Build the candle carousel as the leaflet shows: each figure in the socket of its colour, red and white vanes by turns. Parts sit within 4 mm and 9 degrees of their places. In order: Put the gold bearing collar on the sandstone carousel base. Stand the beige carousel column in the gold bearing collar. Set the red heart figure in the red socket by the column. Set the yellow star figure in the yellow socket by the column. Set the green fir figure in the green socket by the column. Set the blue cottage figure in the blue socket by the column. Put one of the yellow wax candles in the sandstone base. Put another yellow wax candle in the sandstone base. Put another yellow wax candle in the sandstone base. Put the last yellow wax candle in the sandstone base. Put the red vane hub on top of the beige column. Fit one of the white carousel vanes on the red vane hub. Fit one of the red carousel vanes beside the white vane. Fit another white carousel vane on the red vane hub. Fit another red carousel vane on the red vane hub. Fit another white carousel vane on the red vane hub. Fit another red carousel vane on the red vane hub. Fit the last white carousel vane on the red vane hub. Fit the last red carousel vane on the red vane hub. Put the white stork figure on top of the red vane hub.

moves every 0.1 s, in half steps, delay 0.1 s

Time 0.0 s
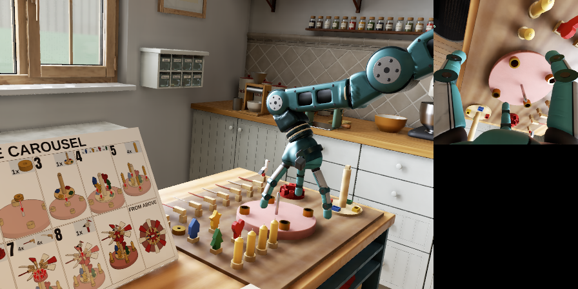C513 R554587487500600500430500571148t500416653i573542653m427542653e588504460

hold
R493496495497492503500t500506500i495497500m505497500
R484492487494478505500t500512500i490494500m510494500
R478490482492466506500t500511500i490494500m510494500
R476494481492462506500t500509500i491495500m509495500
R478494482494462508500t500506500i491495500m509495500e468462503
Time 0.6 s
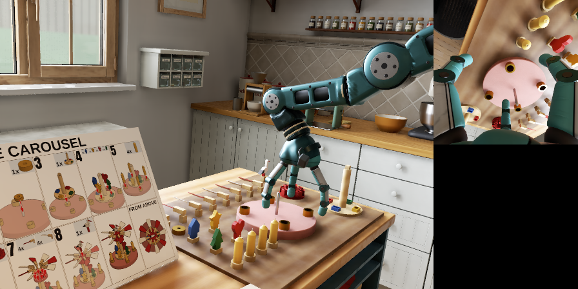C513 R550585484496600494416500555125t500429653i561535653m439535653e584500459

R479496484494464508500t500505500i491495500m509495500e473464499
R480496485495464507500t500505500i491495500m509495500e482486491
R481496487495462507500t500507500i491495500m509495500e493506482
R481496487496462508500t500508500i490494500m510494500e501522479
R483496488498464507500t500508500i490494500m510494500e508528475
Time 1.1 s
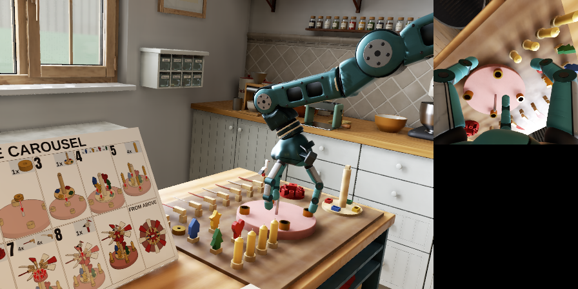C513 R545584480493599488403496524097t500439653i547527653m453527653e581498457

R484496490499464508500t500508500i490494500m510494500e508534475
R484496490499462508500t500508500i490494500m510494500
R485496491501462507500t500508500i489494500m511494500
R486496493501462507500t500509500i489494500m511494500
R486494493502464509500t500512500i494496500m506496500
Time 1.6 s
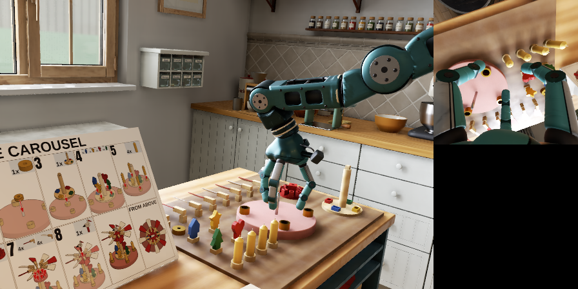C513 R541583477491598484401489490065t500452653i532518653m468518653e582505451

R489494493502464509500t500512500i495497500m505497500
R491494495504462507500t500513500i496498500m504498500
R489494496504462507500t500504499i494496498m506496498
R489494496504464507500t500512496i483490493m517490493
R492494496504464505500t500502500i499499500m501499500
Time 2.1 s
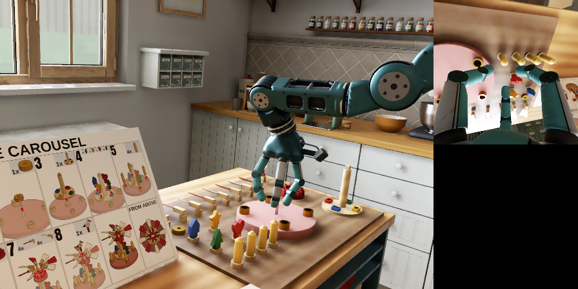C513 R538581476489598483411483457038t500468652i521512651m479512651e585511446

R492492499505462506500t500509498i493496497m507496497
R493492498505462506500t500499502i509505503m491505503
R494492499505464506500
R494492499507464505500
R494492502507462505500
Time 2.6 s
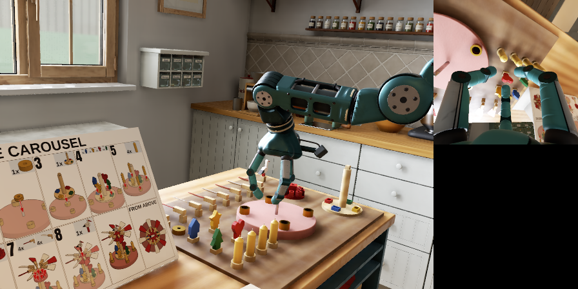C513 R536579475490598484434482427042t500471653i525515652m475515652e588516442

R496492501507462505500t500499500
R497490503507462505500
R498490504507464502500
R497490505507464502500
R499490506507462502500
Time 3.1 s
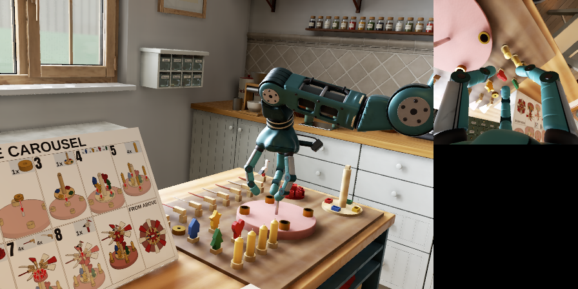C513 R535577476492599487460485410044t500470653i526515652m474515652e592521439

R501490507508462501500
R501490507508464501500
R501490507508464501500
R502490509510462500500
R506492511509462498500
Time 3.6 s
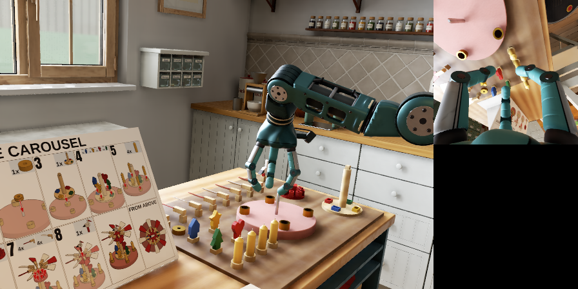C513 R536574479496600493497493400044t500470653i526515652m474515652e596524436

R505492512509464498500
R506496513510464497500
R509502514510464497500
R506504511507474496500
hold
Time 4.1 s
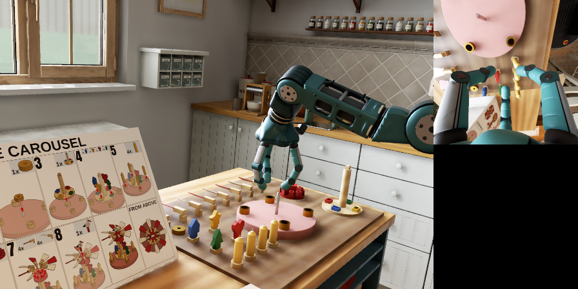C513 R537573482500600500524500403044t500470653i526515652m474515652e600527435

hold
hold
R500500500
B501500501
B510500507
B525500518
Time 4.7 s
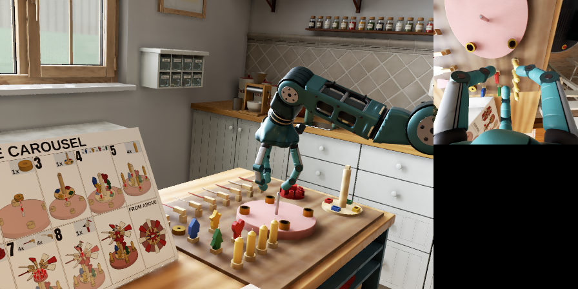C513 R537573482500600500525500403044t500470653i526515652m474515652e599527436

B540501529
R489508506 B551502538
B557502541
B557502540
R500498497 B550502535
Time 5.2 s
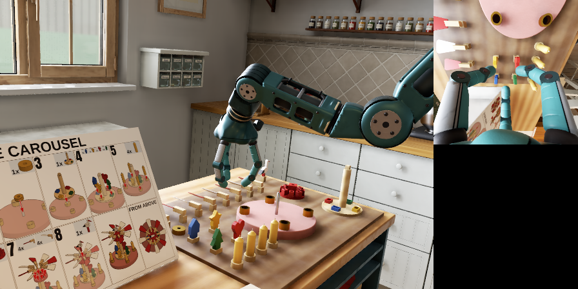C513 R506574484500600500538500407044t500470653i526515652m474515652e575527445

B539501528
B524501516
R507494499
hold
hold
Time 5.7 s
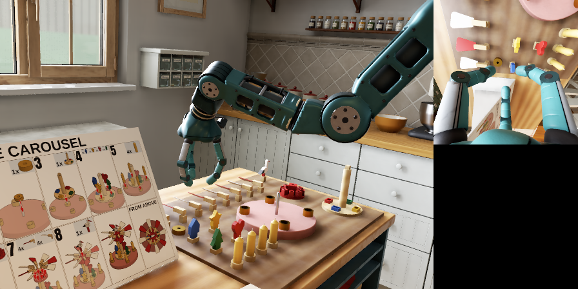C513 R494574483500600500543500410044t500470653i526515652m474515652e564527448

hold
hold
R496504501
hold
hold
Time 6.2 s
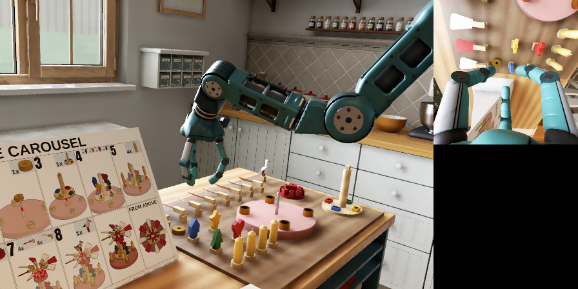C513 R494574483500600500543500410044t500470653i526515652m474515652e565527448

hold
R502502499
R500512500e500512500
R498526501e500526500
R498528501e500530500
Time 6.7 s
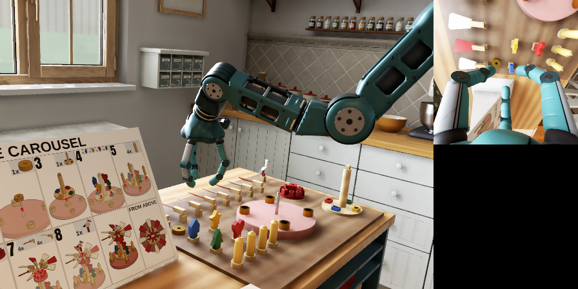C513 R495576483500600500543500410044t500470653i526515652m474515652e565530448

R500518500e500520500
R500504500
hold
hold
hold
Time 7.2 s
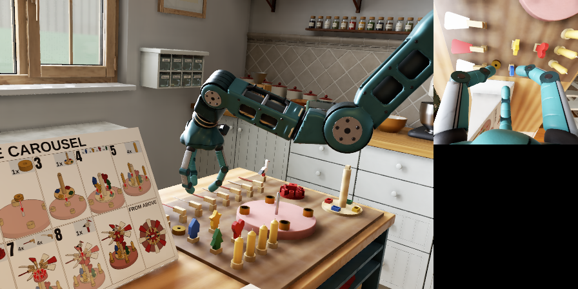C513 R495578483500600500543500410044t500470653i526515652m474515652e565532448

R484526500
R469552500500498500500
R460570499500496500500
R460576499
R467572501
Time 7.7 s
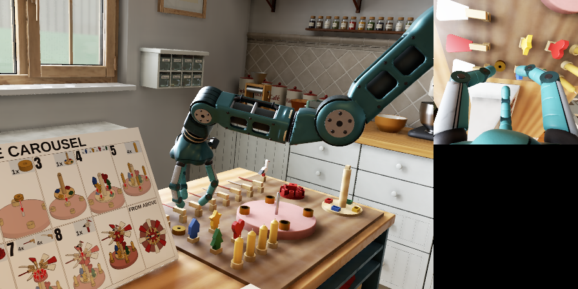C513 R487592482501600500544500410044t500470653i526515652m474515652e558527449

R477558501501498502500
R489534499
hold
hold
hold
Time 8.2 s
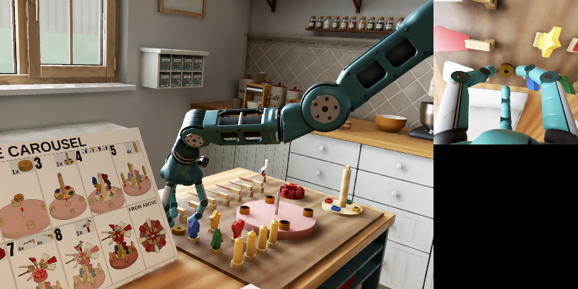C513 R484599482500600500545500411044t500470653i526515652m474515652e553523450

R503510500
R501522502
R501524502
R500522500
R500518500
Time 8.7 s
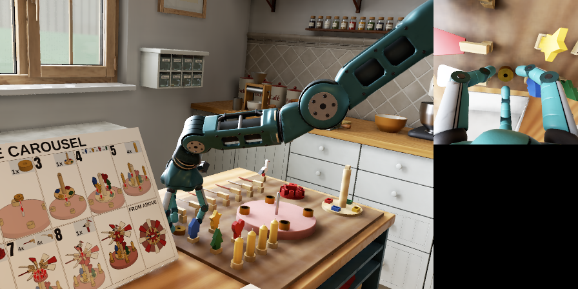C513 R485604482500600500545500411044t500470653i526515652m474515652e552521451

R500512500
R502506499
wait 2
R500500500
Rt500503500i498499500m502499500
R498500501t500506500i496498500m504498500
R498500501499500498500
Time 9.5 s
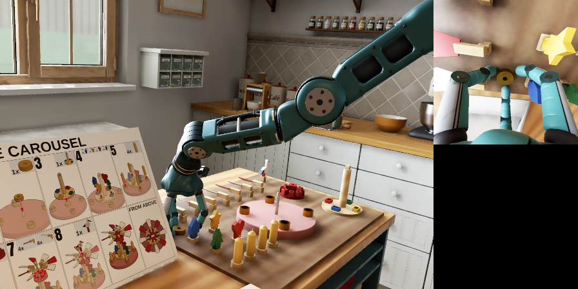C513 R485606482500600500545500411041t500472653i525515652m475515652e550520451

Rt500506500i496498500m504498500
Rt500505500i496498500m504498500
Rt500505500i496498500m504498500
R500500500t500501500i496498500m504498500
Rt500502499i499499499m501499499
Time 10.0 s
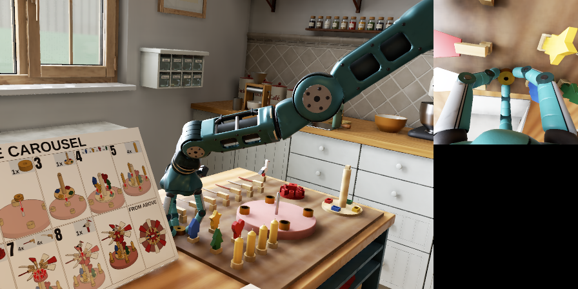C513 R484606482500600500545500411029t500479653i520512653m480512653e549519451

Rt500508497i491495496m509495496
Rt500514494i484491492m516491492
Rt500517492i480488489m520488489
hold
R501494502
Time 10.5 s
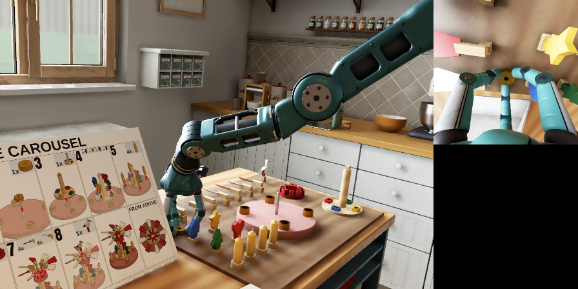C513 R484606482501600500545499411025t500481652i519511652m481511652e549518451

R503474503
R508450504
R525430511499500496500
R546424519499502493500
R569434531500502490500
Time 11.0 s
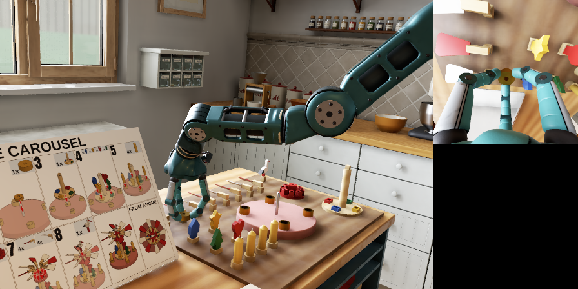C513 R489593485503600500544498410025t500481652i519511652m481511652e559527450

R587450537498500488500
R596466541500500490500
R600476542499500493500
R602484543
R601486541
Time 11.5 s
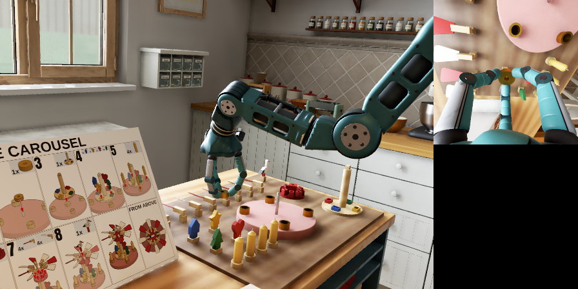C513 R517584497509600499544495410025t500481652i519511652m482510652e575537452

R603490540500500500500
R604490539500500503500
R599492535501500507500
R591494532502500509500
R573502526502500509500
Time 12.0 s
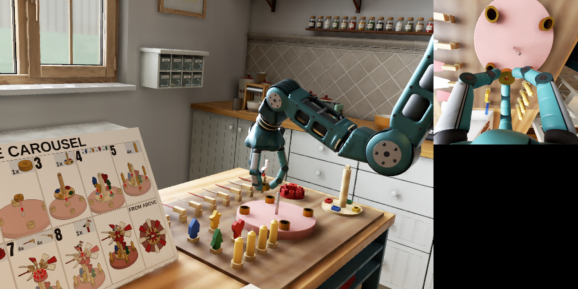C513 R540582505504600499545497410025t500481652i519511652m482510652e593544449

R554508518502500509500
R528508508
hold
hold
hold
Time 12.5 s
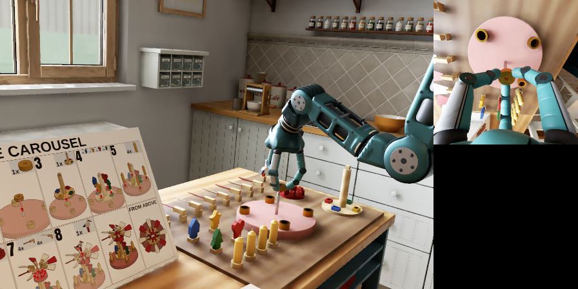C513 R547583508500600500545500411025t500481652i519511652m482510652e599545447

hold
R500502503498500501500
R498506504
R498508504
R498510501
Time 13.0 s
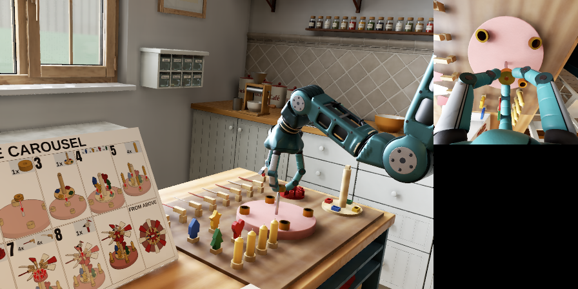C513 R547584508500600499545499411025t500481652i519511652m482510652e598545447

R500512500
R500514500
R500514500
R500514500
Ri480488488m518491490
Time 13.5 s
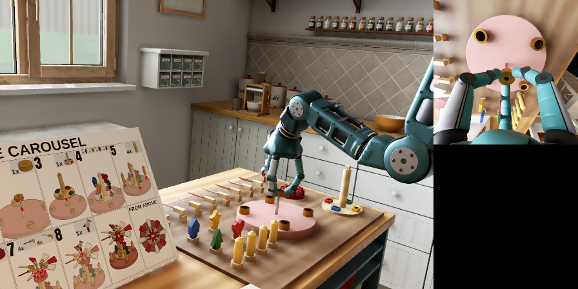C513 R547587508500600499545499411025t500481652i519511652m482510652e599545447

hold
R500500500
hold
R500502500
R500516500
R500534500i480488489m518491491
R500544500i480488489m518491491
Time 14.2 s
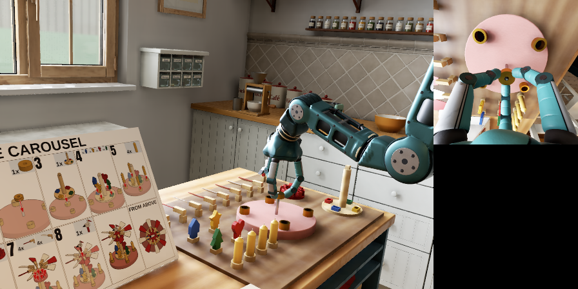C513 R547590508500600499545499411025t500481652i519511652m482510651e600545446

R500544500i480487489m518491491
R500538500i480487488m518491490
R500530500i480487488m518491490
R500516500i480487488m518491490
Ri480487489m518491491
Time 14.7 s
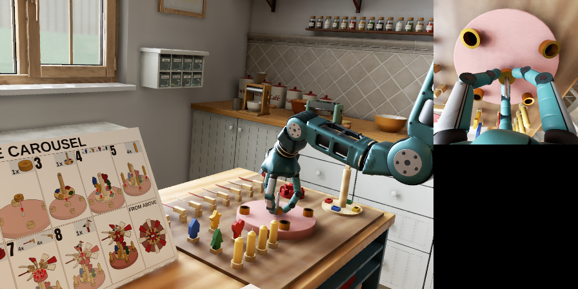C513 R547600508500600499545499411025t500481652i519511652m482510651e600545445

Ri480487489m518491491
Ri480487489m518491491
R500500500t500511495i485490492m514493494
Rt500504498i495496497m505498498
Rt500499500i501500500m499500500
Rt500499500
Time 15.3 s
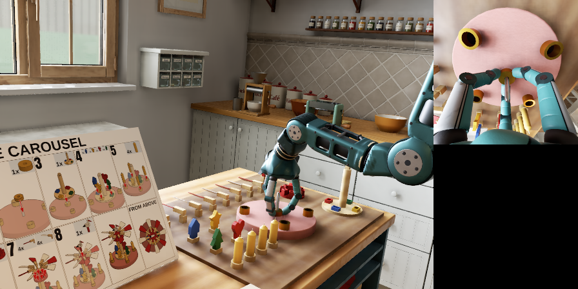C513 R547600508500600500545500410027t500480652i520512652m481511652e600545445

R500496500t500498500i501501500m499501500
R500474500t500498500i502501500m498501500
R503448500
R512426498500504500500t500497500
R527414496499510498500i499500500
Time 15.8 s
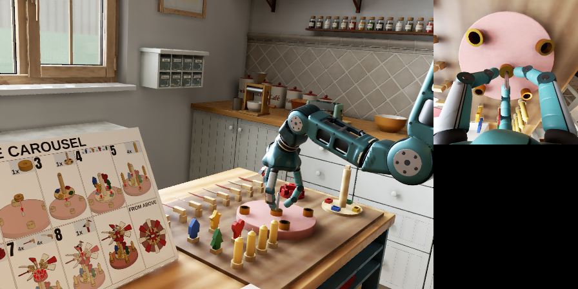C513 R547591508500600500544500410033t500477652i522513652m479512652e600545446

R554420500499520498500t500498500
R580436509502528499500
R597456524502532499500
R601468538500532497500
R600476550499530498500
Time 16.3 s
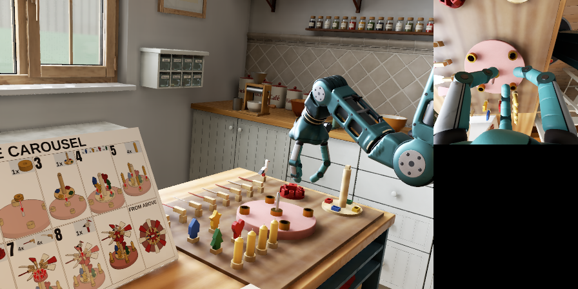C513 R568575513500600500521500402034t500475652i521512652m478512652e604546445

R596478561500526500500i501500500
R592480567500524500500
R588480570500524497500
R583482569502522499500
R576484567500518500500
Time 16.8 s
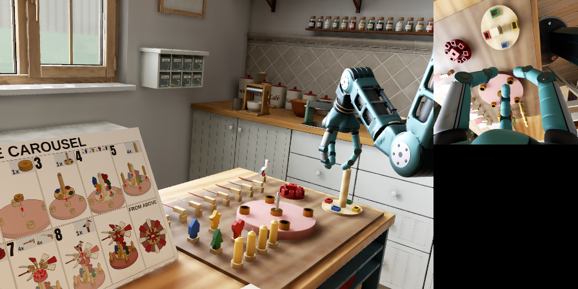C513 R591570530500600500499500400034t500475652i522513652m478512652e605544456

R561494559500514500500
R544502547500510500500
R523504525
R508500509502502499500
hold
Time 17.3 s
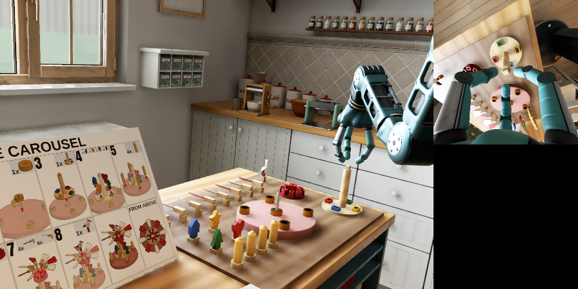C513 R601570540499600500491500400034t500475652i522513652m478512652e607541464

hold
hold
hold
R500520500
R500538497
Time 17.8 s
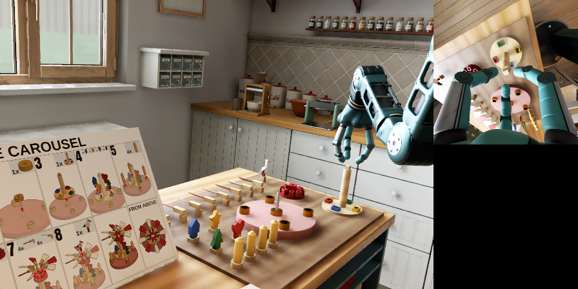C513 R601571540500600500491500400034t500475652i522513652m478512652e607542463

R500544497
R499538498
R500532500
R500524500
R500514500
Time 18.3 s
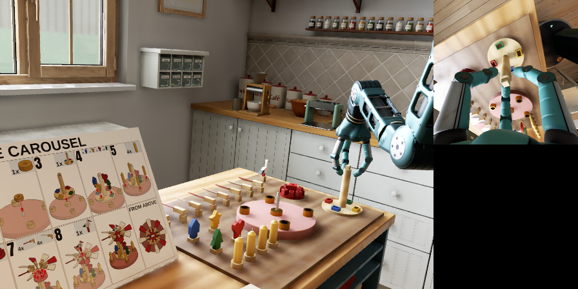C513 R601580540500600500491500400034t500475652i522513652m478512652e607543460

hold
hold
hold
R500498500t500505500i496498500m504498500
R503498500500502500500
Rt500505500i496498500m504498500
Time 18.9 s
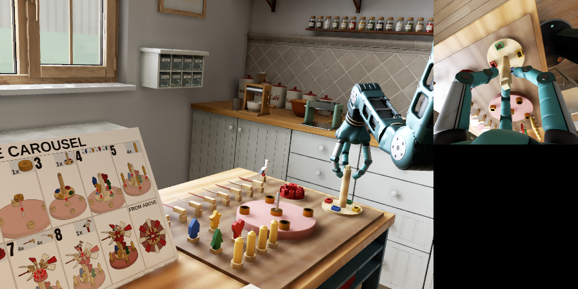C513 R601581540500600500491500400028t500479653i520511652m481511652e607543460

R500500500t500505500i496498500m504498500
Rt500505500i496498500m504498500
Rt500505500i496498500m504498500
Rt500500499i496497500m501500500
Rt500505498i494497497m506497497
R500500500t500513494i485491491m516491491
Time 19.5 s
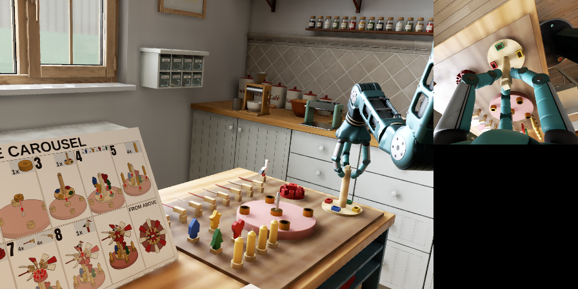C513 R601581540500600500490500400019t500483653i515509653m484509653e607543460

R500496500t500517492i482489488m520488488
R495480497t500515492
R485460491500502500500
R463446481500506500500i483490490
R443444469500510500500t500515492i482490489m520488488
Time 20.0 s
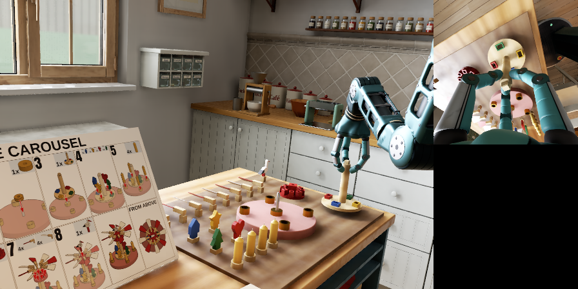C513 R598574538500600500488500401016t500485652i514508652m485509652e606542460

R429448460499512498500t500517491i479488487m522487486
R422452455499512498500t500519489i477487484m525485483
R418458454500514500500t500520488i476486483m526485482
R418462454498514501500
R417466452498514501500t500520489
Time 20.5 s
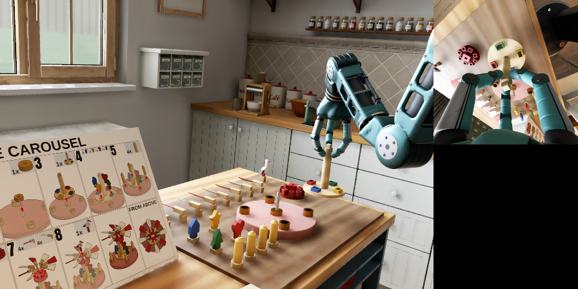C513 R578562526500600500477500403016t500485652i514508652m485509652e598542460

R415470453498514501500
R414474452498514501500
R414478452497514500500
R419484455499512498500
R427492459500512500500
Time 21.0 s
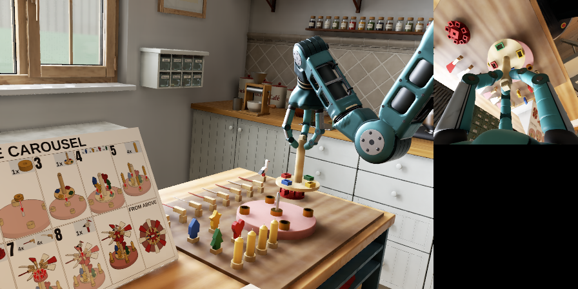C513 R556555513500600500465500406016t500485652i514508652m485509652e586539460

R445506468498510501500
R461516478498506501500
R481514490
R495506497
hold
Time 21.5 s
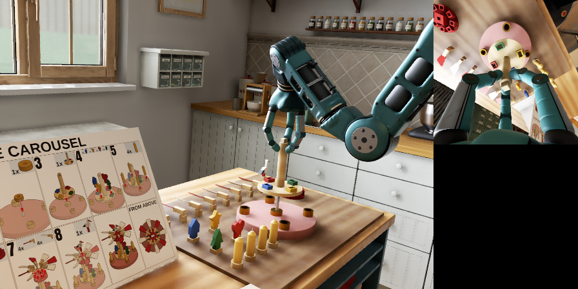C513 R547558508500600500460500408016t500485652i514508652m485509652e582538458

hold
R503504500501504502500
R503508500503506503500
R503510500
R500510500501500502500
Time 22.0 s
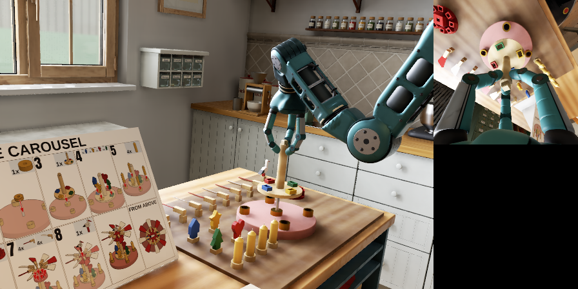C513 R547559508498600501458500409016t500485652i514508652m485509652e583539457

R500512500
R500512500
R500514500
R500514500
R500510500
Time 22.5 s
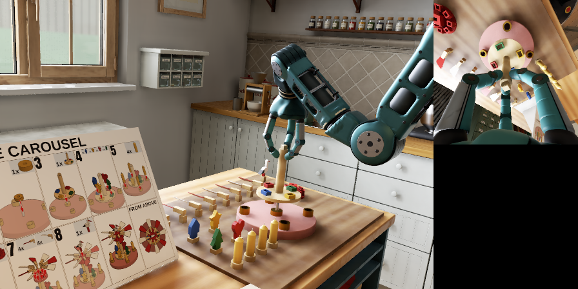C513 R547563508498600501458500409016t500485652i514508652m485509652e584540456

hold
hold
hold
R500514500i476487484m526484482
R500528500
R500534497
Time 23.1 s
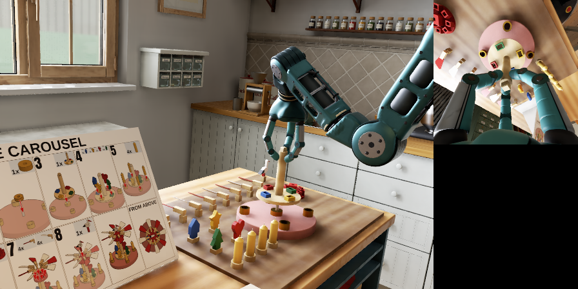C513 R547565508498600501458500409016t500485652i514508652m485509652e586540455

R502532499
R500528500i476487484m526484482
R500522500i476487484m526484482
Ri476487484m526484481
Ri476488484m526484481
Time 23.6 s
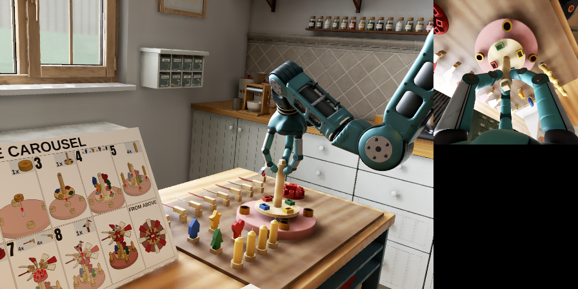C513 R547573508498600501458500409016t500485652i514508652m485509652e588541453

Ri476488484m526484481
Ri476488484m526484482
R500502500t500515492i481490488m520487487
R500500500t500505498i493497497m507495497
Rt500499500i501500500m499500500
Rt500499500
R500496500t500499500i501501500m499501500
R500476500t500498500i502501500m499501500
R500454500t500494500i505503500m496503500
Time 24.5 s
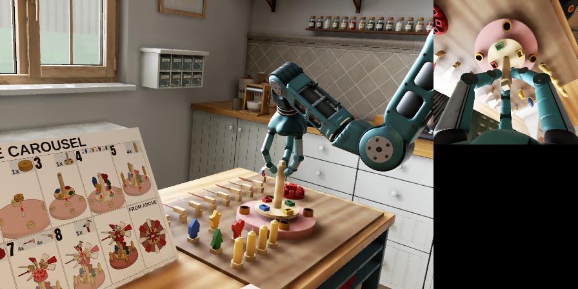C513 R547571508498600501458500409022t500482652i516509652m483510653e587541454

R497440497500498500500t500492500i506503500m495503500
R492442491500492500500t500494500i504502500m496502500
R482460478500478500500
R473480468498466501500
R469498463497462500500
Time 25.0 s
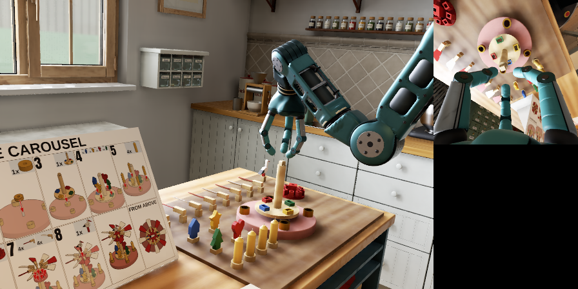C513 R544559504498600501471500404034t500475652i521512652m478513653e584540455

R469510463500462500500
R469520463500460500500
R469526463498460501500
R471528464498462501500
R471532464500462500500
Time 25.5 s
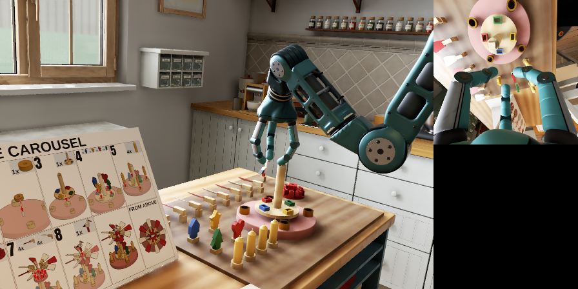C513 R536564494498600499506499400034t500475652i521512652m478513653e586542449

R471534464501460502500
R471536464501460502500
R472538466500462500500
R472542466500462500500
R472544466500462500500
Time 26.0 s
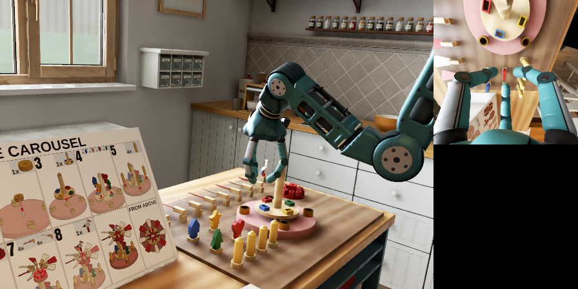C513 R529574485499600499541500409034t500475652i521512652m478513653e591544444

R474548465500460500500
R473550468500460500500
R473554468500462500500
R476554471501466502500
R480554475501472502500
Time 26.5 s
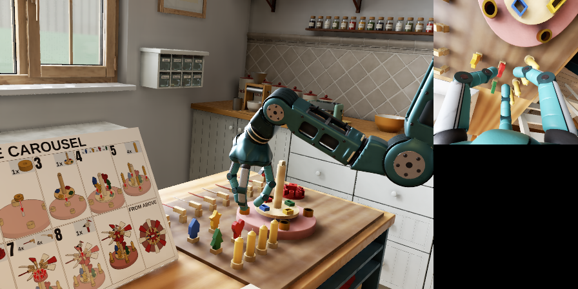C513 R522587476500600500570500428034t500475652i521512652m478513653e594545441

R489548486500482500500
R496542495
R500538500
R502534499
R502522499
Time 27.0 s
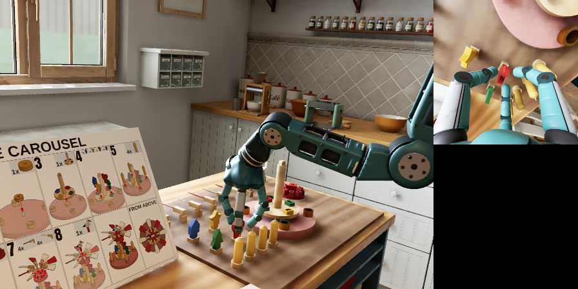C513 R520599474500600500575500434034t500475652i521512652m478513653e596545440

R500508500
hold
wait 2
Ri494497501m506496500
hold
Ri493496500m507496500
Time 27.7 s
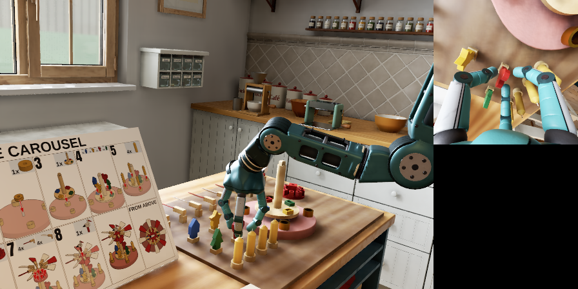C513 R520600474500600500575500434028t500475652i518510653m482510653e596545440

hold
hold
hold
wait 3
R500500500500498500500t500505500i496498500m505497500
R500498500502496499500
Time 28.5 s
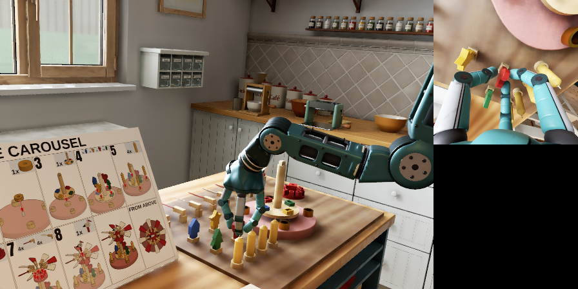C513 R520599474500600500575500434022t500475652i514508652m486508653e596545440

Rt500505500i496497500m505497500
R500500500t500505500i495497500m505497500
Rt500505500m505497500
Rt500500499i495497500m501499500
Rt500504498i495497497m505497497
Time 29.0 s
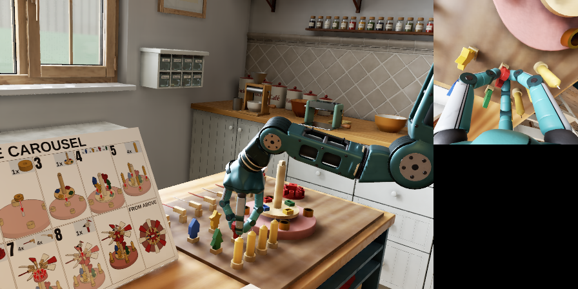C513 R520599474500600500576500435009t500481653i508505653m492504654e596545440

R500498500t500510495i489494492m512493492
R500480500t500515493i484491488m517490487
R500458503t500515493i483490488m518490487
R501440507m517490488
R503428516500502500500i484491489
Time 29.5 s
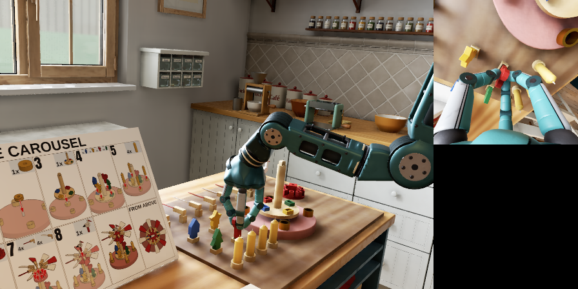C513 R520594475500600500576500435005t500482652i506503652m494503652e595545441

R508420535500508500500
R512420555500512500500
R514434574500516500500
R519450586500518500500
R525466596502520499500
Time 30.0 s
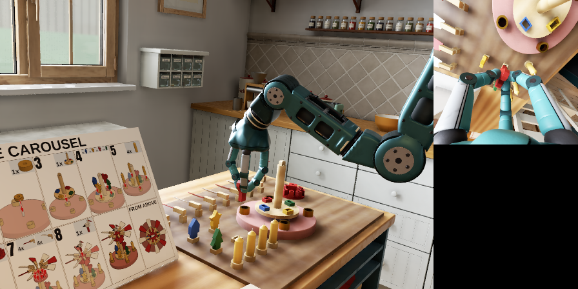C513 R523575488500600500570501428005t500482652i506503652m494503652e589543447

R529476598503522500500
R534486599503522500500
R542490595503522500500
R556500578503518500500
R567512556503514503500
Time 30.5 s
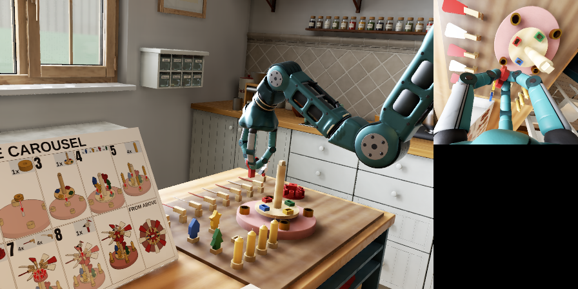C513 R532570513499600502555502416005t500482652i506503652m494503652e587540457

R558538520
R538560489
R519566482503498500500
R507556489
R502532496
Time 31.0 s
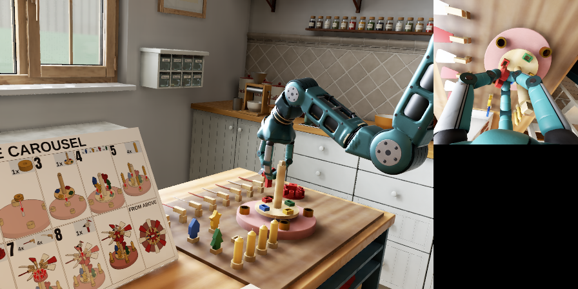C513 R543582516498600503551504414005t500482652i506503652m494503652e595544452

R499512498
hold
R500500500
hold
R500502500498498501500
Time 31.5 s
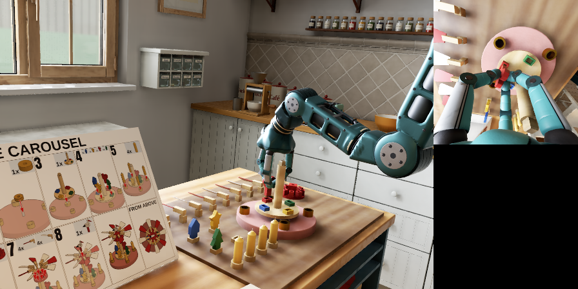C513 R542585516498600503551504414005t500482652i506503652m494503652e596544451

R500506500498496501500
R500510500
R502512499
R502512499
R500512500
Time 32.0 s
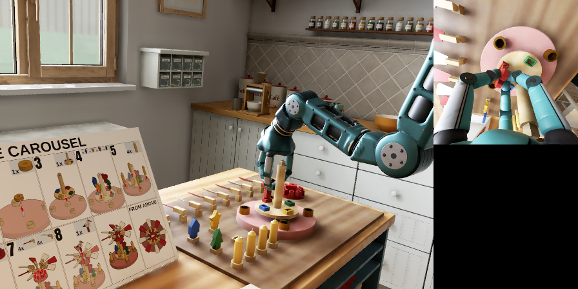C513 R543587516497600503553504415005t500482652i506503652m494503652e596544451

R500512500
R500510500
hold
hold
hold
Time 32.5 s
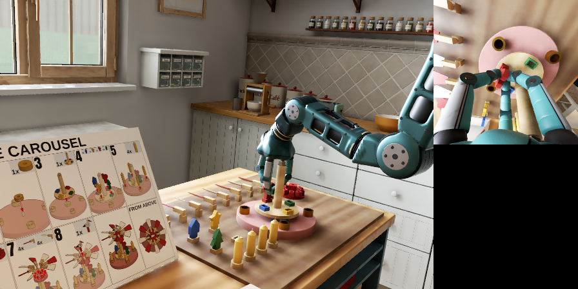C513 R543589516497600503553504415005t500482652i506503652m494503652e597544450

Rt500494499i504502500m496502500
Rt500495498
Rt500495498i504502500m496502500
Rt500495500i505503501m495503501
Rt500497502i505503501m495503501
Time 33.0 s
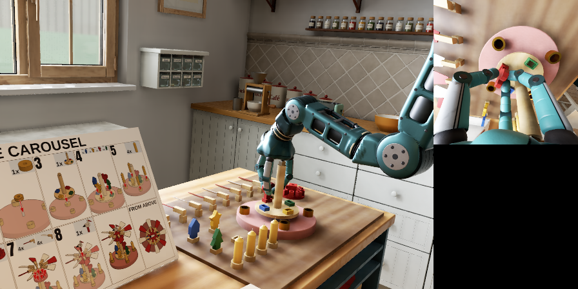C513 R543589516497600503553504415016t500476650i510506652m490506652e597544450

Rt500499502
hold
hold
hold
R500478500i508505500m492505500
R500454500
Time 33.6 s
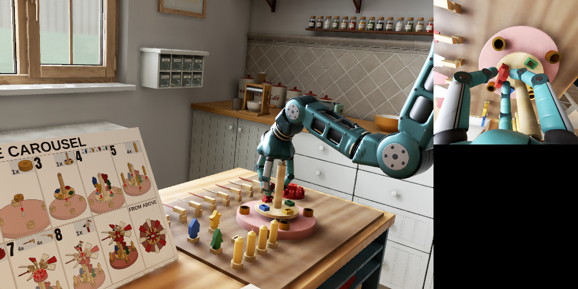C513 R543588515497600503553504415024t500475652i515509652m485509653e597544451

R497436503
R493434504499502498500
R472438513500512497500
R448452519502522496500
R432482512502530496500
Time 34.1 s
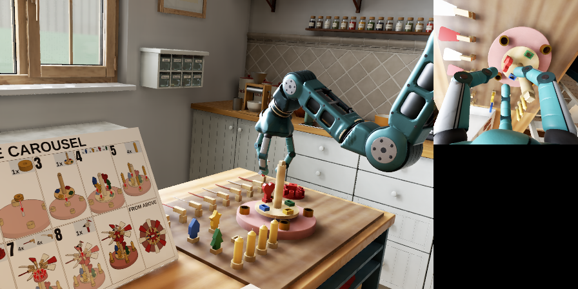C513 R535572518499600504544504410035t500474652i522513653m478513653e589541457

R427512496502536496500
R427526477502538499500
R431526463500538500500
R435522450498536501500
R436518438498536501500
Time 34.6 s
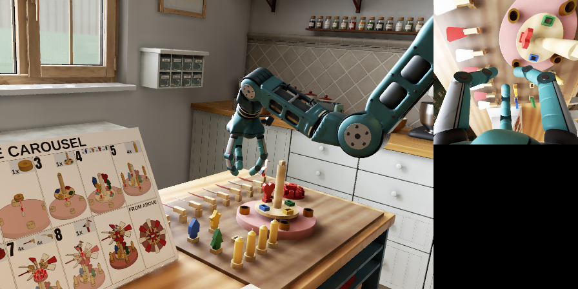C513 R519577511502600503514503401035t500474652i522513653m478513653e575535457

R439518426498536501500
R444522419497536503500
R454534422495532504500
R464546431495526504500
R477554454497516503500
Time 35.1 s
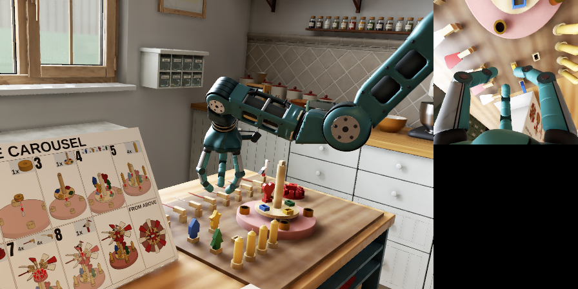C513 R506585491500600501485501401035t500474652i522513653m478513653e565532451

R488554476498508501500
R498548491
R500540497
R500536500
R500532500
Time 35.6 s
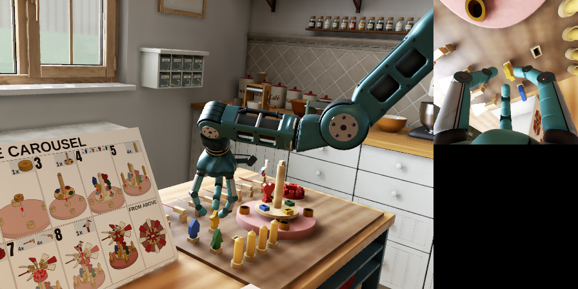C513 R504597488500600500482500402035t500475652i522513653m478513653e563531450

R500520500
hold
hold
hold
Rt500505501m504498501
hold
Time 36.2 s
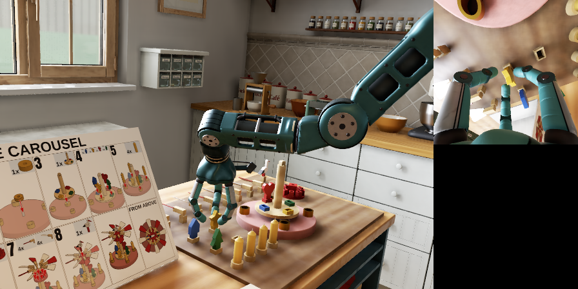C513 R504600488500600500482500402033t500476652i522513653m479512653e563531450

Rt500506501m504498501
Rt500506499m506497499
hold
hold
Rt500501500
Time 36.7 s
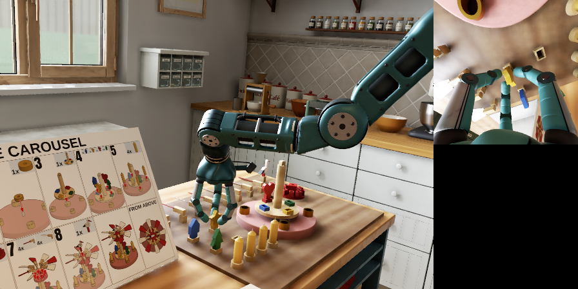C513 R504600488500600500482500402022t500484652i522513653m486508653e563531450

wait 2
R500500500500502500500t500505500i496497500m505497500
R498500501
Rt500505500i496497500m505497500
Rt500505500i495497500m505497500
Rt500505500m505497500
Rt500505500i499500500m505497500
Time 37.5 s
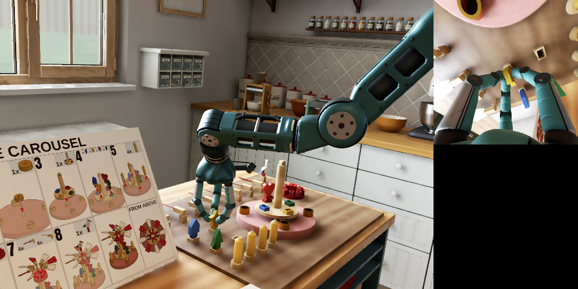C513 R504600488500600500481500402009t500491653i517510653m492505654e563530451

Rt500504497i493496496m507496495
R500496500t500509494i486492492m513493490
R502482499t500513491i481489489m518490486
R506466498
R521454491500502500500t500512493
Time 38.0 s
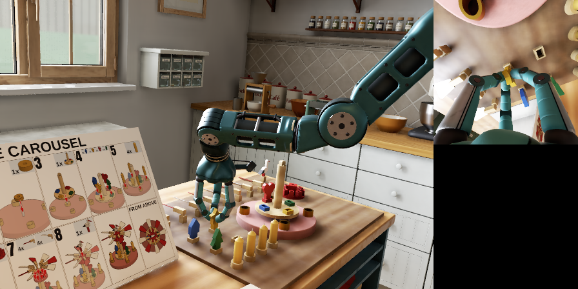C513 R505596488500600500481500402005t500493651i516509652m494503652e564531450

R540452480500504500500
R564458471499508498500
R583466468497510500500
R594474472497512500500
R600482480497512497500
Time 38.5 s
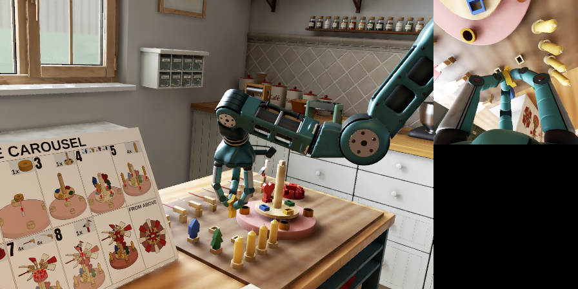C513 R519586482499600499475499403005t500493651i516509652m494503652e579540445

R600488493497514497500
R600490508497518497500
R592492530497520497500
R582494549497520497500
R560498567497516497500
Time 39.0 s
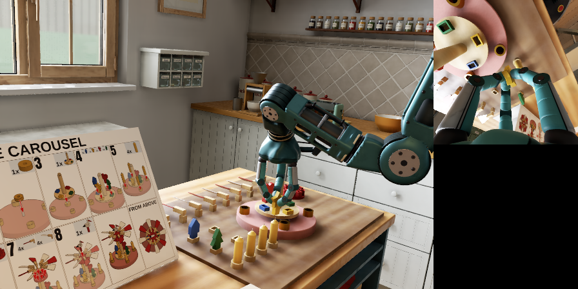C513 R544583485500600497461498408005t500493651i516509652m494503652e595545443

R537502573497514497500
R518508563499512498500
R507514549
R502510527502504499500
hold
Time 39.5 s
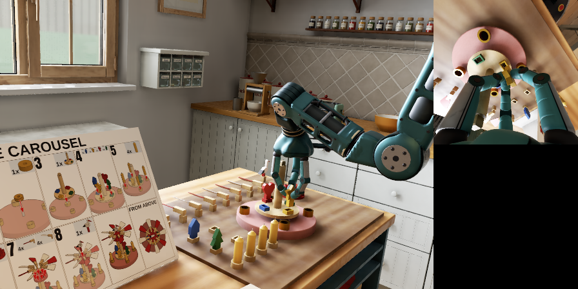C513 R552585500501600495452496412005t500493651i516509652m494503652e593544449

hold
hold
R500504497504498502500
R500510497507496502500
R500512497
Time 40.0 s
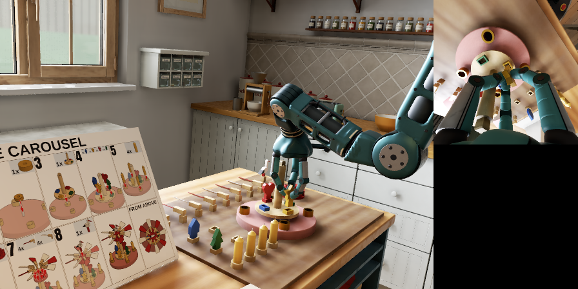C513 R552585500501600497452498412005t500493651i516509652m494503652e594544447

R499512498
R500512500
R500512500
R500512500
R500510500
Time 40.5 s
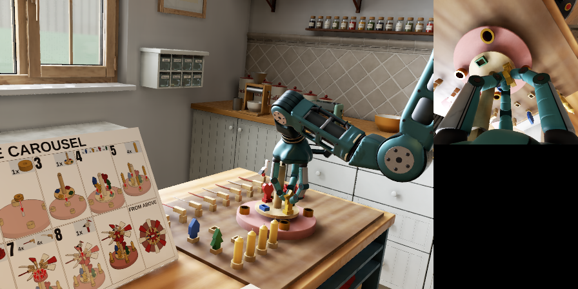C513 R552589500501600499452499412005t500493651i516509652m494503652e595544447

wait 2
R500500500
hold
R500500500500498500500
R503500500500488500500
R505498503500478500500
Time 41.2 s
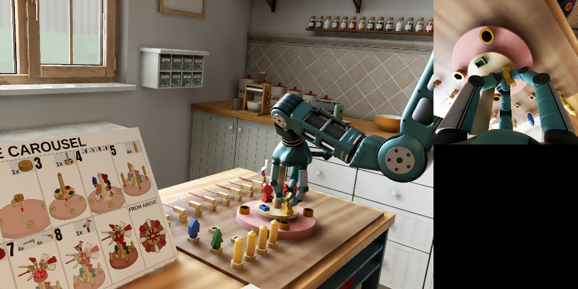C513 R552590500501600499454499411005t500493651i516509652m494503652e595544446

R508498506500472500500
R509498508500468500500
R508500506500466500500
R508500506500466500500
R506500508500466500500
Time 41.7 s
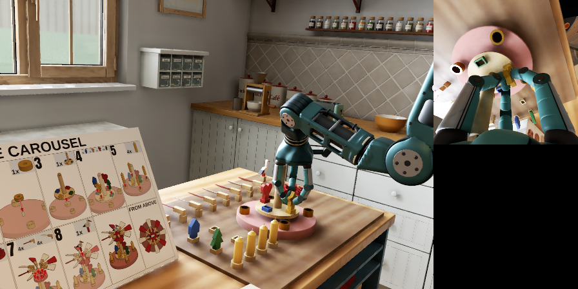C513 R553589502501600499480499402005t500493651i516509652m494503652e599545444

R506500508501466502500
R505500509501466502500
R505500509500466500500
R505500509500468500500
R505500509500468500500
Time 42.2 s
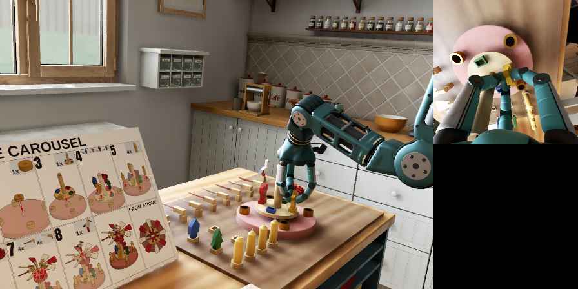C513 R555589504501600499511499401005t500493651i516509652m494503652e603546442

R503500510500466500500
R503500510500466500500
R502500509501470502500
R502500509501474502500
R501500504500484500500
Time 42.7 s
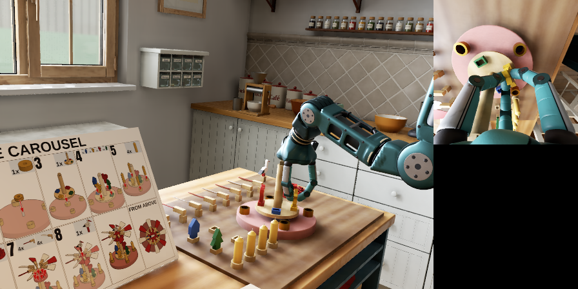C513 R556589507501600500539500408005t500493651i516509652m494503652e604546442

hold
R500500500
hold
Rt500494501i501501499m498501500
Ri504502499m496502500
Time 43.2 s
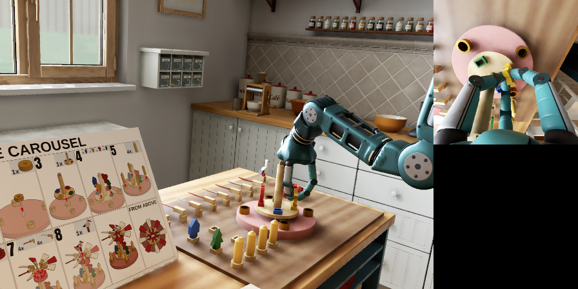C513 R556589507501600500543499410006t500492651i516509652m494504652e604546442

Rt500493501
Rt500494501i504502499m496502500
Ri505503501m496502500
Ri505503501m495503501
Ri503502501
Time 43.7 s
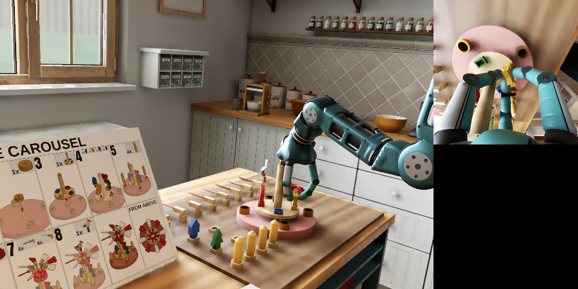C513 R556589507501600500543499410020t500484653i522513651m489506652e604546442

Rm498501501
Rt500501500i500500501
hold
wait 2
R500478500t500495500i494497500m496502500
R500454500t500490500i498499500m492505500
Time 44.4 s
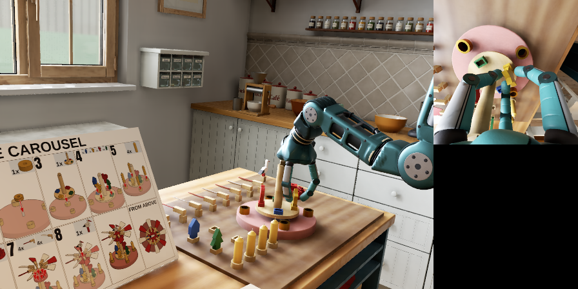C513 R556588507501600500543499410024t500483653i523513653m485508653e604546442

R500436500
R502430499500500500500
R500416497504502502500
R499406493509504505500
R496414480517504512500
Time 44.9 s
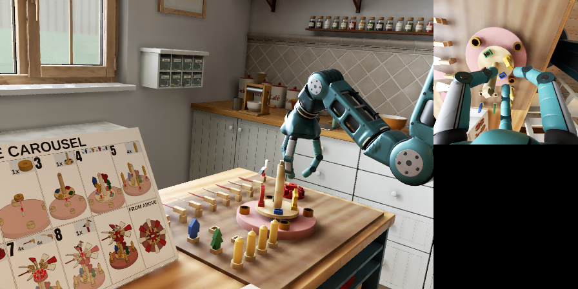C513 R556568507499600504542504409034t500475653i522513653m478513653e601545446

R489436465523504515500
R472480448526502515500
R452520436521496513500
R440546430514490507500
R434554433507486502500
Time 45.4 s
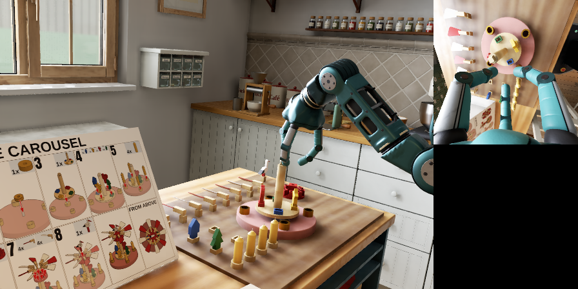C513 R547564493487597522541525412034t500475653i522513653m478513653e610546435

R431556438499482498500
R430556441495480497500
R428552440491480495500
R426550439489478493500
R425548440486476493500
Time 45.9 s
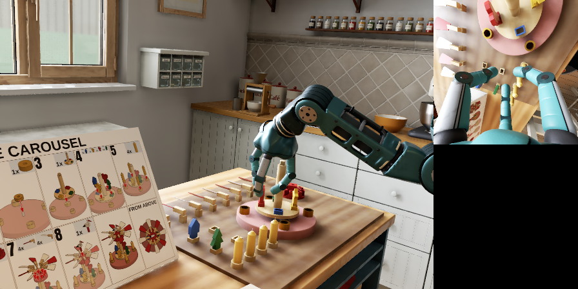C513 R529578477488598516557520420034t500475653i522513653m478513653e606546436

R426548442482474491500
R429544445481476490500
R434540451482478491500
R444536460484482493500
R457532470486484496500
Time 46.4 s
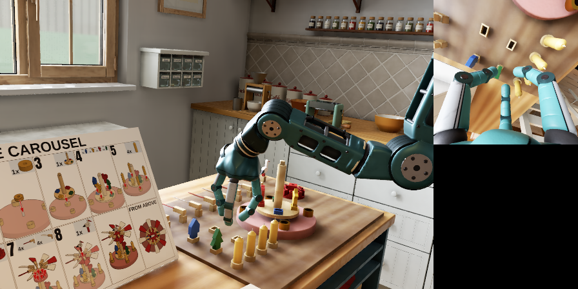C513 R511590462495600500573503432035t500475653i522513653m478513653e591544439

R476532483
R492532494497496500500
R502534499
R501532502
R501522502
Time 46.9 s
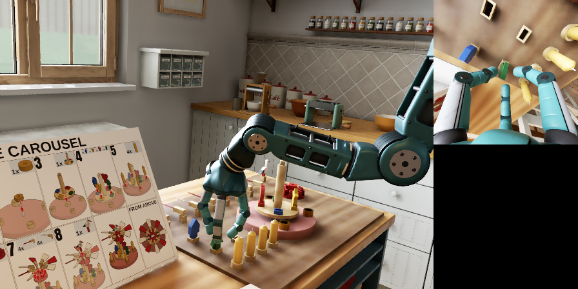C513 R508599460497600496576500435035t500475653i522513653m478513653e588544439

hold
hold
hold
Ri496498501m504498501
hold
Ri496498500m505497500
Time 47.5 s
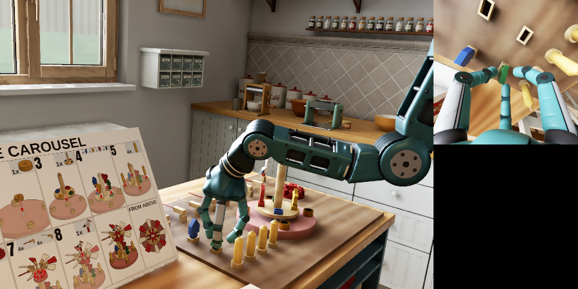C513 R508600460497600496576500435031t500475653i520511654m480512654e589544439

Ri494497499m506497499
hold
hold
hold
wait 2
Rt500506500i496497500m505497500
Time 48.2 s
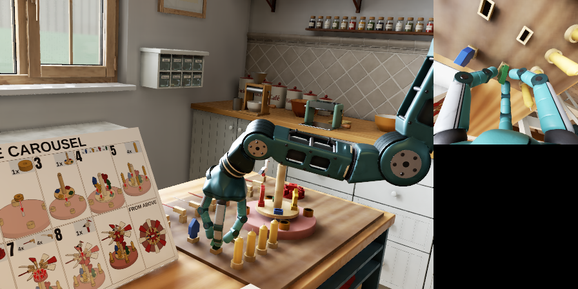C513 R508600460497600496576500435022t500475653i514508653m486508653e589544439

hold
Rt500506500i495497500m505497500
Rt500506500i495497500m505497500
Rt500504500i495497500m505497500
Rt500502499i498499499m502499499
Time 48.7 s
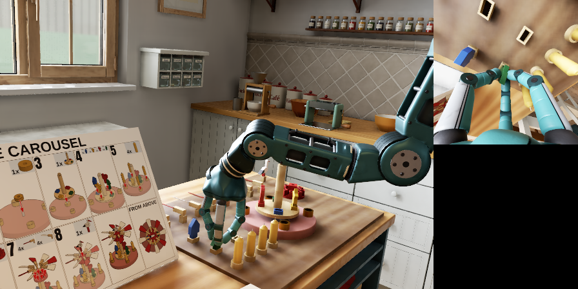C513 R508599460497600496576500435009t500481654i509505654m491505654e589544439

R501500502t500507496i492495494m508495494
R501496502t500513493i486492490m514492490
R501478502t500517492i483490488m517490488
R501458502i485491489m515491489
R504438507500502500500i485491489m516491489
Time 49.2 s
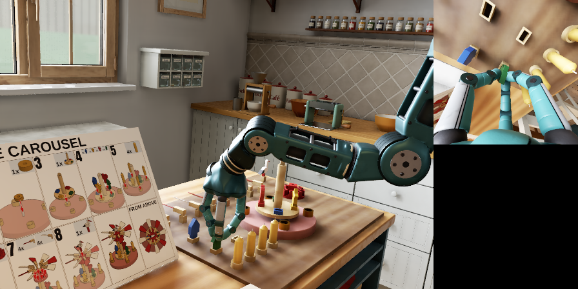C513 R508595460496600496576500435005t500482653i506503651m494503651e589544439

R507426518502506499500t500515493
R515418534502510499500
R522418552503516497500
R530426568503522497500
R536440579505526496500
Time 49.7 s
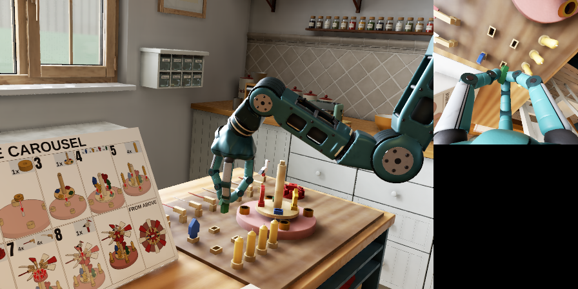C513 R513575471497600498568501427005t500482653i506503651m494503651e586543442

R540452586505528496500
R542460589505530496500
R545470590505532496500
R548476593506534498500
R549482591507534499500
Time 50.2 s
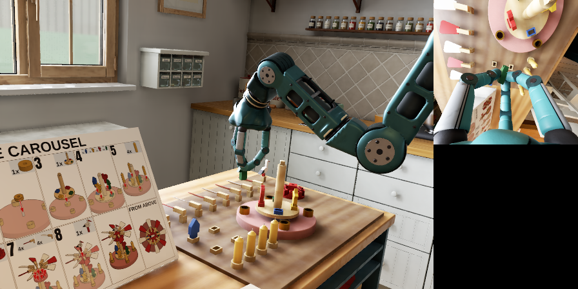C513 R524565495499600503545503411005t500482653i506503651m494503651e583541450

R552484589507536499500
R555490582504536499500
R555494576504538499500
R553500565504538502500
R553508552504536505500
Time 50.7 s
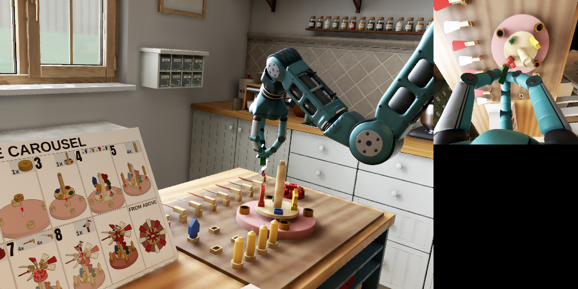C513 R538563516500600506513506401005t500482653i506503651m494503651e584539457

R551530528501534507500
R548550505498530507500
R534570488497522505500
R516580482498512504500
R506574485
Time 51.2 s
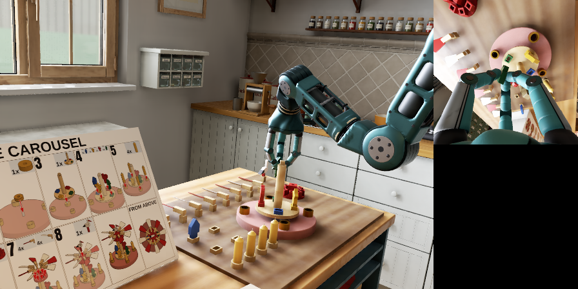C513 R548577518496600505490505401005t500482653i506503651m494503651e592543453

R501558492
R500534497
hold
R500500500
hold
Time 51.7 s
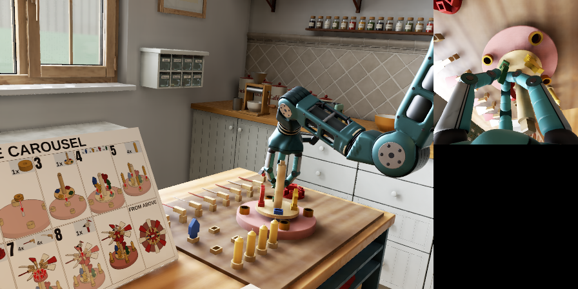C513 R548585517496600505490505401005t500482653i506503651m494503651e594543451

hold
R500502500500502500500
R498506501
R498510501500502497500
R500510500
R500512500
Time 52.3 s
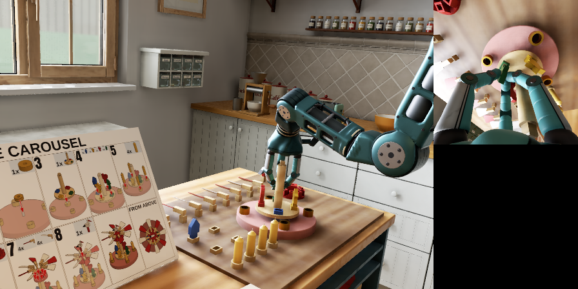C513 R548587517497600506488505401005t500482653i506503651m494503651e594543451

R500512500
R500512500
R500510500
hold
hold
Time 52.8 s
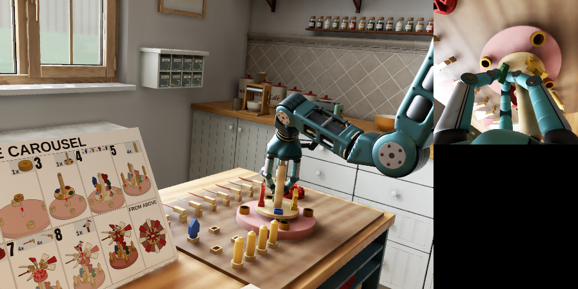C513 R548589517497600506488505401004t500482653i506503651m494503651e594543451

hold
R497500500500490500500
R494498499500478500500
R492498499501472502500
R492500499501470502500
R492500499500468500500
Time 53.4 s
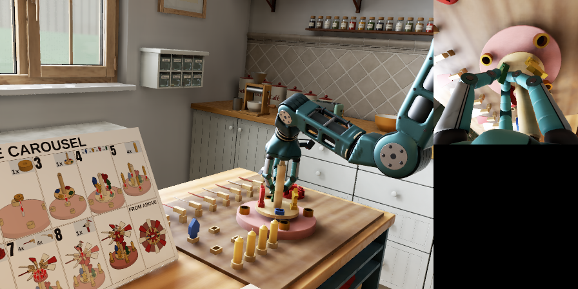C513 R547589517496600505503505400004t500482653i506503651m494503651e596544450

R490498500500468500500
R490500500498470501500
R492500499498474501500
R496500498500484500500
hold
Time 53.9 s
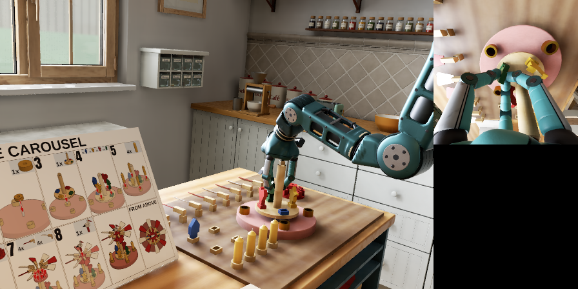C513 R544589516495600504529505405005t500482653i506503651m494503651e597544450

hold
Rt500497499i503502500m497501500
Rt500495498i504502500m496502500
Rt500495499i505503501m496502500
Rt500494499i506503502m495503501
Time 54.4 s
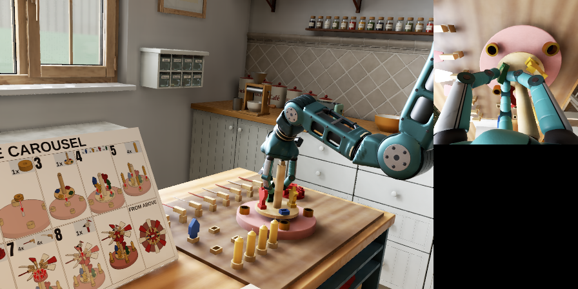C513 R544589516495600504530505405012t500477651i509505651m491505651e597544450

Rt500493501m495503502
Rt500496501m496502501
Rt500499501
hold
hold
R500476500t500503500i509505500m492505500
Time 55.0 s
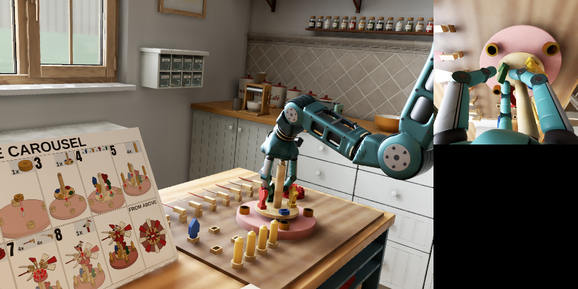C513 R544589516495600504530505405023t500472652i513508653m486508652e597544450

R500452500
R497434503t500502500
R492430506499502498500
R470432517499510498500
R445440525497518497500
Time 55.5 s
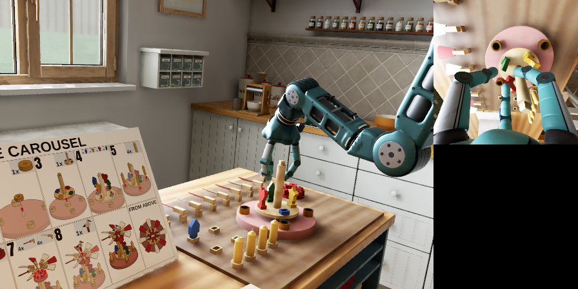C513 R543575517495600504529505404034t500475652i522513653m479512652e592542455

R419470512496524495500
R405502488495528497500
R403520461494528499500
R409522443493526501500
R417520428493522504500
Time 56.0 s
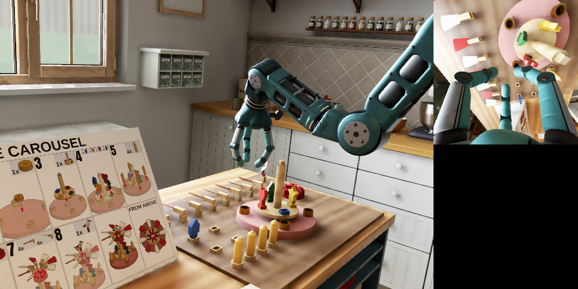C513 R521572514498600500506500400034t500475652i522513653m478512652e574534460

R425516422493520504500
R431516417493518504500
R434518414493516504500
R439522413491514505500
R443528412491512505500
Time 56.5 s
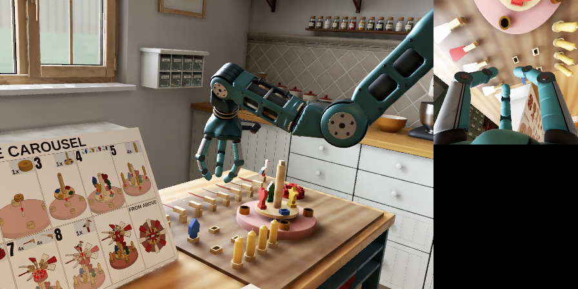C513 R503577492495600494490494401034t500475652i522513653m478512652e563530453

R450538417494512505500
R460550429495510504500
R473556452495506504500
R486556473
R497550490
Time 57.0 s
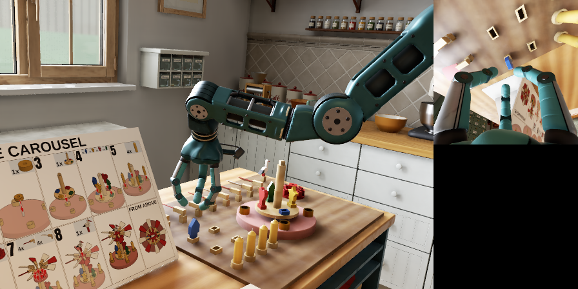C513 R492590474491599490482488402034t500475652i522513653m478512652e558528447

R500542497
R500536500
R500532500
R500520500
hold
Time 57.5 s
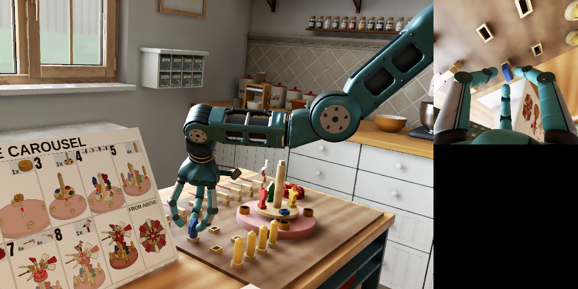C513 R492599474491599490482488402034t500475652i522513653m478512652e557527447

hold
hold
R500500500t500506501m504498501
hold
Rt500507500m504498501
Rt500505499m505497499
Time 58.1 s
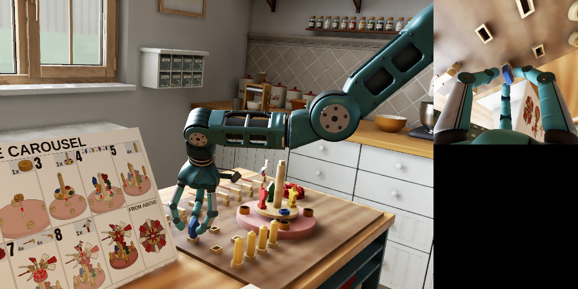C513 R492600474491599490482488402029t500480653i522513653m481511653e557527447

hold
Rm503498499
hold
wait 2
R501500502500502500500t500505500i495497500m504498500
hold
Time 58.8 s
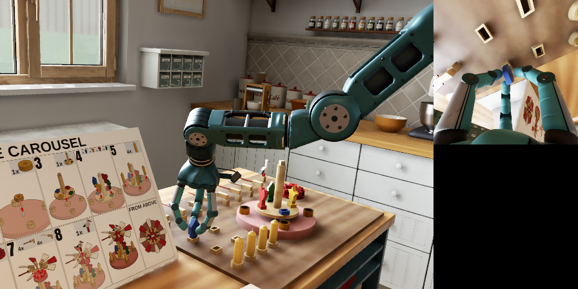C513 R492599474491599490482488402022t500484652i522513653m486508652e557527448

R500500500500502500500t500505500i495497500m504497500
R500500500t500505500i495497500m505497500
Rt500505500i495497500
Rt500501500i499499500m505497500
Rt500502499i496498498m502499499
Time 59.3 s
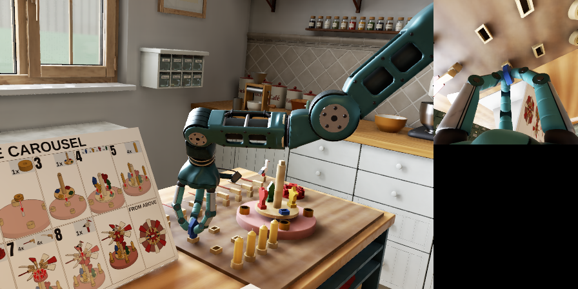C513 R492599474491599490481488403009t500491653i517510654m491505653e557527448

R500498500t500507496i489494494m508495494
R502482499501502502500t500512493i483490490m514492490
R503464497502506506500t500514492i480488488m517490488
R509460492509512514500
R517466489515520521500
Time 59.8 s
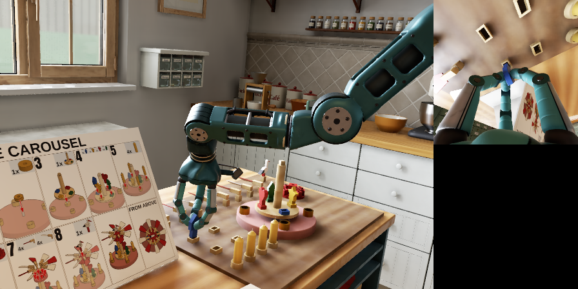C513 R492595474487599492478489403005t500493652i516509653m494504651e561530446

R524474488516524526500
R526480491514524527500
R528484493514524527500
R530484496514524527500
R537486498512526527500
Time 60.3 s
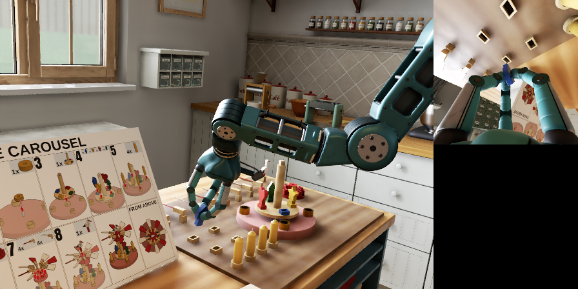C513 R498588472464593510460494409005t500493652i516509653m494504651e578540439

R547486503509528526500
R560484510508528525500
R572484518502528522500
R586486533494526515500
R594488545487522506500
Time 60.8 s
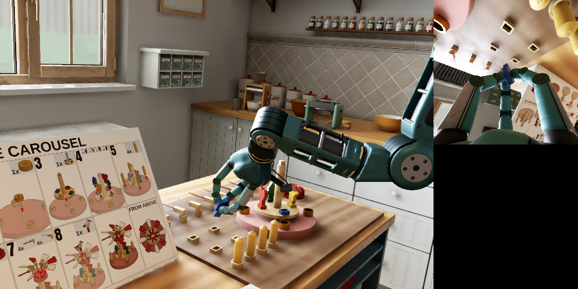C513 R513584475449582526440488421005t500493651i516509653m494504651e598546437

R596490553480514491500
R591492557476506481500
R581496558474502475500
R567500553474498472500
R559502550475494469500
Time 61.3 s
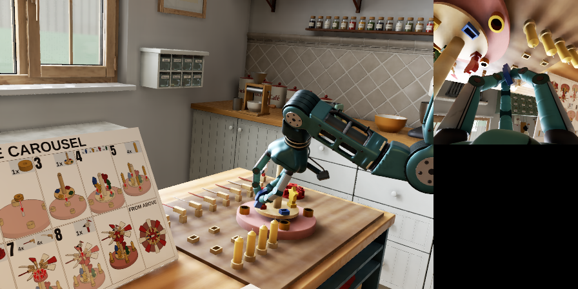C513 R536582489462592513431481430005t500493652i516509653m494504651e601546440

R552506548476494468500
R544510541480494470500
R535514533484494474500
R521512519489496483500
hold
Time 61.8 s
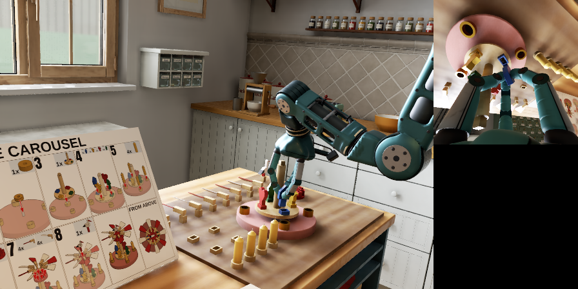C513 R549585499486599493431485429005t500493652i516509652m494504651e593543450

hold
hold
hold
R497502500502496499500
R497506500502492496500
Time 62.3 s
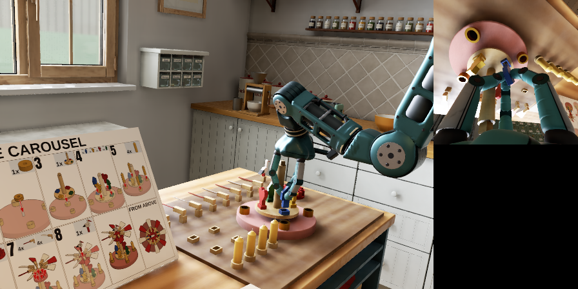C513 R549585499488599492431486429005t500493652i516509653m494504651e593543450

R499510498
R500512500502498499500
R500512500
R500512500
R500512500
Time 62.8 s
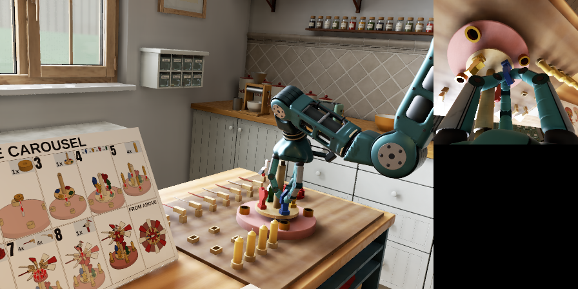C513 R549588499490599493434488426005t500493652i516509652m494504651e593543449

R500510500
hold
R500502500
hold
hold
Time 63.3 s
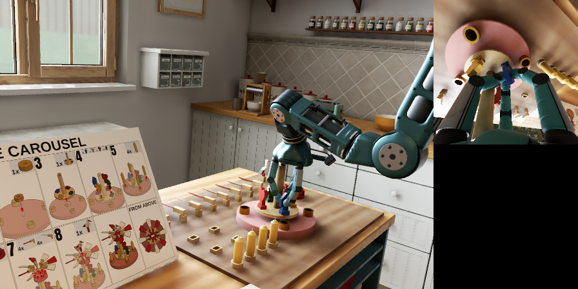C513 R549589499490599493434488426005t500493651i516509652m494504651e593544449

Rt500495499i504502499m496502500
hold
Rt500495499i504502499
Rt500493501i504503500m496502500
Rt500495501i505503501m495503501
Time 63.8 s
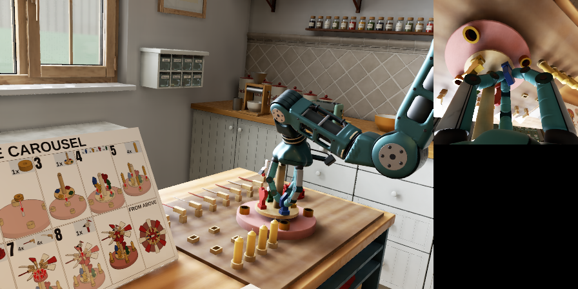C513 R549589499490599493433488426014t500488650i519511651m491505651e593544449

Rt500497501
Rt500500501
hold
hold
hold
R500478500t500494500i496497500m495503500
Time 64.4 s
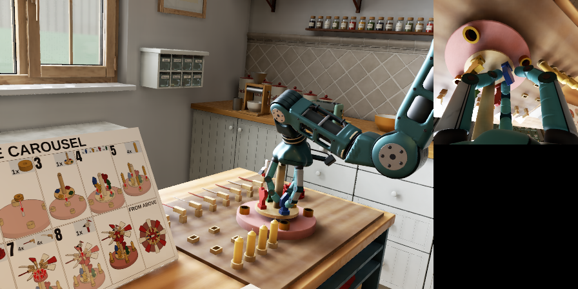C513 R549589499490599493434488426023t500484652i524514652m486508652e593544449

R502458499500498500500t500493500i496498500m494503500
R506448492500494500500
R516452482500488500500
R522466461502478499500
R523484443505470496500
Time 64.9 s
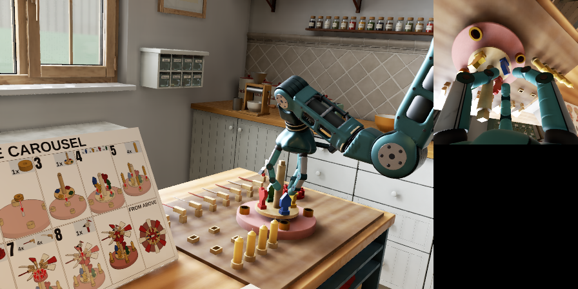C513 R551579497490599493438488422029t500477652i520511652m481511652e595544447

R506502428505468493500
R485516425506468492500
R460530429508474494500
R444538438508482494500
R443538453505488493500
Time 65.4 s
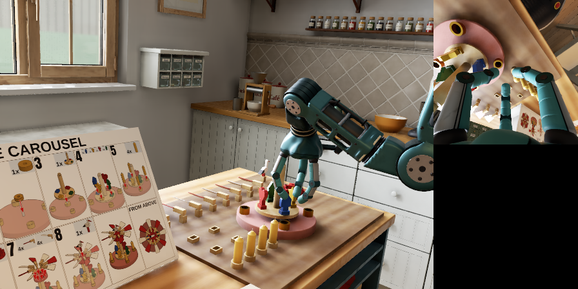C513 R548582479497600498460497408029t500477652i520511652m480511652e600546439

R451536468502494496500
R469534484502498499500
R486534493
R496532498
R500530500
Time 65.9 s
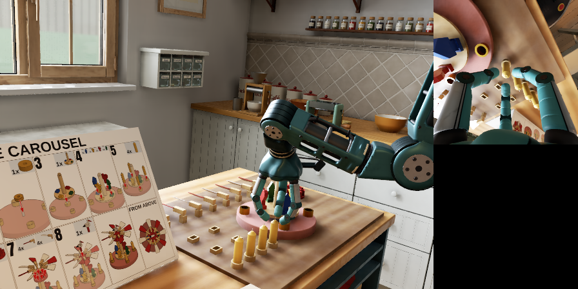C513 R540592473500600500464500407029t500477652i520511652m480511652e596545439

R500520500
hold
hold
hold
Rt500504500i496498500m504498500
hold
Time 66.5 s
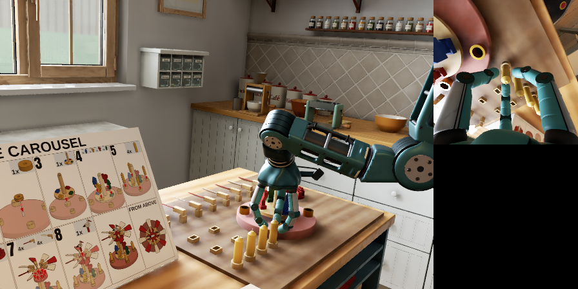C513 R540595472500600500464500407029t500478652i520511652m481511652e596545439

Rt500504500i496498500m504498500
Rt500504500i496497500m504498500
Rt500504500i496498500m504498500
R500502500t500504500i496497500m504498500
Rt500501500i499499500m501500500
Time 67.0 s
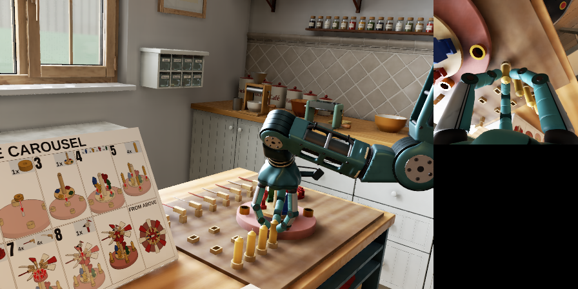C513 R540595473500600500464500407016t500484653i514508653m486508653e596545439

Rt500509495i488493493m512493493
R500500500t500518490i477487484m523487485
R500498500t500524485i470482476m530483477
R500482500
R500464503m528484478
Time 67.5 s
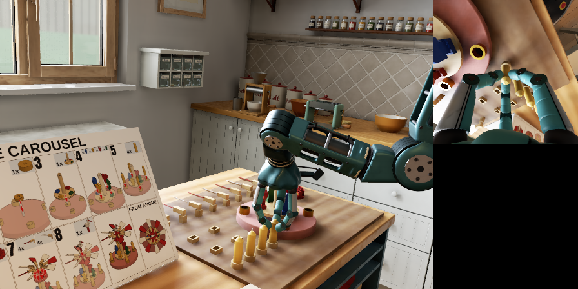C513 R540594472500600500464500407012t500486651i513507652m488507652e596545439

R496446511t500522487
R493436526498500501500
R490432547
R488432567497502503500
R491434580
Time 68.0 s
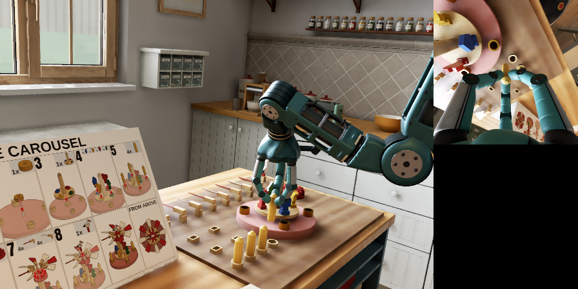C513 R537578482499600499464498407012t500486651i513507652m488507651e589543443

R495440585498500501500
R500444588
R504448590
R511452592
R515458594
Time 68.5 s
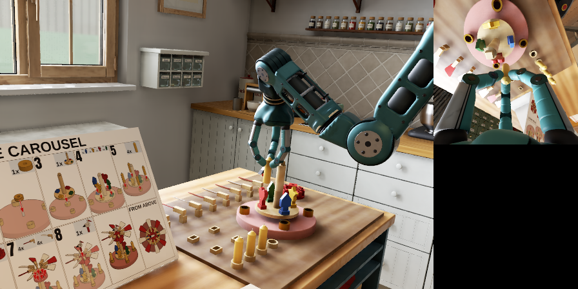C513 R538563505498600498464497407012t500486651i513507652m488507651e579538457

R522476596502500499500
R528496594503500497500
R531532578503500497500
R526566559503500497500
R518584534
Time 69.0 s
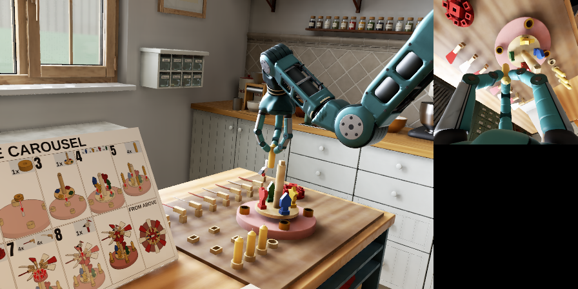C513 R544567527500600498464498407012t500486651i512507652m488507651e580534467

R510586518
R504576505503500500500
R501558502
R502534499
hold
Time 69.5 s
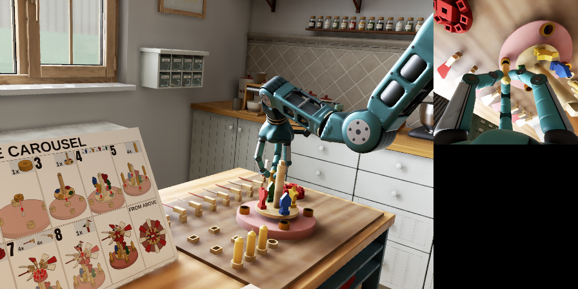C513 R545584529500600499464499407012t500486651i512507652m488507651e583536465

hold
hold
hold
R497504500
R498508501
R500510500501500502500
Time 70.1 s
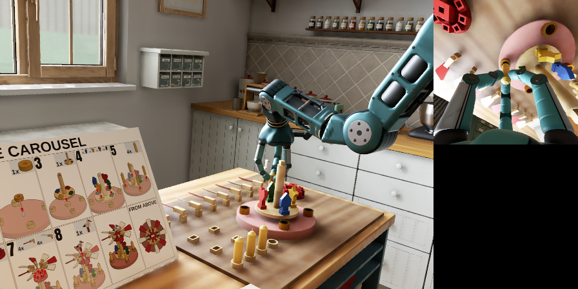C513 R545585529500600500464500407012t500486651i512507652m488507651e583536465

R500510500
R500512500
R500512500
R500508500
hold
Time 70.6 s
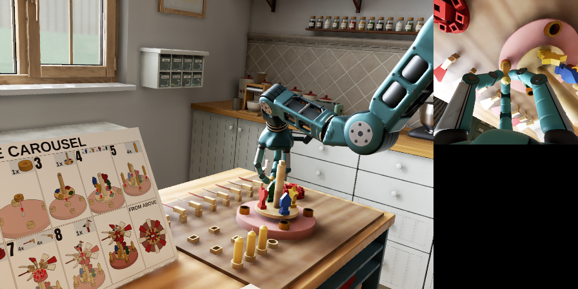C513 R545587529499600500464500407012t500486651i512507652m488507651e583537464

hold
R500510500
R500516500
R502518499
R500514500
R500510500
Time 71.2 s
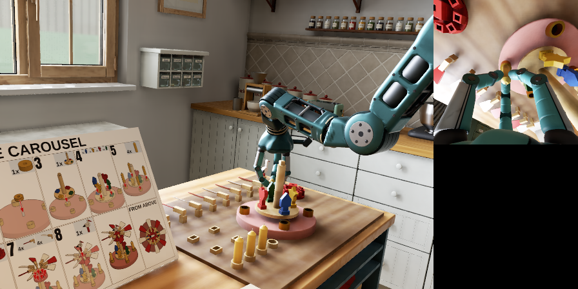C513 R545590529500600500464500407012t500486651i512507652m488507651e584537464

hold
hold
R500502500t500511495i484491491m516492491
R500500500t500501500i499500500m501500500
Rt500499500i501500500m499500500
R500496500t500499500i501501500m499501500
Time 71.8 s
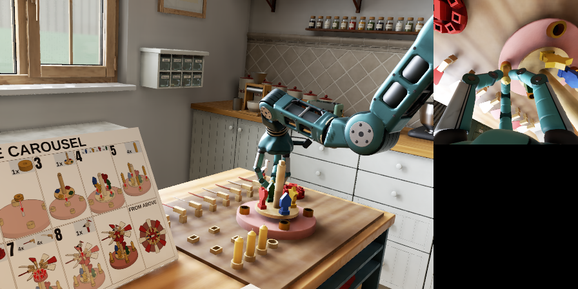C513 R545590530500600500464500407015t500485652i514508652m487508652e584537464

R500476500t500498499i501501499m499501499
R498450501t500498499i502501499m498501499
R499426498t500495500i505503500m495503500
R496412493t500495501
R493400482
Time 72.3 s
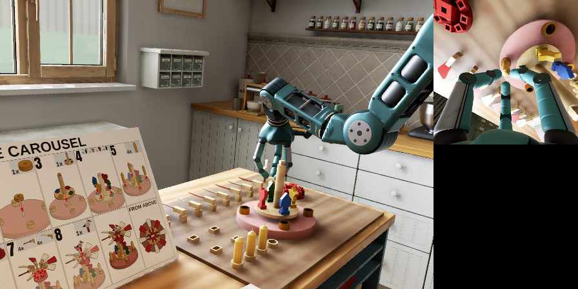C513 R545576529499600500464500407026t500479652i519511652m482510652e582536465

R489400468t500498501
R482422437498498501500
R476452411498496501500
R475492397497496500500
R474522392
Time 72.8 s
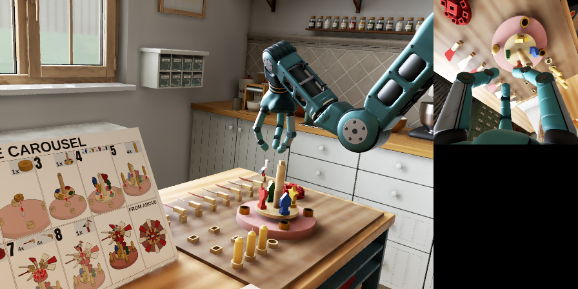C513 R541559514498600501465500406029t500478653i520511652m481511652e579537460

R475542394497498500500
R477550400497496500500
R480558400499496498500
R481560402
R482562403500498500500
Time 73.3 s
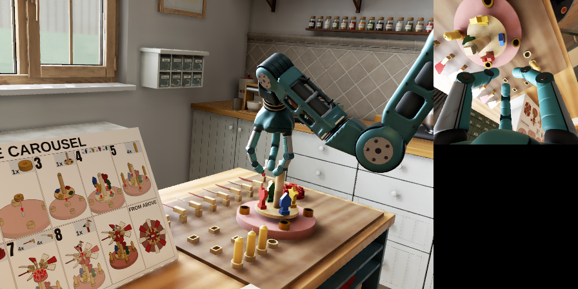C513 R536571487499600500468500405029t500477653i520511652m481511652e585542445

R483560407500496500500
R487558418
R491556432
R496550457
R497546477500498500500
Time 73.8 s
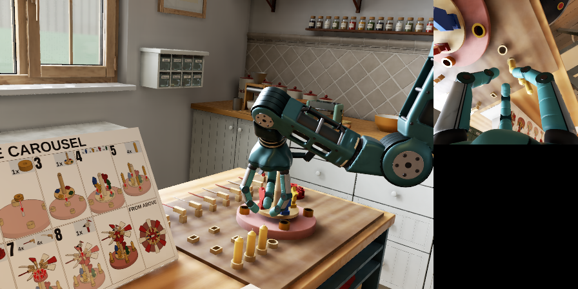C513 R532587466500600501469500405029t500477653i520511652m481511652e591544438

R498540491
R499536498
R500522500
R501508502
hold
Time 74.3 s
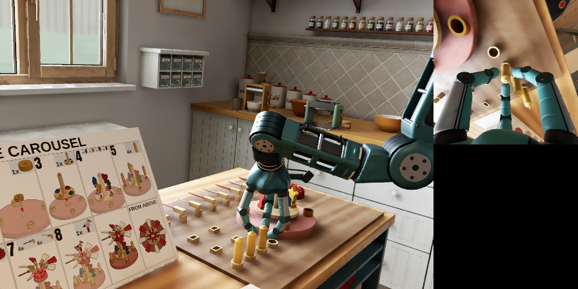C513 R532595464500600501470501405029t500477653i520511652m481511652e592544437

hold
Rt500503500i498499500m502499500
R498500501497500500500t500505500i496498500m503498500
Rt500505500
Rt500505500i496498500m504498500
Rt500505500i496498500m504498500
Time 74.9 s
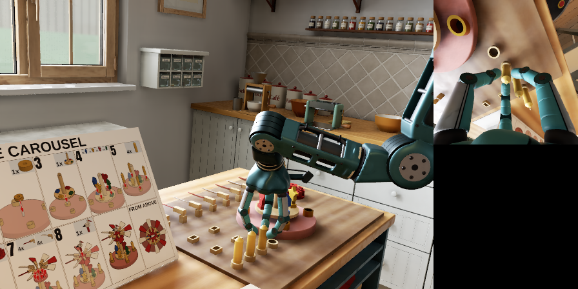C513 R532595464500600499470499405021t500483653i517510652m483510652e592544438

Rt500505500i496498500
Rt500501500i499500500m504498500
Rm502499500
Rt500511495i487493493m511494494
R500498500t500520489i476486485m521488486
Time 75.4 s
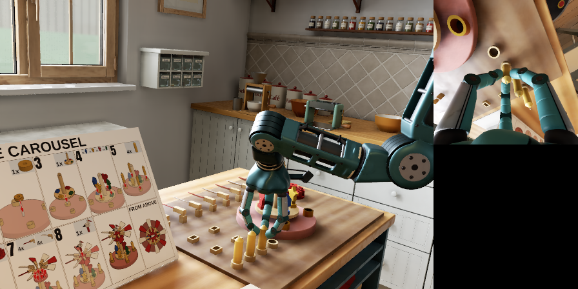C513 R532595464500600499470499405016t500485653i515509653m487508653e592544438

R501482502t500520489i477486485m521488486
R501464507500502500500
R497458528500508500500t500518490
R492458553500516500500
R487462578500522500500
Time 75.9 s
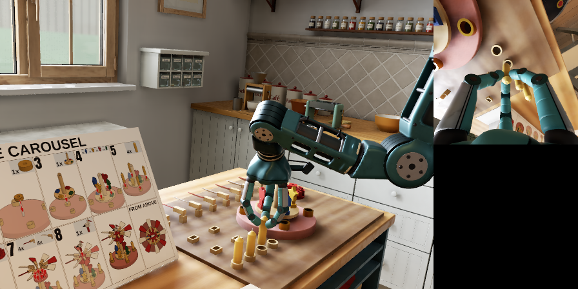C513 R532588468500600499467499406012t500487652i514508652m488507652e588543440

R485468595502526499500
R484476604500530497500
R486482602499530498500t500519489i476486484m521488485
R486488597500528500500
R488496590503524500500t500521487i474484481m524486482
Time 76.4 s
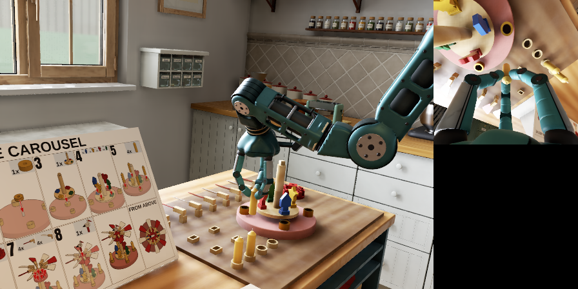C513 R528581493500600498444499417012t500487652i514508652m488507651e575537453

R490510570503518500500t500523485i471483478m526485480
R493518548500514500500t500524485i470482477m528484479
R496514524500508500500i470482477
Rt500522487i472483480m525486482
Rt500517490i478487485m519489487
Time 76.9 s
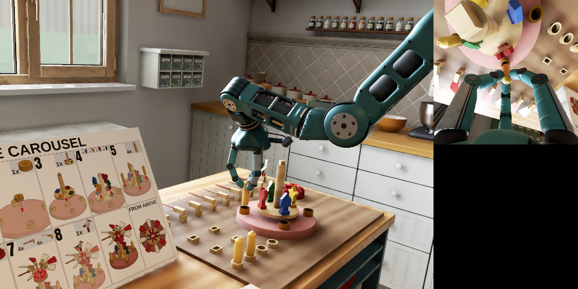C513 R525584507501600499434499425011t500488652i514508652m488507651e570532460

Ri478486485
Rm520489487
R501506502497500503500i478486485m520489487
R503510503495500504500
R503512503495500504500
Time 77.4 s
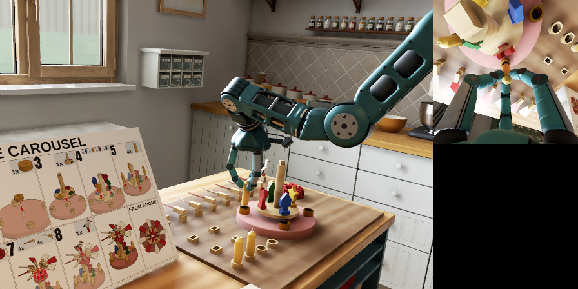C513 R526584507499600498434498425012t500487652i514508652m488507651e570532460

R501512502
R500512500
R500512500
R500512497t500520489i475485483m523488485
R500512497t500522487i473483480m525486482
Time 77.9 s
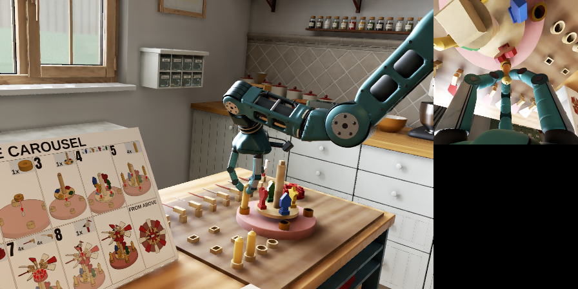C513 R526586507498600496434496425012t500487652i514508652m488507651e571532461

Rt500524485i470482477m528485479
Ri470482477
R500510497i471482477m527485479
R500498497i471482478
R499488498500500500500
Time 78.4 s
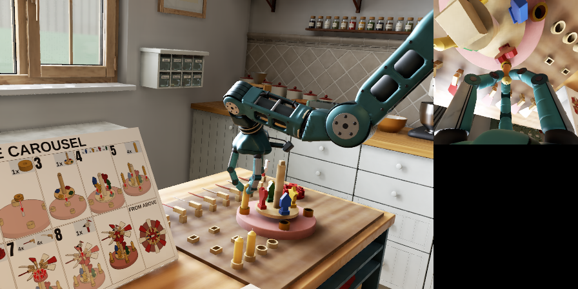C513 R526586507498600496434496425011t500488652i513508652m488507651e571532460

R498488501501500502500
Rt500519490i477485484m521488486
Rt500517491i479486486m519490488
R502498499i478486486m519490488
Ri478486486m520490488
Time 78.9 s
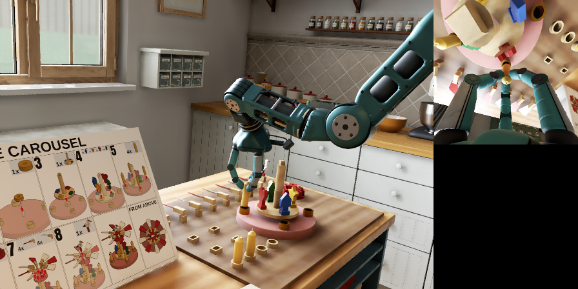C513 R526584507497600497434496425012t500487652i514508652m488507651e571533460

R499502498503500497500i478486485m520490487
R497504497506500495500i478486485
R497506497i478486485
R500510500i478486485
R501512502i478486485m520490487
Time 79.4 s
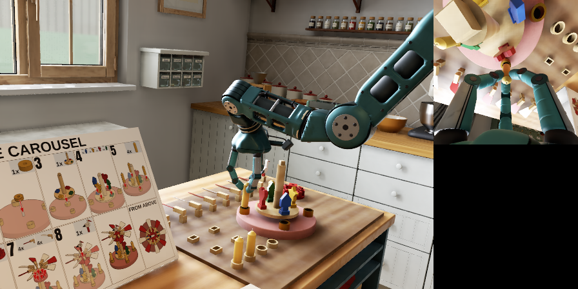C513 R526585507499600500434499425012t500487652i514508652m488507651e570533459

R501512502i478485485m520490487
Rt501520489i476484483m522488485
R499510498499500498500t501522487i473482480m525487483
Rt501525485i470481477m527485480
Ri471481477m527485480
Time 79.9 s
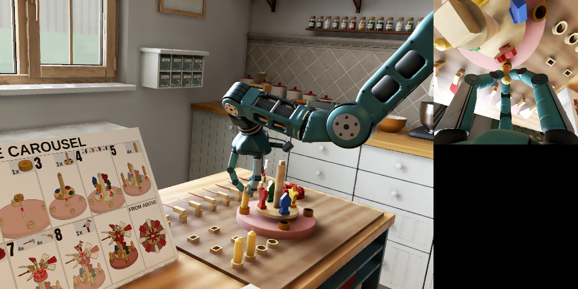C513 R526586507499600499434499425012t500487652i513508652m488507651e570532460

R499508498t501524485i471481477m527485480
R502498499500500500500t501524485i471481477m527485480
R502488499t501524485i471481477m527485480
R500488500t501522487i473482480m525487483
Rt501517491i479485486m519490488
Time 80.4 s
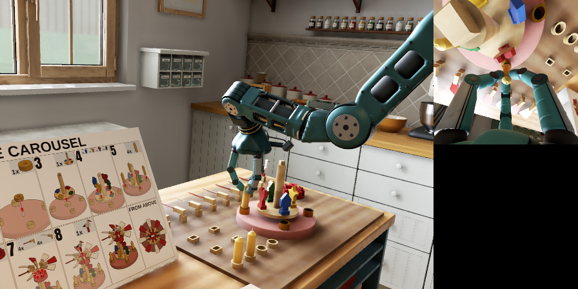C513 R526585507500600499434499425011t500488652i513508652m488507651e570533459

R500498500t501517491i479485486m519490488
Rt501518491i478485486m520490488
Rt501518490i478485485m520490488
R498502501501500494500t501518490i478485485m520490488
R496504501501500492500t501518490i478485485m520490488
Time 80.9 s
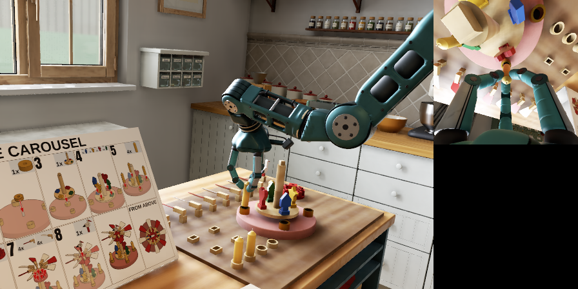C513 R526584507500600499434500425012t500487652i514508652m488507651e570532460

R496506501502500493500t501518490i478485485m520490487
R497510500t501518490i478485485m520490487
R500512500t501518490i478485485m520490488
R502510499t501518490i478485485m520490488
R500506500t501518490i478485485m520490488
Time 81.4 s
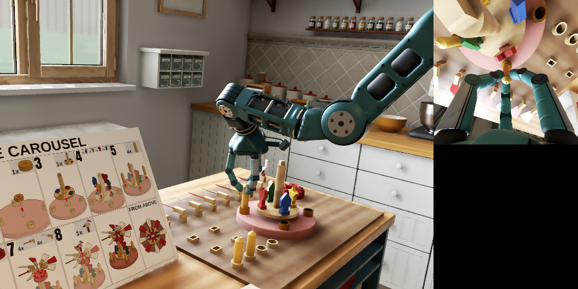C513 R525587507504600501434503425012t500487652i514508652m488507651e568531460

R500504500t501518490i478485485m520490488
Rt501518490i478485485m520490488
Rt501518490i478484485m520490488
R500502500t501518490i478484485m520490488
R500510500t501518490i478484485m520490488
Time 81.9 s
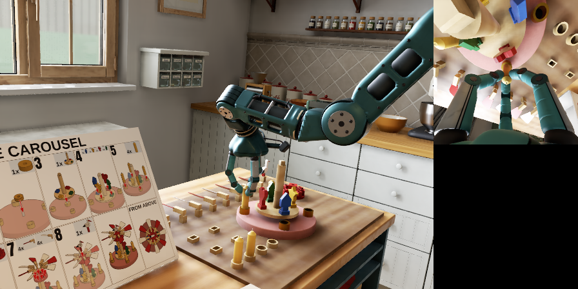C513 R525587507504600501434503425012t500487652i514508652m488507651e568531460

R500518500t501518490i478484485m520490488
R500518500t501518490i478484485m520490488
R500514500t501518490i478484485m520490488
Rt501518490i478484485m520490488
R500508500t501520488i476483482m523489485
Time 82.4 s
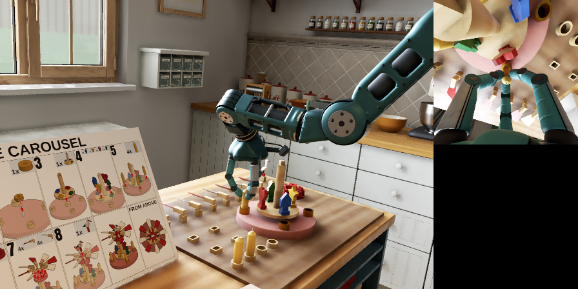C513 R525590507504600501434503425012t500487652i514508652m488507651e568531460

Rt501522486i473481479m525487482
Rt501524484i471480476m528486479
R500506500t501519490i477484484m522489486
R500502500t500506497i492494496m508496496
R500500500t500499500i500500501m499500500
R500500500t500499500i501501500m499501500
R500496500t500499500i501501500m499501500
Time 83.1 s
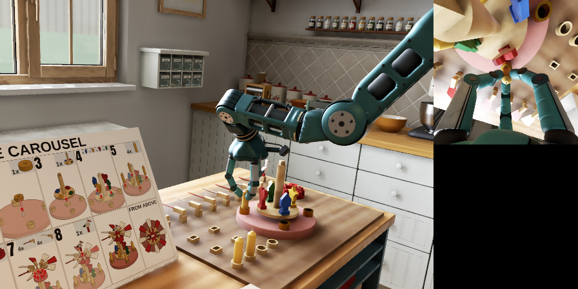C513 R525590507504600501434503425016t500485653i515509653m487508651e568531460

R500476500t500498500i501501499m498501500
R499456496500498500500t500493499i504502499m495503500
R496448473501490502500t500493500i505503500m494503501
R494454445500480500500i503502500m496502501
R489468418498470501500
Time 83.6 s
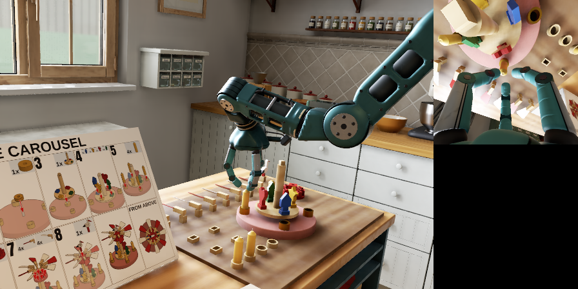C513 R525580502503600501439503421028t500478652i520511652m481511652e570533456

R487484402498464501500t500499500
R486498395498462501500
R486506395498462501500
R485514396498462501500
R485518396497462503500
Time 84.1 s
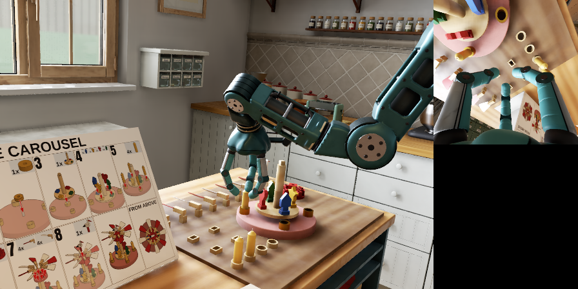C513 R521579475502600502469502405029t500477652i520511652m481511652e577539443

R486522398497462503500
R486524401498462501500
R486528411498466501500
R489532426497472503500
R493536451498482501500
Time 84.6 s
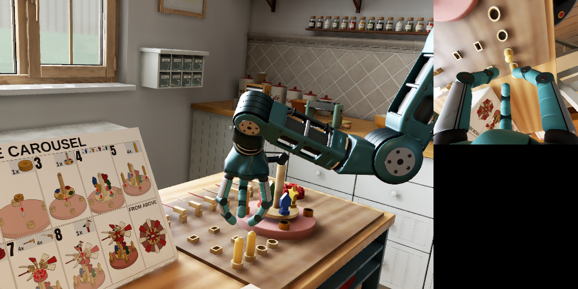C513 R518586450500600501500501400029t500477652i520511652m481511652e583542434

R497536474498490501500
R498536491
R499534498
R500522500
hold
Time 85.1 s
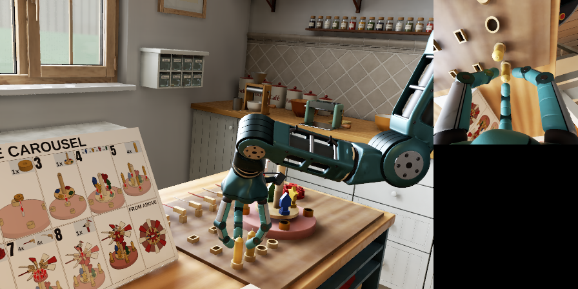C513 R518595447499600500505500400029t500477652i520511652m481511652e584542433

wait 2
R501500502t500505500i497498500m504498500
R500502503
R498502501500500497500t500505500i497498500m504498500
Rt500505500i497498500m504498500
R500498500500500500500t500505500i497498500m504498500
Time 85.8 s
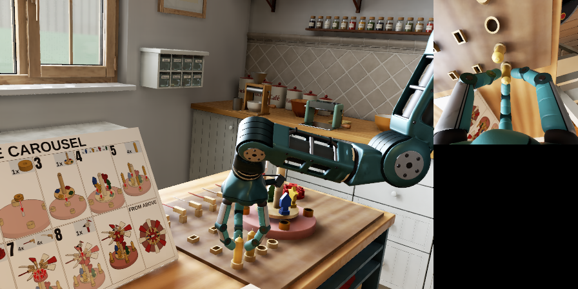C513 R517595447500600500505500400020t500483652i517510652m485509652e584542433

Rt500505500i497498500m504497500
Rt500501500i500500501m501499500
R500500500t500509495i488493494m512493493
Rt500518489i477487484m523487483
R500498500t500524484i470483476m530483475
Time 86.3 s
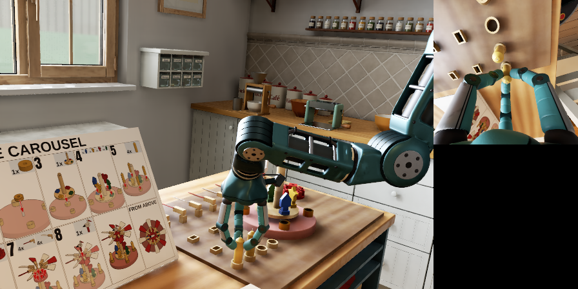C513 R518595447500600500505500400013t500487652i514508652m487507652e584542433

R500480500t500523485i471483477m529483477
R501458502i471484478m528484478
R505434506499498498500t500522486
R515422511496496498500
R530416527493492498500
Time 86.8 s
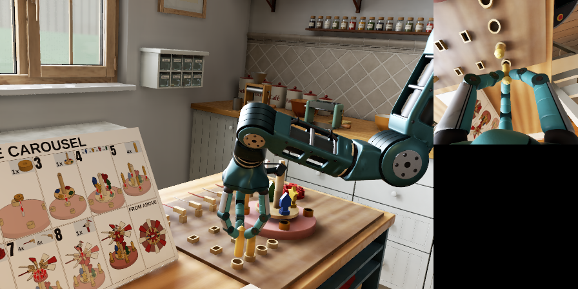C513 R518585448500600499506499400011t500488651i514508651m488507651e583542434

R547418544491488495500
R562432560491484495500
R571450574491482495500
R576472580493484495500
R577486584495484497500
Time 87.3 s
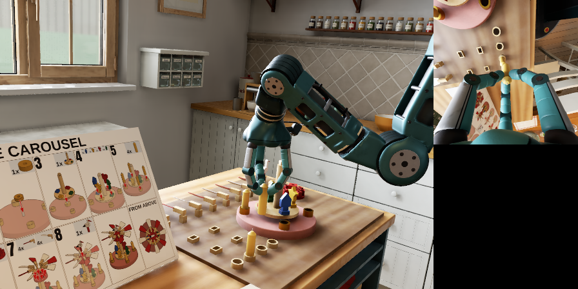C513 R533567462504600491518491402011t500488651i514508651m488507651e589544440

R576498585499486498500
R574506587500488500500
R571516586503490500500
R570522588504492502500
R567528587508494504500
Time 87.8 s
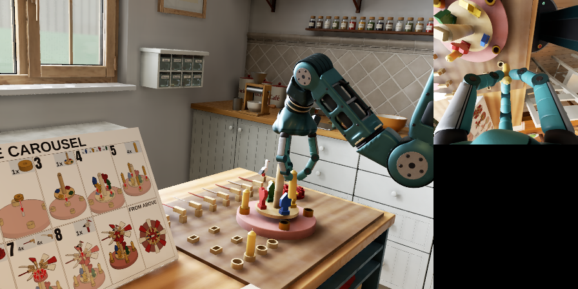C513 R554569488505599491529490405011t500488651i514508651m488507651e600546442

R564536587508496504500
R558542579510496502500
R548546571511498504500
R535548552511500504500
R522546533
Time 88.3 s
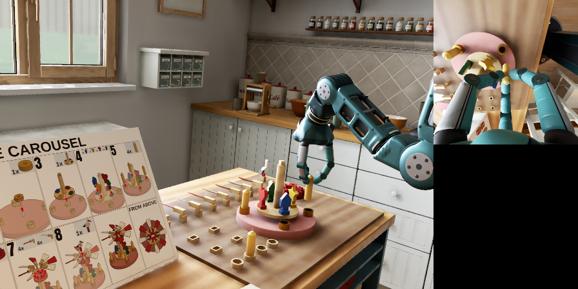C513 R567579506502600498532497405011t500488651i514508651m488507651e606546441

R510528515
R502510506503500500500
hold
hold
R497502500497500497500
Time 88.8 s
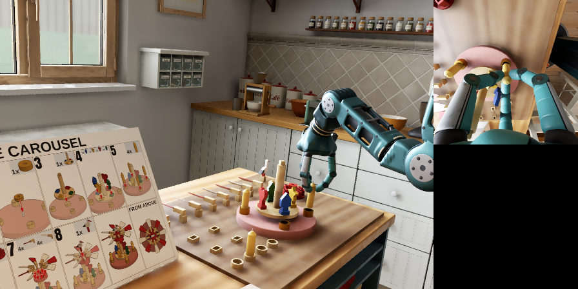C513 R568584510501600500532500405011t500488651i514508651m488507651e607546440

R494502502495500494500
R495504504
R497506503
R500510500
R502510499m528485479
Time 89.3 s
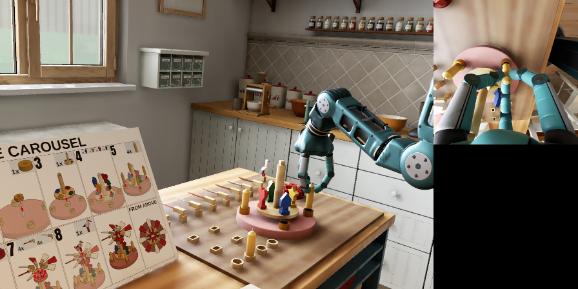C513 R568585510504600498532497405011t500488651i514508651m488507651e606546442

R502512499
R500514500
hold
hold
hold
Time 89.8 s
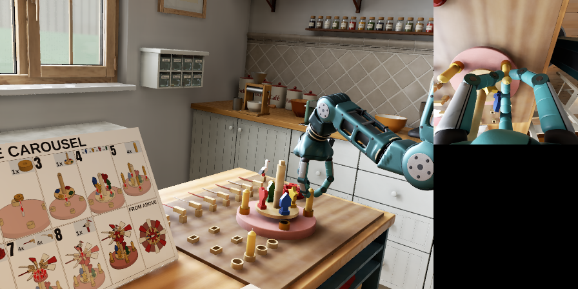C513 R568587510504600498532497405011t500488651i514508651m488507651e606546441

R500508500
R500516500
R500518500t500522487i471483477m528485479
R500514500m528485479
R500508500m528485479
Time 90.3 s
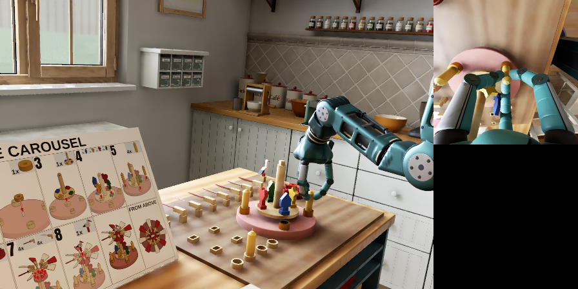C513 R568590510504600498532497405011t500488651i514508651m488507651e607546441

Rm529485479
Rm529485479
Rm528485479
Rt500517491i477487485m522488486
R500502500t500506497i492495496m508496496
R500500500t500499500i501500500m499500500
Rt500499500
R500498500t500499500i501501500m499501500
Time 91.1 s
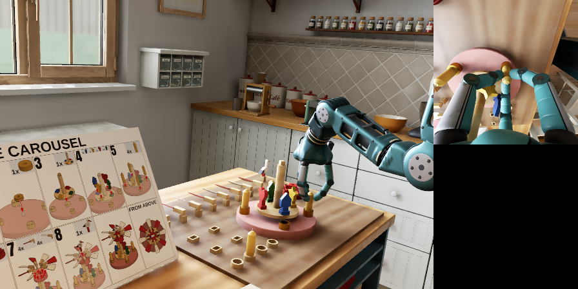C513 R568590510504600498532497405016t500486652i516509652m487508652e607546441

R500478500t500498500i501501500m499501500
R499454496t500493500i504502500m495503500
R494434484t500493500i505503500m495503500
R488432466503498500500i503502500
R469446440503496500500i501500500
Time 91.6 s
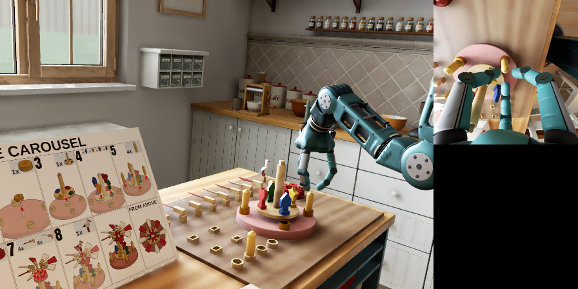C513 R567578507503600499532498405028t500478652i520512652m482511652e606546441

R451468419
R438486409500496500500t500499500
R433498410
R430506412500496503500
R427512415
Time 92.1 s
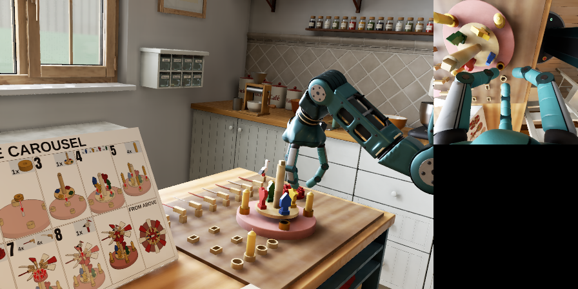C513 R550574482502600501536500407029t500477652i520511652m481511652e607546437

R427518418
R424524420497498503500
R424530423498496504500
R426536426
R438540437
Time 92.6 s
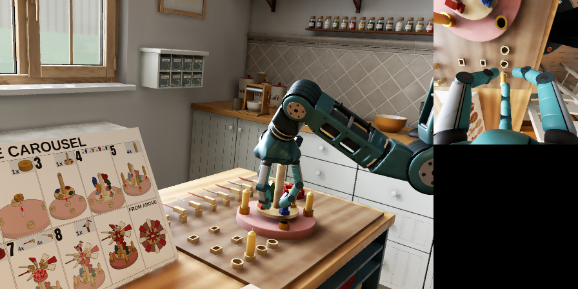C513 R532581463501600501537500407029t500477652i520511652m481511652e600546437

R451544453497498503500
R469544471
R486542486
R497540497
R501536502
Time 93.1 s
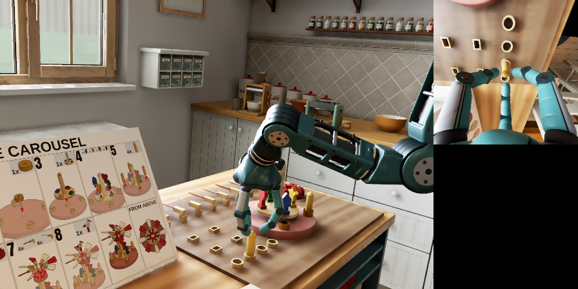C513 R525592455500600500538500408029t500477652i520511652m481511652e596545436

R501522502
hold
hold
hold
R500500500t500504500i497498500m504498500
R500500500503500500500
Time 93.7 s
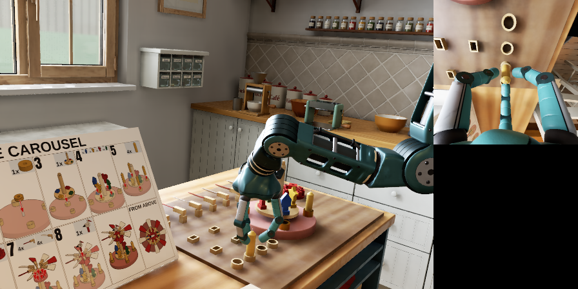C513 R525595455500600499538500408028t500478652i519511652m481511652e597545436

Rt500504500
Rt500504500i497498500m504498500
Rt500504500i497498500m504498500
Rt500504500i497498500m504498500
Rt500504500i497498500m504498500
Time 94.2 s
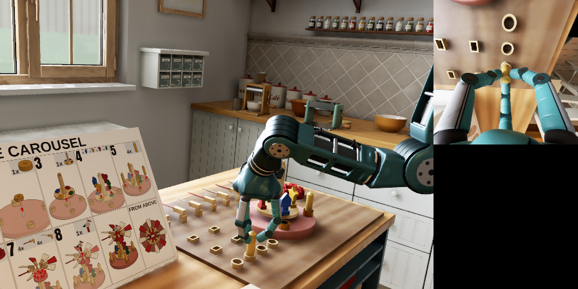C513 R525595456500600501538501408016t500485653i515509652m487508653e597545436

Rt500504498i495497497m506497497
Rt500513493i483490490m517490489
R500498500t500521487i473485480m527484479
R500484500t500523486i471483478m529483477
R503466503500498500500i472484479
R514458517500494500500m528484478
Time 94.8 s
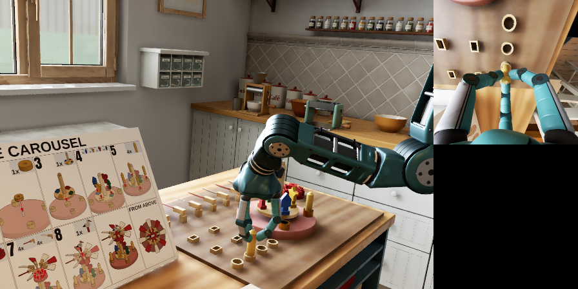C513 R525593456500600501538501408012t500487651i513508651m489507651e597545436

R529458536500490500500
R544462557500486500500
R554466569500482500500
R559474575500480500500
R561480577500480500500
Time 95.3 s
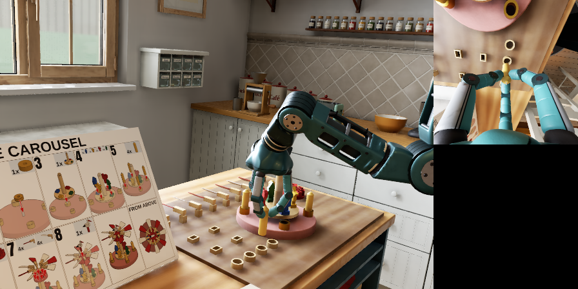C513 R535583468499600500549500413012t500487651i513508651m489507651e605546437

R558490574502482499500
R550498567502484499500
R539510551502486499500
R526518535502490499500
R514516517
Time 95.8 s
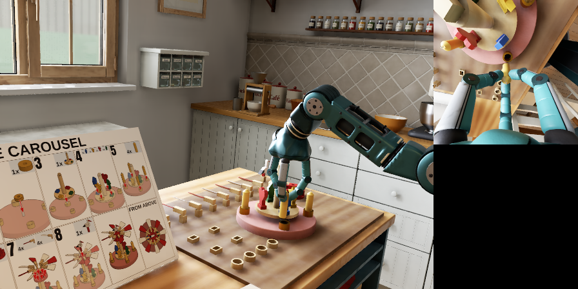C513 R547582485500600500562500421012t500487651i513508651m489507651e610546435

hold
hold
hold
R499504498
R497508497500500497500
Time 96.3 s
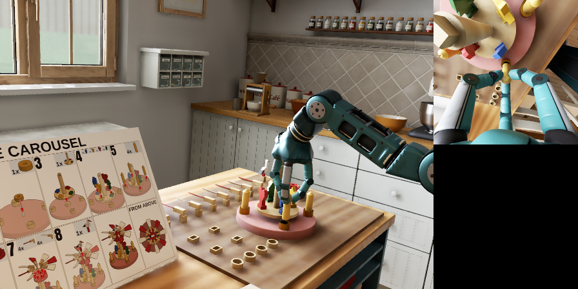C513 R548584487500600501562501422012t500487651i513508651m489507651e610546435

R499512498
R498512501
R500514500
R500512500
R500508500
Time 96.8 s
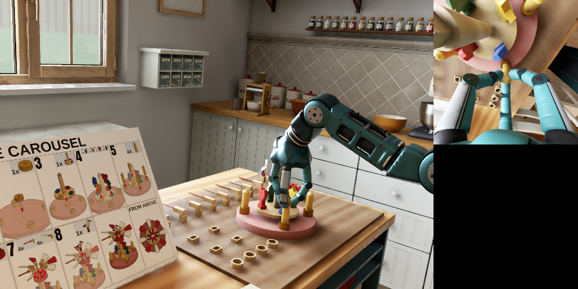C513 R548587486501600501562500422012t500487651i513508651m489507651e610546435

hold
hold
hold
R500510500
R500516500
R502518499
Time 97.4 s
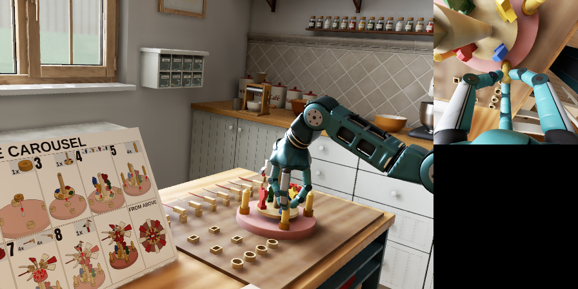C513 R548588486501600501562500422012t500487651i513508651m489507651e610546435

R500514500
R500510500
hold
hold
R500502500t500511494i485491491m515492491
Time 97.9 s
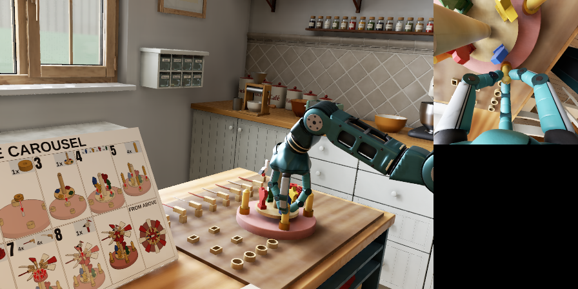C513 R548590486501600501562500422012t500487651i513508651m489507651e611546435

R500500500500500500500t500499500i499500500m501500500
Ri501500500m499500500
R500496500t500499500i501501500m499501500
R500478500t500499500i501501500m499501500
R500452500t500498500i502501500m498501500
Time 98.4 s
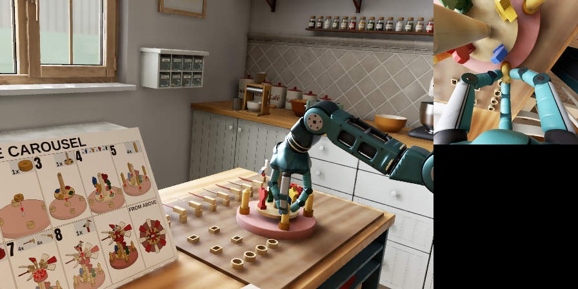C513 R548588486501600501562500422017t500484652i516509652m486508652e611547435

R503430503500502500500t500491500i508505500m491505500
R509418508499504498500t500485500i513507500m487508500
R521412519497512500500t500482501i516509501m484510501
R532410536496520498500t500481501i516509501m483510501
R540428561496528498500t500482500i516509500m483510500
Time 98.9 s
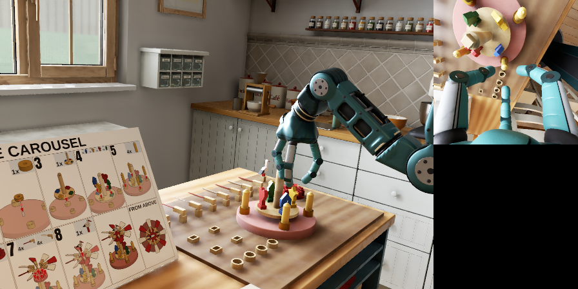C513 R552567490501600500556499417056t500464652i532518653m469518653e604546441

R542454582496534498500t500483500i515509500m485509500
R540482599497536497500i510506500
R537504604497538497500i505503500
R531522604500538497500
R527534602502536499500
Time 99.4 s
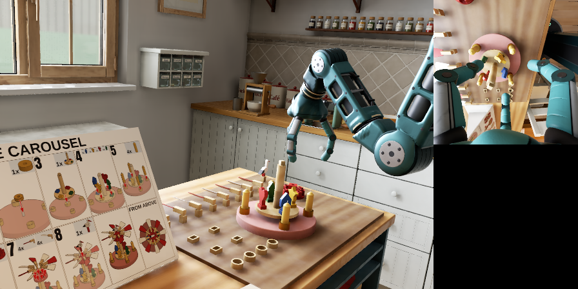C513 R562563515502600496526496404090t500447652i546527653m455526653e596543456

R521542602504534499500
R519548601504532499500
R516554598504532499500
R515560597504530502500
R512564594504528502500
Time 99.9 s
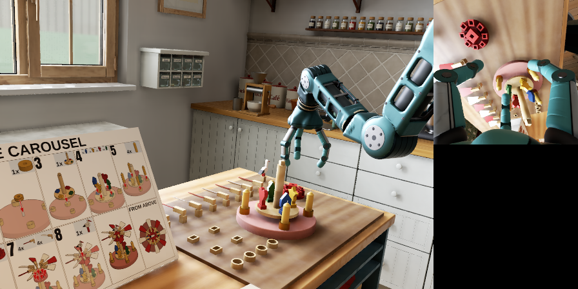C513 R567576541501600497497497400090t500447652i546527653m455526653e593538469

R510566590506528501500
R507566585506526501500
R504568574506522501500
R503562557506516501500
R501554538503512500500
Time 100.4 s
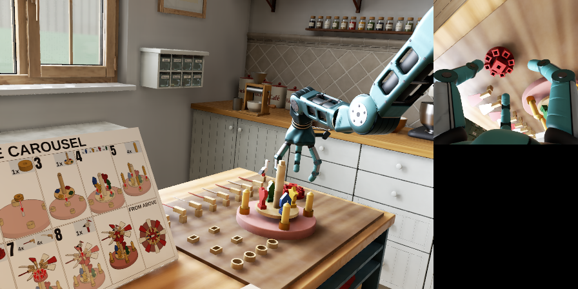C513 R569593562500600499476499403090t500447652i546527653m455526653e590527485

R500532518503506500500
R498512504
hold
hold
hold
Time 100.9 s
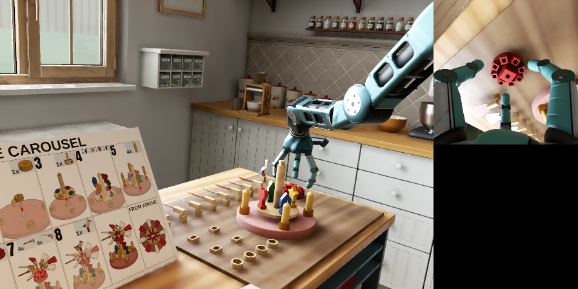C513 R569597564500600500473500404090t500447652i546527653m455526653e589525488

hold
R498516501
R498528501
R500532500
R500526500
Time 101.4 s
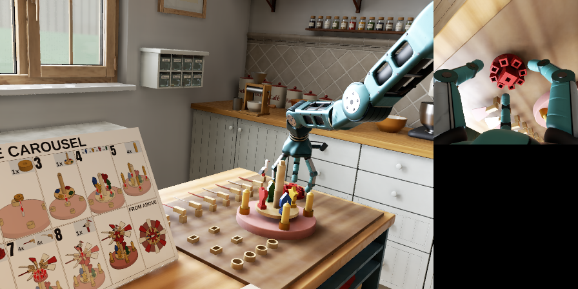C513 R569601564500600500473500404090t500447652i546527653m455526653e588523489

R500522500
R500516500
R500508500
hold
hold
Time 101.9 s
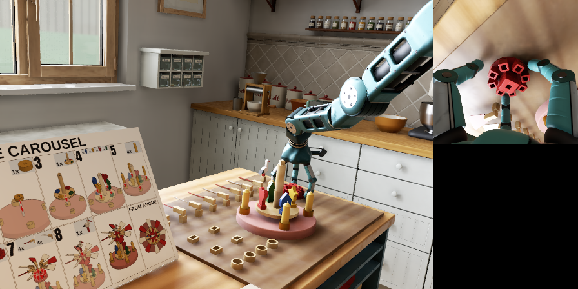C513 R569605564500600500473500404090t500447652i546527653m455526653e587521491

Rt500505500i496498500m504498500
hold
Rt500505500i496498500m504498500
Rt500505500i496498500m504497500
Rt500505500i496497500m504497500
Rt500505500i496497500m504497500
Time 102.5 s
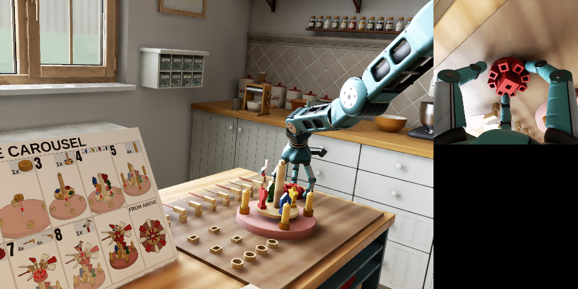C513 R569605564500600500473500404076t500455653i541523653m460523653e587521491

Rt500505500i496497500m505497500
Rt500505500i496497500m505497500
Rt500505500i495497500m505497500
Rt500505500m505497500
Rt500500499i495497500
Rm501499500
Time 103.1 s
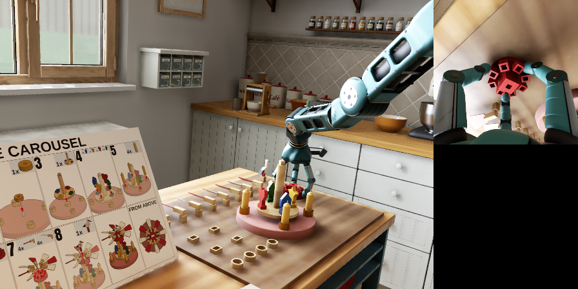C513 R569605564500600500473500404065t500460652i536521653m465520653e587521491

hold
Ri495497499
Rt500499500i495497499m501499499
Ri498499499m503498499
Rt500506499i490494497m511494497
Rt500513497i482490494m519489494
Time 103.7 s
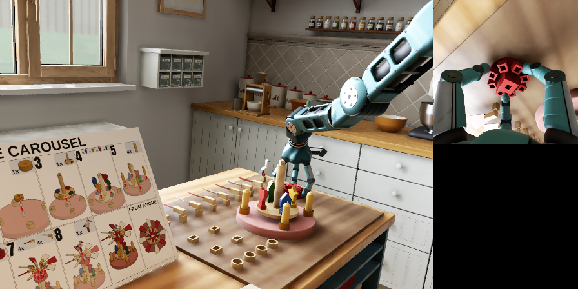C513 R569605564500600500473500404064t500460652i534520653m464521653e587521491

Rt500517496i477487492m524486492
hold
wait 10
R500490500
R499466498
R496438495
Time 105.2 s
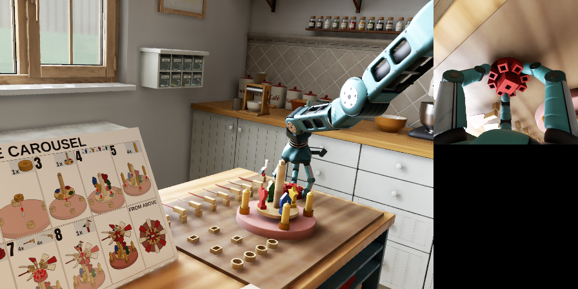C513 R569603564500600500473500404063t500462652i534520653m465520653e588523489

R494416487500498500500
R490406475500496500500
R482406463500492500500
R476412449500490500500
R473418439498488501500
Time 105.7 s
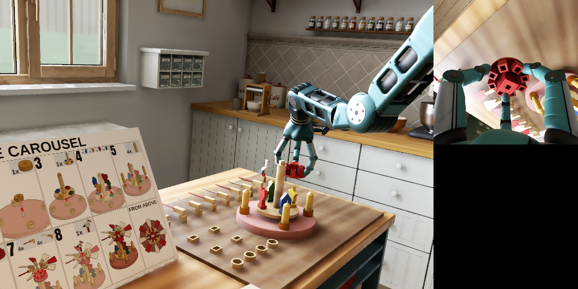C513 R566581558500600501477501403063t500462652i534520653m465520653e589531479

R468428430497484500500
R466438424499482498500
R463448417499480498500
R462454412498478501500
R462460410498474501500
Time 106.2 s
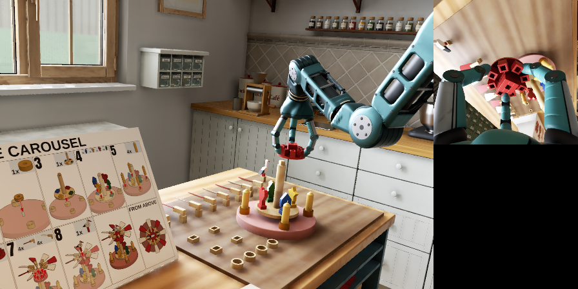C513 R558564538500600501492501400063t500462652i534520653m465520653e588536469

R461466408497472500500
R462474410499470498500
R463482414500468500500
R470496429498470501500
R479512450497474500500
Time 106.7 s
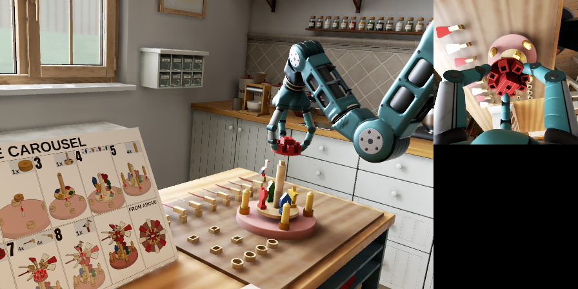C513 R549557515500600501519501402062t500462652i534520653m465520653e588540458

R489518470497482500500
hold
hold
hold
R500500500
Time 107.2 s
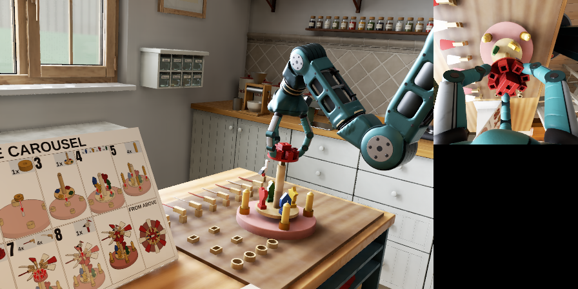C513 R547560509500600500529500404062t500462652i534520653m465520653e590541455

hold
R498504501497504500500
R498508504495506497500
R500512503
R500512500
R500512500
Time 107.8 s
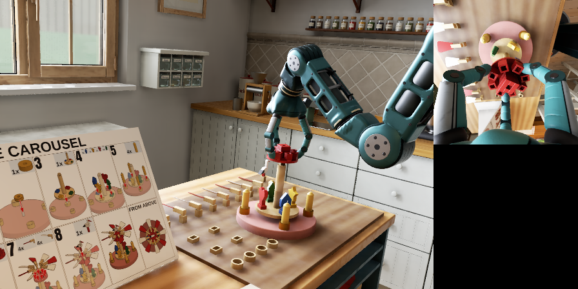C513 R547562510501600497526497403062t500462652i534520653m465520653e589541456

R500512500
R502512499
R500512500
R500508500
hold
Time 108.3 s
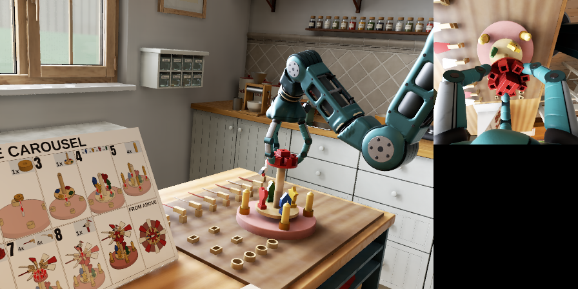C513 R547565510501600497526497403062t500462652i534520653m465520653e590542455

R500500500
hold
Rt500492500i500500499m500500499
Rt500485501i510506501m490506501
Rt500483501
Rt500485500i510506501m490506501
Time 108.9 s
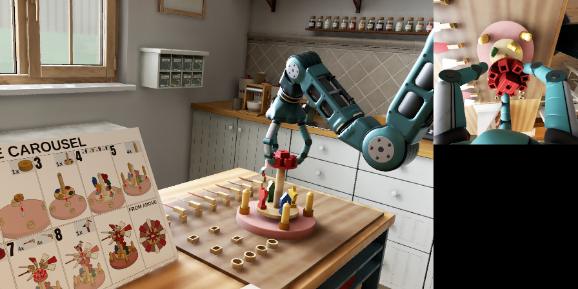C513 R547565510501600497526497403081t500449653i541524654m458524654e590542455

Rt500495499i508505499m493504499
Rt500501500i504503499m497502499
Ri502501499m499500499
hold
Rt500501500
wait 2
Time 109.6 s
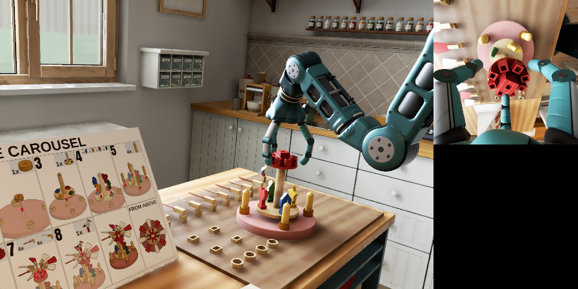C513 R547565510501600497526497403092t500446652i547527653m453527653e590542455

R500478500t500505500i495497500m505497500
R497456503t500511500i490495500m509495500
R487450521502498499500t500512500i490494500m510494500
R473460543503498495500t500512500i490494500m510494500
R453484562505496496500t500512500i489494500m511494500
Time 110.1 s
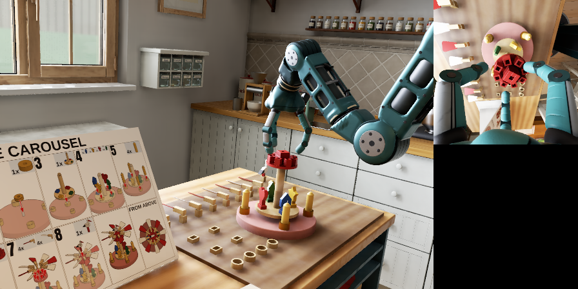C513 R544556514503600499527498404068t500459652i537521653m463521653e584538461

R436510571506494498500t500512500i489494500m511494500
R428532567t500511500i489494500m511494500
R423546558504496502500t500504499i494497498m506497498
R427562547505496506500t500501500i498499500m502499500
R432574537504496507500t500502499i498499499m502499499
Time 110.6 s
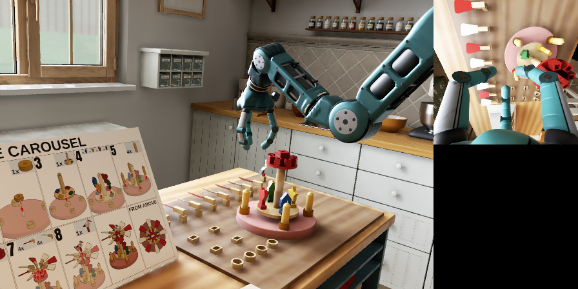C513 R526565530503600502530501405040t500472652i524514652m476514652e574530469

R440586528502496509500t500508498i491495497m510494497
R450594521501496507500t500501500i499499500m501499500
R463598512501498507500t500502500i497498499m503498499
R475594508t500497502i503502502m496502502
R485582504501500504500
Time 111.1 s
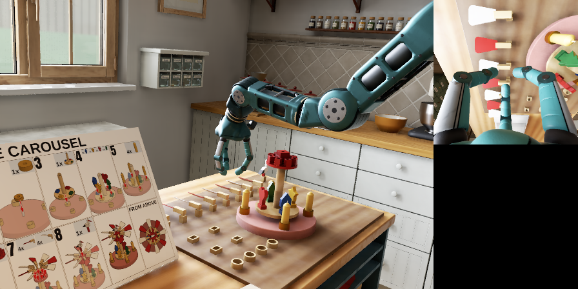C513 R514588535499600502532502405032t500475652i521512651m480512651e569526473

R493566501
R499552498
R500542497
R500522500
R500508500
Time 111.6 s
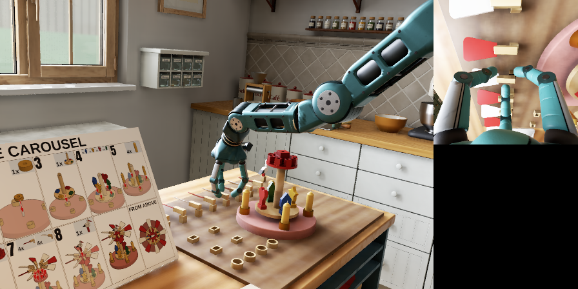C513 R513601535497600502533503405036t500473653i523513652m477513652e567523475

hold
hold
Rt500508500i496497501m499501500
hold
Rt500508500i495497501
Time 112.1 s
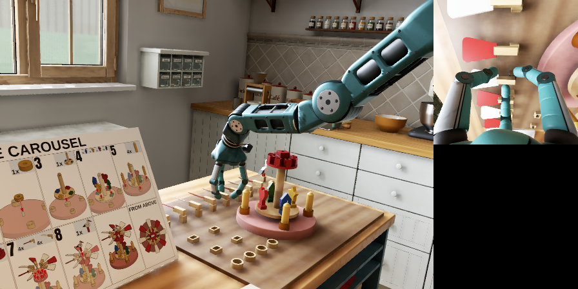C513 R513601535497600502533503405030t500480653i519511653m476514653e567523475

Rt500505499i494497499
Ri495497499
Rt500501500
hold
hold
hold
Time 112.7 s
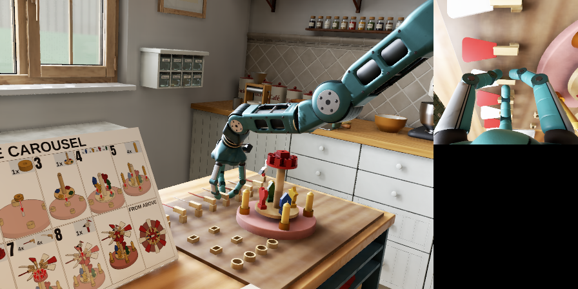C513 R513601535497600502533503405024t500484653i514508652m476514653e567523475

Rt500505500i496497500m504497500
R498498501
Rt500506500i495497500m505497500
Rt500506500i495497500m505497500
Rt500506500i495497500m505497500
Rt500501500i495497500m501500500
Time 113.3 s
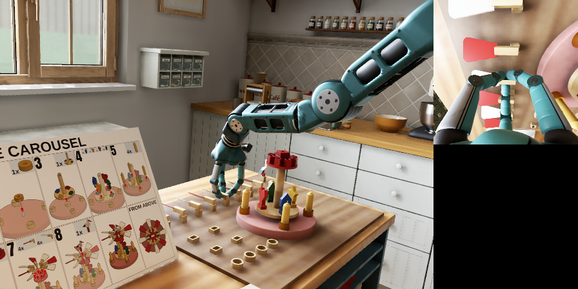C513 R513600535497600502533503405010t500491654i508505653m481511653e567523475

Rt500506496i493496495m508495496
Rt500511493i486492490m515491492
R500502500t500516491i482489486m521488488
R500498500t500514492
R500482500t500510495i488493492m514492493
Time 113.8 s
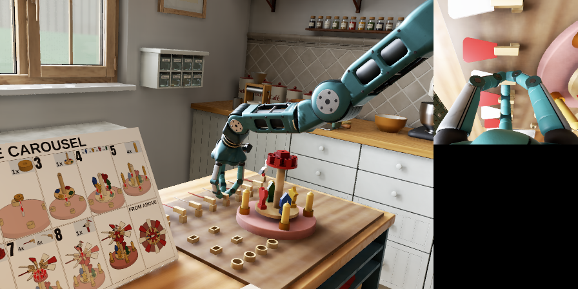C513 R513601535497600502532503405006t500493652i506503652m483510652e567523475

R502464499
R502450499
R506442498500502500500
R513428494500506500500
R522414489500512500500t500511494i487492491m515491492
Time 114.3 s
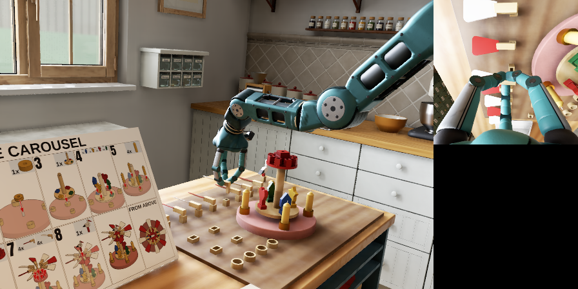C513 R514587535497600503531503405007t500493652i506504652m483510652e570527472

R533410483500518500500t500512493i485491490m517490491
R542410478500522500500t500514492i483490488m519489490
R552414475500526500500i482490487m519489489
R560420472500530500500t500514492
R564428468498534501500
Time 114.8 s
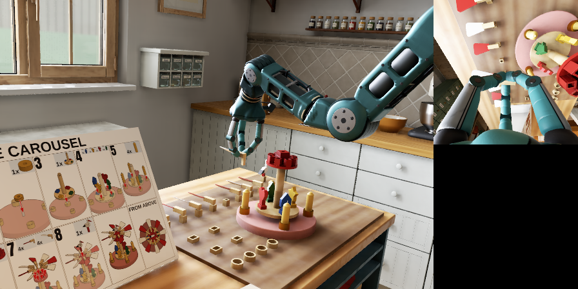C513 R526564529496600504511505401006t500493652i506503652m483510652e575532468

R569436467498536501500
R569448467498536501500
R567460468499534498500
R555482473499528498500
R542500481499522498500
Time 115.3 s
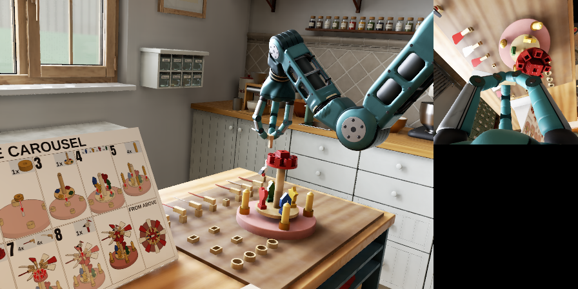C513 R543552521496600505481504402006t500493652i506503652m483510652e580535464

R522506489499512498500
Rt500510495i488493492m514492493
R500500500
hold
hold
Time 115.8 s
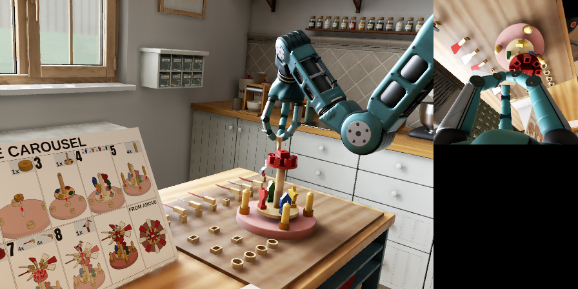C513 R546553519497600505476504403007t500493652i506504652m483510652e581536463

R500504500500502500500
R500508500
R500512500
R498512501
R498514501
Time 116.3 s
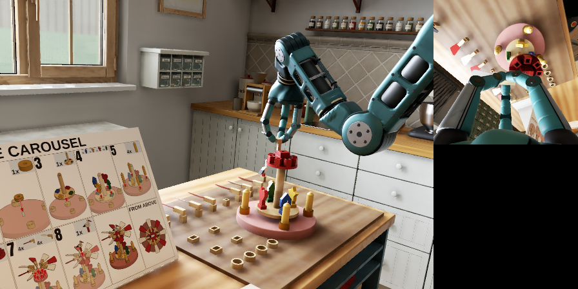C513 R546555520497600505475504403007t500493652i506504652m483510652e582537463

R500514500
R502510499
hold
R500500500
hold
hold
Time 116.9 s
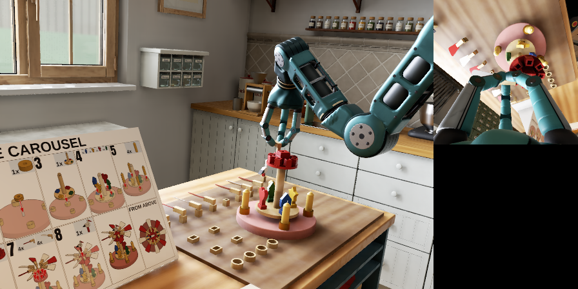C513 R546557520497600505475504403007t500493652i506504652m483510652e583537462

R500508500
R500514500
R500514500
R497508500
R494504499500490500500
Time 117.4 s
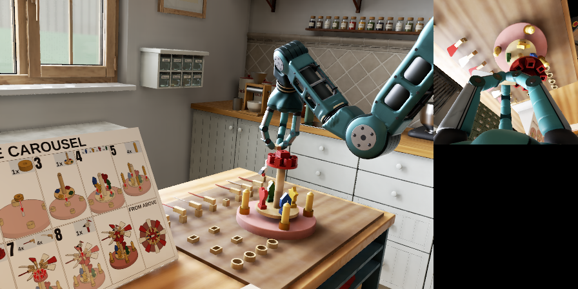C513 R546559520497600505475504403007t500493652i506504652m483510652e583538461

R492502499502478499500
R490500498500472500500
R489500496500468500500
R487500497501466502500
R486500496501466502500
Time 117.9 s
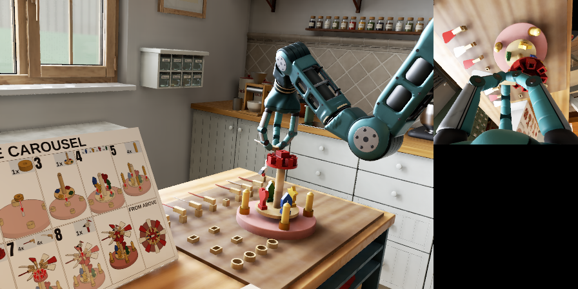C513 R543560519496600504503504400007t500493652i506504652m483510652e585539460

R488500495500468500500
R489500493500468500500
R489500493500466500500
R489500493500466500500
R489500493500470500500
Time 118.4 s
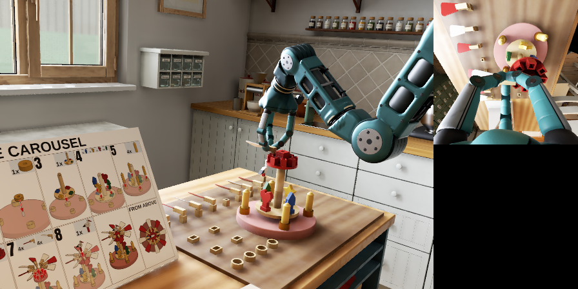C513 R540559517495600503530504405007t500493652i506504652m483510652e586539459

R492500494498476501500
R497500497498490501500
R501500502500504500500
R501500502500508500500
hold
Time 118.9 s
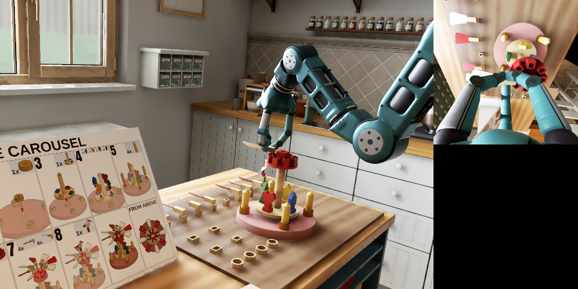C513 R539560517495600502537504407007t500493652i506504652m483510652e587539460

hold
hold
Rt500495499i504502500m496502499
hold
Rt500495499i504502500m496502499
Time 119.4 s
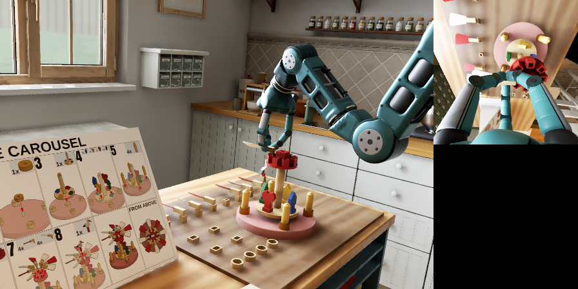C513 R539560517494600502537504407012t500490651i508505652m480512652e587539460

Rt500493501i504502500m495503500
Rt500496501i505503501m497501501
Rt500498501m499500501
hold
hold
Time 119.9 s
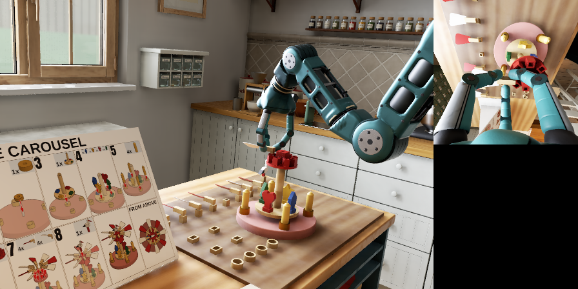C513 R539559517494600502537504407022t500485652i514508653m477513652e587539460

hold
R500474497
R495452494501500502500t500499500m499500500
R465464480505502503500
R434494464508504506500
R412522459508502506500
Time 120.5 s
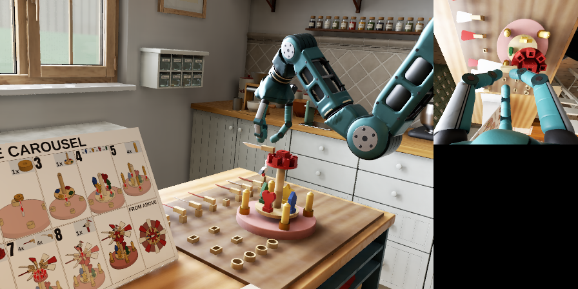C513 R532553513492600505535508407023t500484652i514508653m476514652e582538459

R401540465508502506500
R397550473505502506500
R398554477505502506500
R402558482505502506500
R405564485505502506500
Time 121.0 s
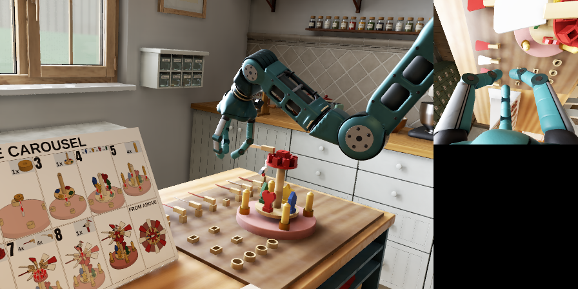C513 R506566505488599511533514407024t500484652i514508653m476514652e574536454

R412570487504502505500
R419578489504502505500
R434588492
R449592495503500503500
R470584499
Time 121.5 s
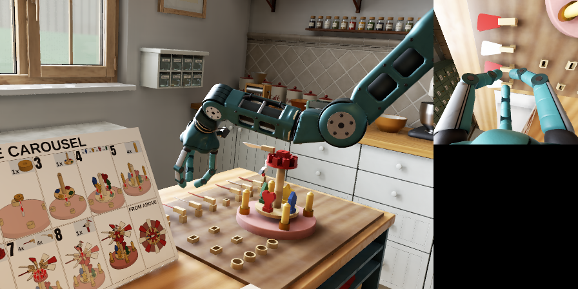C513 R486590502485598514532518407024t500484652i514508653m476514652e562529454

R484572500
R494556502
R498542501500500503500
R500524500
hold
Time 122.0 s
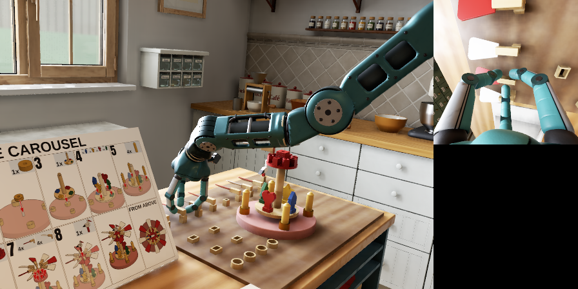C513 R485601502484598513531518407024t500484652i514508653m476514652e557525455

hold
hold
Rt500504500i495497500m504497500
R498500501
Rt500504500i495497500m504497500
Rt500504500i495497500m505497500
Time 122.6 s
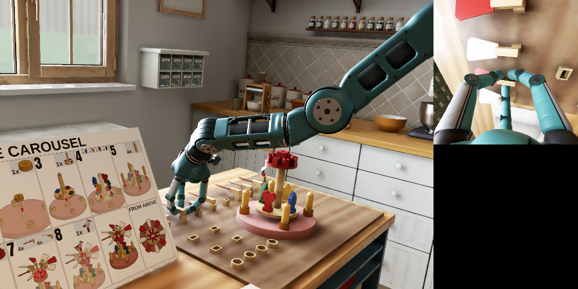C513 R484601502484598513531518407014t500488652i509505653m480511653e557525456

Rt500504500i495497500
Rt500504500i497498499m501500500
Rt500505500i500500499
Rt500502500i497498499m503498499
Rt500505496i490494494m511494495
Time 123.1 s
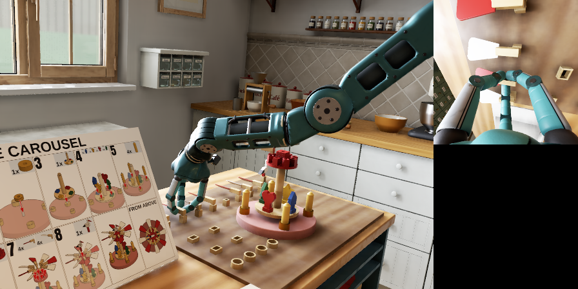C513 R485601502484598514531518407010t500492653i508505653m481511653e557525456

R500498497t500511493i483490489m518490491
R500482500t500512492i482490488m519489490
R500462500t500509495i485492491m515491493
R501440502
R506426501
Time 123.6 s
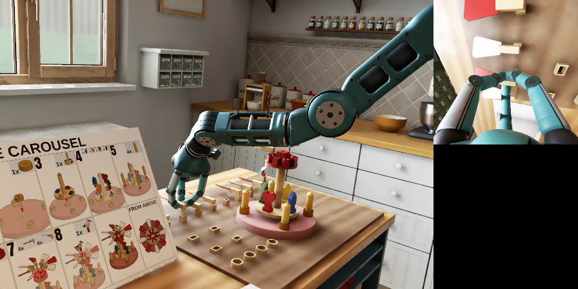C513 R485592502484598514531518407007t500493651i506503652m482510653e560527454

R514410504500504500500
R525400508502508499500t500510494i484491489m517490491
R538398515500514500500t500512494i482490488m518489490
R554402518500518500500t500513492i480489486m520488488
R570416522500524500500
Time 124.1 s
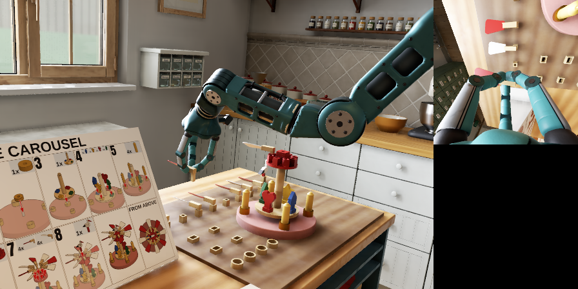C513 R493569505485598515523519404006t500493651i506503652m483510653e565531454

R584428527500528500500
R594440529500532500500
R598448531500534500500t500513493
R602456530500536500500
R604462529500538500500
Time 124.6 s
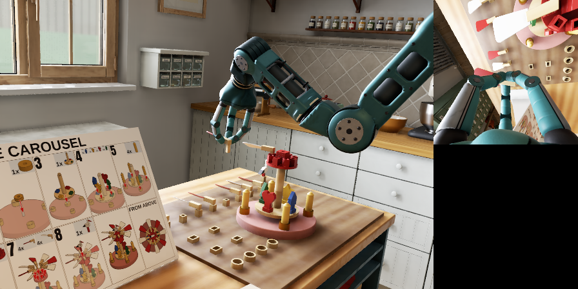C513 R517553512488597519495519402006t500493651i506503652m483510652e572534456

R608466528500538500500
R608470528502538499500
R604484523502536499500
R593500519500532500500
R564524512500524500500
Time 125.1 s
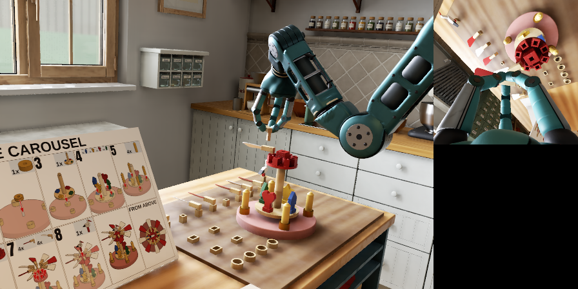C513 R543547519493597522465519408006t500493651i506503652m483510652e580538458

R534540506t500511494i483490489m517490491
R513534503500504497500t500509496i486492491m514492493
hold
Rt500509495
hold
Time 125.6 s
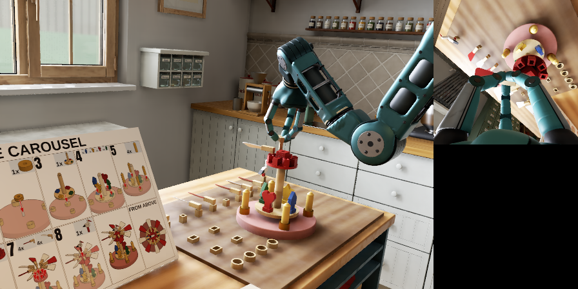C513 R548553519495597523460519410006t500493652i506503653m482510653e584540456

R500500500
R498504501500502500500
R498506501500504500500
R498508501
R500512500
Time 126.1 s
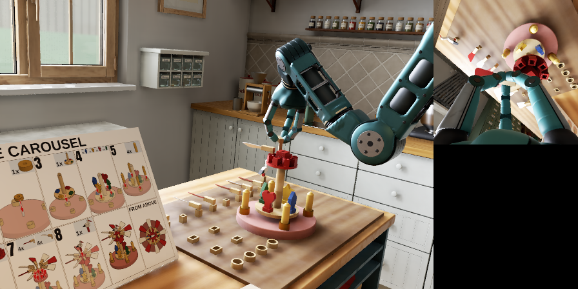C513 R548555520496597523459519411006t500493652i506503653m482510653e584540456

R500514500
R500514500
hold
hold
hold
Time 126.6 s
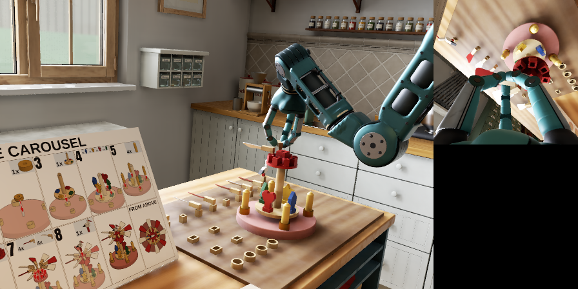C513 R548557520496597523459519411006t500493652i506503653m482510653e585540456

R500508500
R500514500
R500514500
R500510500500498500500
R496504501500488500500
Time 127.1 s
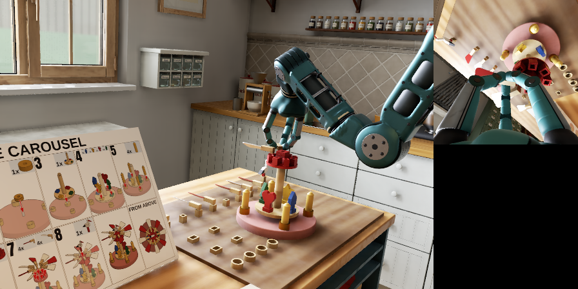C513 R548559520496597523459519411006t500493652i506503653m482510653e586541455

R490500500500478500500
R487500500500470500500
R487500500500466500500
R489500499500466500500
R487500497500466500500
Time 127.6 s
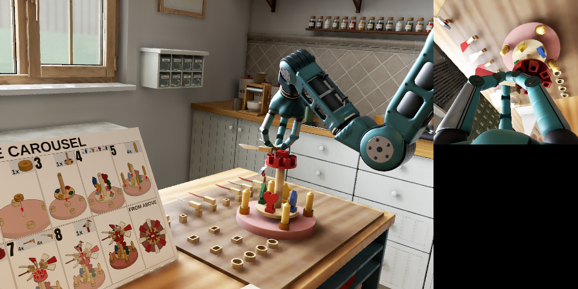C513 R545560520491597521484519403006t500493652i506503653m482510653e589542454

R486500496501464502500
R486500496501464502500
R488500495500466500500
R488500495500466500500
R488500495498464501500
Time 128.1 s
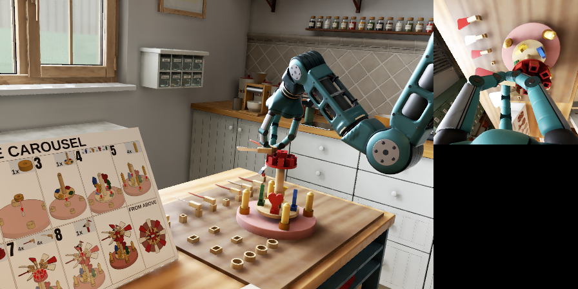C513 R541560518485597517515519403006t500493652i506503653m482510653e592543453

R489500493498466501500
R489500493500468500500
R492500494500472500500
R497500497500488500500
R501500502501504502500
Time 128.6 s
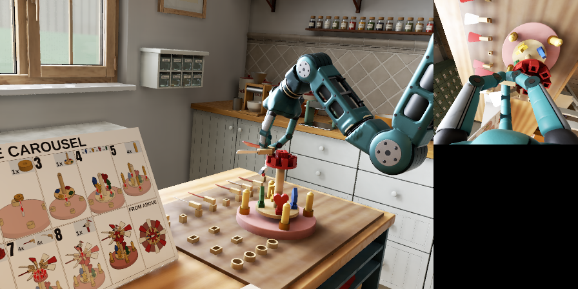C513 R539560517481597512538519409006t500493652i506503653m482510653e594543453

R501500502501508502500
hold
hold
Rt500493500i504502500m495503500
Rm496502499
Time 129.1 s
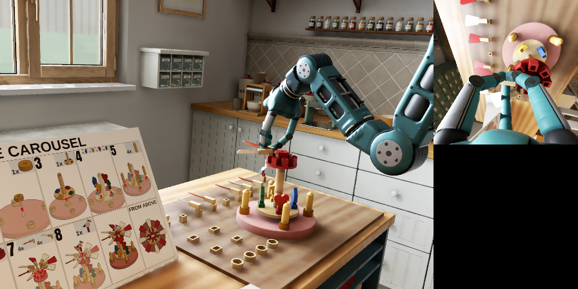C513 R539560517481597513535519408008t500492651i506504652m482511653e594543452

Rt500492501i504502500m496502499
Rt500496501i504502500m495503500
Ri504503501
Rm498501501
Ri501501500
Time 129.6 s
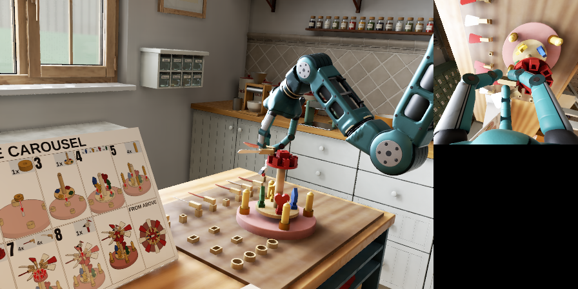C513 R539560517481597513535519408023t500484652i512507653m476514653e594543452

hold
hold
R499476498
R493452495
R469446484501502502500i501500500
R440458471504502505500
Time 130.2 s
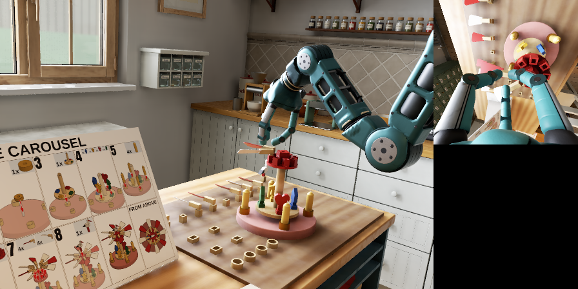C513 R537552515480597514534520408022t500484652i512507652m476514653e590542455

R417482459505502506500i501501500m499500500
R406504455505502506500
R402520456506502508500
R403528458506502508500
R406534461506502508500
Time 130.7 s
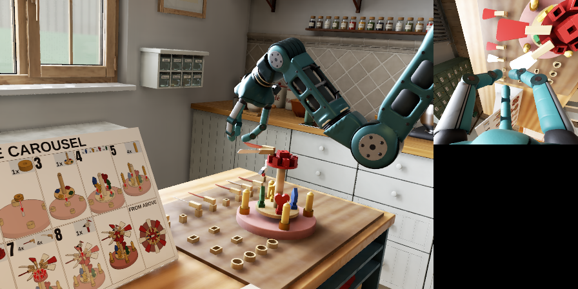C513 R513553504475595519531527409024t500484652i513508652m475514653e581540451

R407538463506500508500
R410546466508500506500
R411552467506502508500
R417560472506502508500
R424570474505502506500
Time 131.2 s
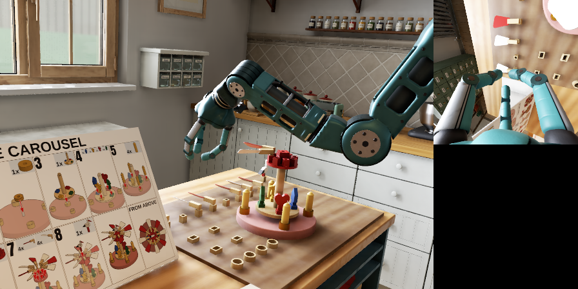C513 R489566495470592525528534410024t500484652i513508652m475514653e572537447

R437582480505500506500
R446590485504500505500
R463594489503500503500
R475592492
R488582495500500503500
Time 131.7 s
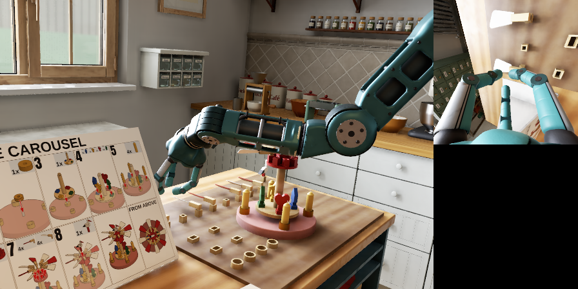C513 R476589491468590528527537411024t500484652i513508652m475514653e563532445

R494566499
R500552500
R501540502
R500522500
R500508500
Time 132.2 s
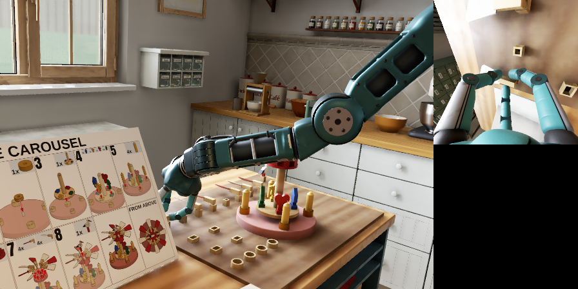C513 R476601491467590528526537411024t500484652i513508652m475514653e558527446

hold
hold
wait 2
Rt500505500i496497500m505497500
R497500500502502499500
Rt500505500i495497500m505497500
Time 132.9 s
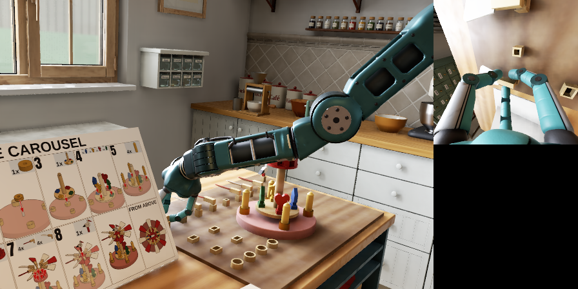C513 R476602491467590528526537411019t500487653i512507653m477513653e557527446

Rt500505500i495497500m506497500
Rt500505500i495497500m505497500
Rt500505500i495497500m501499500
Rt500503498i494497497m506496497
R500500500t500509494i488493491m514492492
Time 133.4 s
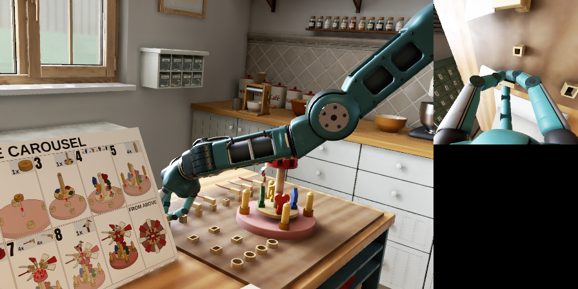C513 R475601491467590529526538411009t500492654i507504654m481511654e556526446

Rt500514491i482489486m520488488
R500496500t500514491i481489485m520488488
R500482500t500514492m520488489
R502464499i482489487
R502448499
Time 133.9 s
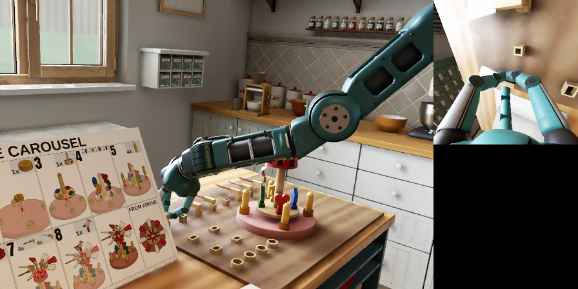C513 R475599491467590529526538411006t500493652i506503652m483510652e559528446

R506436501
R511418504500502500500
R521408506500506500500
R532404510500510500500
R543406514500512500500
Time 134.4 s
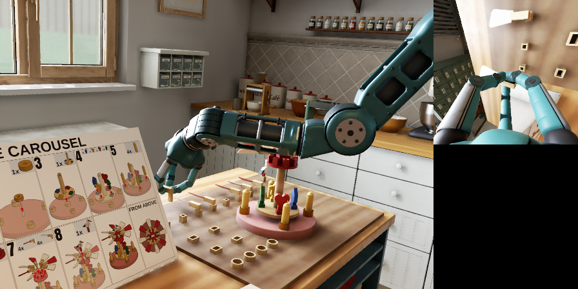C513 R478579492468590530523538410006t500493652i506503652m483510652e566534445

R556412518501516502500
R567422522501518502500
R577432525500522500500
R583440528500524500500
R588448531500526500500
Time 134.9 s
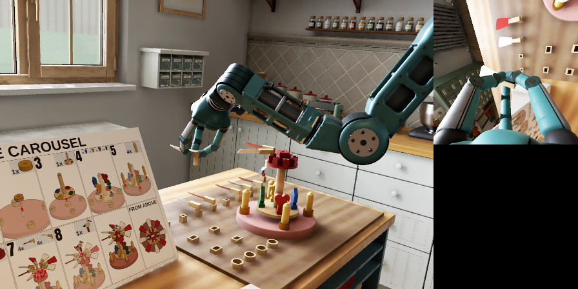C513 R495558497472590534508538408006t500493652i506503652m483510652e573537445

R590456534502526499500
R593462535502528499500
R595468536501530502500
R595472536501530502500
R596476538502530499500
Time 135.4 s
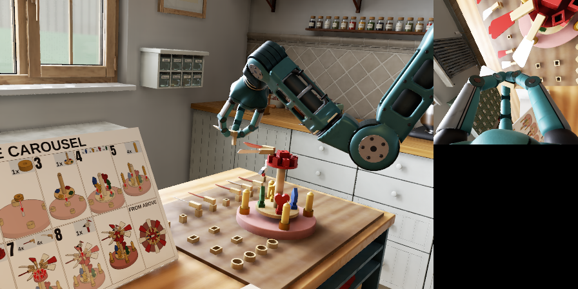C513 R520548506480589540486538409006t500493652i506503652m483510652e580540447

R597482539502530499500
R594490542500530500500
R584508539501528502500
R569528534500526500500
R543542521500516500500
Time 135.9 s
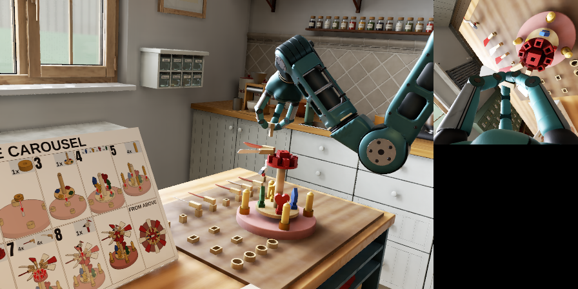C513 R544546517491589545462538416006t500493652i506503652m483510652e588542449

R520546509502508499500
R505530503
R500510500
hold
R500500500
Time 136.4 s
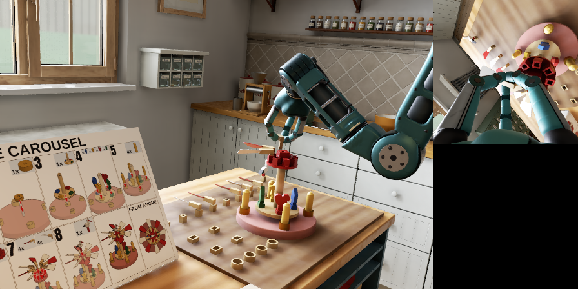C513 R548554519493589545458539418006t500493652i506503652m483510652e591543447

hold
R500504500503502503500
R500508500504502505500
R500512500504502502500
R500512500
R500514500
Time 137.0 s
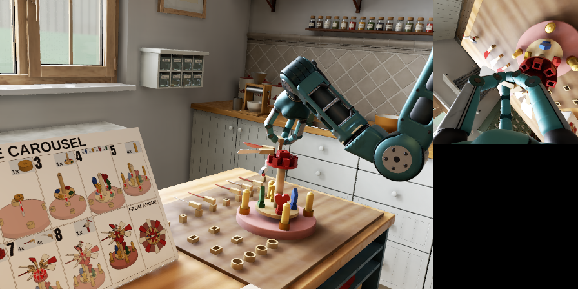C513 R548555519493588548456540420006t500493652i506503652m483510652e593544446

R500514500
R500510500
hold
hold
R500508500
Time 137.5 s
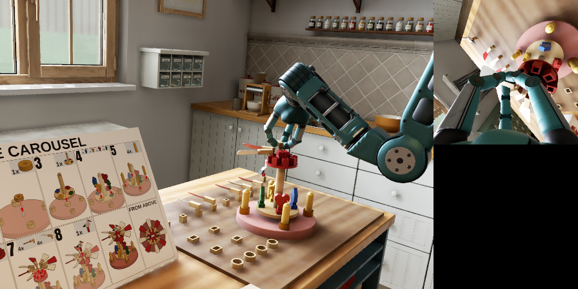C513 R548558519493588548456540420006t500493652i506503652m483510652e594544446

R500514500
R500514500
R500510500500498500500
R494504499500488500500
R492500499500478500500
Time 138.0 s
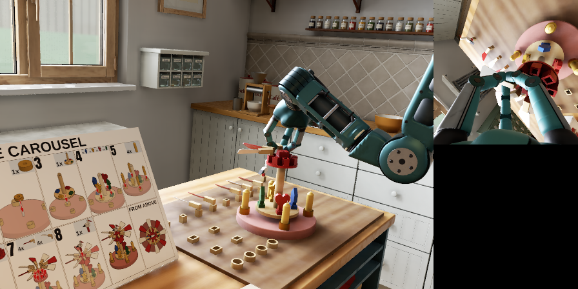C513 R548560520492588548457540419006t500493652i505503652m483510652e595545445

R490500500500470500500
R490500500500466500500
R489500499500464500500
R489500499498464501500
R487500497498464501500
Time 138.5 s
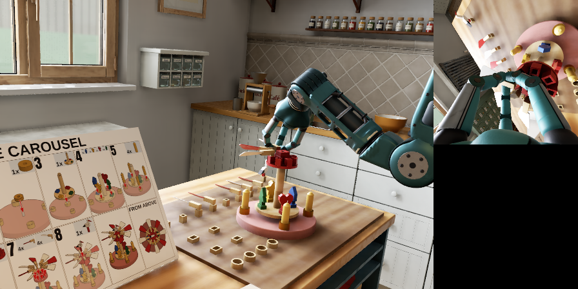C513 R545560519479588543482540410006t500493652i505503652m483510652e601546442

R487500497501464502500
R489500496501464502500
R491500495500464500500
R489500493500466500500
R489500493500466500500
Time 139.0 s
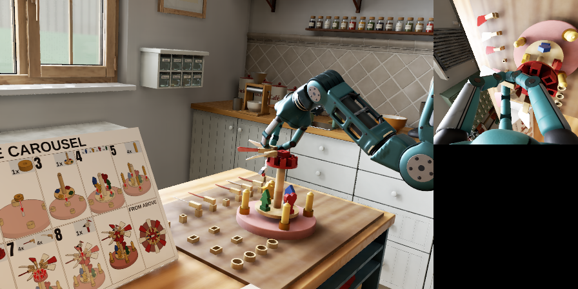C513 R541560518467588534512540409006t500493652i505503652m483510652e605546441

R491500495501468502500
R492500496501472502500
R496500498500488500500
R500500500498504501500
R501500502
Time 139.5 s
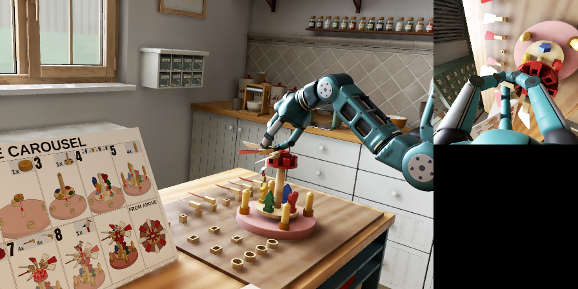C513 R539560517460588527530540413006t500493652i506503652m483510652e606546441

R501500502500504500500
hold
hold
Rt500496500i500500499m501499499
Rt500494500i504502500m496502499
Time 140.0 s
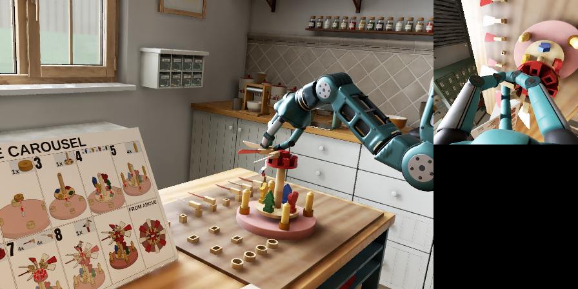C513 R539560517461588528527540412006t500493652i506503652m483510652e606546441

Rt500493500i504502500m496502499
Rt500494501i504502500m496502499
Ri504502500m496502500
Ri505503501m498501501
Ri506503501m500500501
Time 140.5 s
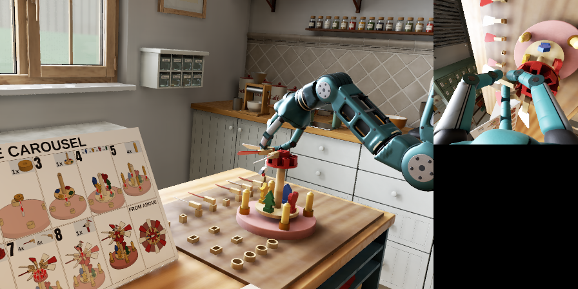C513 R539560517461588528527540412020t500484652i510506652m477513651e605546441

Ri506503501
R502500499i506504501m501499501
Ri507504502
Ri506504503
Ri504502503
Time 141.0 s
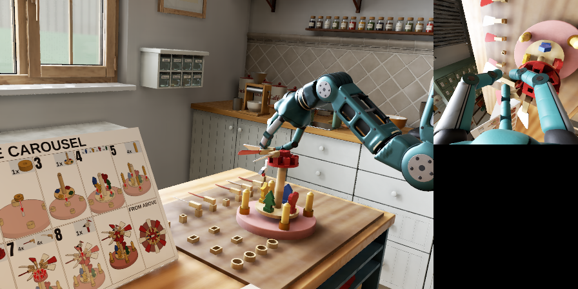C513 R539560517460588528527540413022t500484652i515508652m478512653e605546441

R500500500i501501502m499501500
R497480500499500498500i500500502m498501500
R494458508498500494500i500500501m497502500
R487464541495502488500i499499500m499501500
R484488578492502484500i499499499
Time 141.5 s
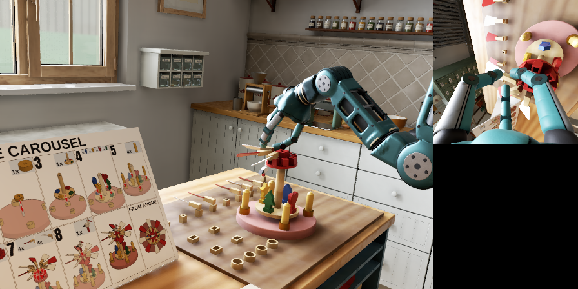C513 R539554518463589527528538412024t500484653i515509654m477514653e600545447

R492514600490504482500
R501530605490504485500i499500499
R509544602493502488500
R513550598494502492500
R514560592495502494500
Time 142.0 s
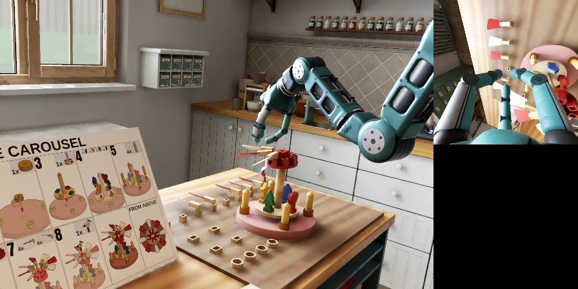C513 R538561543476595520531527409023t500484653i514508653m476514653e590538467

R513568585495502494500
R514580577498502494500
R512588568499502496500
R509594552499500498500
R508592538500500500500
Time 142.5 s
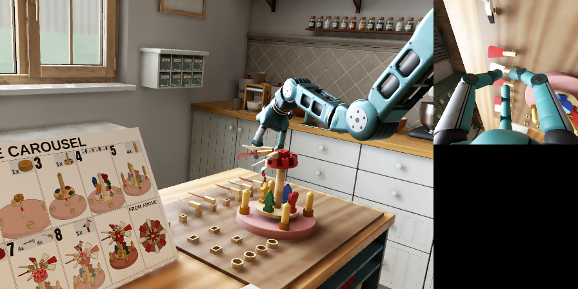C513 R541581564482597516531521407023t500484653i514508653m476514653e587529481

R507584521
R503570510
R500556503
R498542501
R500524500
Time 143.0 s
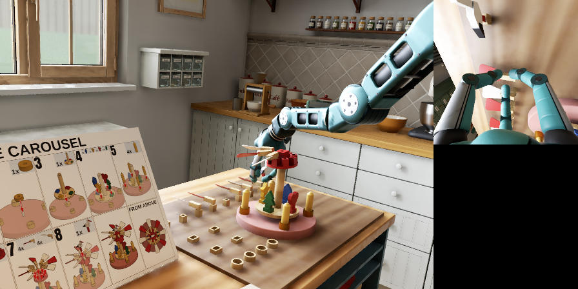C513 R542599568482597515531521407023t500484653i514508653m476514653e585523488

R500508500500500500500
hold
hold
R500498500t500503500i497498500m503498500
R500496500t500505500i495497500m505497500
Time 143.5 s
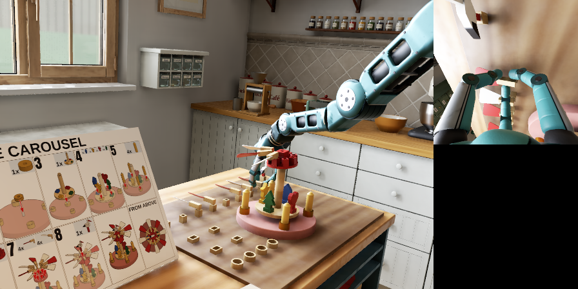C513 R542601568482597515531521407022t500485653i513508653m477513653e584523488

Rt500505500m505497500
Rt500505500i495497500m505497500
Rt500505500i495497500m505497500
Rt500503500i495497499m501499499
Rt500505497i492496495m509495495
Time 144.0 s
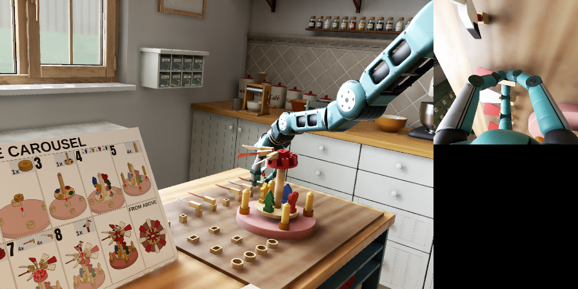C513 R542601568482597516531521407010t500491653i508504654m481511654e585523488

Rt500510493i486492490m516491491
Rt500514491i482490486m522488488
R500496500
R502482499
R502466499
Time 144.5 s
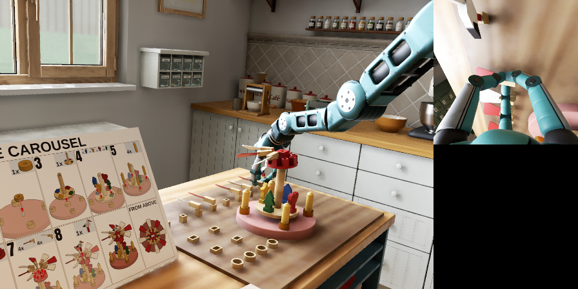C513 R542600568482597515531520407006t500493651i506503652m483510652e585524487

R500452497i483490488
R502442493500502500500
R502428480500508500500
R505420465500516500500
R506416448500522500500
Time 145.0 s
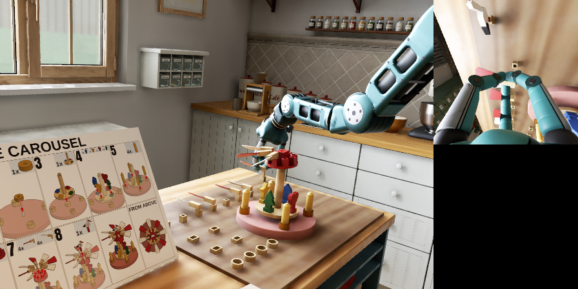C513 R543583564482597517525521406006t500493651i506503652m483510652e588531479

R508420437500526500500
R510426427500532500500
R510434424500534500500
R508442421500536500500
R506448420500536500500
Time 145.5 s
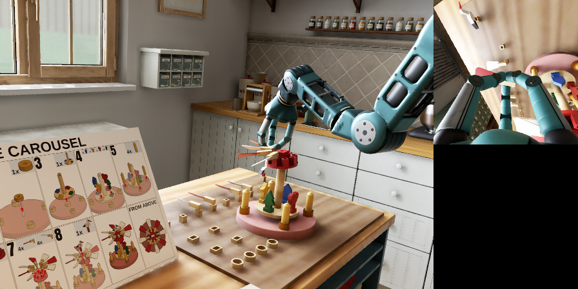C513 R546565546487597522498522402006t500493651i506503652m483510652e588538466

R505452421500536500500
R505456421500536500500
R503462425500536500500
R503468428500534500500
R500482440500528500500
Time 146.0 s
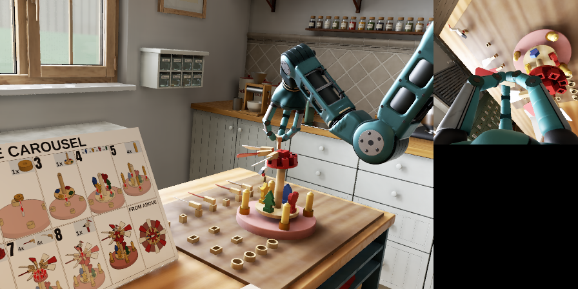C513 R548554526494596527467523408006t500493651i506503652m483510652e586540457

R497496453500522500500
R498504473499514498500
hold
hold
R500500503
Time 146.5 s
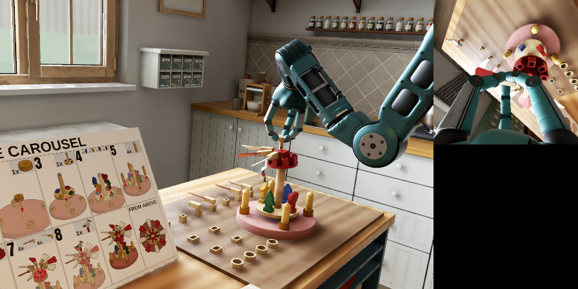C513 R548553519497596527457523413006t500493651i506503652m483510652e585540455

hold
hold
R496500501498500501500
R494502502497500503500
R496504501497500503500
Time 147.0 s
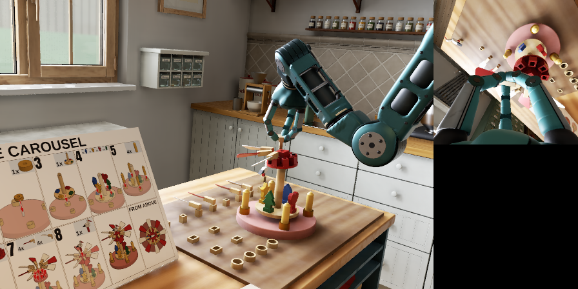C513 R548553519496597526457522412006t500493651i506503652m483510652e584540456

R498506501
R500510500
R500512500
R502514499
R503514500
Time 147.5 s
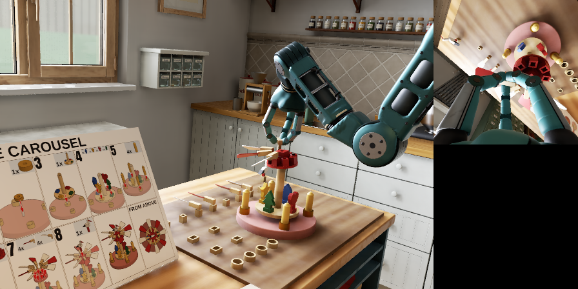C513 R547556519496597525457521412006t500493651i506503652m483510652e585540455

R503510500
hold
hold
hold
R500508500
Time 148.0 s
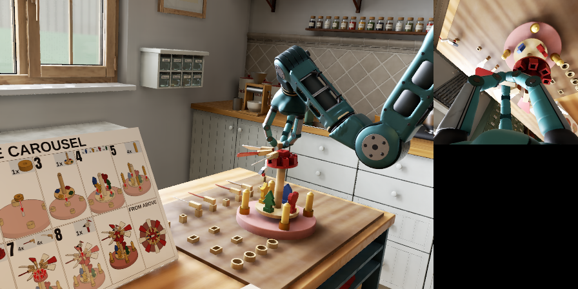C513 R548557520496597525457521412006t500493651i506503652m483510652e586541454

R500514500
R503514500
R500510500501498502500
R496506501501488502500
R492500499500476500500
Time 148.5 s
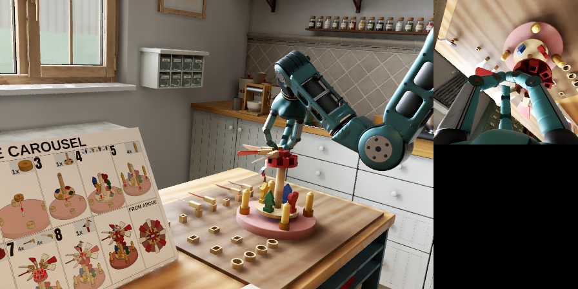C513 R547560520494597525460521411006t500493651i506503652m483510652e588541453

R490498500500470500500
R487500500500466500500
R486500499500464500500
R486500499500464500500
R487500497500464500500
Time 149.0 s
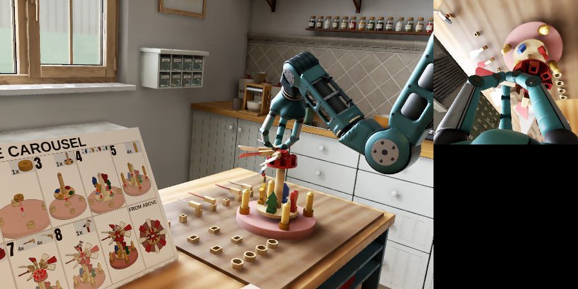C513 R544560519488597522488521403006t500493651i506503652m483510652e591543452

R486500496501464502500
R488500495501464502500
R488500495500464500500
R488500495500464500500
R488500495498464501500
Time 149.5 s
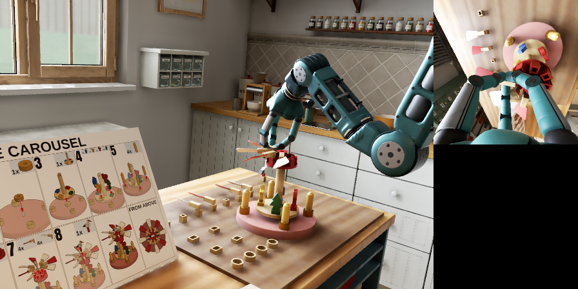C513 R541560518481597517521521404006t500493651i506503652m483510652e594543451

R489500493498466501500
R492500494500472500500
R497500497501490502500
R501500502501504502500
R501500502500508500500
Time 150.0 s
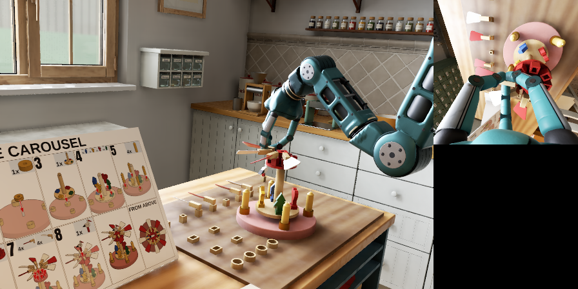C513 R539560517478596514536521409006t500493651i506503652m483510652e596544451

hold
hold
Rt500495500i501501499m501499498
Rt500492501i504502500m496502499
Rt500492501i504502500m496502499
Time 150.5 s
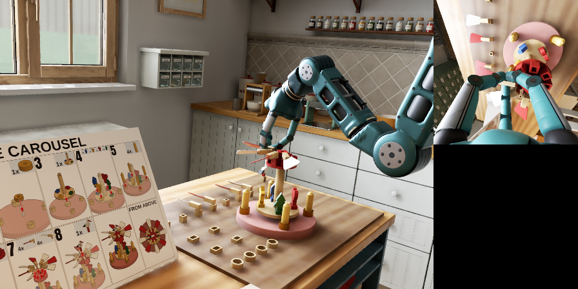C513 R539560517478597514534521409011t500490651i507504651m481511652e595544451

Rt500491503i504502500m496502499
Rt500497501i504502500m495503500
Rm497502501
hold
Rt500501500m500500501
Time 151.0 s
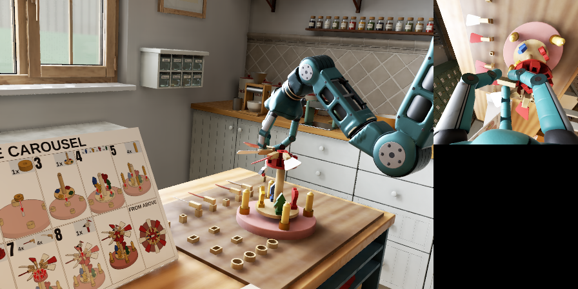C513 R539560517478597514534521409023t500483653i512507651m476514652e595544451

hold
hold
R499474498
R490450498
R461442496497500497500i500500501
R431456492494502492500i501500501
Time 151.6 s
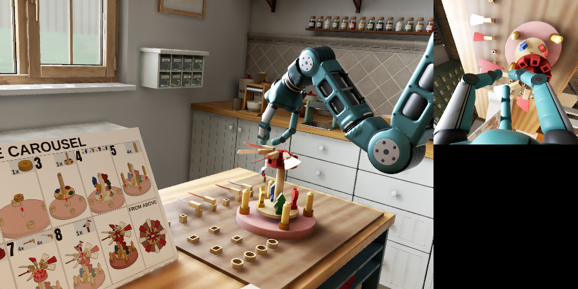C513 R536552516479597514535520408022t500484653i513507652m476514652e590541456

R406484492494504489500
R393514492494504489500
R393538492495502491500
R401554493495502494500
R415572497496502495500i501501500
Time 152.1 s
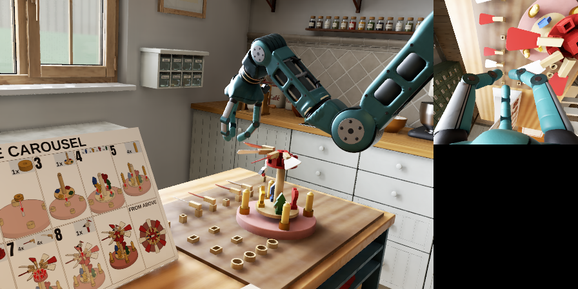C513 R510556514488599509533512407023t500484653i513507652m476514652e572533460

R428584500497502497500
R440596500497502497500
R453604500
R470608501500500500500
R481604502500500500500
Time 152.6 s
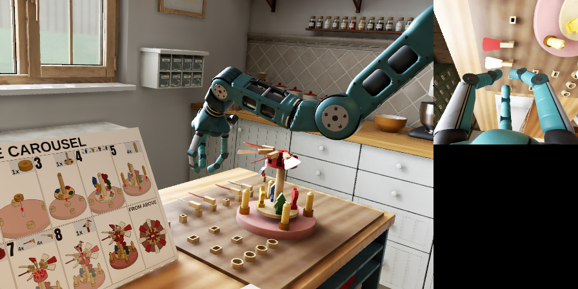C513 R496581513492599506533509406024t500484653i514508652m476514652e564528461

R490592500
R496574501
R500560500
R500544500
R500524500
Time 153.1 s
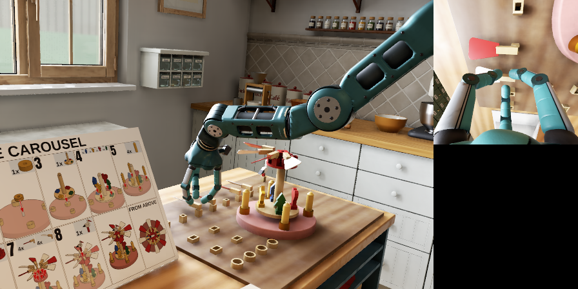C513 R494600513492599506532509406024t500484653i514508652m476514652e560524463

hold
R501500502
hold
hold
hold
R499500498t500506500i496498500m504498500
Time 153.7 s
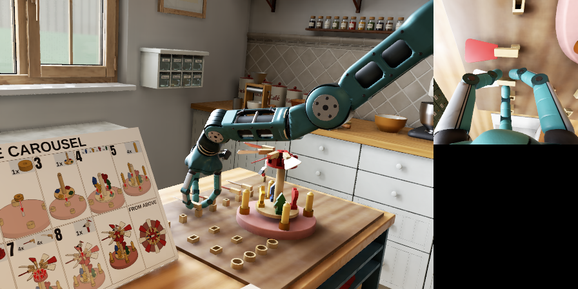C513 R494601514492599506532509406024t500484653i514508652m476514652e560524463

R497500497
R497500497502500499500t500506499i496498500m504498500
Rt500506499i496497500m504497500
Rt500506500i496497500m504498500
Rt500503500i495497500m502499500
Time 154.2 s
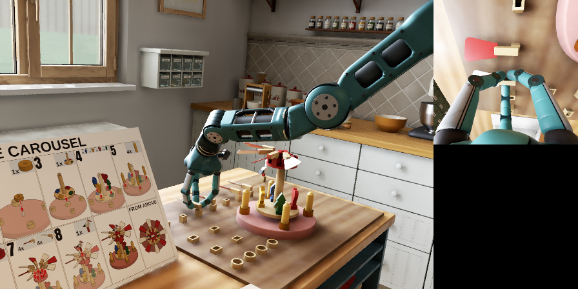C513 R494601513492599507533509406010t500492653i509505653m481511653e559524463

Rt500501499i497498499
Rt500506496i492495495m509495496
Rt500512493i486492490m516491492
R500496500t500516491i481489486m521488488
R500480500t500513493i485491489m517490491
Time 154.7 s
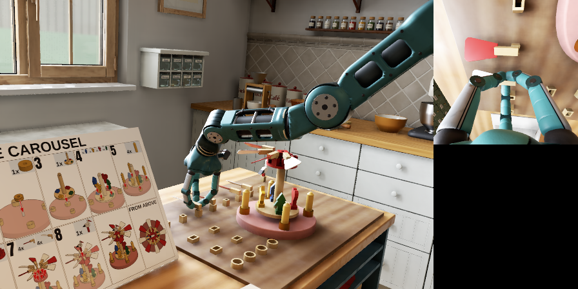C513 R494600513492599507533509406006t500494652i506504652m482510652e559524462

R500462500t500510495i488493492m514492493
R503444500
R506430501500502500500
R510414502500504500500t500511494i487492491
R517402504500506500500t500513493i485491490m516491491
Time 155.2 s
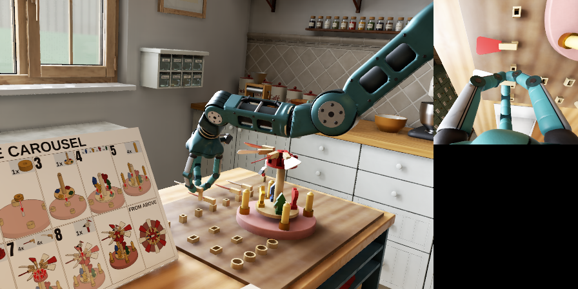C513 R495585513492599508531510405007t500494652i506504652m482510652e563528461

R529398507500510500500t500514492i483490488m518490490
R542398510500516500500t500515491i482490487m519489489
R556404511500520500500
R567412515500526500500
R578424516500530500500
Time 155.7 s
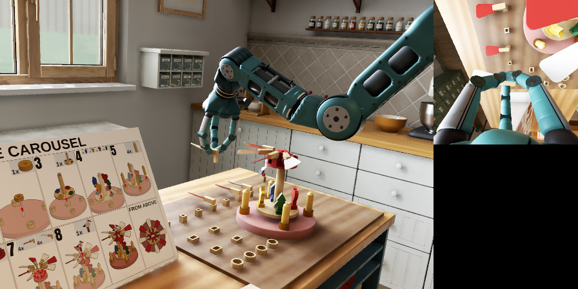C513 R507559516492599509516510402006t500494652i506504652m483510652e566529462

R586436517500534500500
R594450516500538500500
R597462514500540500500
R594476511500540500500
R590488509500540500500
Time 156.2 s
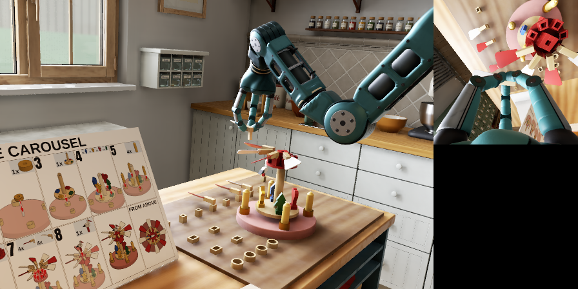C513 R531547520494599512484511402006t500494652i506504652m483510652e573532464

R585502503500540500500
R577514499499538498500
R556530495499528498500
R535538495500518500500t500512493i485491490m516491491
R516528497500510500500t500510495i488493492m513492493
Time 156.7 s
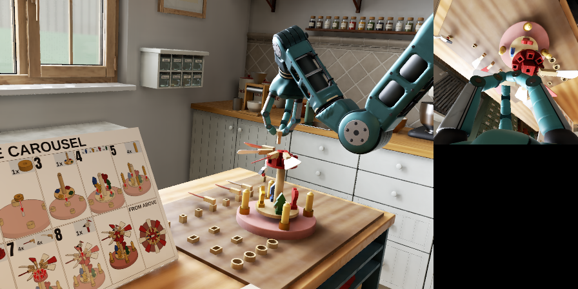C513 R548552520497599513457510410006t500494652i506504652m483510652e581537462

hold
hold
hold
hold
R499504498500502497500
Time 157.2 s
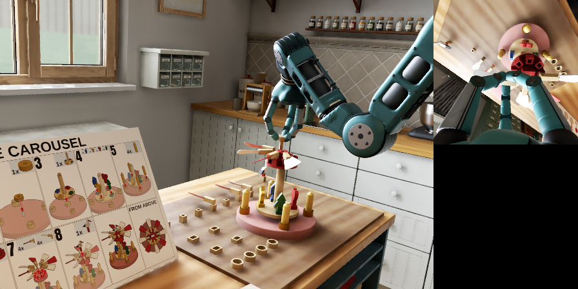C513 R548553520497599513455510411006t500494652i506504652m482510652e581537461

R497506500501504494500
R497510500
R499512498
R502514499
R501514502
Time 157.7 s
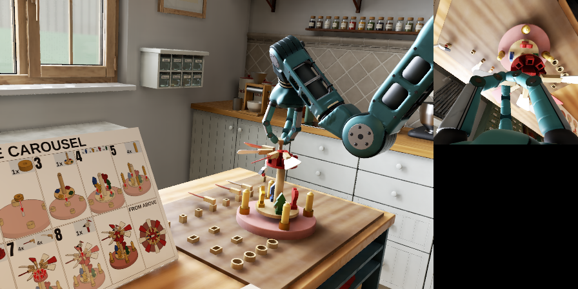C513 R548556519500599513454511412006t500494652i506504652m482510652e581537460

R501510502
R500504500
hold
hold
R500506500
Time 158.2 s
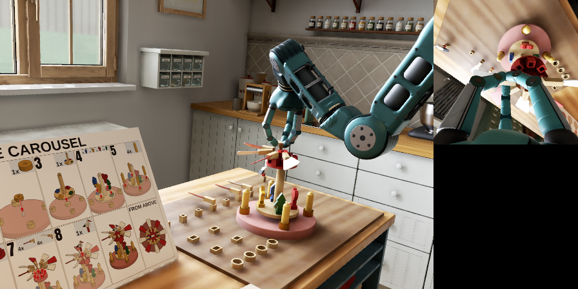C513 R548557519500599513454511412006t500494652i506504652m482510652e582538460

R500514500
R500514500
R500510500499498498500
R496504501500488500500
R491502502500476500500
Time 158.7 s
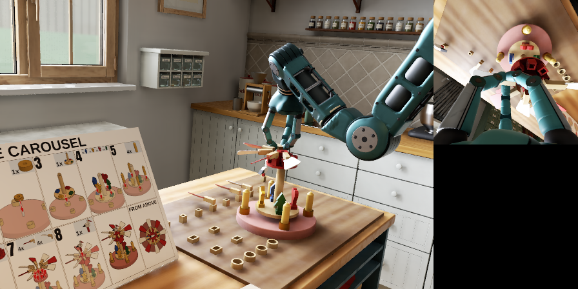C513 R548560520500599513457511410006t500494652i506504652m482510652e583538459

R487500500500468500500
R486498499500464500500
R486498499501462502500
R486500499501462502500
R485500497500464500500
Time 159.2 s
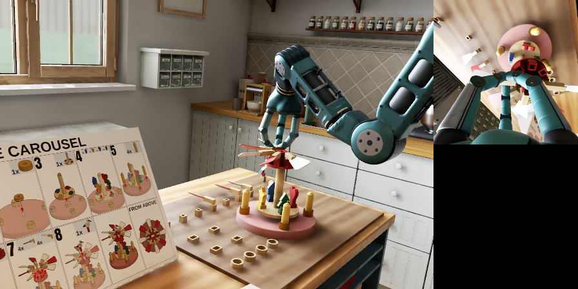C513 R544560519495599512488511401007t500494652i506504652m482510652e586540457

R486500496500464500500
R488500495500462500500
R488500495500462500500
R486500493501464502500
R486500493500464503500
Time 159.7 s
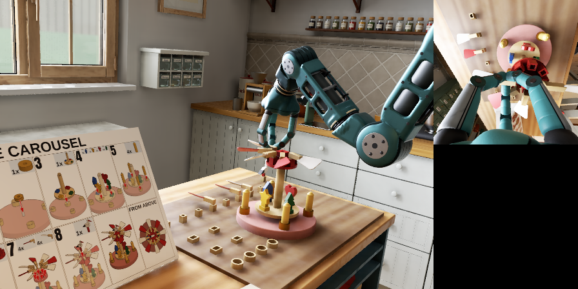C513 R540560518492599510524512404007t500494652i506504652m482510652e588541456

R489500493498466501500
R492500494500472500500
R496500495500488500500
R501500502500504500500
hold
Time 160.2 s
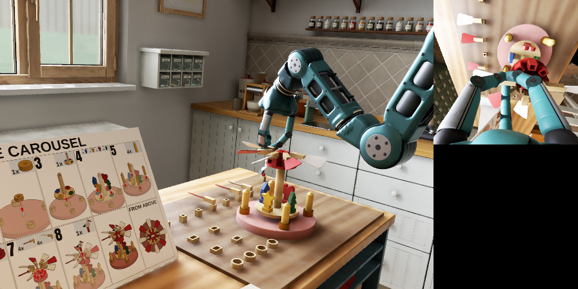C513 R539560517490599508537511408007t500494652i506504652m482510652e589541456

hold
hold
Rt500495499i504502500m496502499
hold
Rt500494500i504502500m496502499
Rt500491502i505503501m495503500
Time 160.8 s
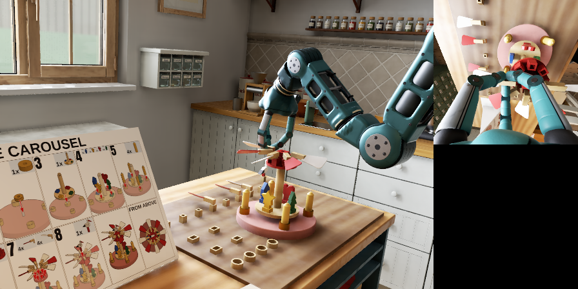C513 R539560517490599508536511407013t500490651i509505652m479512651e589541456

Rt500494501m496502501
Rt500497500
hold
Rt500501500
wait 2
R500476500
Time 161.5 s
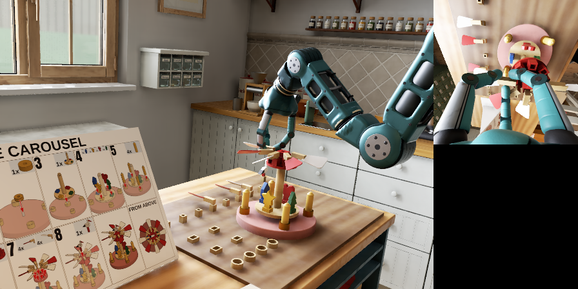C513 R539560517490599508536511407024t500484652i513508653m475514652e589541456

R497454505
R484444528499502498500
R472454554497502497500
R463484575497502497500
R458520584497504497500
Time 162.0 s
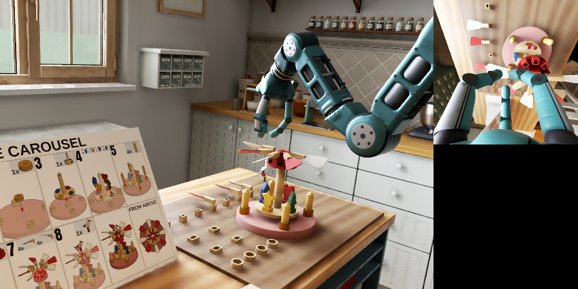C513 R534549526492599507535510407024t500484652i513508653m475514652e580534467

R460552577497504497500
R467570566499502498500
R475586552499502498500
R479594541
R483602530
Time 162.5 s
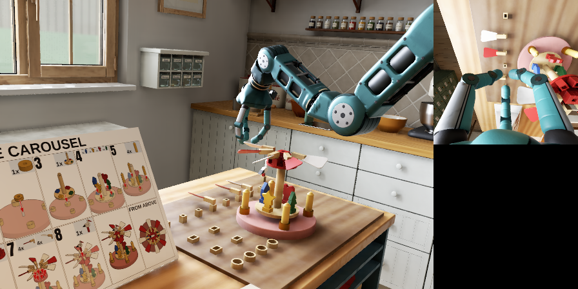C513 R526565542495600504533506406024t500484652i513508653m475514652e576528475

R488604523
R491600515500502500500
R495594509
R497580505
R498566501
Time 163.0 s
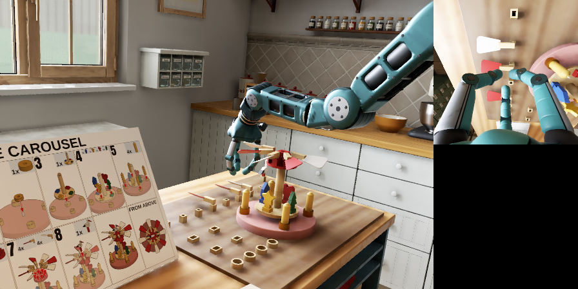C513 R523591546495600504532505405024t500484652i513508653m475514652e574525478

R500550500
R502540499
R500522500
R500506500
hold
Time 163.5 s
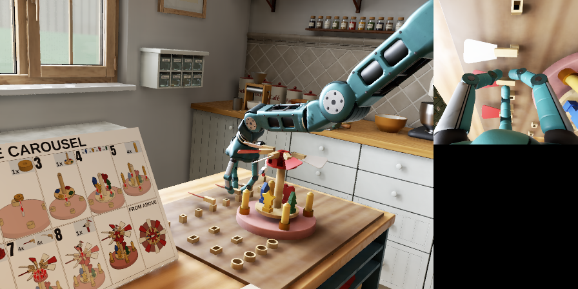C513 R523601547495600504532506406024t500484652i513508653m475514652e572523480

hold
R497500497t500505500i495497500m504498500
hold
R497500497500498500500t500505500i495497500
Rt500505500i495497499m504498500
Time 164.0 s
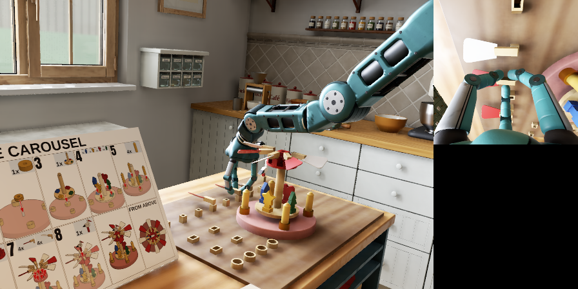C513 R523601546495600505533506406015t500489652i509505653m479512652e572524479

Rt500505500i495497499m504498500
Rt500503500m504498500
Rt500501499i498499499m501500500
Rt500506497i492495495m507496497
Rt500512493i485492490m514492493
R500496500t500514492i483490488m516491491
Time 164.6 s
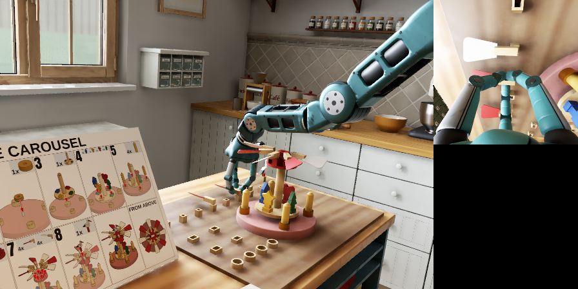C513 R523601546495600504533506406007t500493652i506504652m482510652e572524479

R500480500t500510494i486492491m512493493
R500464500t500510495m512493494
R502448499
R504438499500502500500
R509420498502506499500
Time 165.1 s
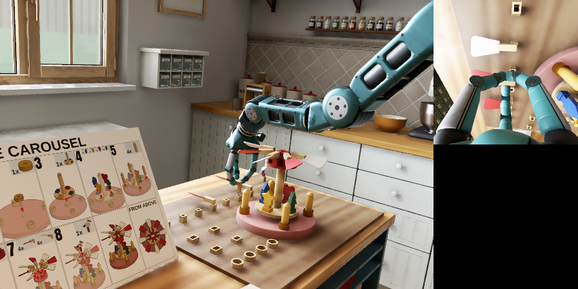C513 R523590546495600505533506406007t500493652i506504652m482510652e575527477

R516408494502512499500t500512494i485491490m514492493
R528402490503520497500t500513493i483490489m516491492
R540408483503526497500t500514492i481489487m518490491
R547422475503532497500
R547438469503536497500
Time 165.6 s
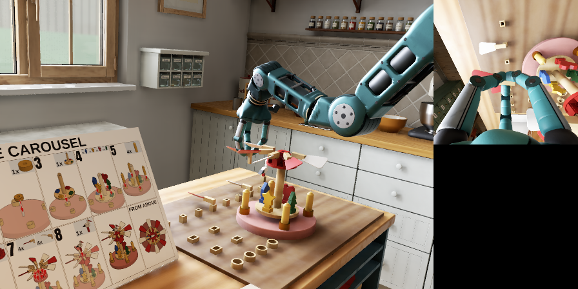C513 R531567543497600509514509401006t500494652i506503652m483510652e577530473

R546450465503538500500
R544458459501538502500
R542464453501538502500
R539466450500538500500
R534468444497538503500
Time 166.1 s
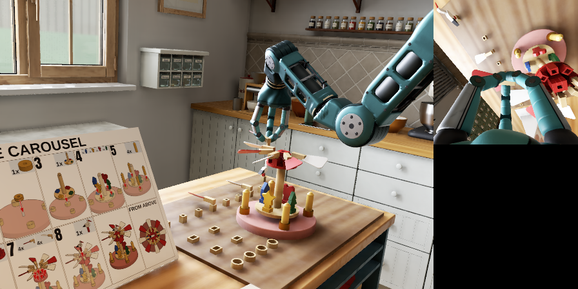C513 R543556532498599512481511403006t500494652i506503652m483510652e580534467

R530474439497536505500
R522488445497530505500
R514502457497522503500
R507506476497512500500
Rt500510494i487492491m512493494
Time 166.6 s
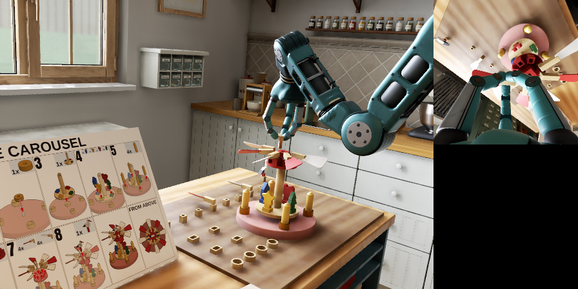C513 R548553519497599510458508410006t500493652i506503652m482510652e581537462

R500502500
hold
hold
R500504500499504498500
R499506498497506497500
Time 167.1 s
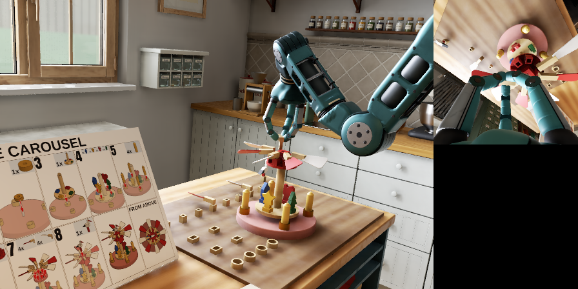C513 R548553519498600510457508410006t500493652i506503652m482510652e581537462

R499510498
R500512500499502498500
R500514500
R500514500
R500510500
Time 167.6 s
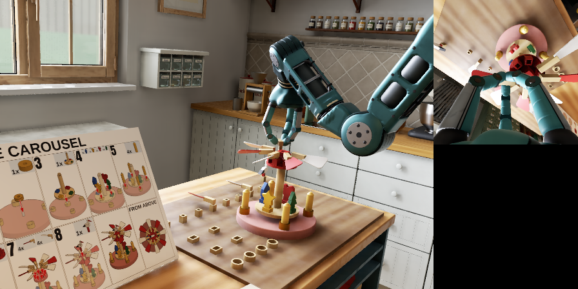C513 R548556519500600508456507411006t500493652i506503652m482510652e581537462

hold
hold
hold
R500508500
R500514500
R500514500
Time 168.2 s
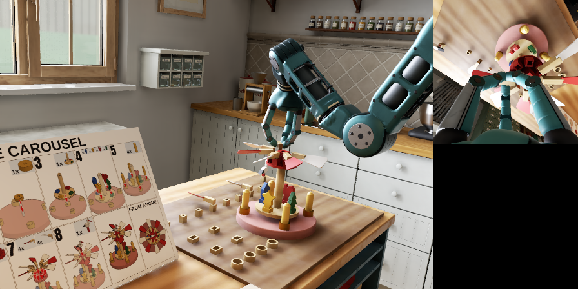C513 R548559519500600508455507411006t500493652i506503652m482510652e582537461

R500508500501498502500
R496504501501488502500
R491500502500478500500
R487500500500470500500
R486500499500466500500
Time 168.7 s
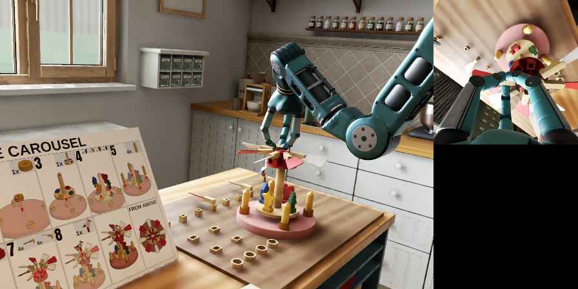C513 R546560519498600509468507405006t500493652i506503652m482510652e583538460

R486500499500464500500
R486500499500464500500t500510495
R487500497501462502500
R486500496501462502500
R488500495500464500500
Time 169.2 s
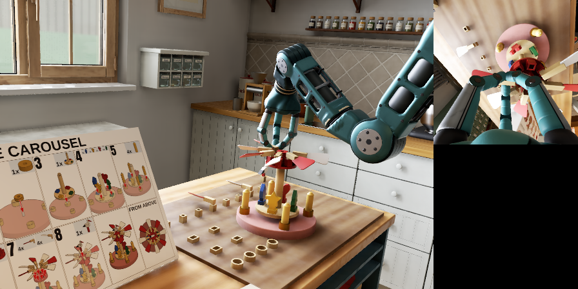C513 R543560519495600508501508400007t500493652i506503652m482510652e586540458

R488500495500464500500
R488500495500464500500
R488500492500464500500
R488500492498468501500
R492500494498474501500
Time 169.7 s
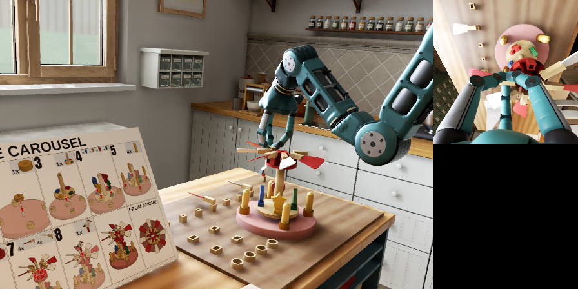C513 R540560517494600506533508406007t500493652i506503652m482510652e588540458

R497500497500488500500
R501500502500504500500
R501500502
hold
hold
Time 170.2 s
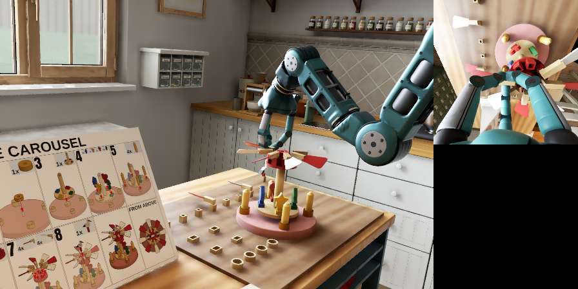C513 R539560517493600505535507407007t500493652i506503652m482510652e588540458

Rt500495499i504502500m496502499
hold
Rt500493500i504502500m496502499
Rt500494502i504502500m495503500
Ri505503501m496502501
Rt500498501
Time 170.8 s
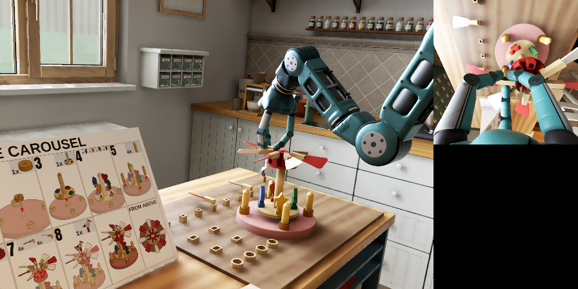C513 R539560517493600505535507407020t500485652i511506652m477513651e588540458

Rm499500501
hold
hold
R500478500
R499458508
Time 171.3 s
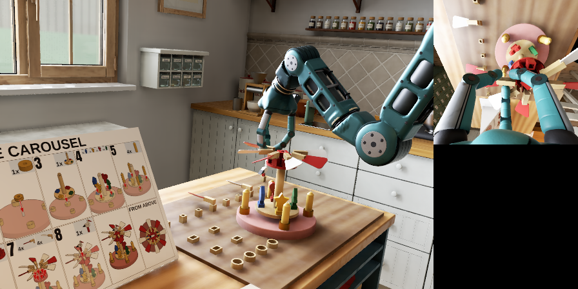C513 R540558517493600505535507407024t500484653i514508653m475514652e587540458

R494460536503502503500
R489482566
R487510585503502503500
R487530594503502503500
R487548591504502502500m499500501
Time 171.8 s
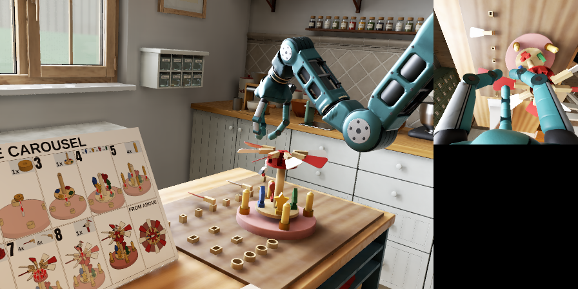C513 R537556533491599507534509406024t500484653i514508653m475514652e583535469

R487558585504502502500
R490570576
R491578567503502503500
R492588556
R494594543
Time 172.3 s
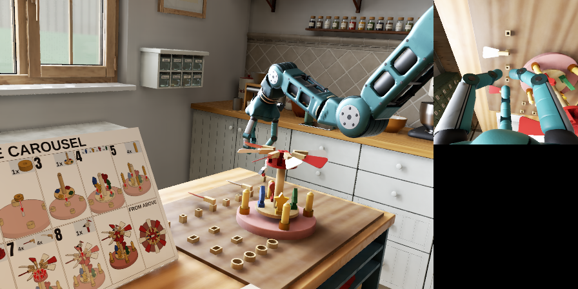C513 R533574553490599508532511406025t500484653i514508653m475515653e581529477

R497596531504500502500
R497590521
R498578510
R498562504
R500550500
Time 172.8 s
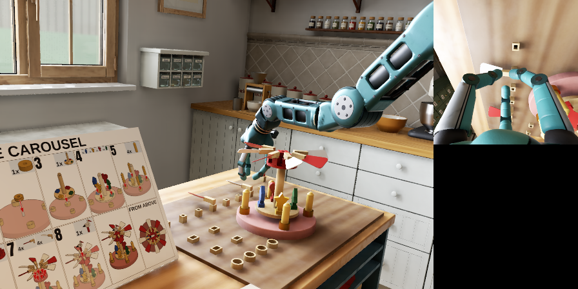C513 R533596558490599509532512406025t500484653i514508653m475515653e580525482

R500538500
R500522500
hold
hold
hold
R499500496t500504500i497498500m503498500
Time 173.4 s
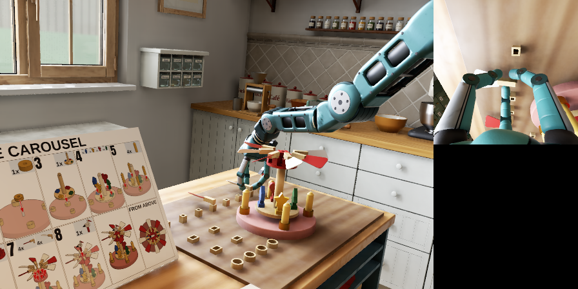C513 R533601558489599510532513406025t500484653i514508653m475515653e579524484

R496500495t500506500i495497500m505497500
Rt500506500m505497500
Rt500506499i495497499m505497499
Rt500506499i495497499m505497499
Ri495497500m505497500
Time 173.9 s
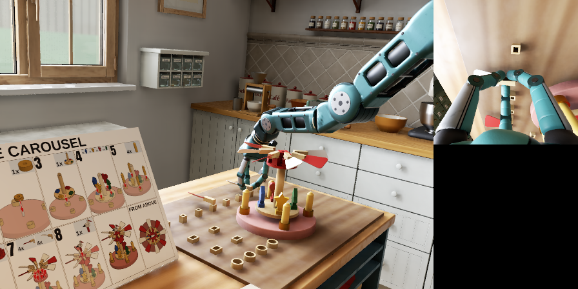C513 R532601557489599510532512406011t500492653i509505653m480511653e578524483

Rt500502499i496498498m504498499
Rt500507495i490494493m510494494
Rt500511493i486492490m514492492
hold
Rt500510495
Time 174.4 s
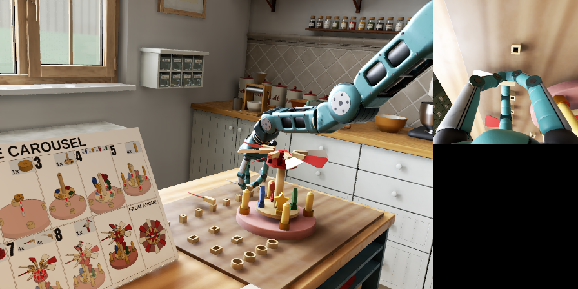C513 R532601557489599510532512406007t500493652i506504652m482510652e578524483

R500496500
R500480500
R502464499
R506450492499504498500
R511442485500512497500
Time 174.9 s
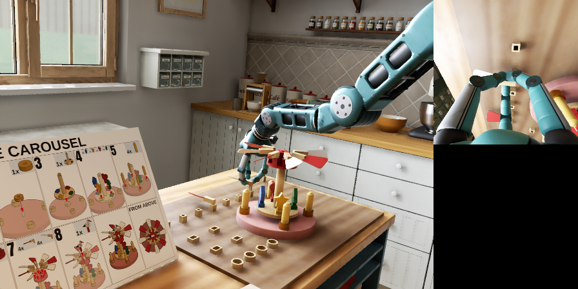C513 R533594557490599510531512406007t500493652i506504652m482510652e580527481

R518428472503520497500t500511494i486492491m514492493
R527418460505528496500t500512493i485491489m516491491
R530414452506534498500t500514492i483490488m518490490
R530416445506536498500i482490487m519489490
R529420440504536499500
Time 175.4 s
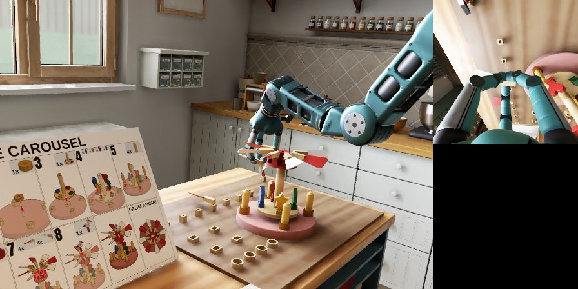C513 R540573546494599516507517402006t500494652i506504652m483510652e584535469

R526424440500538500500
R523430437498538501500
R521436434500538503500
R519446432498536504500
R517456432497536505500
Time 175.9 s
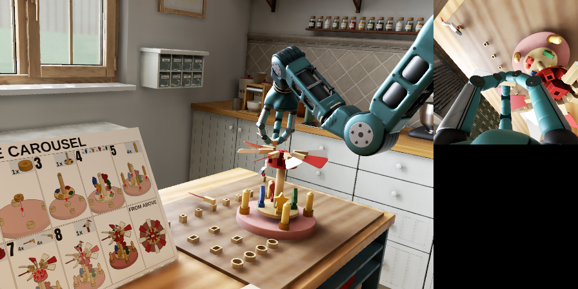C513 R546556530497598519474517405006t500494652i506504652m483510652e583537462

R512476439494530505500
R507494452494524505500
R502502475
R501502492t500512494i485491490m516491492
Rt500510495i488493492m513493494
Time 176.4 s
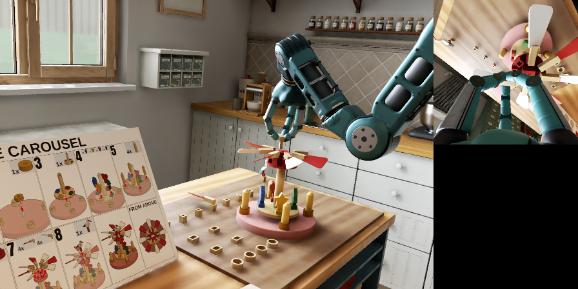C513 R548553519496599516457513411006t500494652i506504652m483510652e582538459

R500500500499500498500
hold
R498500501
R501504502501502502500
R503510503503504503500
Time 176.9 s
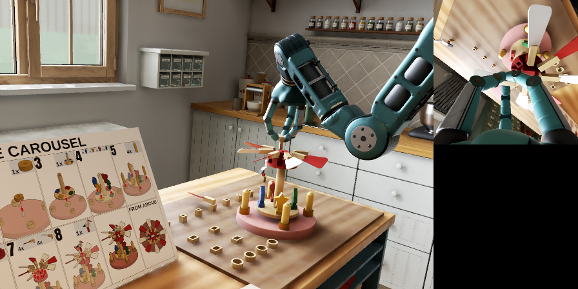C513 R548553519496599516457513411007t500494652i506504652m482510652e582538459

R503512503
R501512502
R500514500
R500514500
R500510500
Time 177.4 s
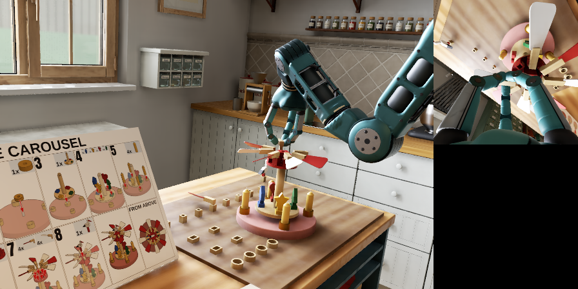C513 R548557520496598517455513411007t500494652i506504652m482510652e584539458

hold
hold
hold
R500506500
R500514500
R500514500
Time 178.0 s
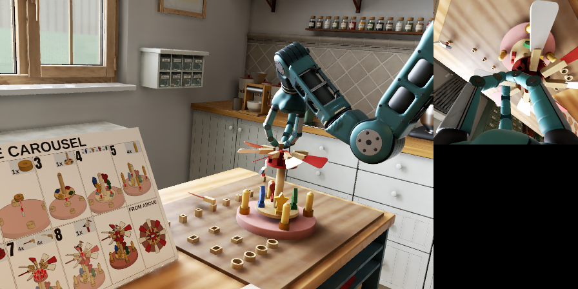C513 R548559520496599517455513411007t500494652i506504652m482510652e585539458

R498510501
R494504502501488502500
R490500500500476500500
R487498500500468500500
R487500500500466500500
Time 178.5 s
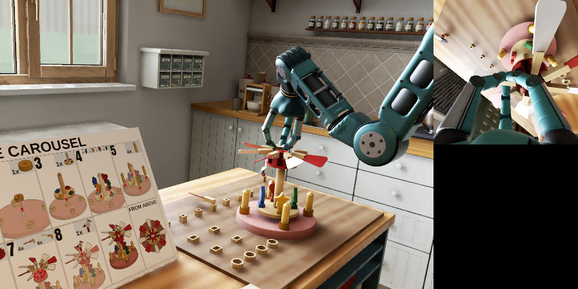C513 R547560520493599516469513406007t500494652i506504652m482510652e586540457

R486500499501464502500
R486500499501462502500
R486500499500462500500
R486500496500464500500
R486500496500464500500
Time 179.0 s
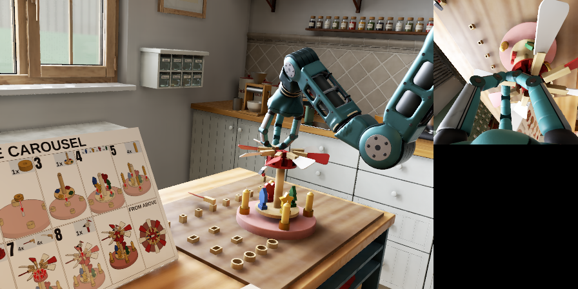C513 R543560519489598513502513401007t500494652i506504652m482510652e589541455

R488500495500464500500
R488500495500464500500
R486500493500464500500
R488500492498466501500
R491500492500472503500
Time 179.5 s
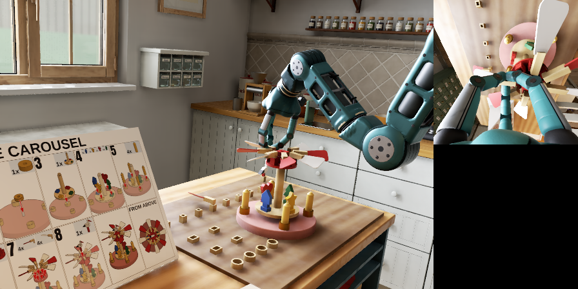C513 R539560517485599508533513407007t500494652i506504652m482510652e591542456

R496500498501488502500
R501500502500504500500
hold
hold
hold
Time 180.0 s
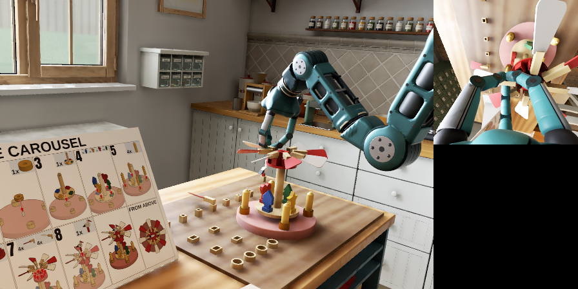C513 R539560517485598508536513408007t500494652i506504652m482510652e592542455

Rt500495499i504502500m496502499
hold
Rt500493500i504502500m496502499
Rt500493502i505503501m495503500
Ri505503501
Rt500498501i503502501m497502501
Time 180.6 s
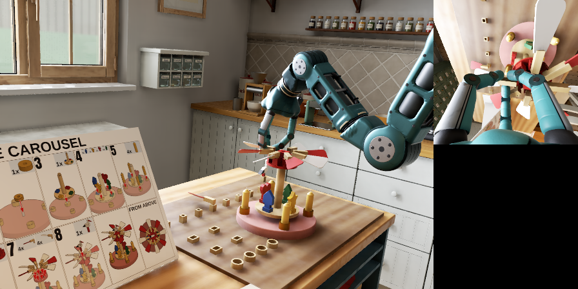C513 R539560517485598508536513408022t500484653i512507652m476514651e592542455

hold
hold
hold
hold
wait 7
R499476498
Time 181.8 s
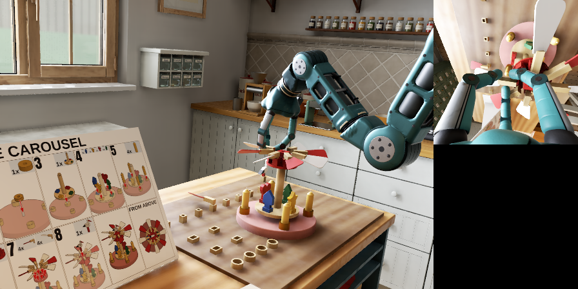C513 R539560517485598508536513408024t500484653i514508653m475515652e592542455

R493454498
R465450495500500497500
R436468491501502494500
R414500490499502493500
R406530492498502491500
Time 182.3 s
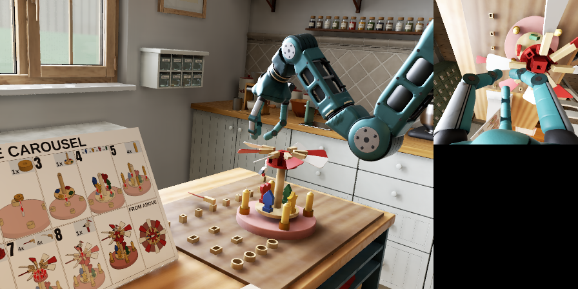C513 R528552515488599508535512407025t500484653i514508653m475515652e581537460

R408550501498502491500
R412560510496504493500
R425570523496504493500
R439578532496504495500
R458588537496502498500
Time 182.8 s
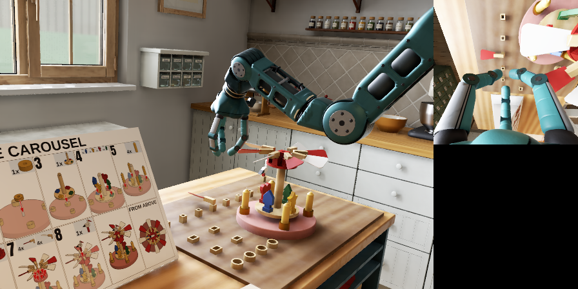C513 R507568519496600505534506406025t500484653i514508653m475515652e568529464

R476596537496502498500
R493598529
R498592520498502501500
R502580512
R502564506
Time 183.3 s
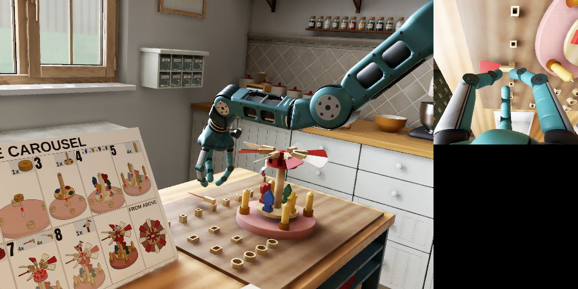C513 R503592525498600502532503405025t500484653i514508653m475515652e563524469

R501552502
R501538502
R502522499
hold
R500500500
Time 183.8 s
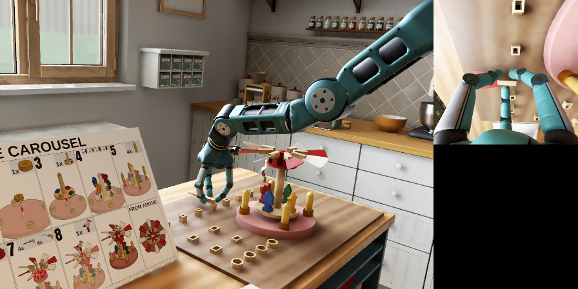C513 R504601525497600502532503405025t500484653i514508653m475515652e561522470

hold
Rt500503500i497498500m502499501
R499500498t500506500i495497500m504498501
R496500498m504498500
Rt500506500i495497500m505497500
Rt500506500i495497500m505497500
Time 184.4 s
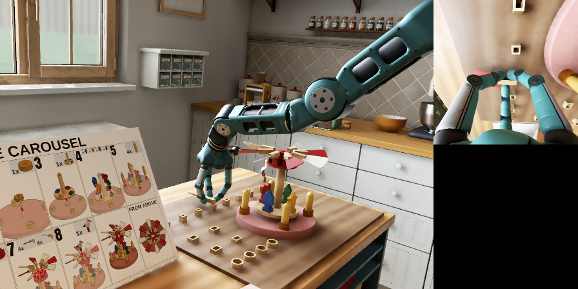C513 R503601525497600502532503405014t500490653i509505653m479512653e561521470

Ri495497500m505497500
Rt500502499m503498499
Rt500506496i492495495m507496496
Rt500511493i486492490m513492493
Rt500515491i482490486m518490490
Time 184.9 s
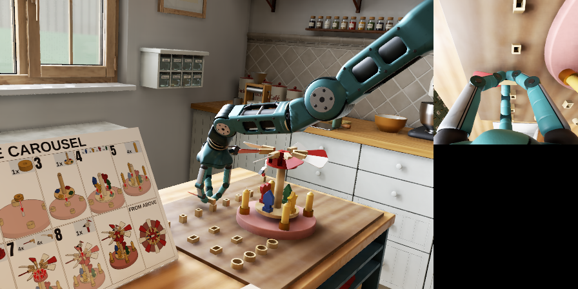C513 R503601525497600502532503405007t500493652i506504653m482511652e561521470

R500496500t500511494i486492490m514492493
R500480500
R501460502
R500440500
R503426500
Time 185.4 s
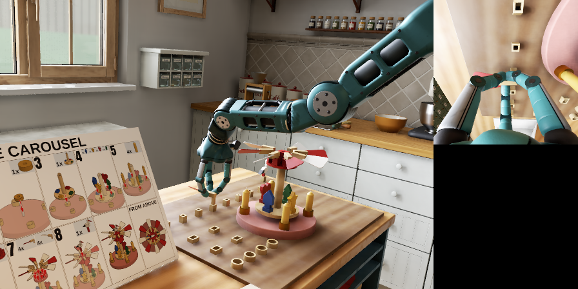C513 R503593525497600502532503405007t500494652i506504653m482510652e563524469

R503408500500502497500t500512494i485491490m514492493
R507396502500504497500t500513493i483490489m516491492
R510386502502506499500t500515492i481489487m518490491
R517388504502510499500t500515491i481489486m519489490
R525388505503518497500
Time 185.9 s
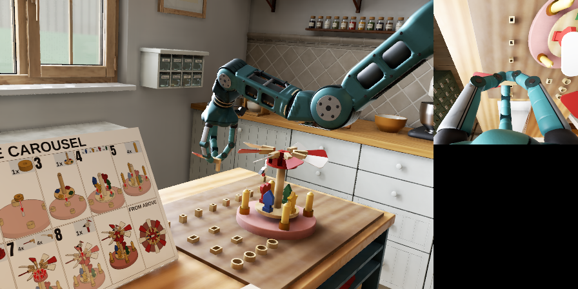C513 R505566525498600504528504404006t500494652i506504653m482510652e564525468

R536392506503524497500
R551408505503530497500
R565428503503536497500
R574454499503540497500
R579476495503540500500
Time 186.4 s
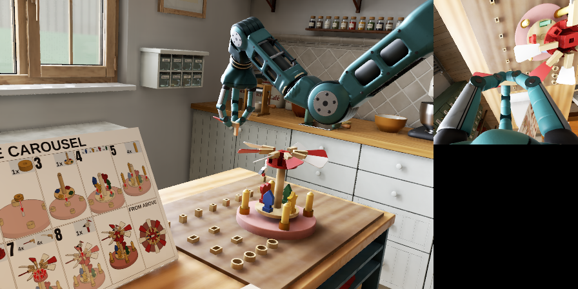C513 R520545526500600508500508400006t500494652i506503653m482510652e564524470

R585494490503540503500
R589508486501540504500
R590522480497540505500
R586532479497536505500
R567538481495526504500
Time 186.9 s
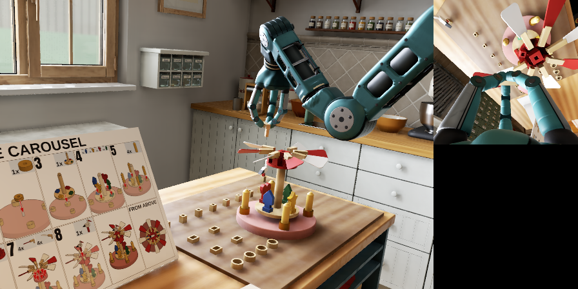C513 R542547522498600508466506406006t500494652i506503653m482510652e576532467

R543538486497514503500t500514492i483490487m517490491
R519526492498506501500t500512493i484491489m515491492
R506512498499502498500t500511494i486492491m513492494
hold
hold
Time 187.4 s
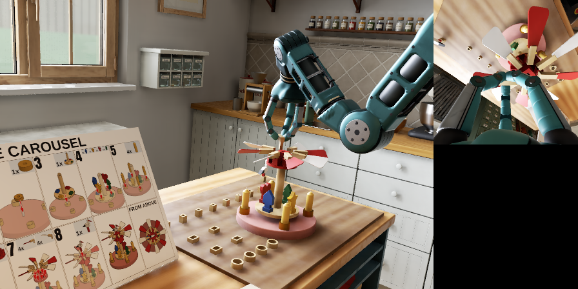C513 R548553520497600506459504409006t500494652i506504653m482510652e580536464

R500500500494506499500
R500502500490510500500
R500504503493508501500
R500506503
R500510500
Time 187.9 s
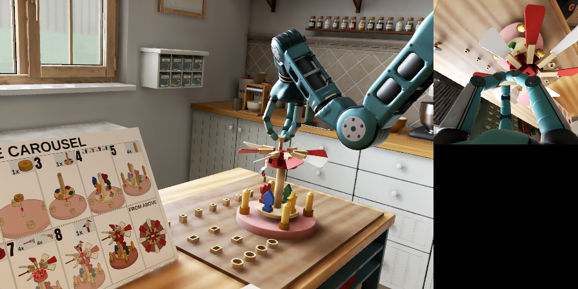C513 R548554521497600501455500411006t500494652i506504653m482510652e579534466

R500512497
R500512497
R500512500
hold
R500504500
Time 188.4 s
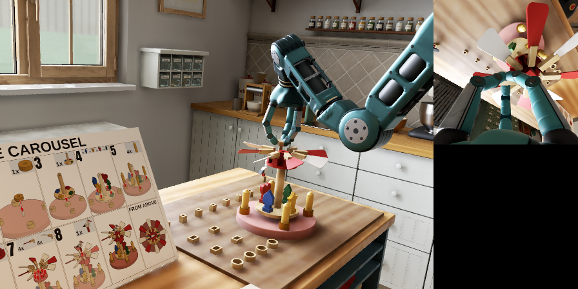C513 R548557520497600502455500411006t500494652i506504653m482510652e581535465

hold
hold
R500500500
R500504500
R500510500
R500510500500502500500
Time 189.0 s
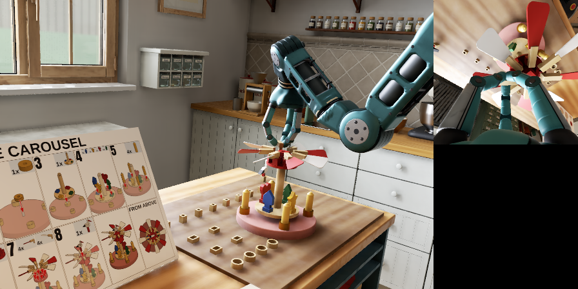C513 R548558520497600502455500411006t500494652i506504653m482510652e581536464

R503504500500508500500
R504500499500512500500
R506500498500512500500
R503500500
R498500501500496500500
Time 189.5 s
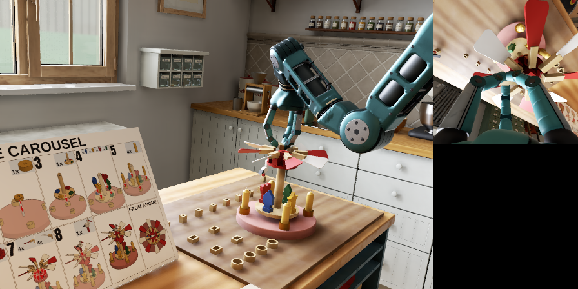C513 R549558520497600502448500414006t500494652i506504653m482510652e581536464

R496500501500492500500
hold
hold
hold
Rm498501499
Rm496502499
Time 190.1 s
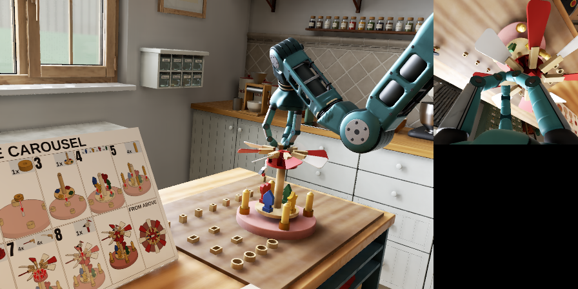C513 R548558520497600502451500413007t500494652i506504653m482510652e581536464

Rm496502499
Rm496502499
Rm495503500
Rm497502501
hold
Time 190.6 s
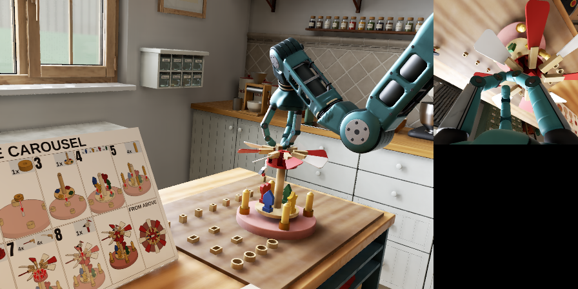C513 R548558520497600502451500413011t500494652i506504653m475514651e581536464

Rm500500501
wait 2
R503494500
R503486500
R503480500
R502478499
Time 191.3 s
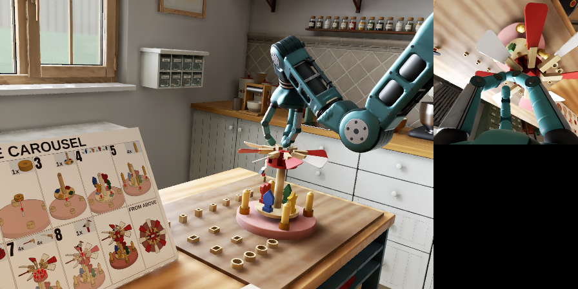C513 R549556520497600502451500413012t500494652i506504653m475515653e580535465

R500484500
hold
hold
hold
R500492526503496500500t500488501i509505500m510494500
R500486554507492502500t500481500i515509500m505497500
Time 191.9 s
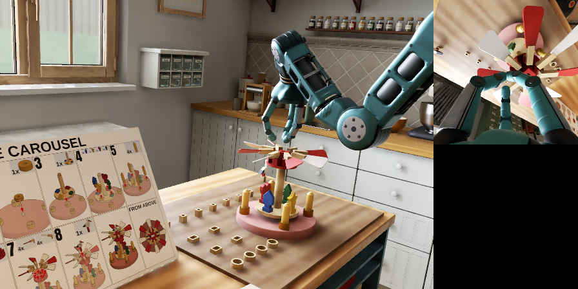C513 R549554521497600502451500413012t500494652i506504653m475514653e579534467

R501492580511488501500t500483500i517510500m501500500
R501504595514488501500t500488500
R500512601515488503500i506503500
R500514601517486504500t500498500i501501500
R502516600515486503500
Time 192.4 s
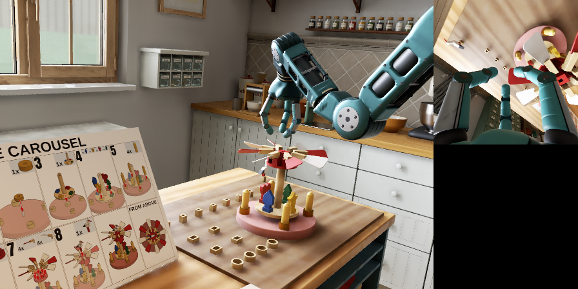C513 R548554544495599512461509408037t500473652i523513652m477513653e580530476

R502518600515486503500
R499522599517486504500
R499526599518486503500
R502526600517488502500
R500528598515488503500
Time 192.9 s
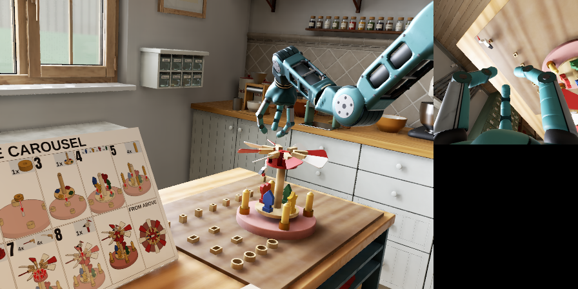C513 R548559570490597524472520406036t500474652i523513652m477513653e581523486

R499530594515488503500
R500534588515488503500
R502536571513490503500
R502536553510492502500
R500522528
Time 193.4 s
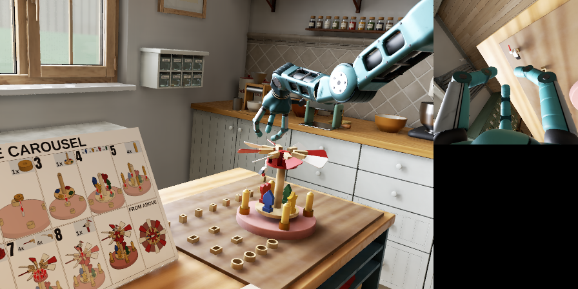C513 R548569593486593533481530407036t500474652i523513652m477513653e581510499

hold
hold
hold
hold
R500502500
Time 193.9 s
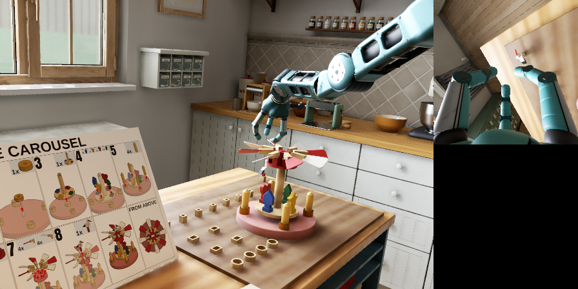C513 R548569594485593534482531407036t500474652i523513652m477513653e580508500

R500506500
R500514500e502516499
R500528500e502534499
R500544500e502546499
R500552500e500544503
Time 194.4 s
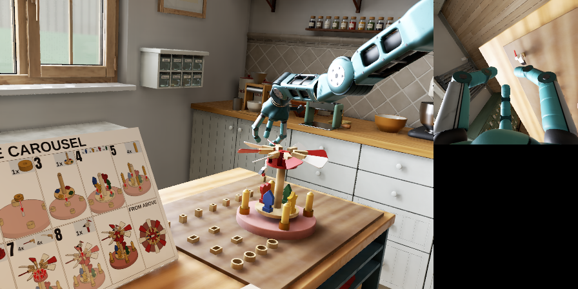C513 R548574594485593534482531407036t500474652i523513652m477513653e580514500

R500556500e500540503
R498550501e500540503
R498546501e500544500
R500544500e502548499
R500544500e502548499
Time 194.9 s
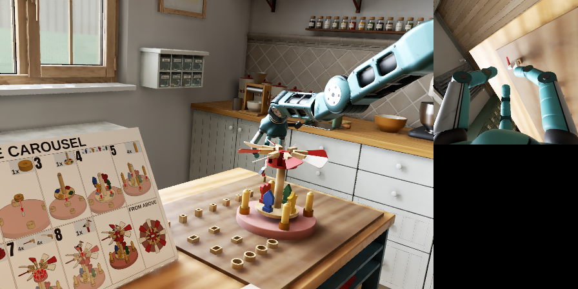C513 R548588595485593534482531407036t500474652i523513652m477513653e580525500

R500546500e500546500
R500542500e502548499
R500530500e502550496
R500514500
hold
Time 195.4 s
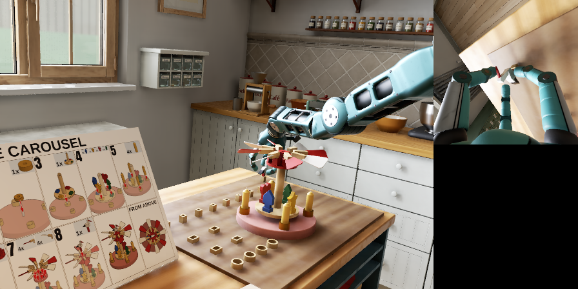C513 R548598595485593534482531407036t500474652i523513652m477513653e580537500

hold
hold
hold
Rt500505500i501500500m505497499
Rt500505502m504498501
Rt500505502m504498501
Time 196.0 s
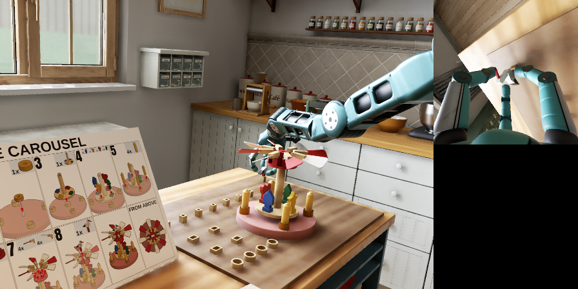C513 R548598595485593534482531407032t500477653i523513652m480511653e580536500

Rt500507500m504498500
Rt500508499m505497500
Rm506497499
hold
hold
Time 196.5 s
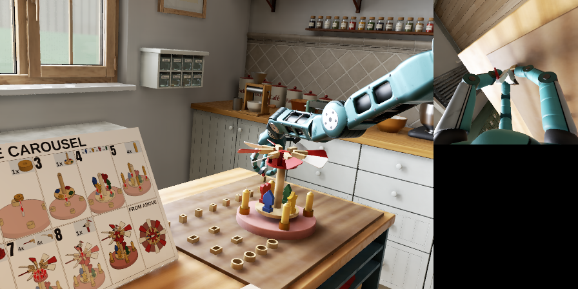C513 R548598595485593534482531407022t500486653i523514652m486508653e580536500

hold
Rt500505500i496498500m505497500
R497502500501502502500
Rt500506500i496498500m505497500
Rt500506499i496498500m505497499
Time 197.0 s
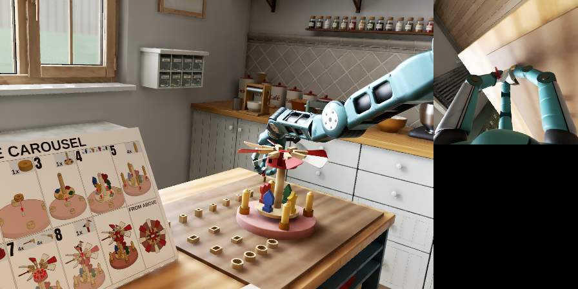C513 R547598595485593535481532407013t500490653i521512652m491505653e580536500

Rt500502499i499499500m502499499
Rt500504497i494497497m506497496
Rt500507495i490494495m510494493
R500498500t500510495i487493494m512493492
R500492500t500506497i492495496m508495495
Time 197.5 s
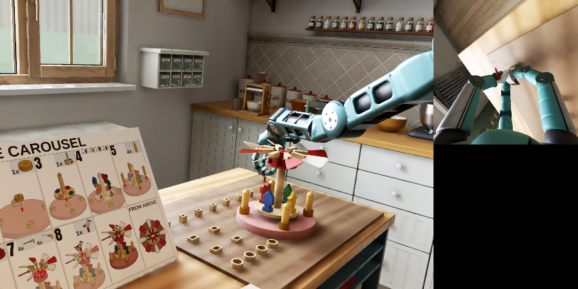C513 R547598595485593535481532407009t500493652i519511652m493504652e580536500

R500484500
R500476500t500507497i491495496m509495495
R500472500t500508496i489494495m510494494
R502476496
R505476496
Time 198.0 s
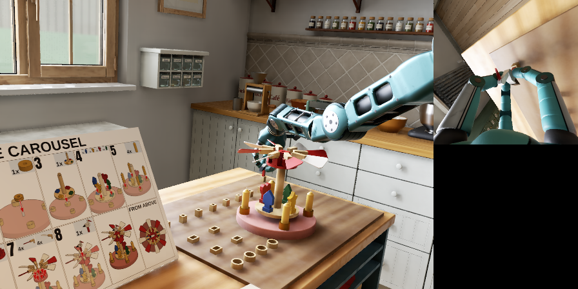C513 R548593594485592535481532407008t500493652i519511652m494504652e581538498

R505486496i489494495m511494493
hold
hold
hold
R500496500
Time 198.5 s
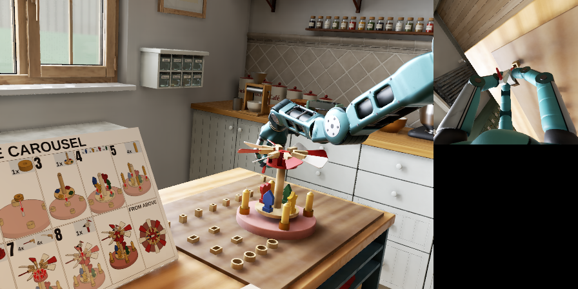C513 R548591594485593535481532407007t500493652i519511651m494504651e581540497

R498486501e498484501
R500470500e498468501
R500454500e500456500
R502446499e500456500
R500444500e500456500
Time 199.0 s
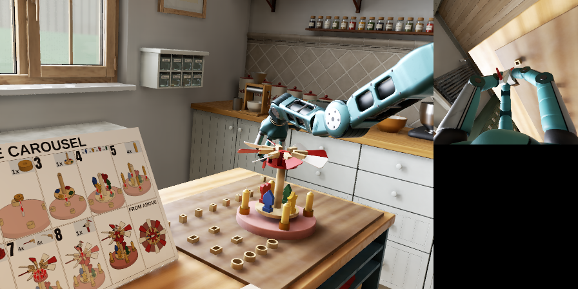C513 R548584594485593535481532407007t500493652i519511651m494504651e581532498

R500452500e500458500
R500460500e500458500
R500460500e500458500
R500460500e500458500
R500458500e500458500
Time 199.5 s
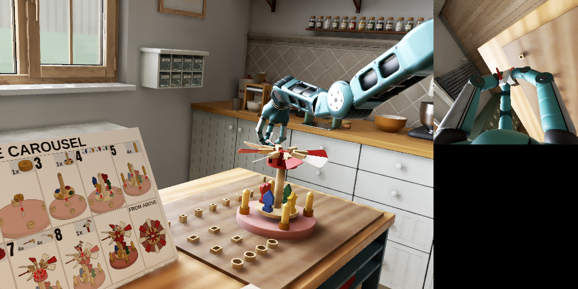C513 R548571594485593535481532407007t500493652i519511651m494504651e581521498

R500460500e500458500
R500466500e500458500
R499480498e500466500
hold
hold
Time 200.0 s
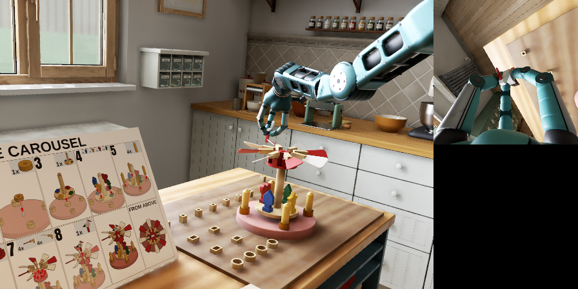C513 R548563594485593535481532407007t500493652i519511651m494504651e581512498

hold
hold
hold
R499480477499500498500
R498464450497500497500
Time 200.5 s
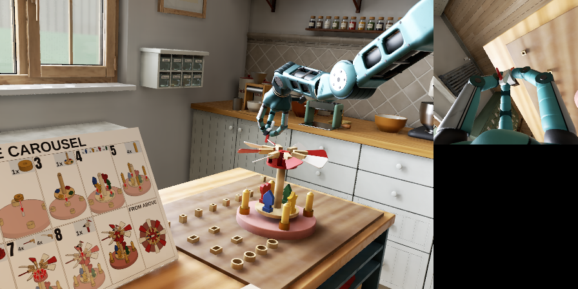C513 R548562593485593534481532407007t500493652i519511651m494504651e582514496

R496462423496500495500t500509495
R496466407496500495500
R494468399496500495500
R494472399493502495500
R495476400493502495500
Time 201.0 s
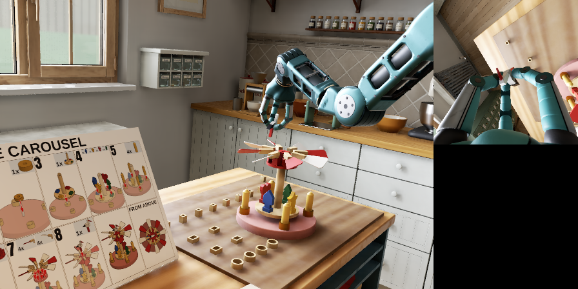C513 R547552566489594531481529406007t500494652i519511651m494504651e582528481

R497478399493500495500
R496480397493500495500
R494480396493502495500
R494482396493502495500
R494484396493500495500
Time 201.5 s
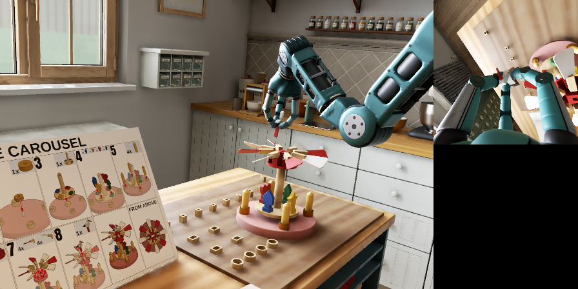C513 R547548542492596528482526405007t500494652i519511651m494504651e583535468

R494486396493500495500
R494488399493502495500
R496492404493502495500
R496496413495502494500
R497506430495500494500
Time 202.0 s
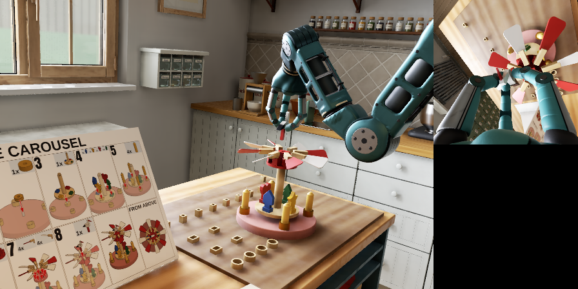C513 R546545517496597524482523404007t500494652i519511651m494504651e582539457

R498512450
R498510473
hold
hold
hold
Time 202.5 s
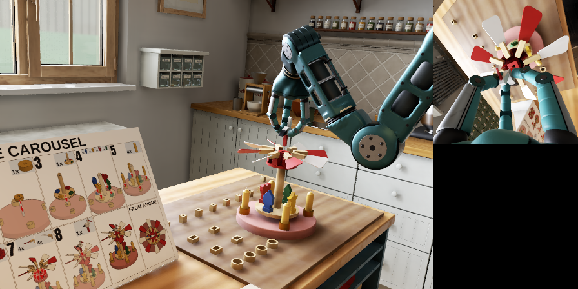C513 R546547510498597523483522404007t500494652i519511651m494504651e583541453

hold
R500508500498502501500
R499514498
R499516498498500501500
R500514500
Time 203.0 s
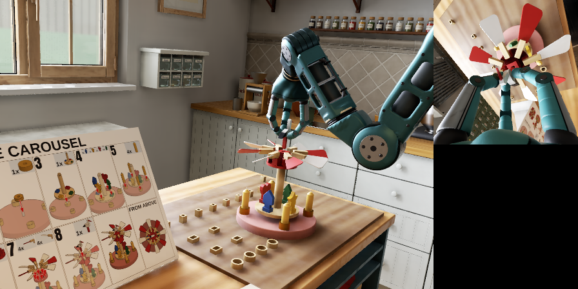C513 R546549510497598522482521404007t500494652i519511651m494504651e584541453

R500512500
R500512500
R500514500
R500514500
hold
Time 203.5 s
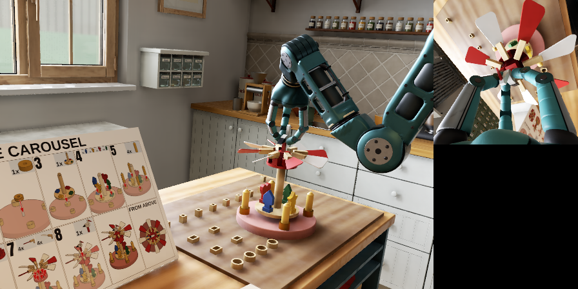C513 R546552510497598522482521404007t500494652i519511651m494504651e586542451

R500504500
hold
hold
Rt500497499i503502499m497502500
hold
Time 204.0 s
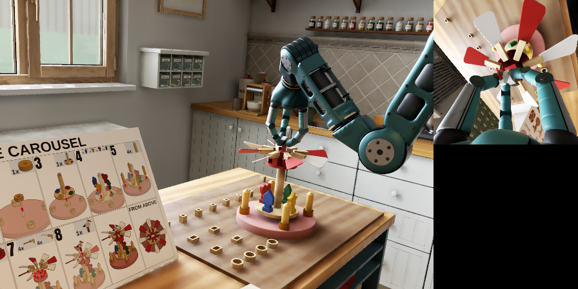C513 R546553510497598522482521404008t500493651i519511651m493504651e586542451

Rt500496500
Rt500494501i503502499m496502500
Rt500494502i505503501m496502501
Ri504502502m496502501
Ri501501501
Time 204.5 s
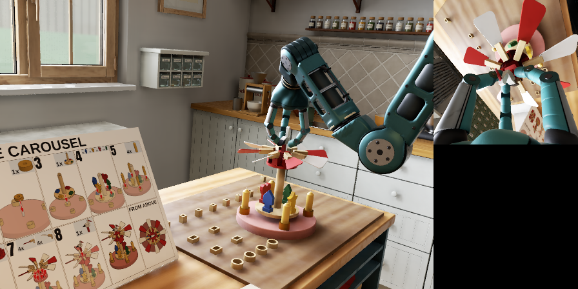C513 R546553510497598522482521404023t500485653i525515652m488507652e586542451

Rt500499500i500500501
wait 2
R500478500t500491500i496498500m492505500
R500458500t500486500i501501500m487507500
R500448500t500482500i507504500m484509500
R504450502t500482500i512507500m483510500
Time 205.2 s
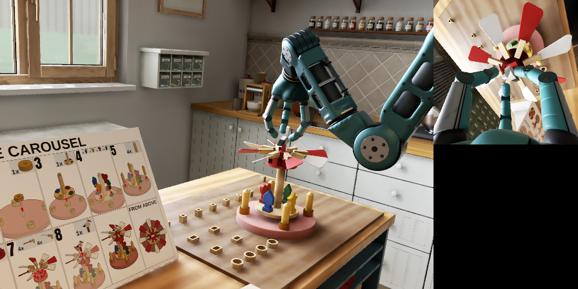C513 R546546510497598522482521404042t500471653i526515652m476514652e583540454

R521454513t500482500i515508500m483510500
R542460525t500485500i514508500m485508500
R565470538
R581482548
R587492553
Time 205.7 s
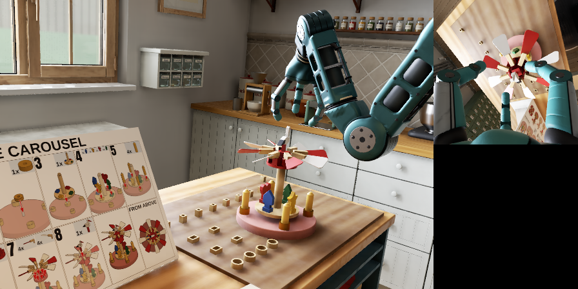C513 R558537517497598522482521404083t500450653i543525652m457525652e584538461

R586498551
R585504549
R579512546
R566522539
R550528529
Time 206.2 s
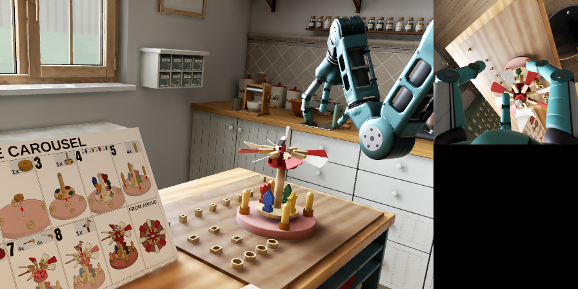C513 R579539530497598521482520404084t500450653i544525652m457525652e595540466

R528520516
hold
hold
hold
hold
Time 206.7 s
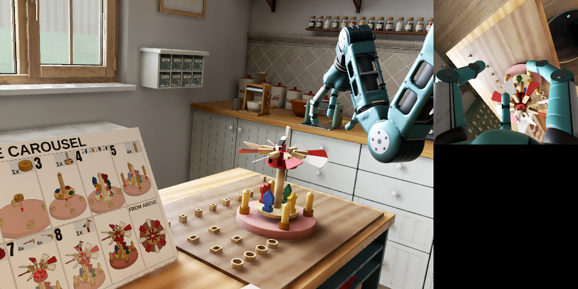C513 R582542532497598522482521404084t500450653i544525652m457525652e597541465

hold
hold
hold
hold
hold
hold
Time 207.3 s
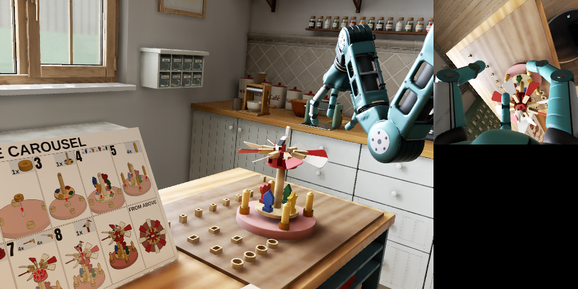C513 R582542532497598522482521404084t500450653i544525652m457525652e597541465

hold
hold
hold
hold
hold
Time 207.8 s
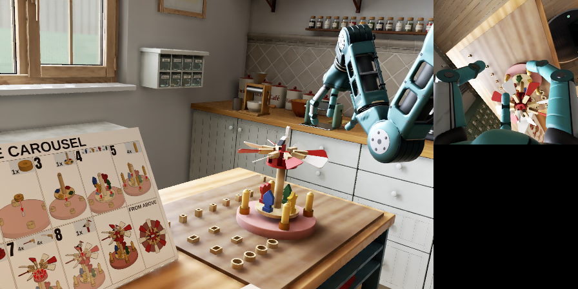C513 R582542532497598522482521404084t500450653i544525652m457525652e597541465

done
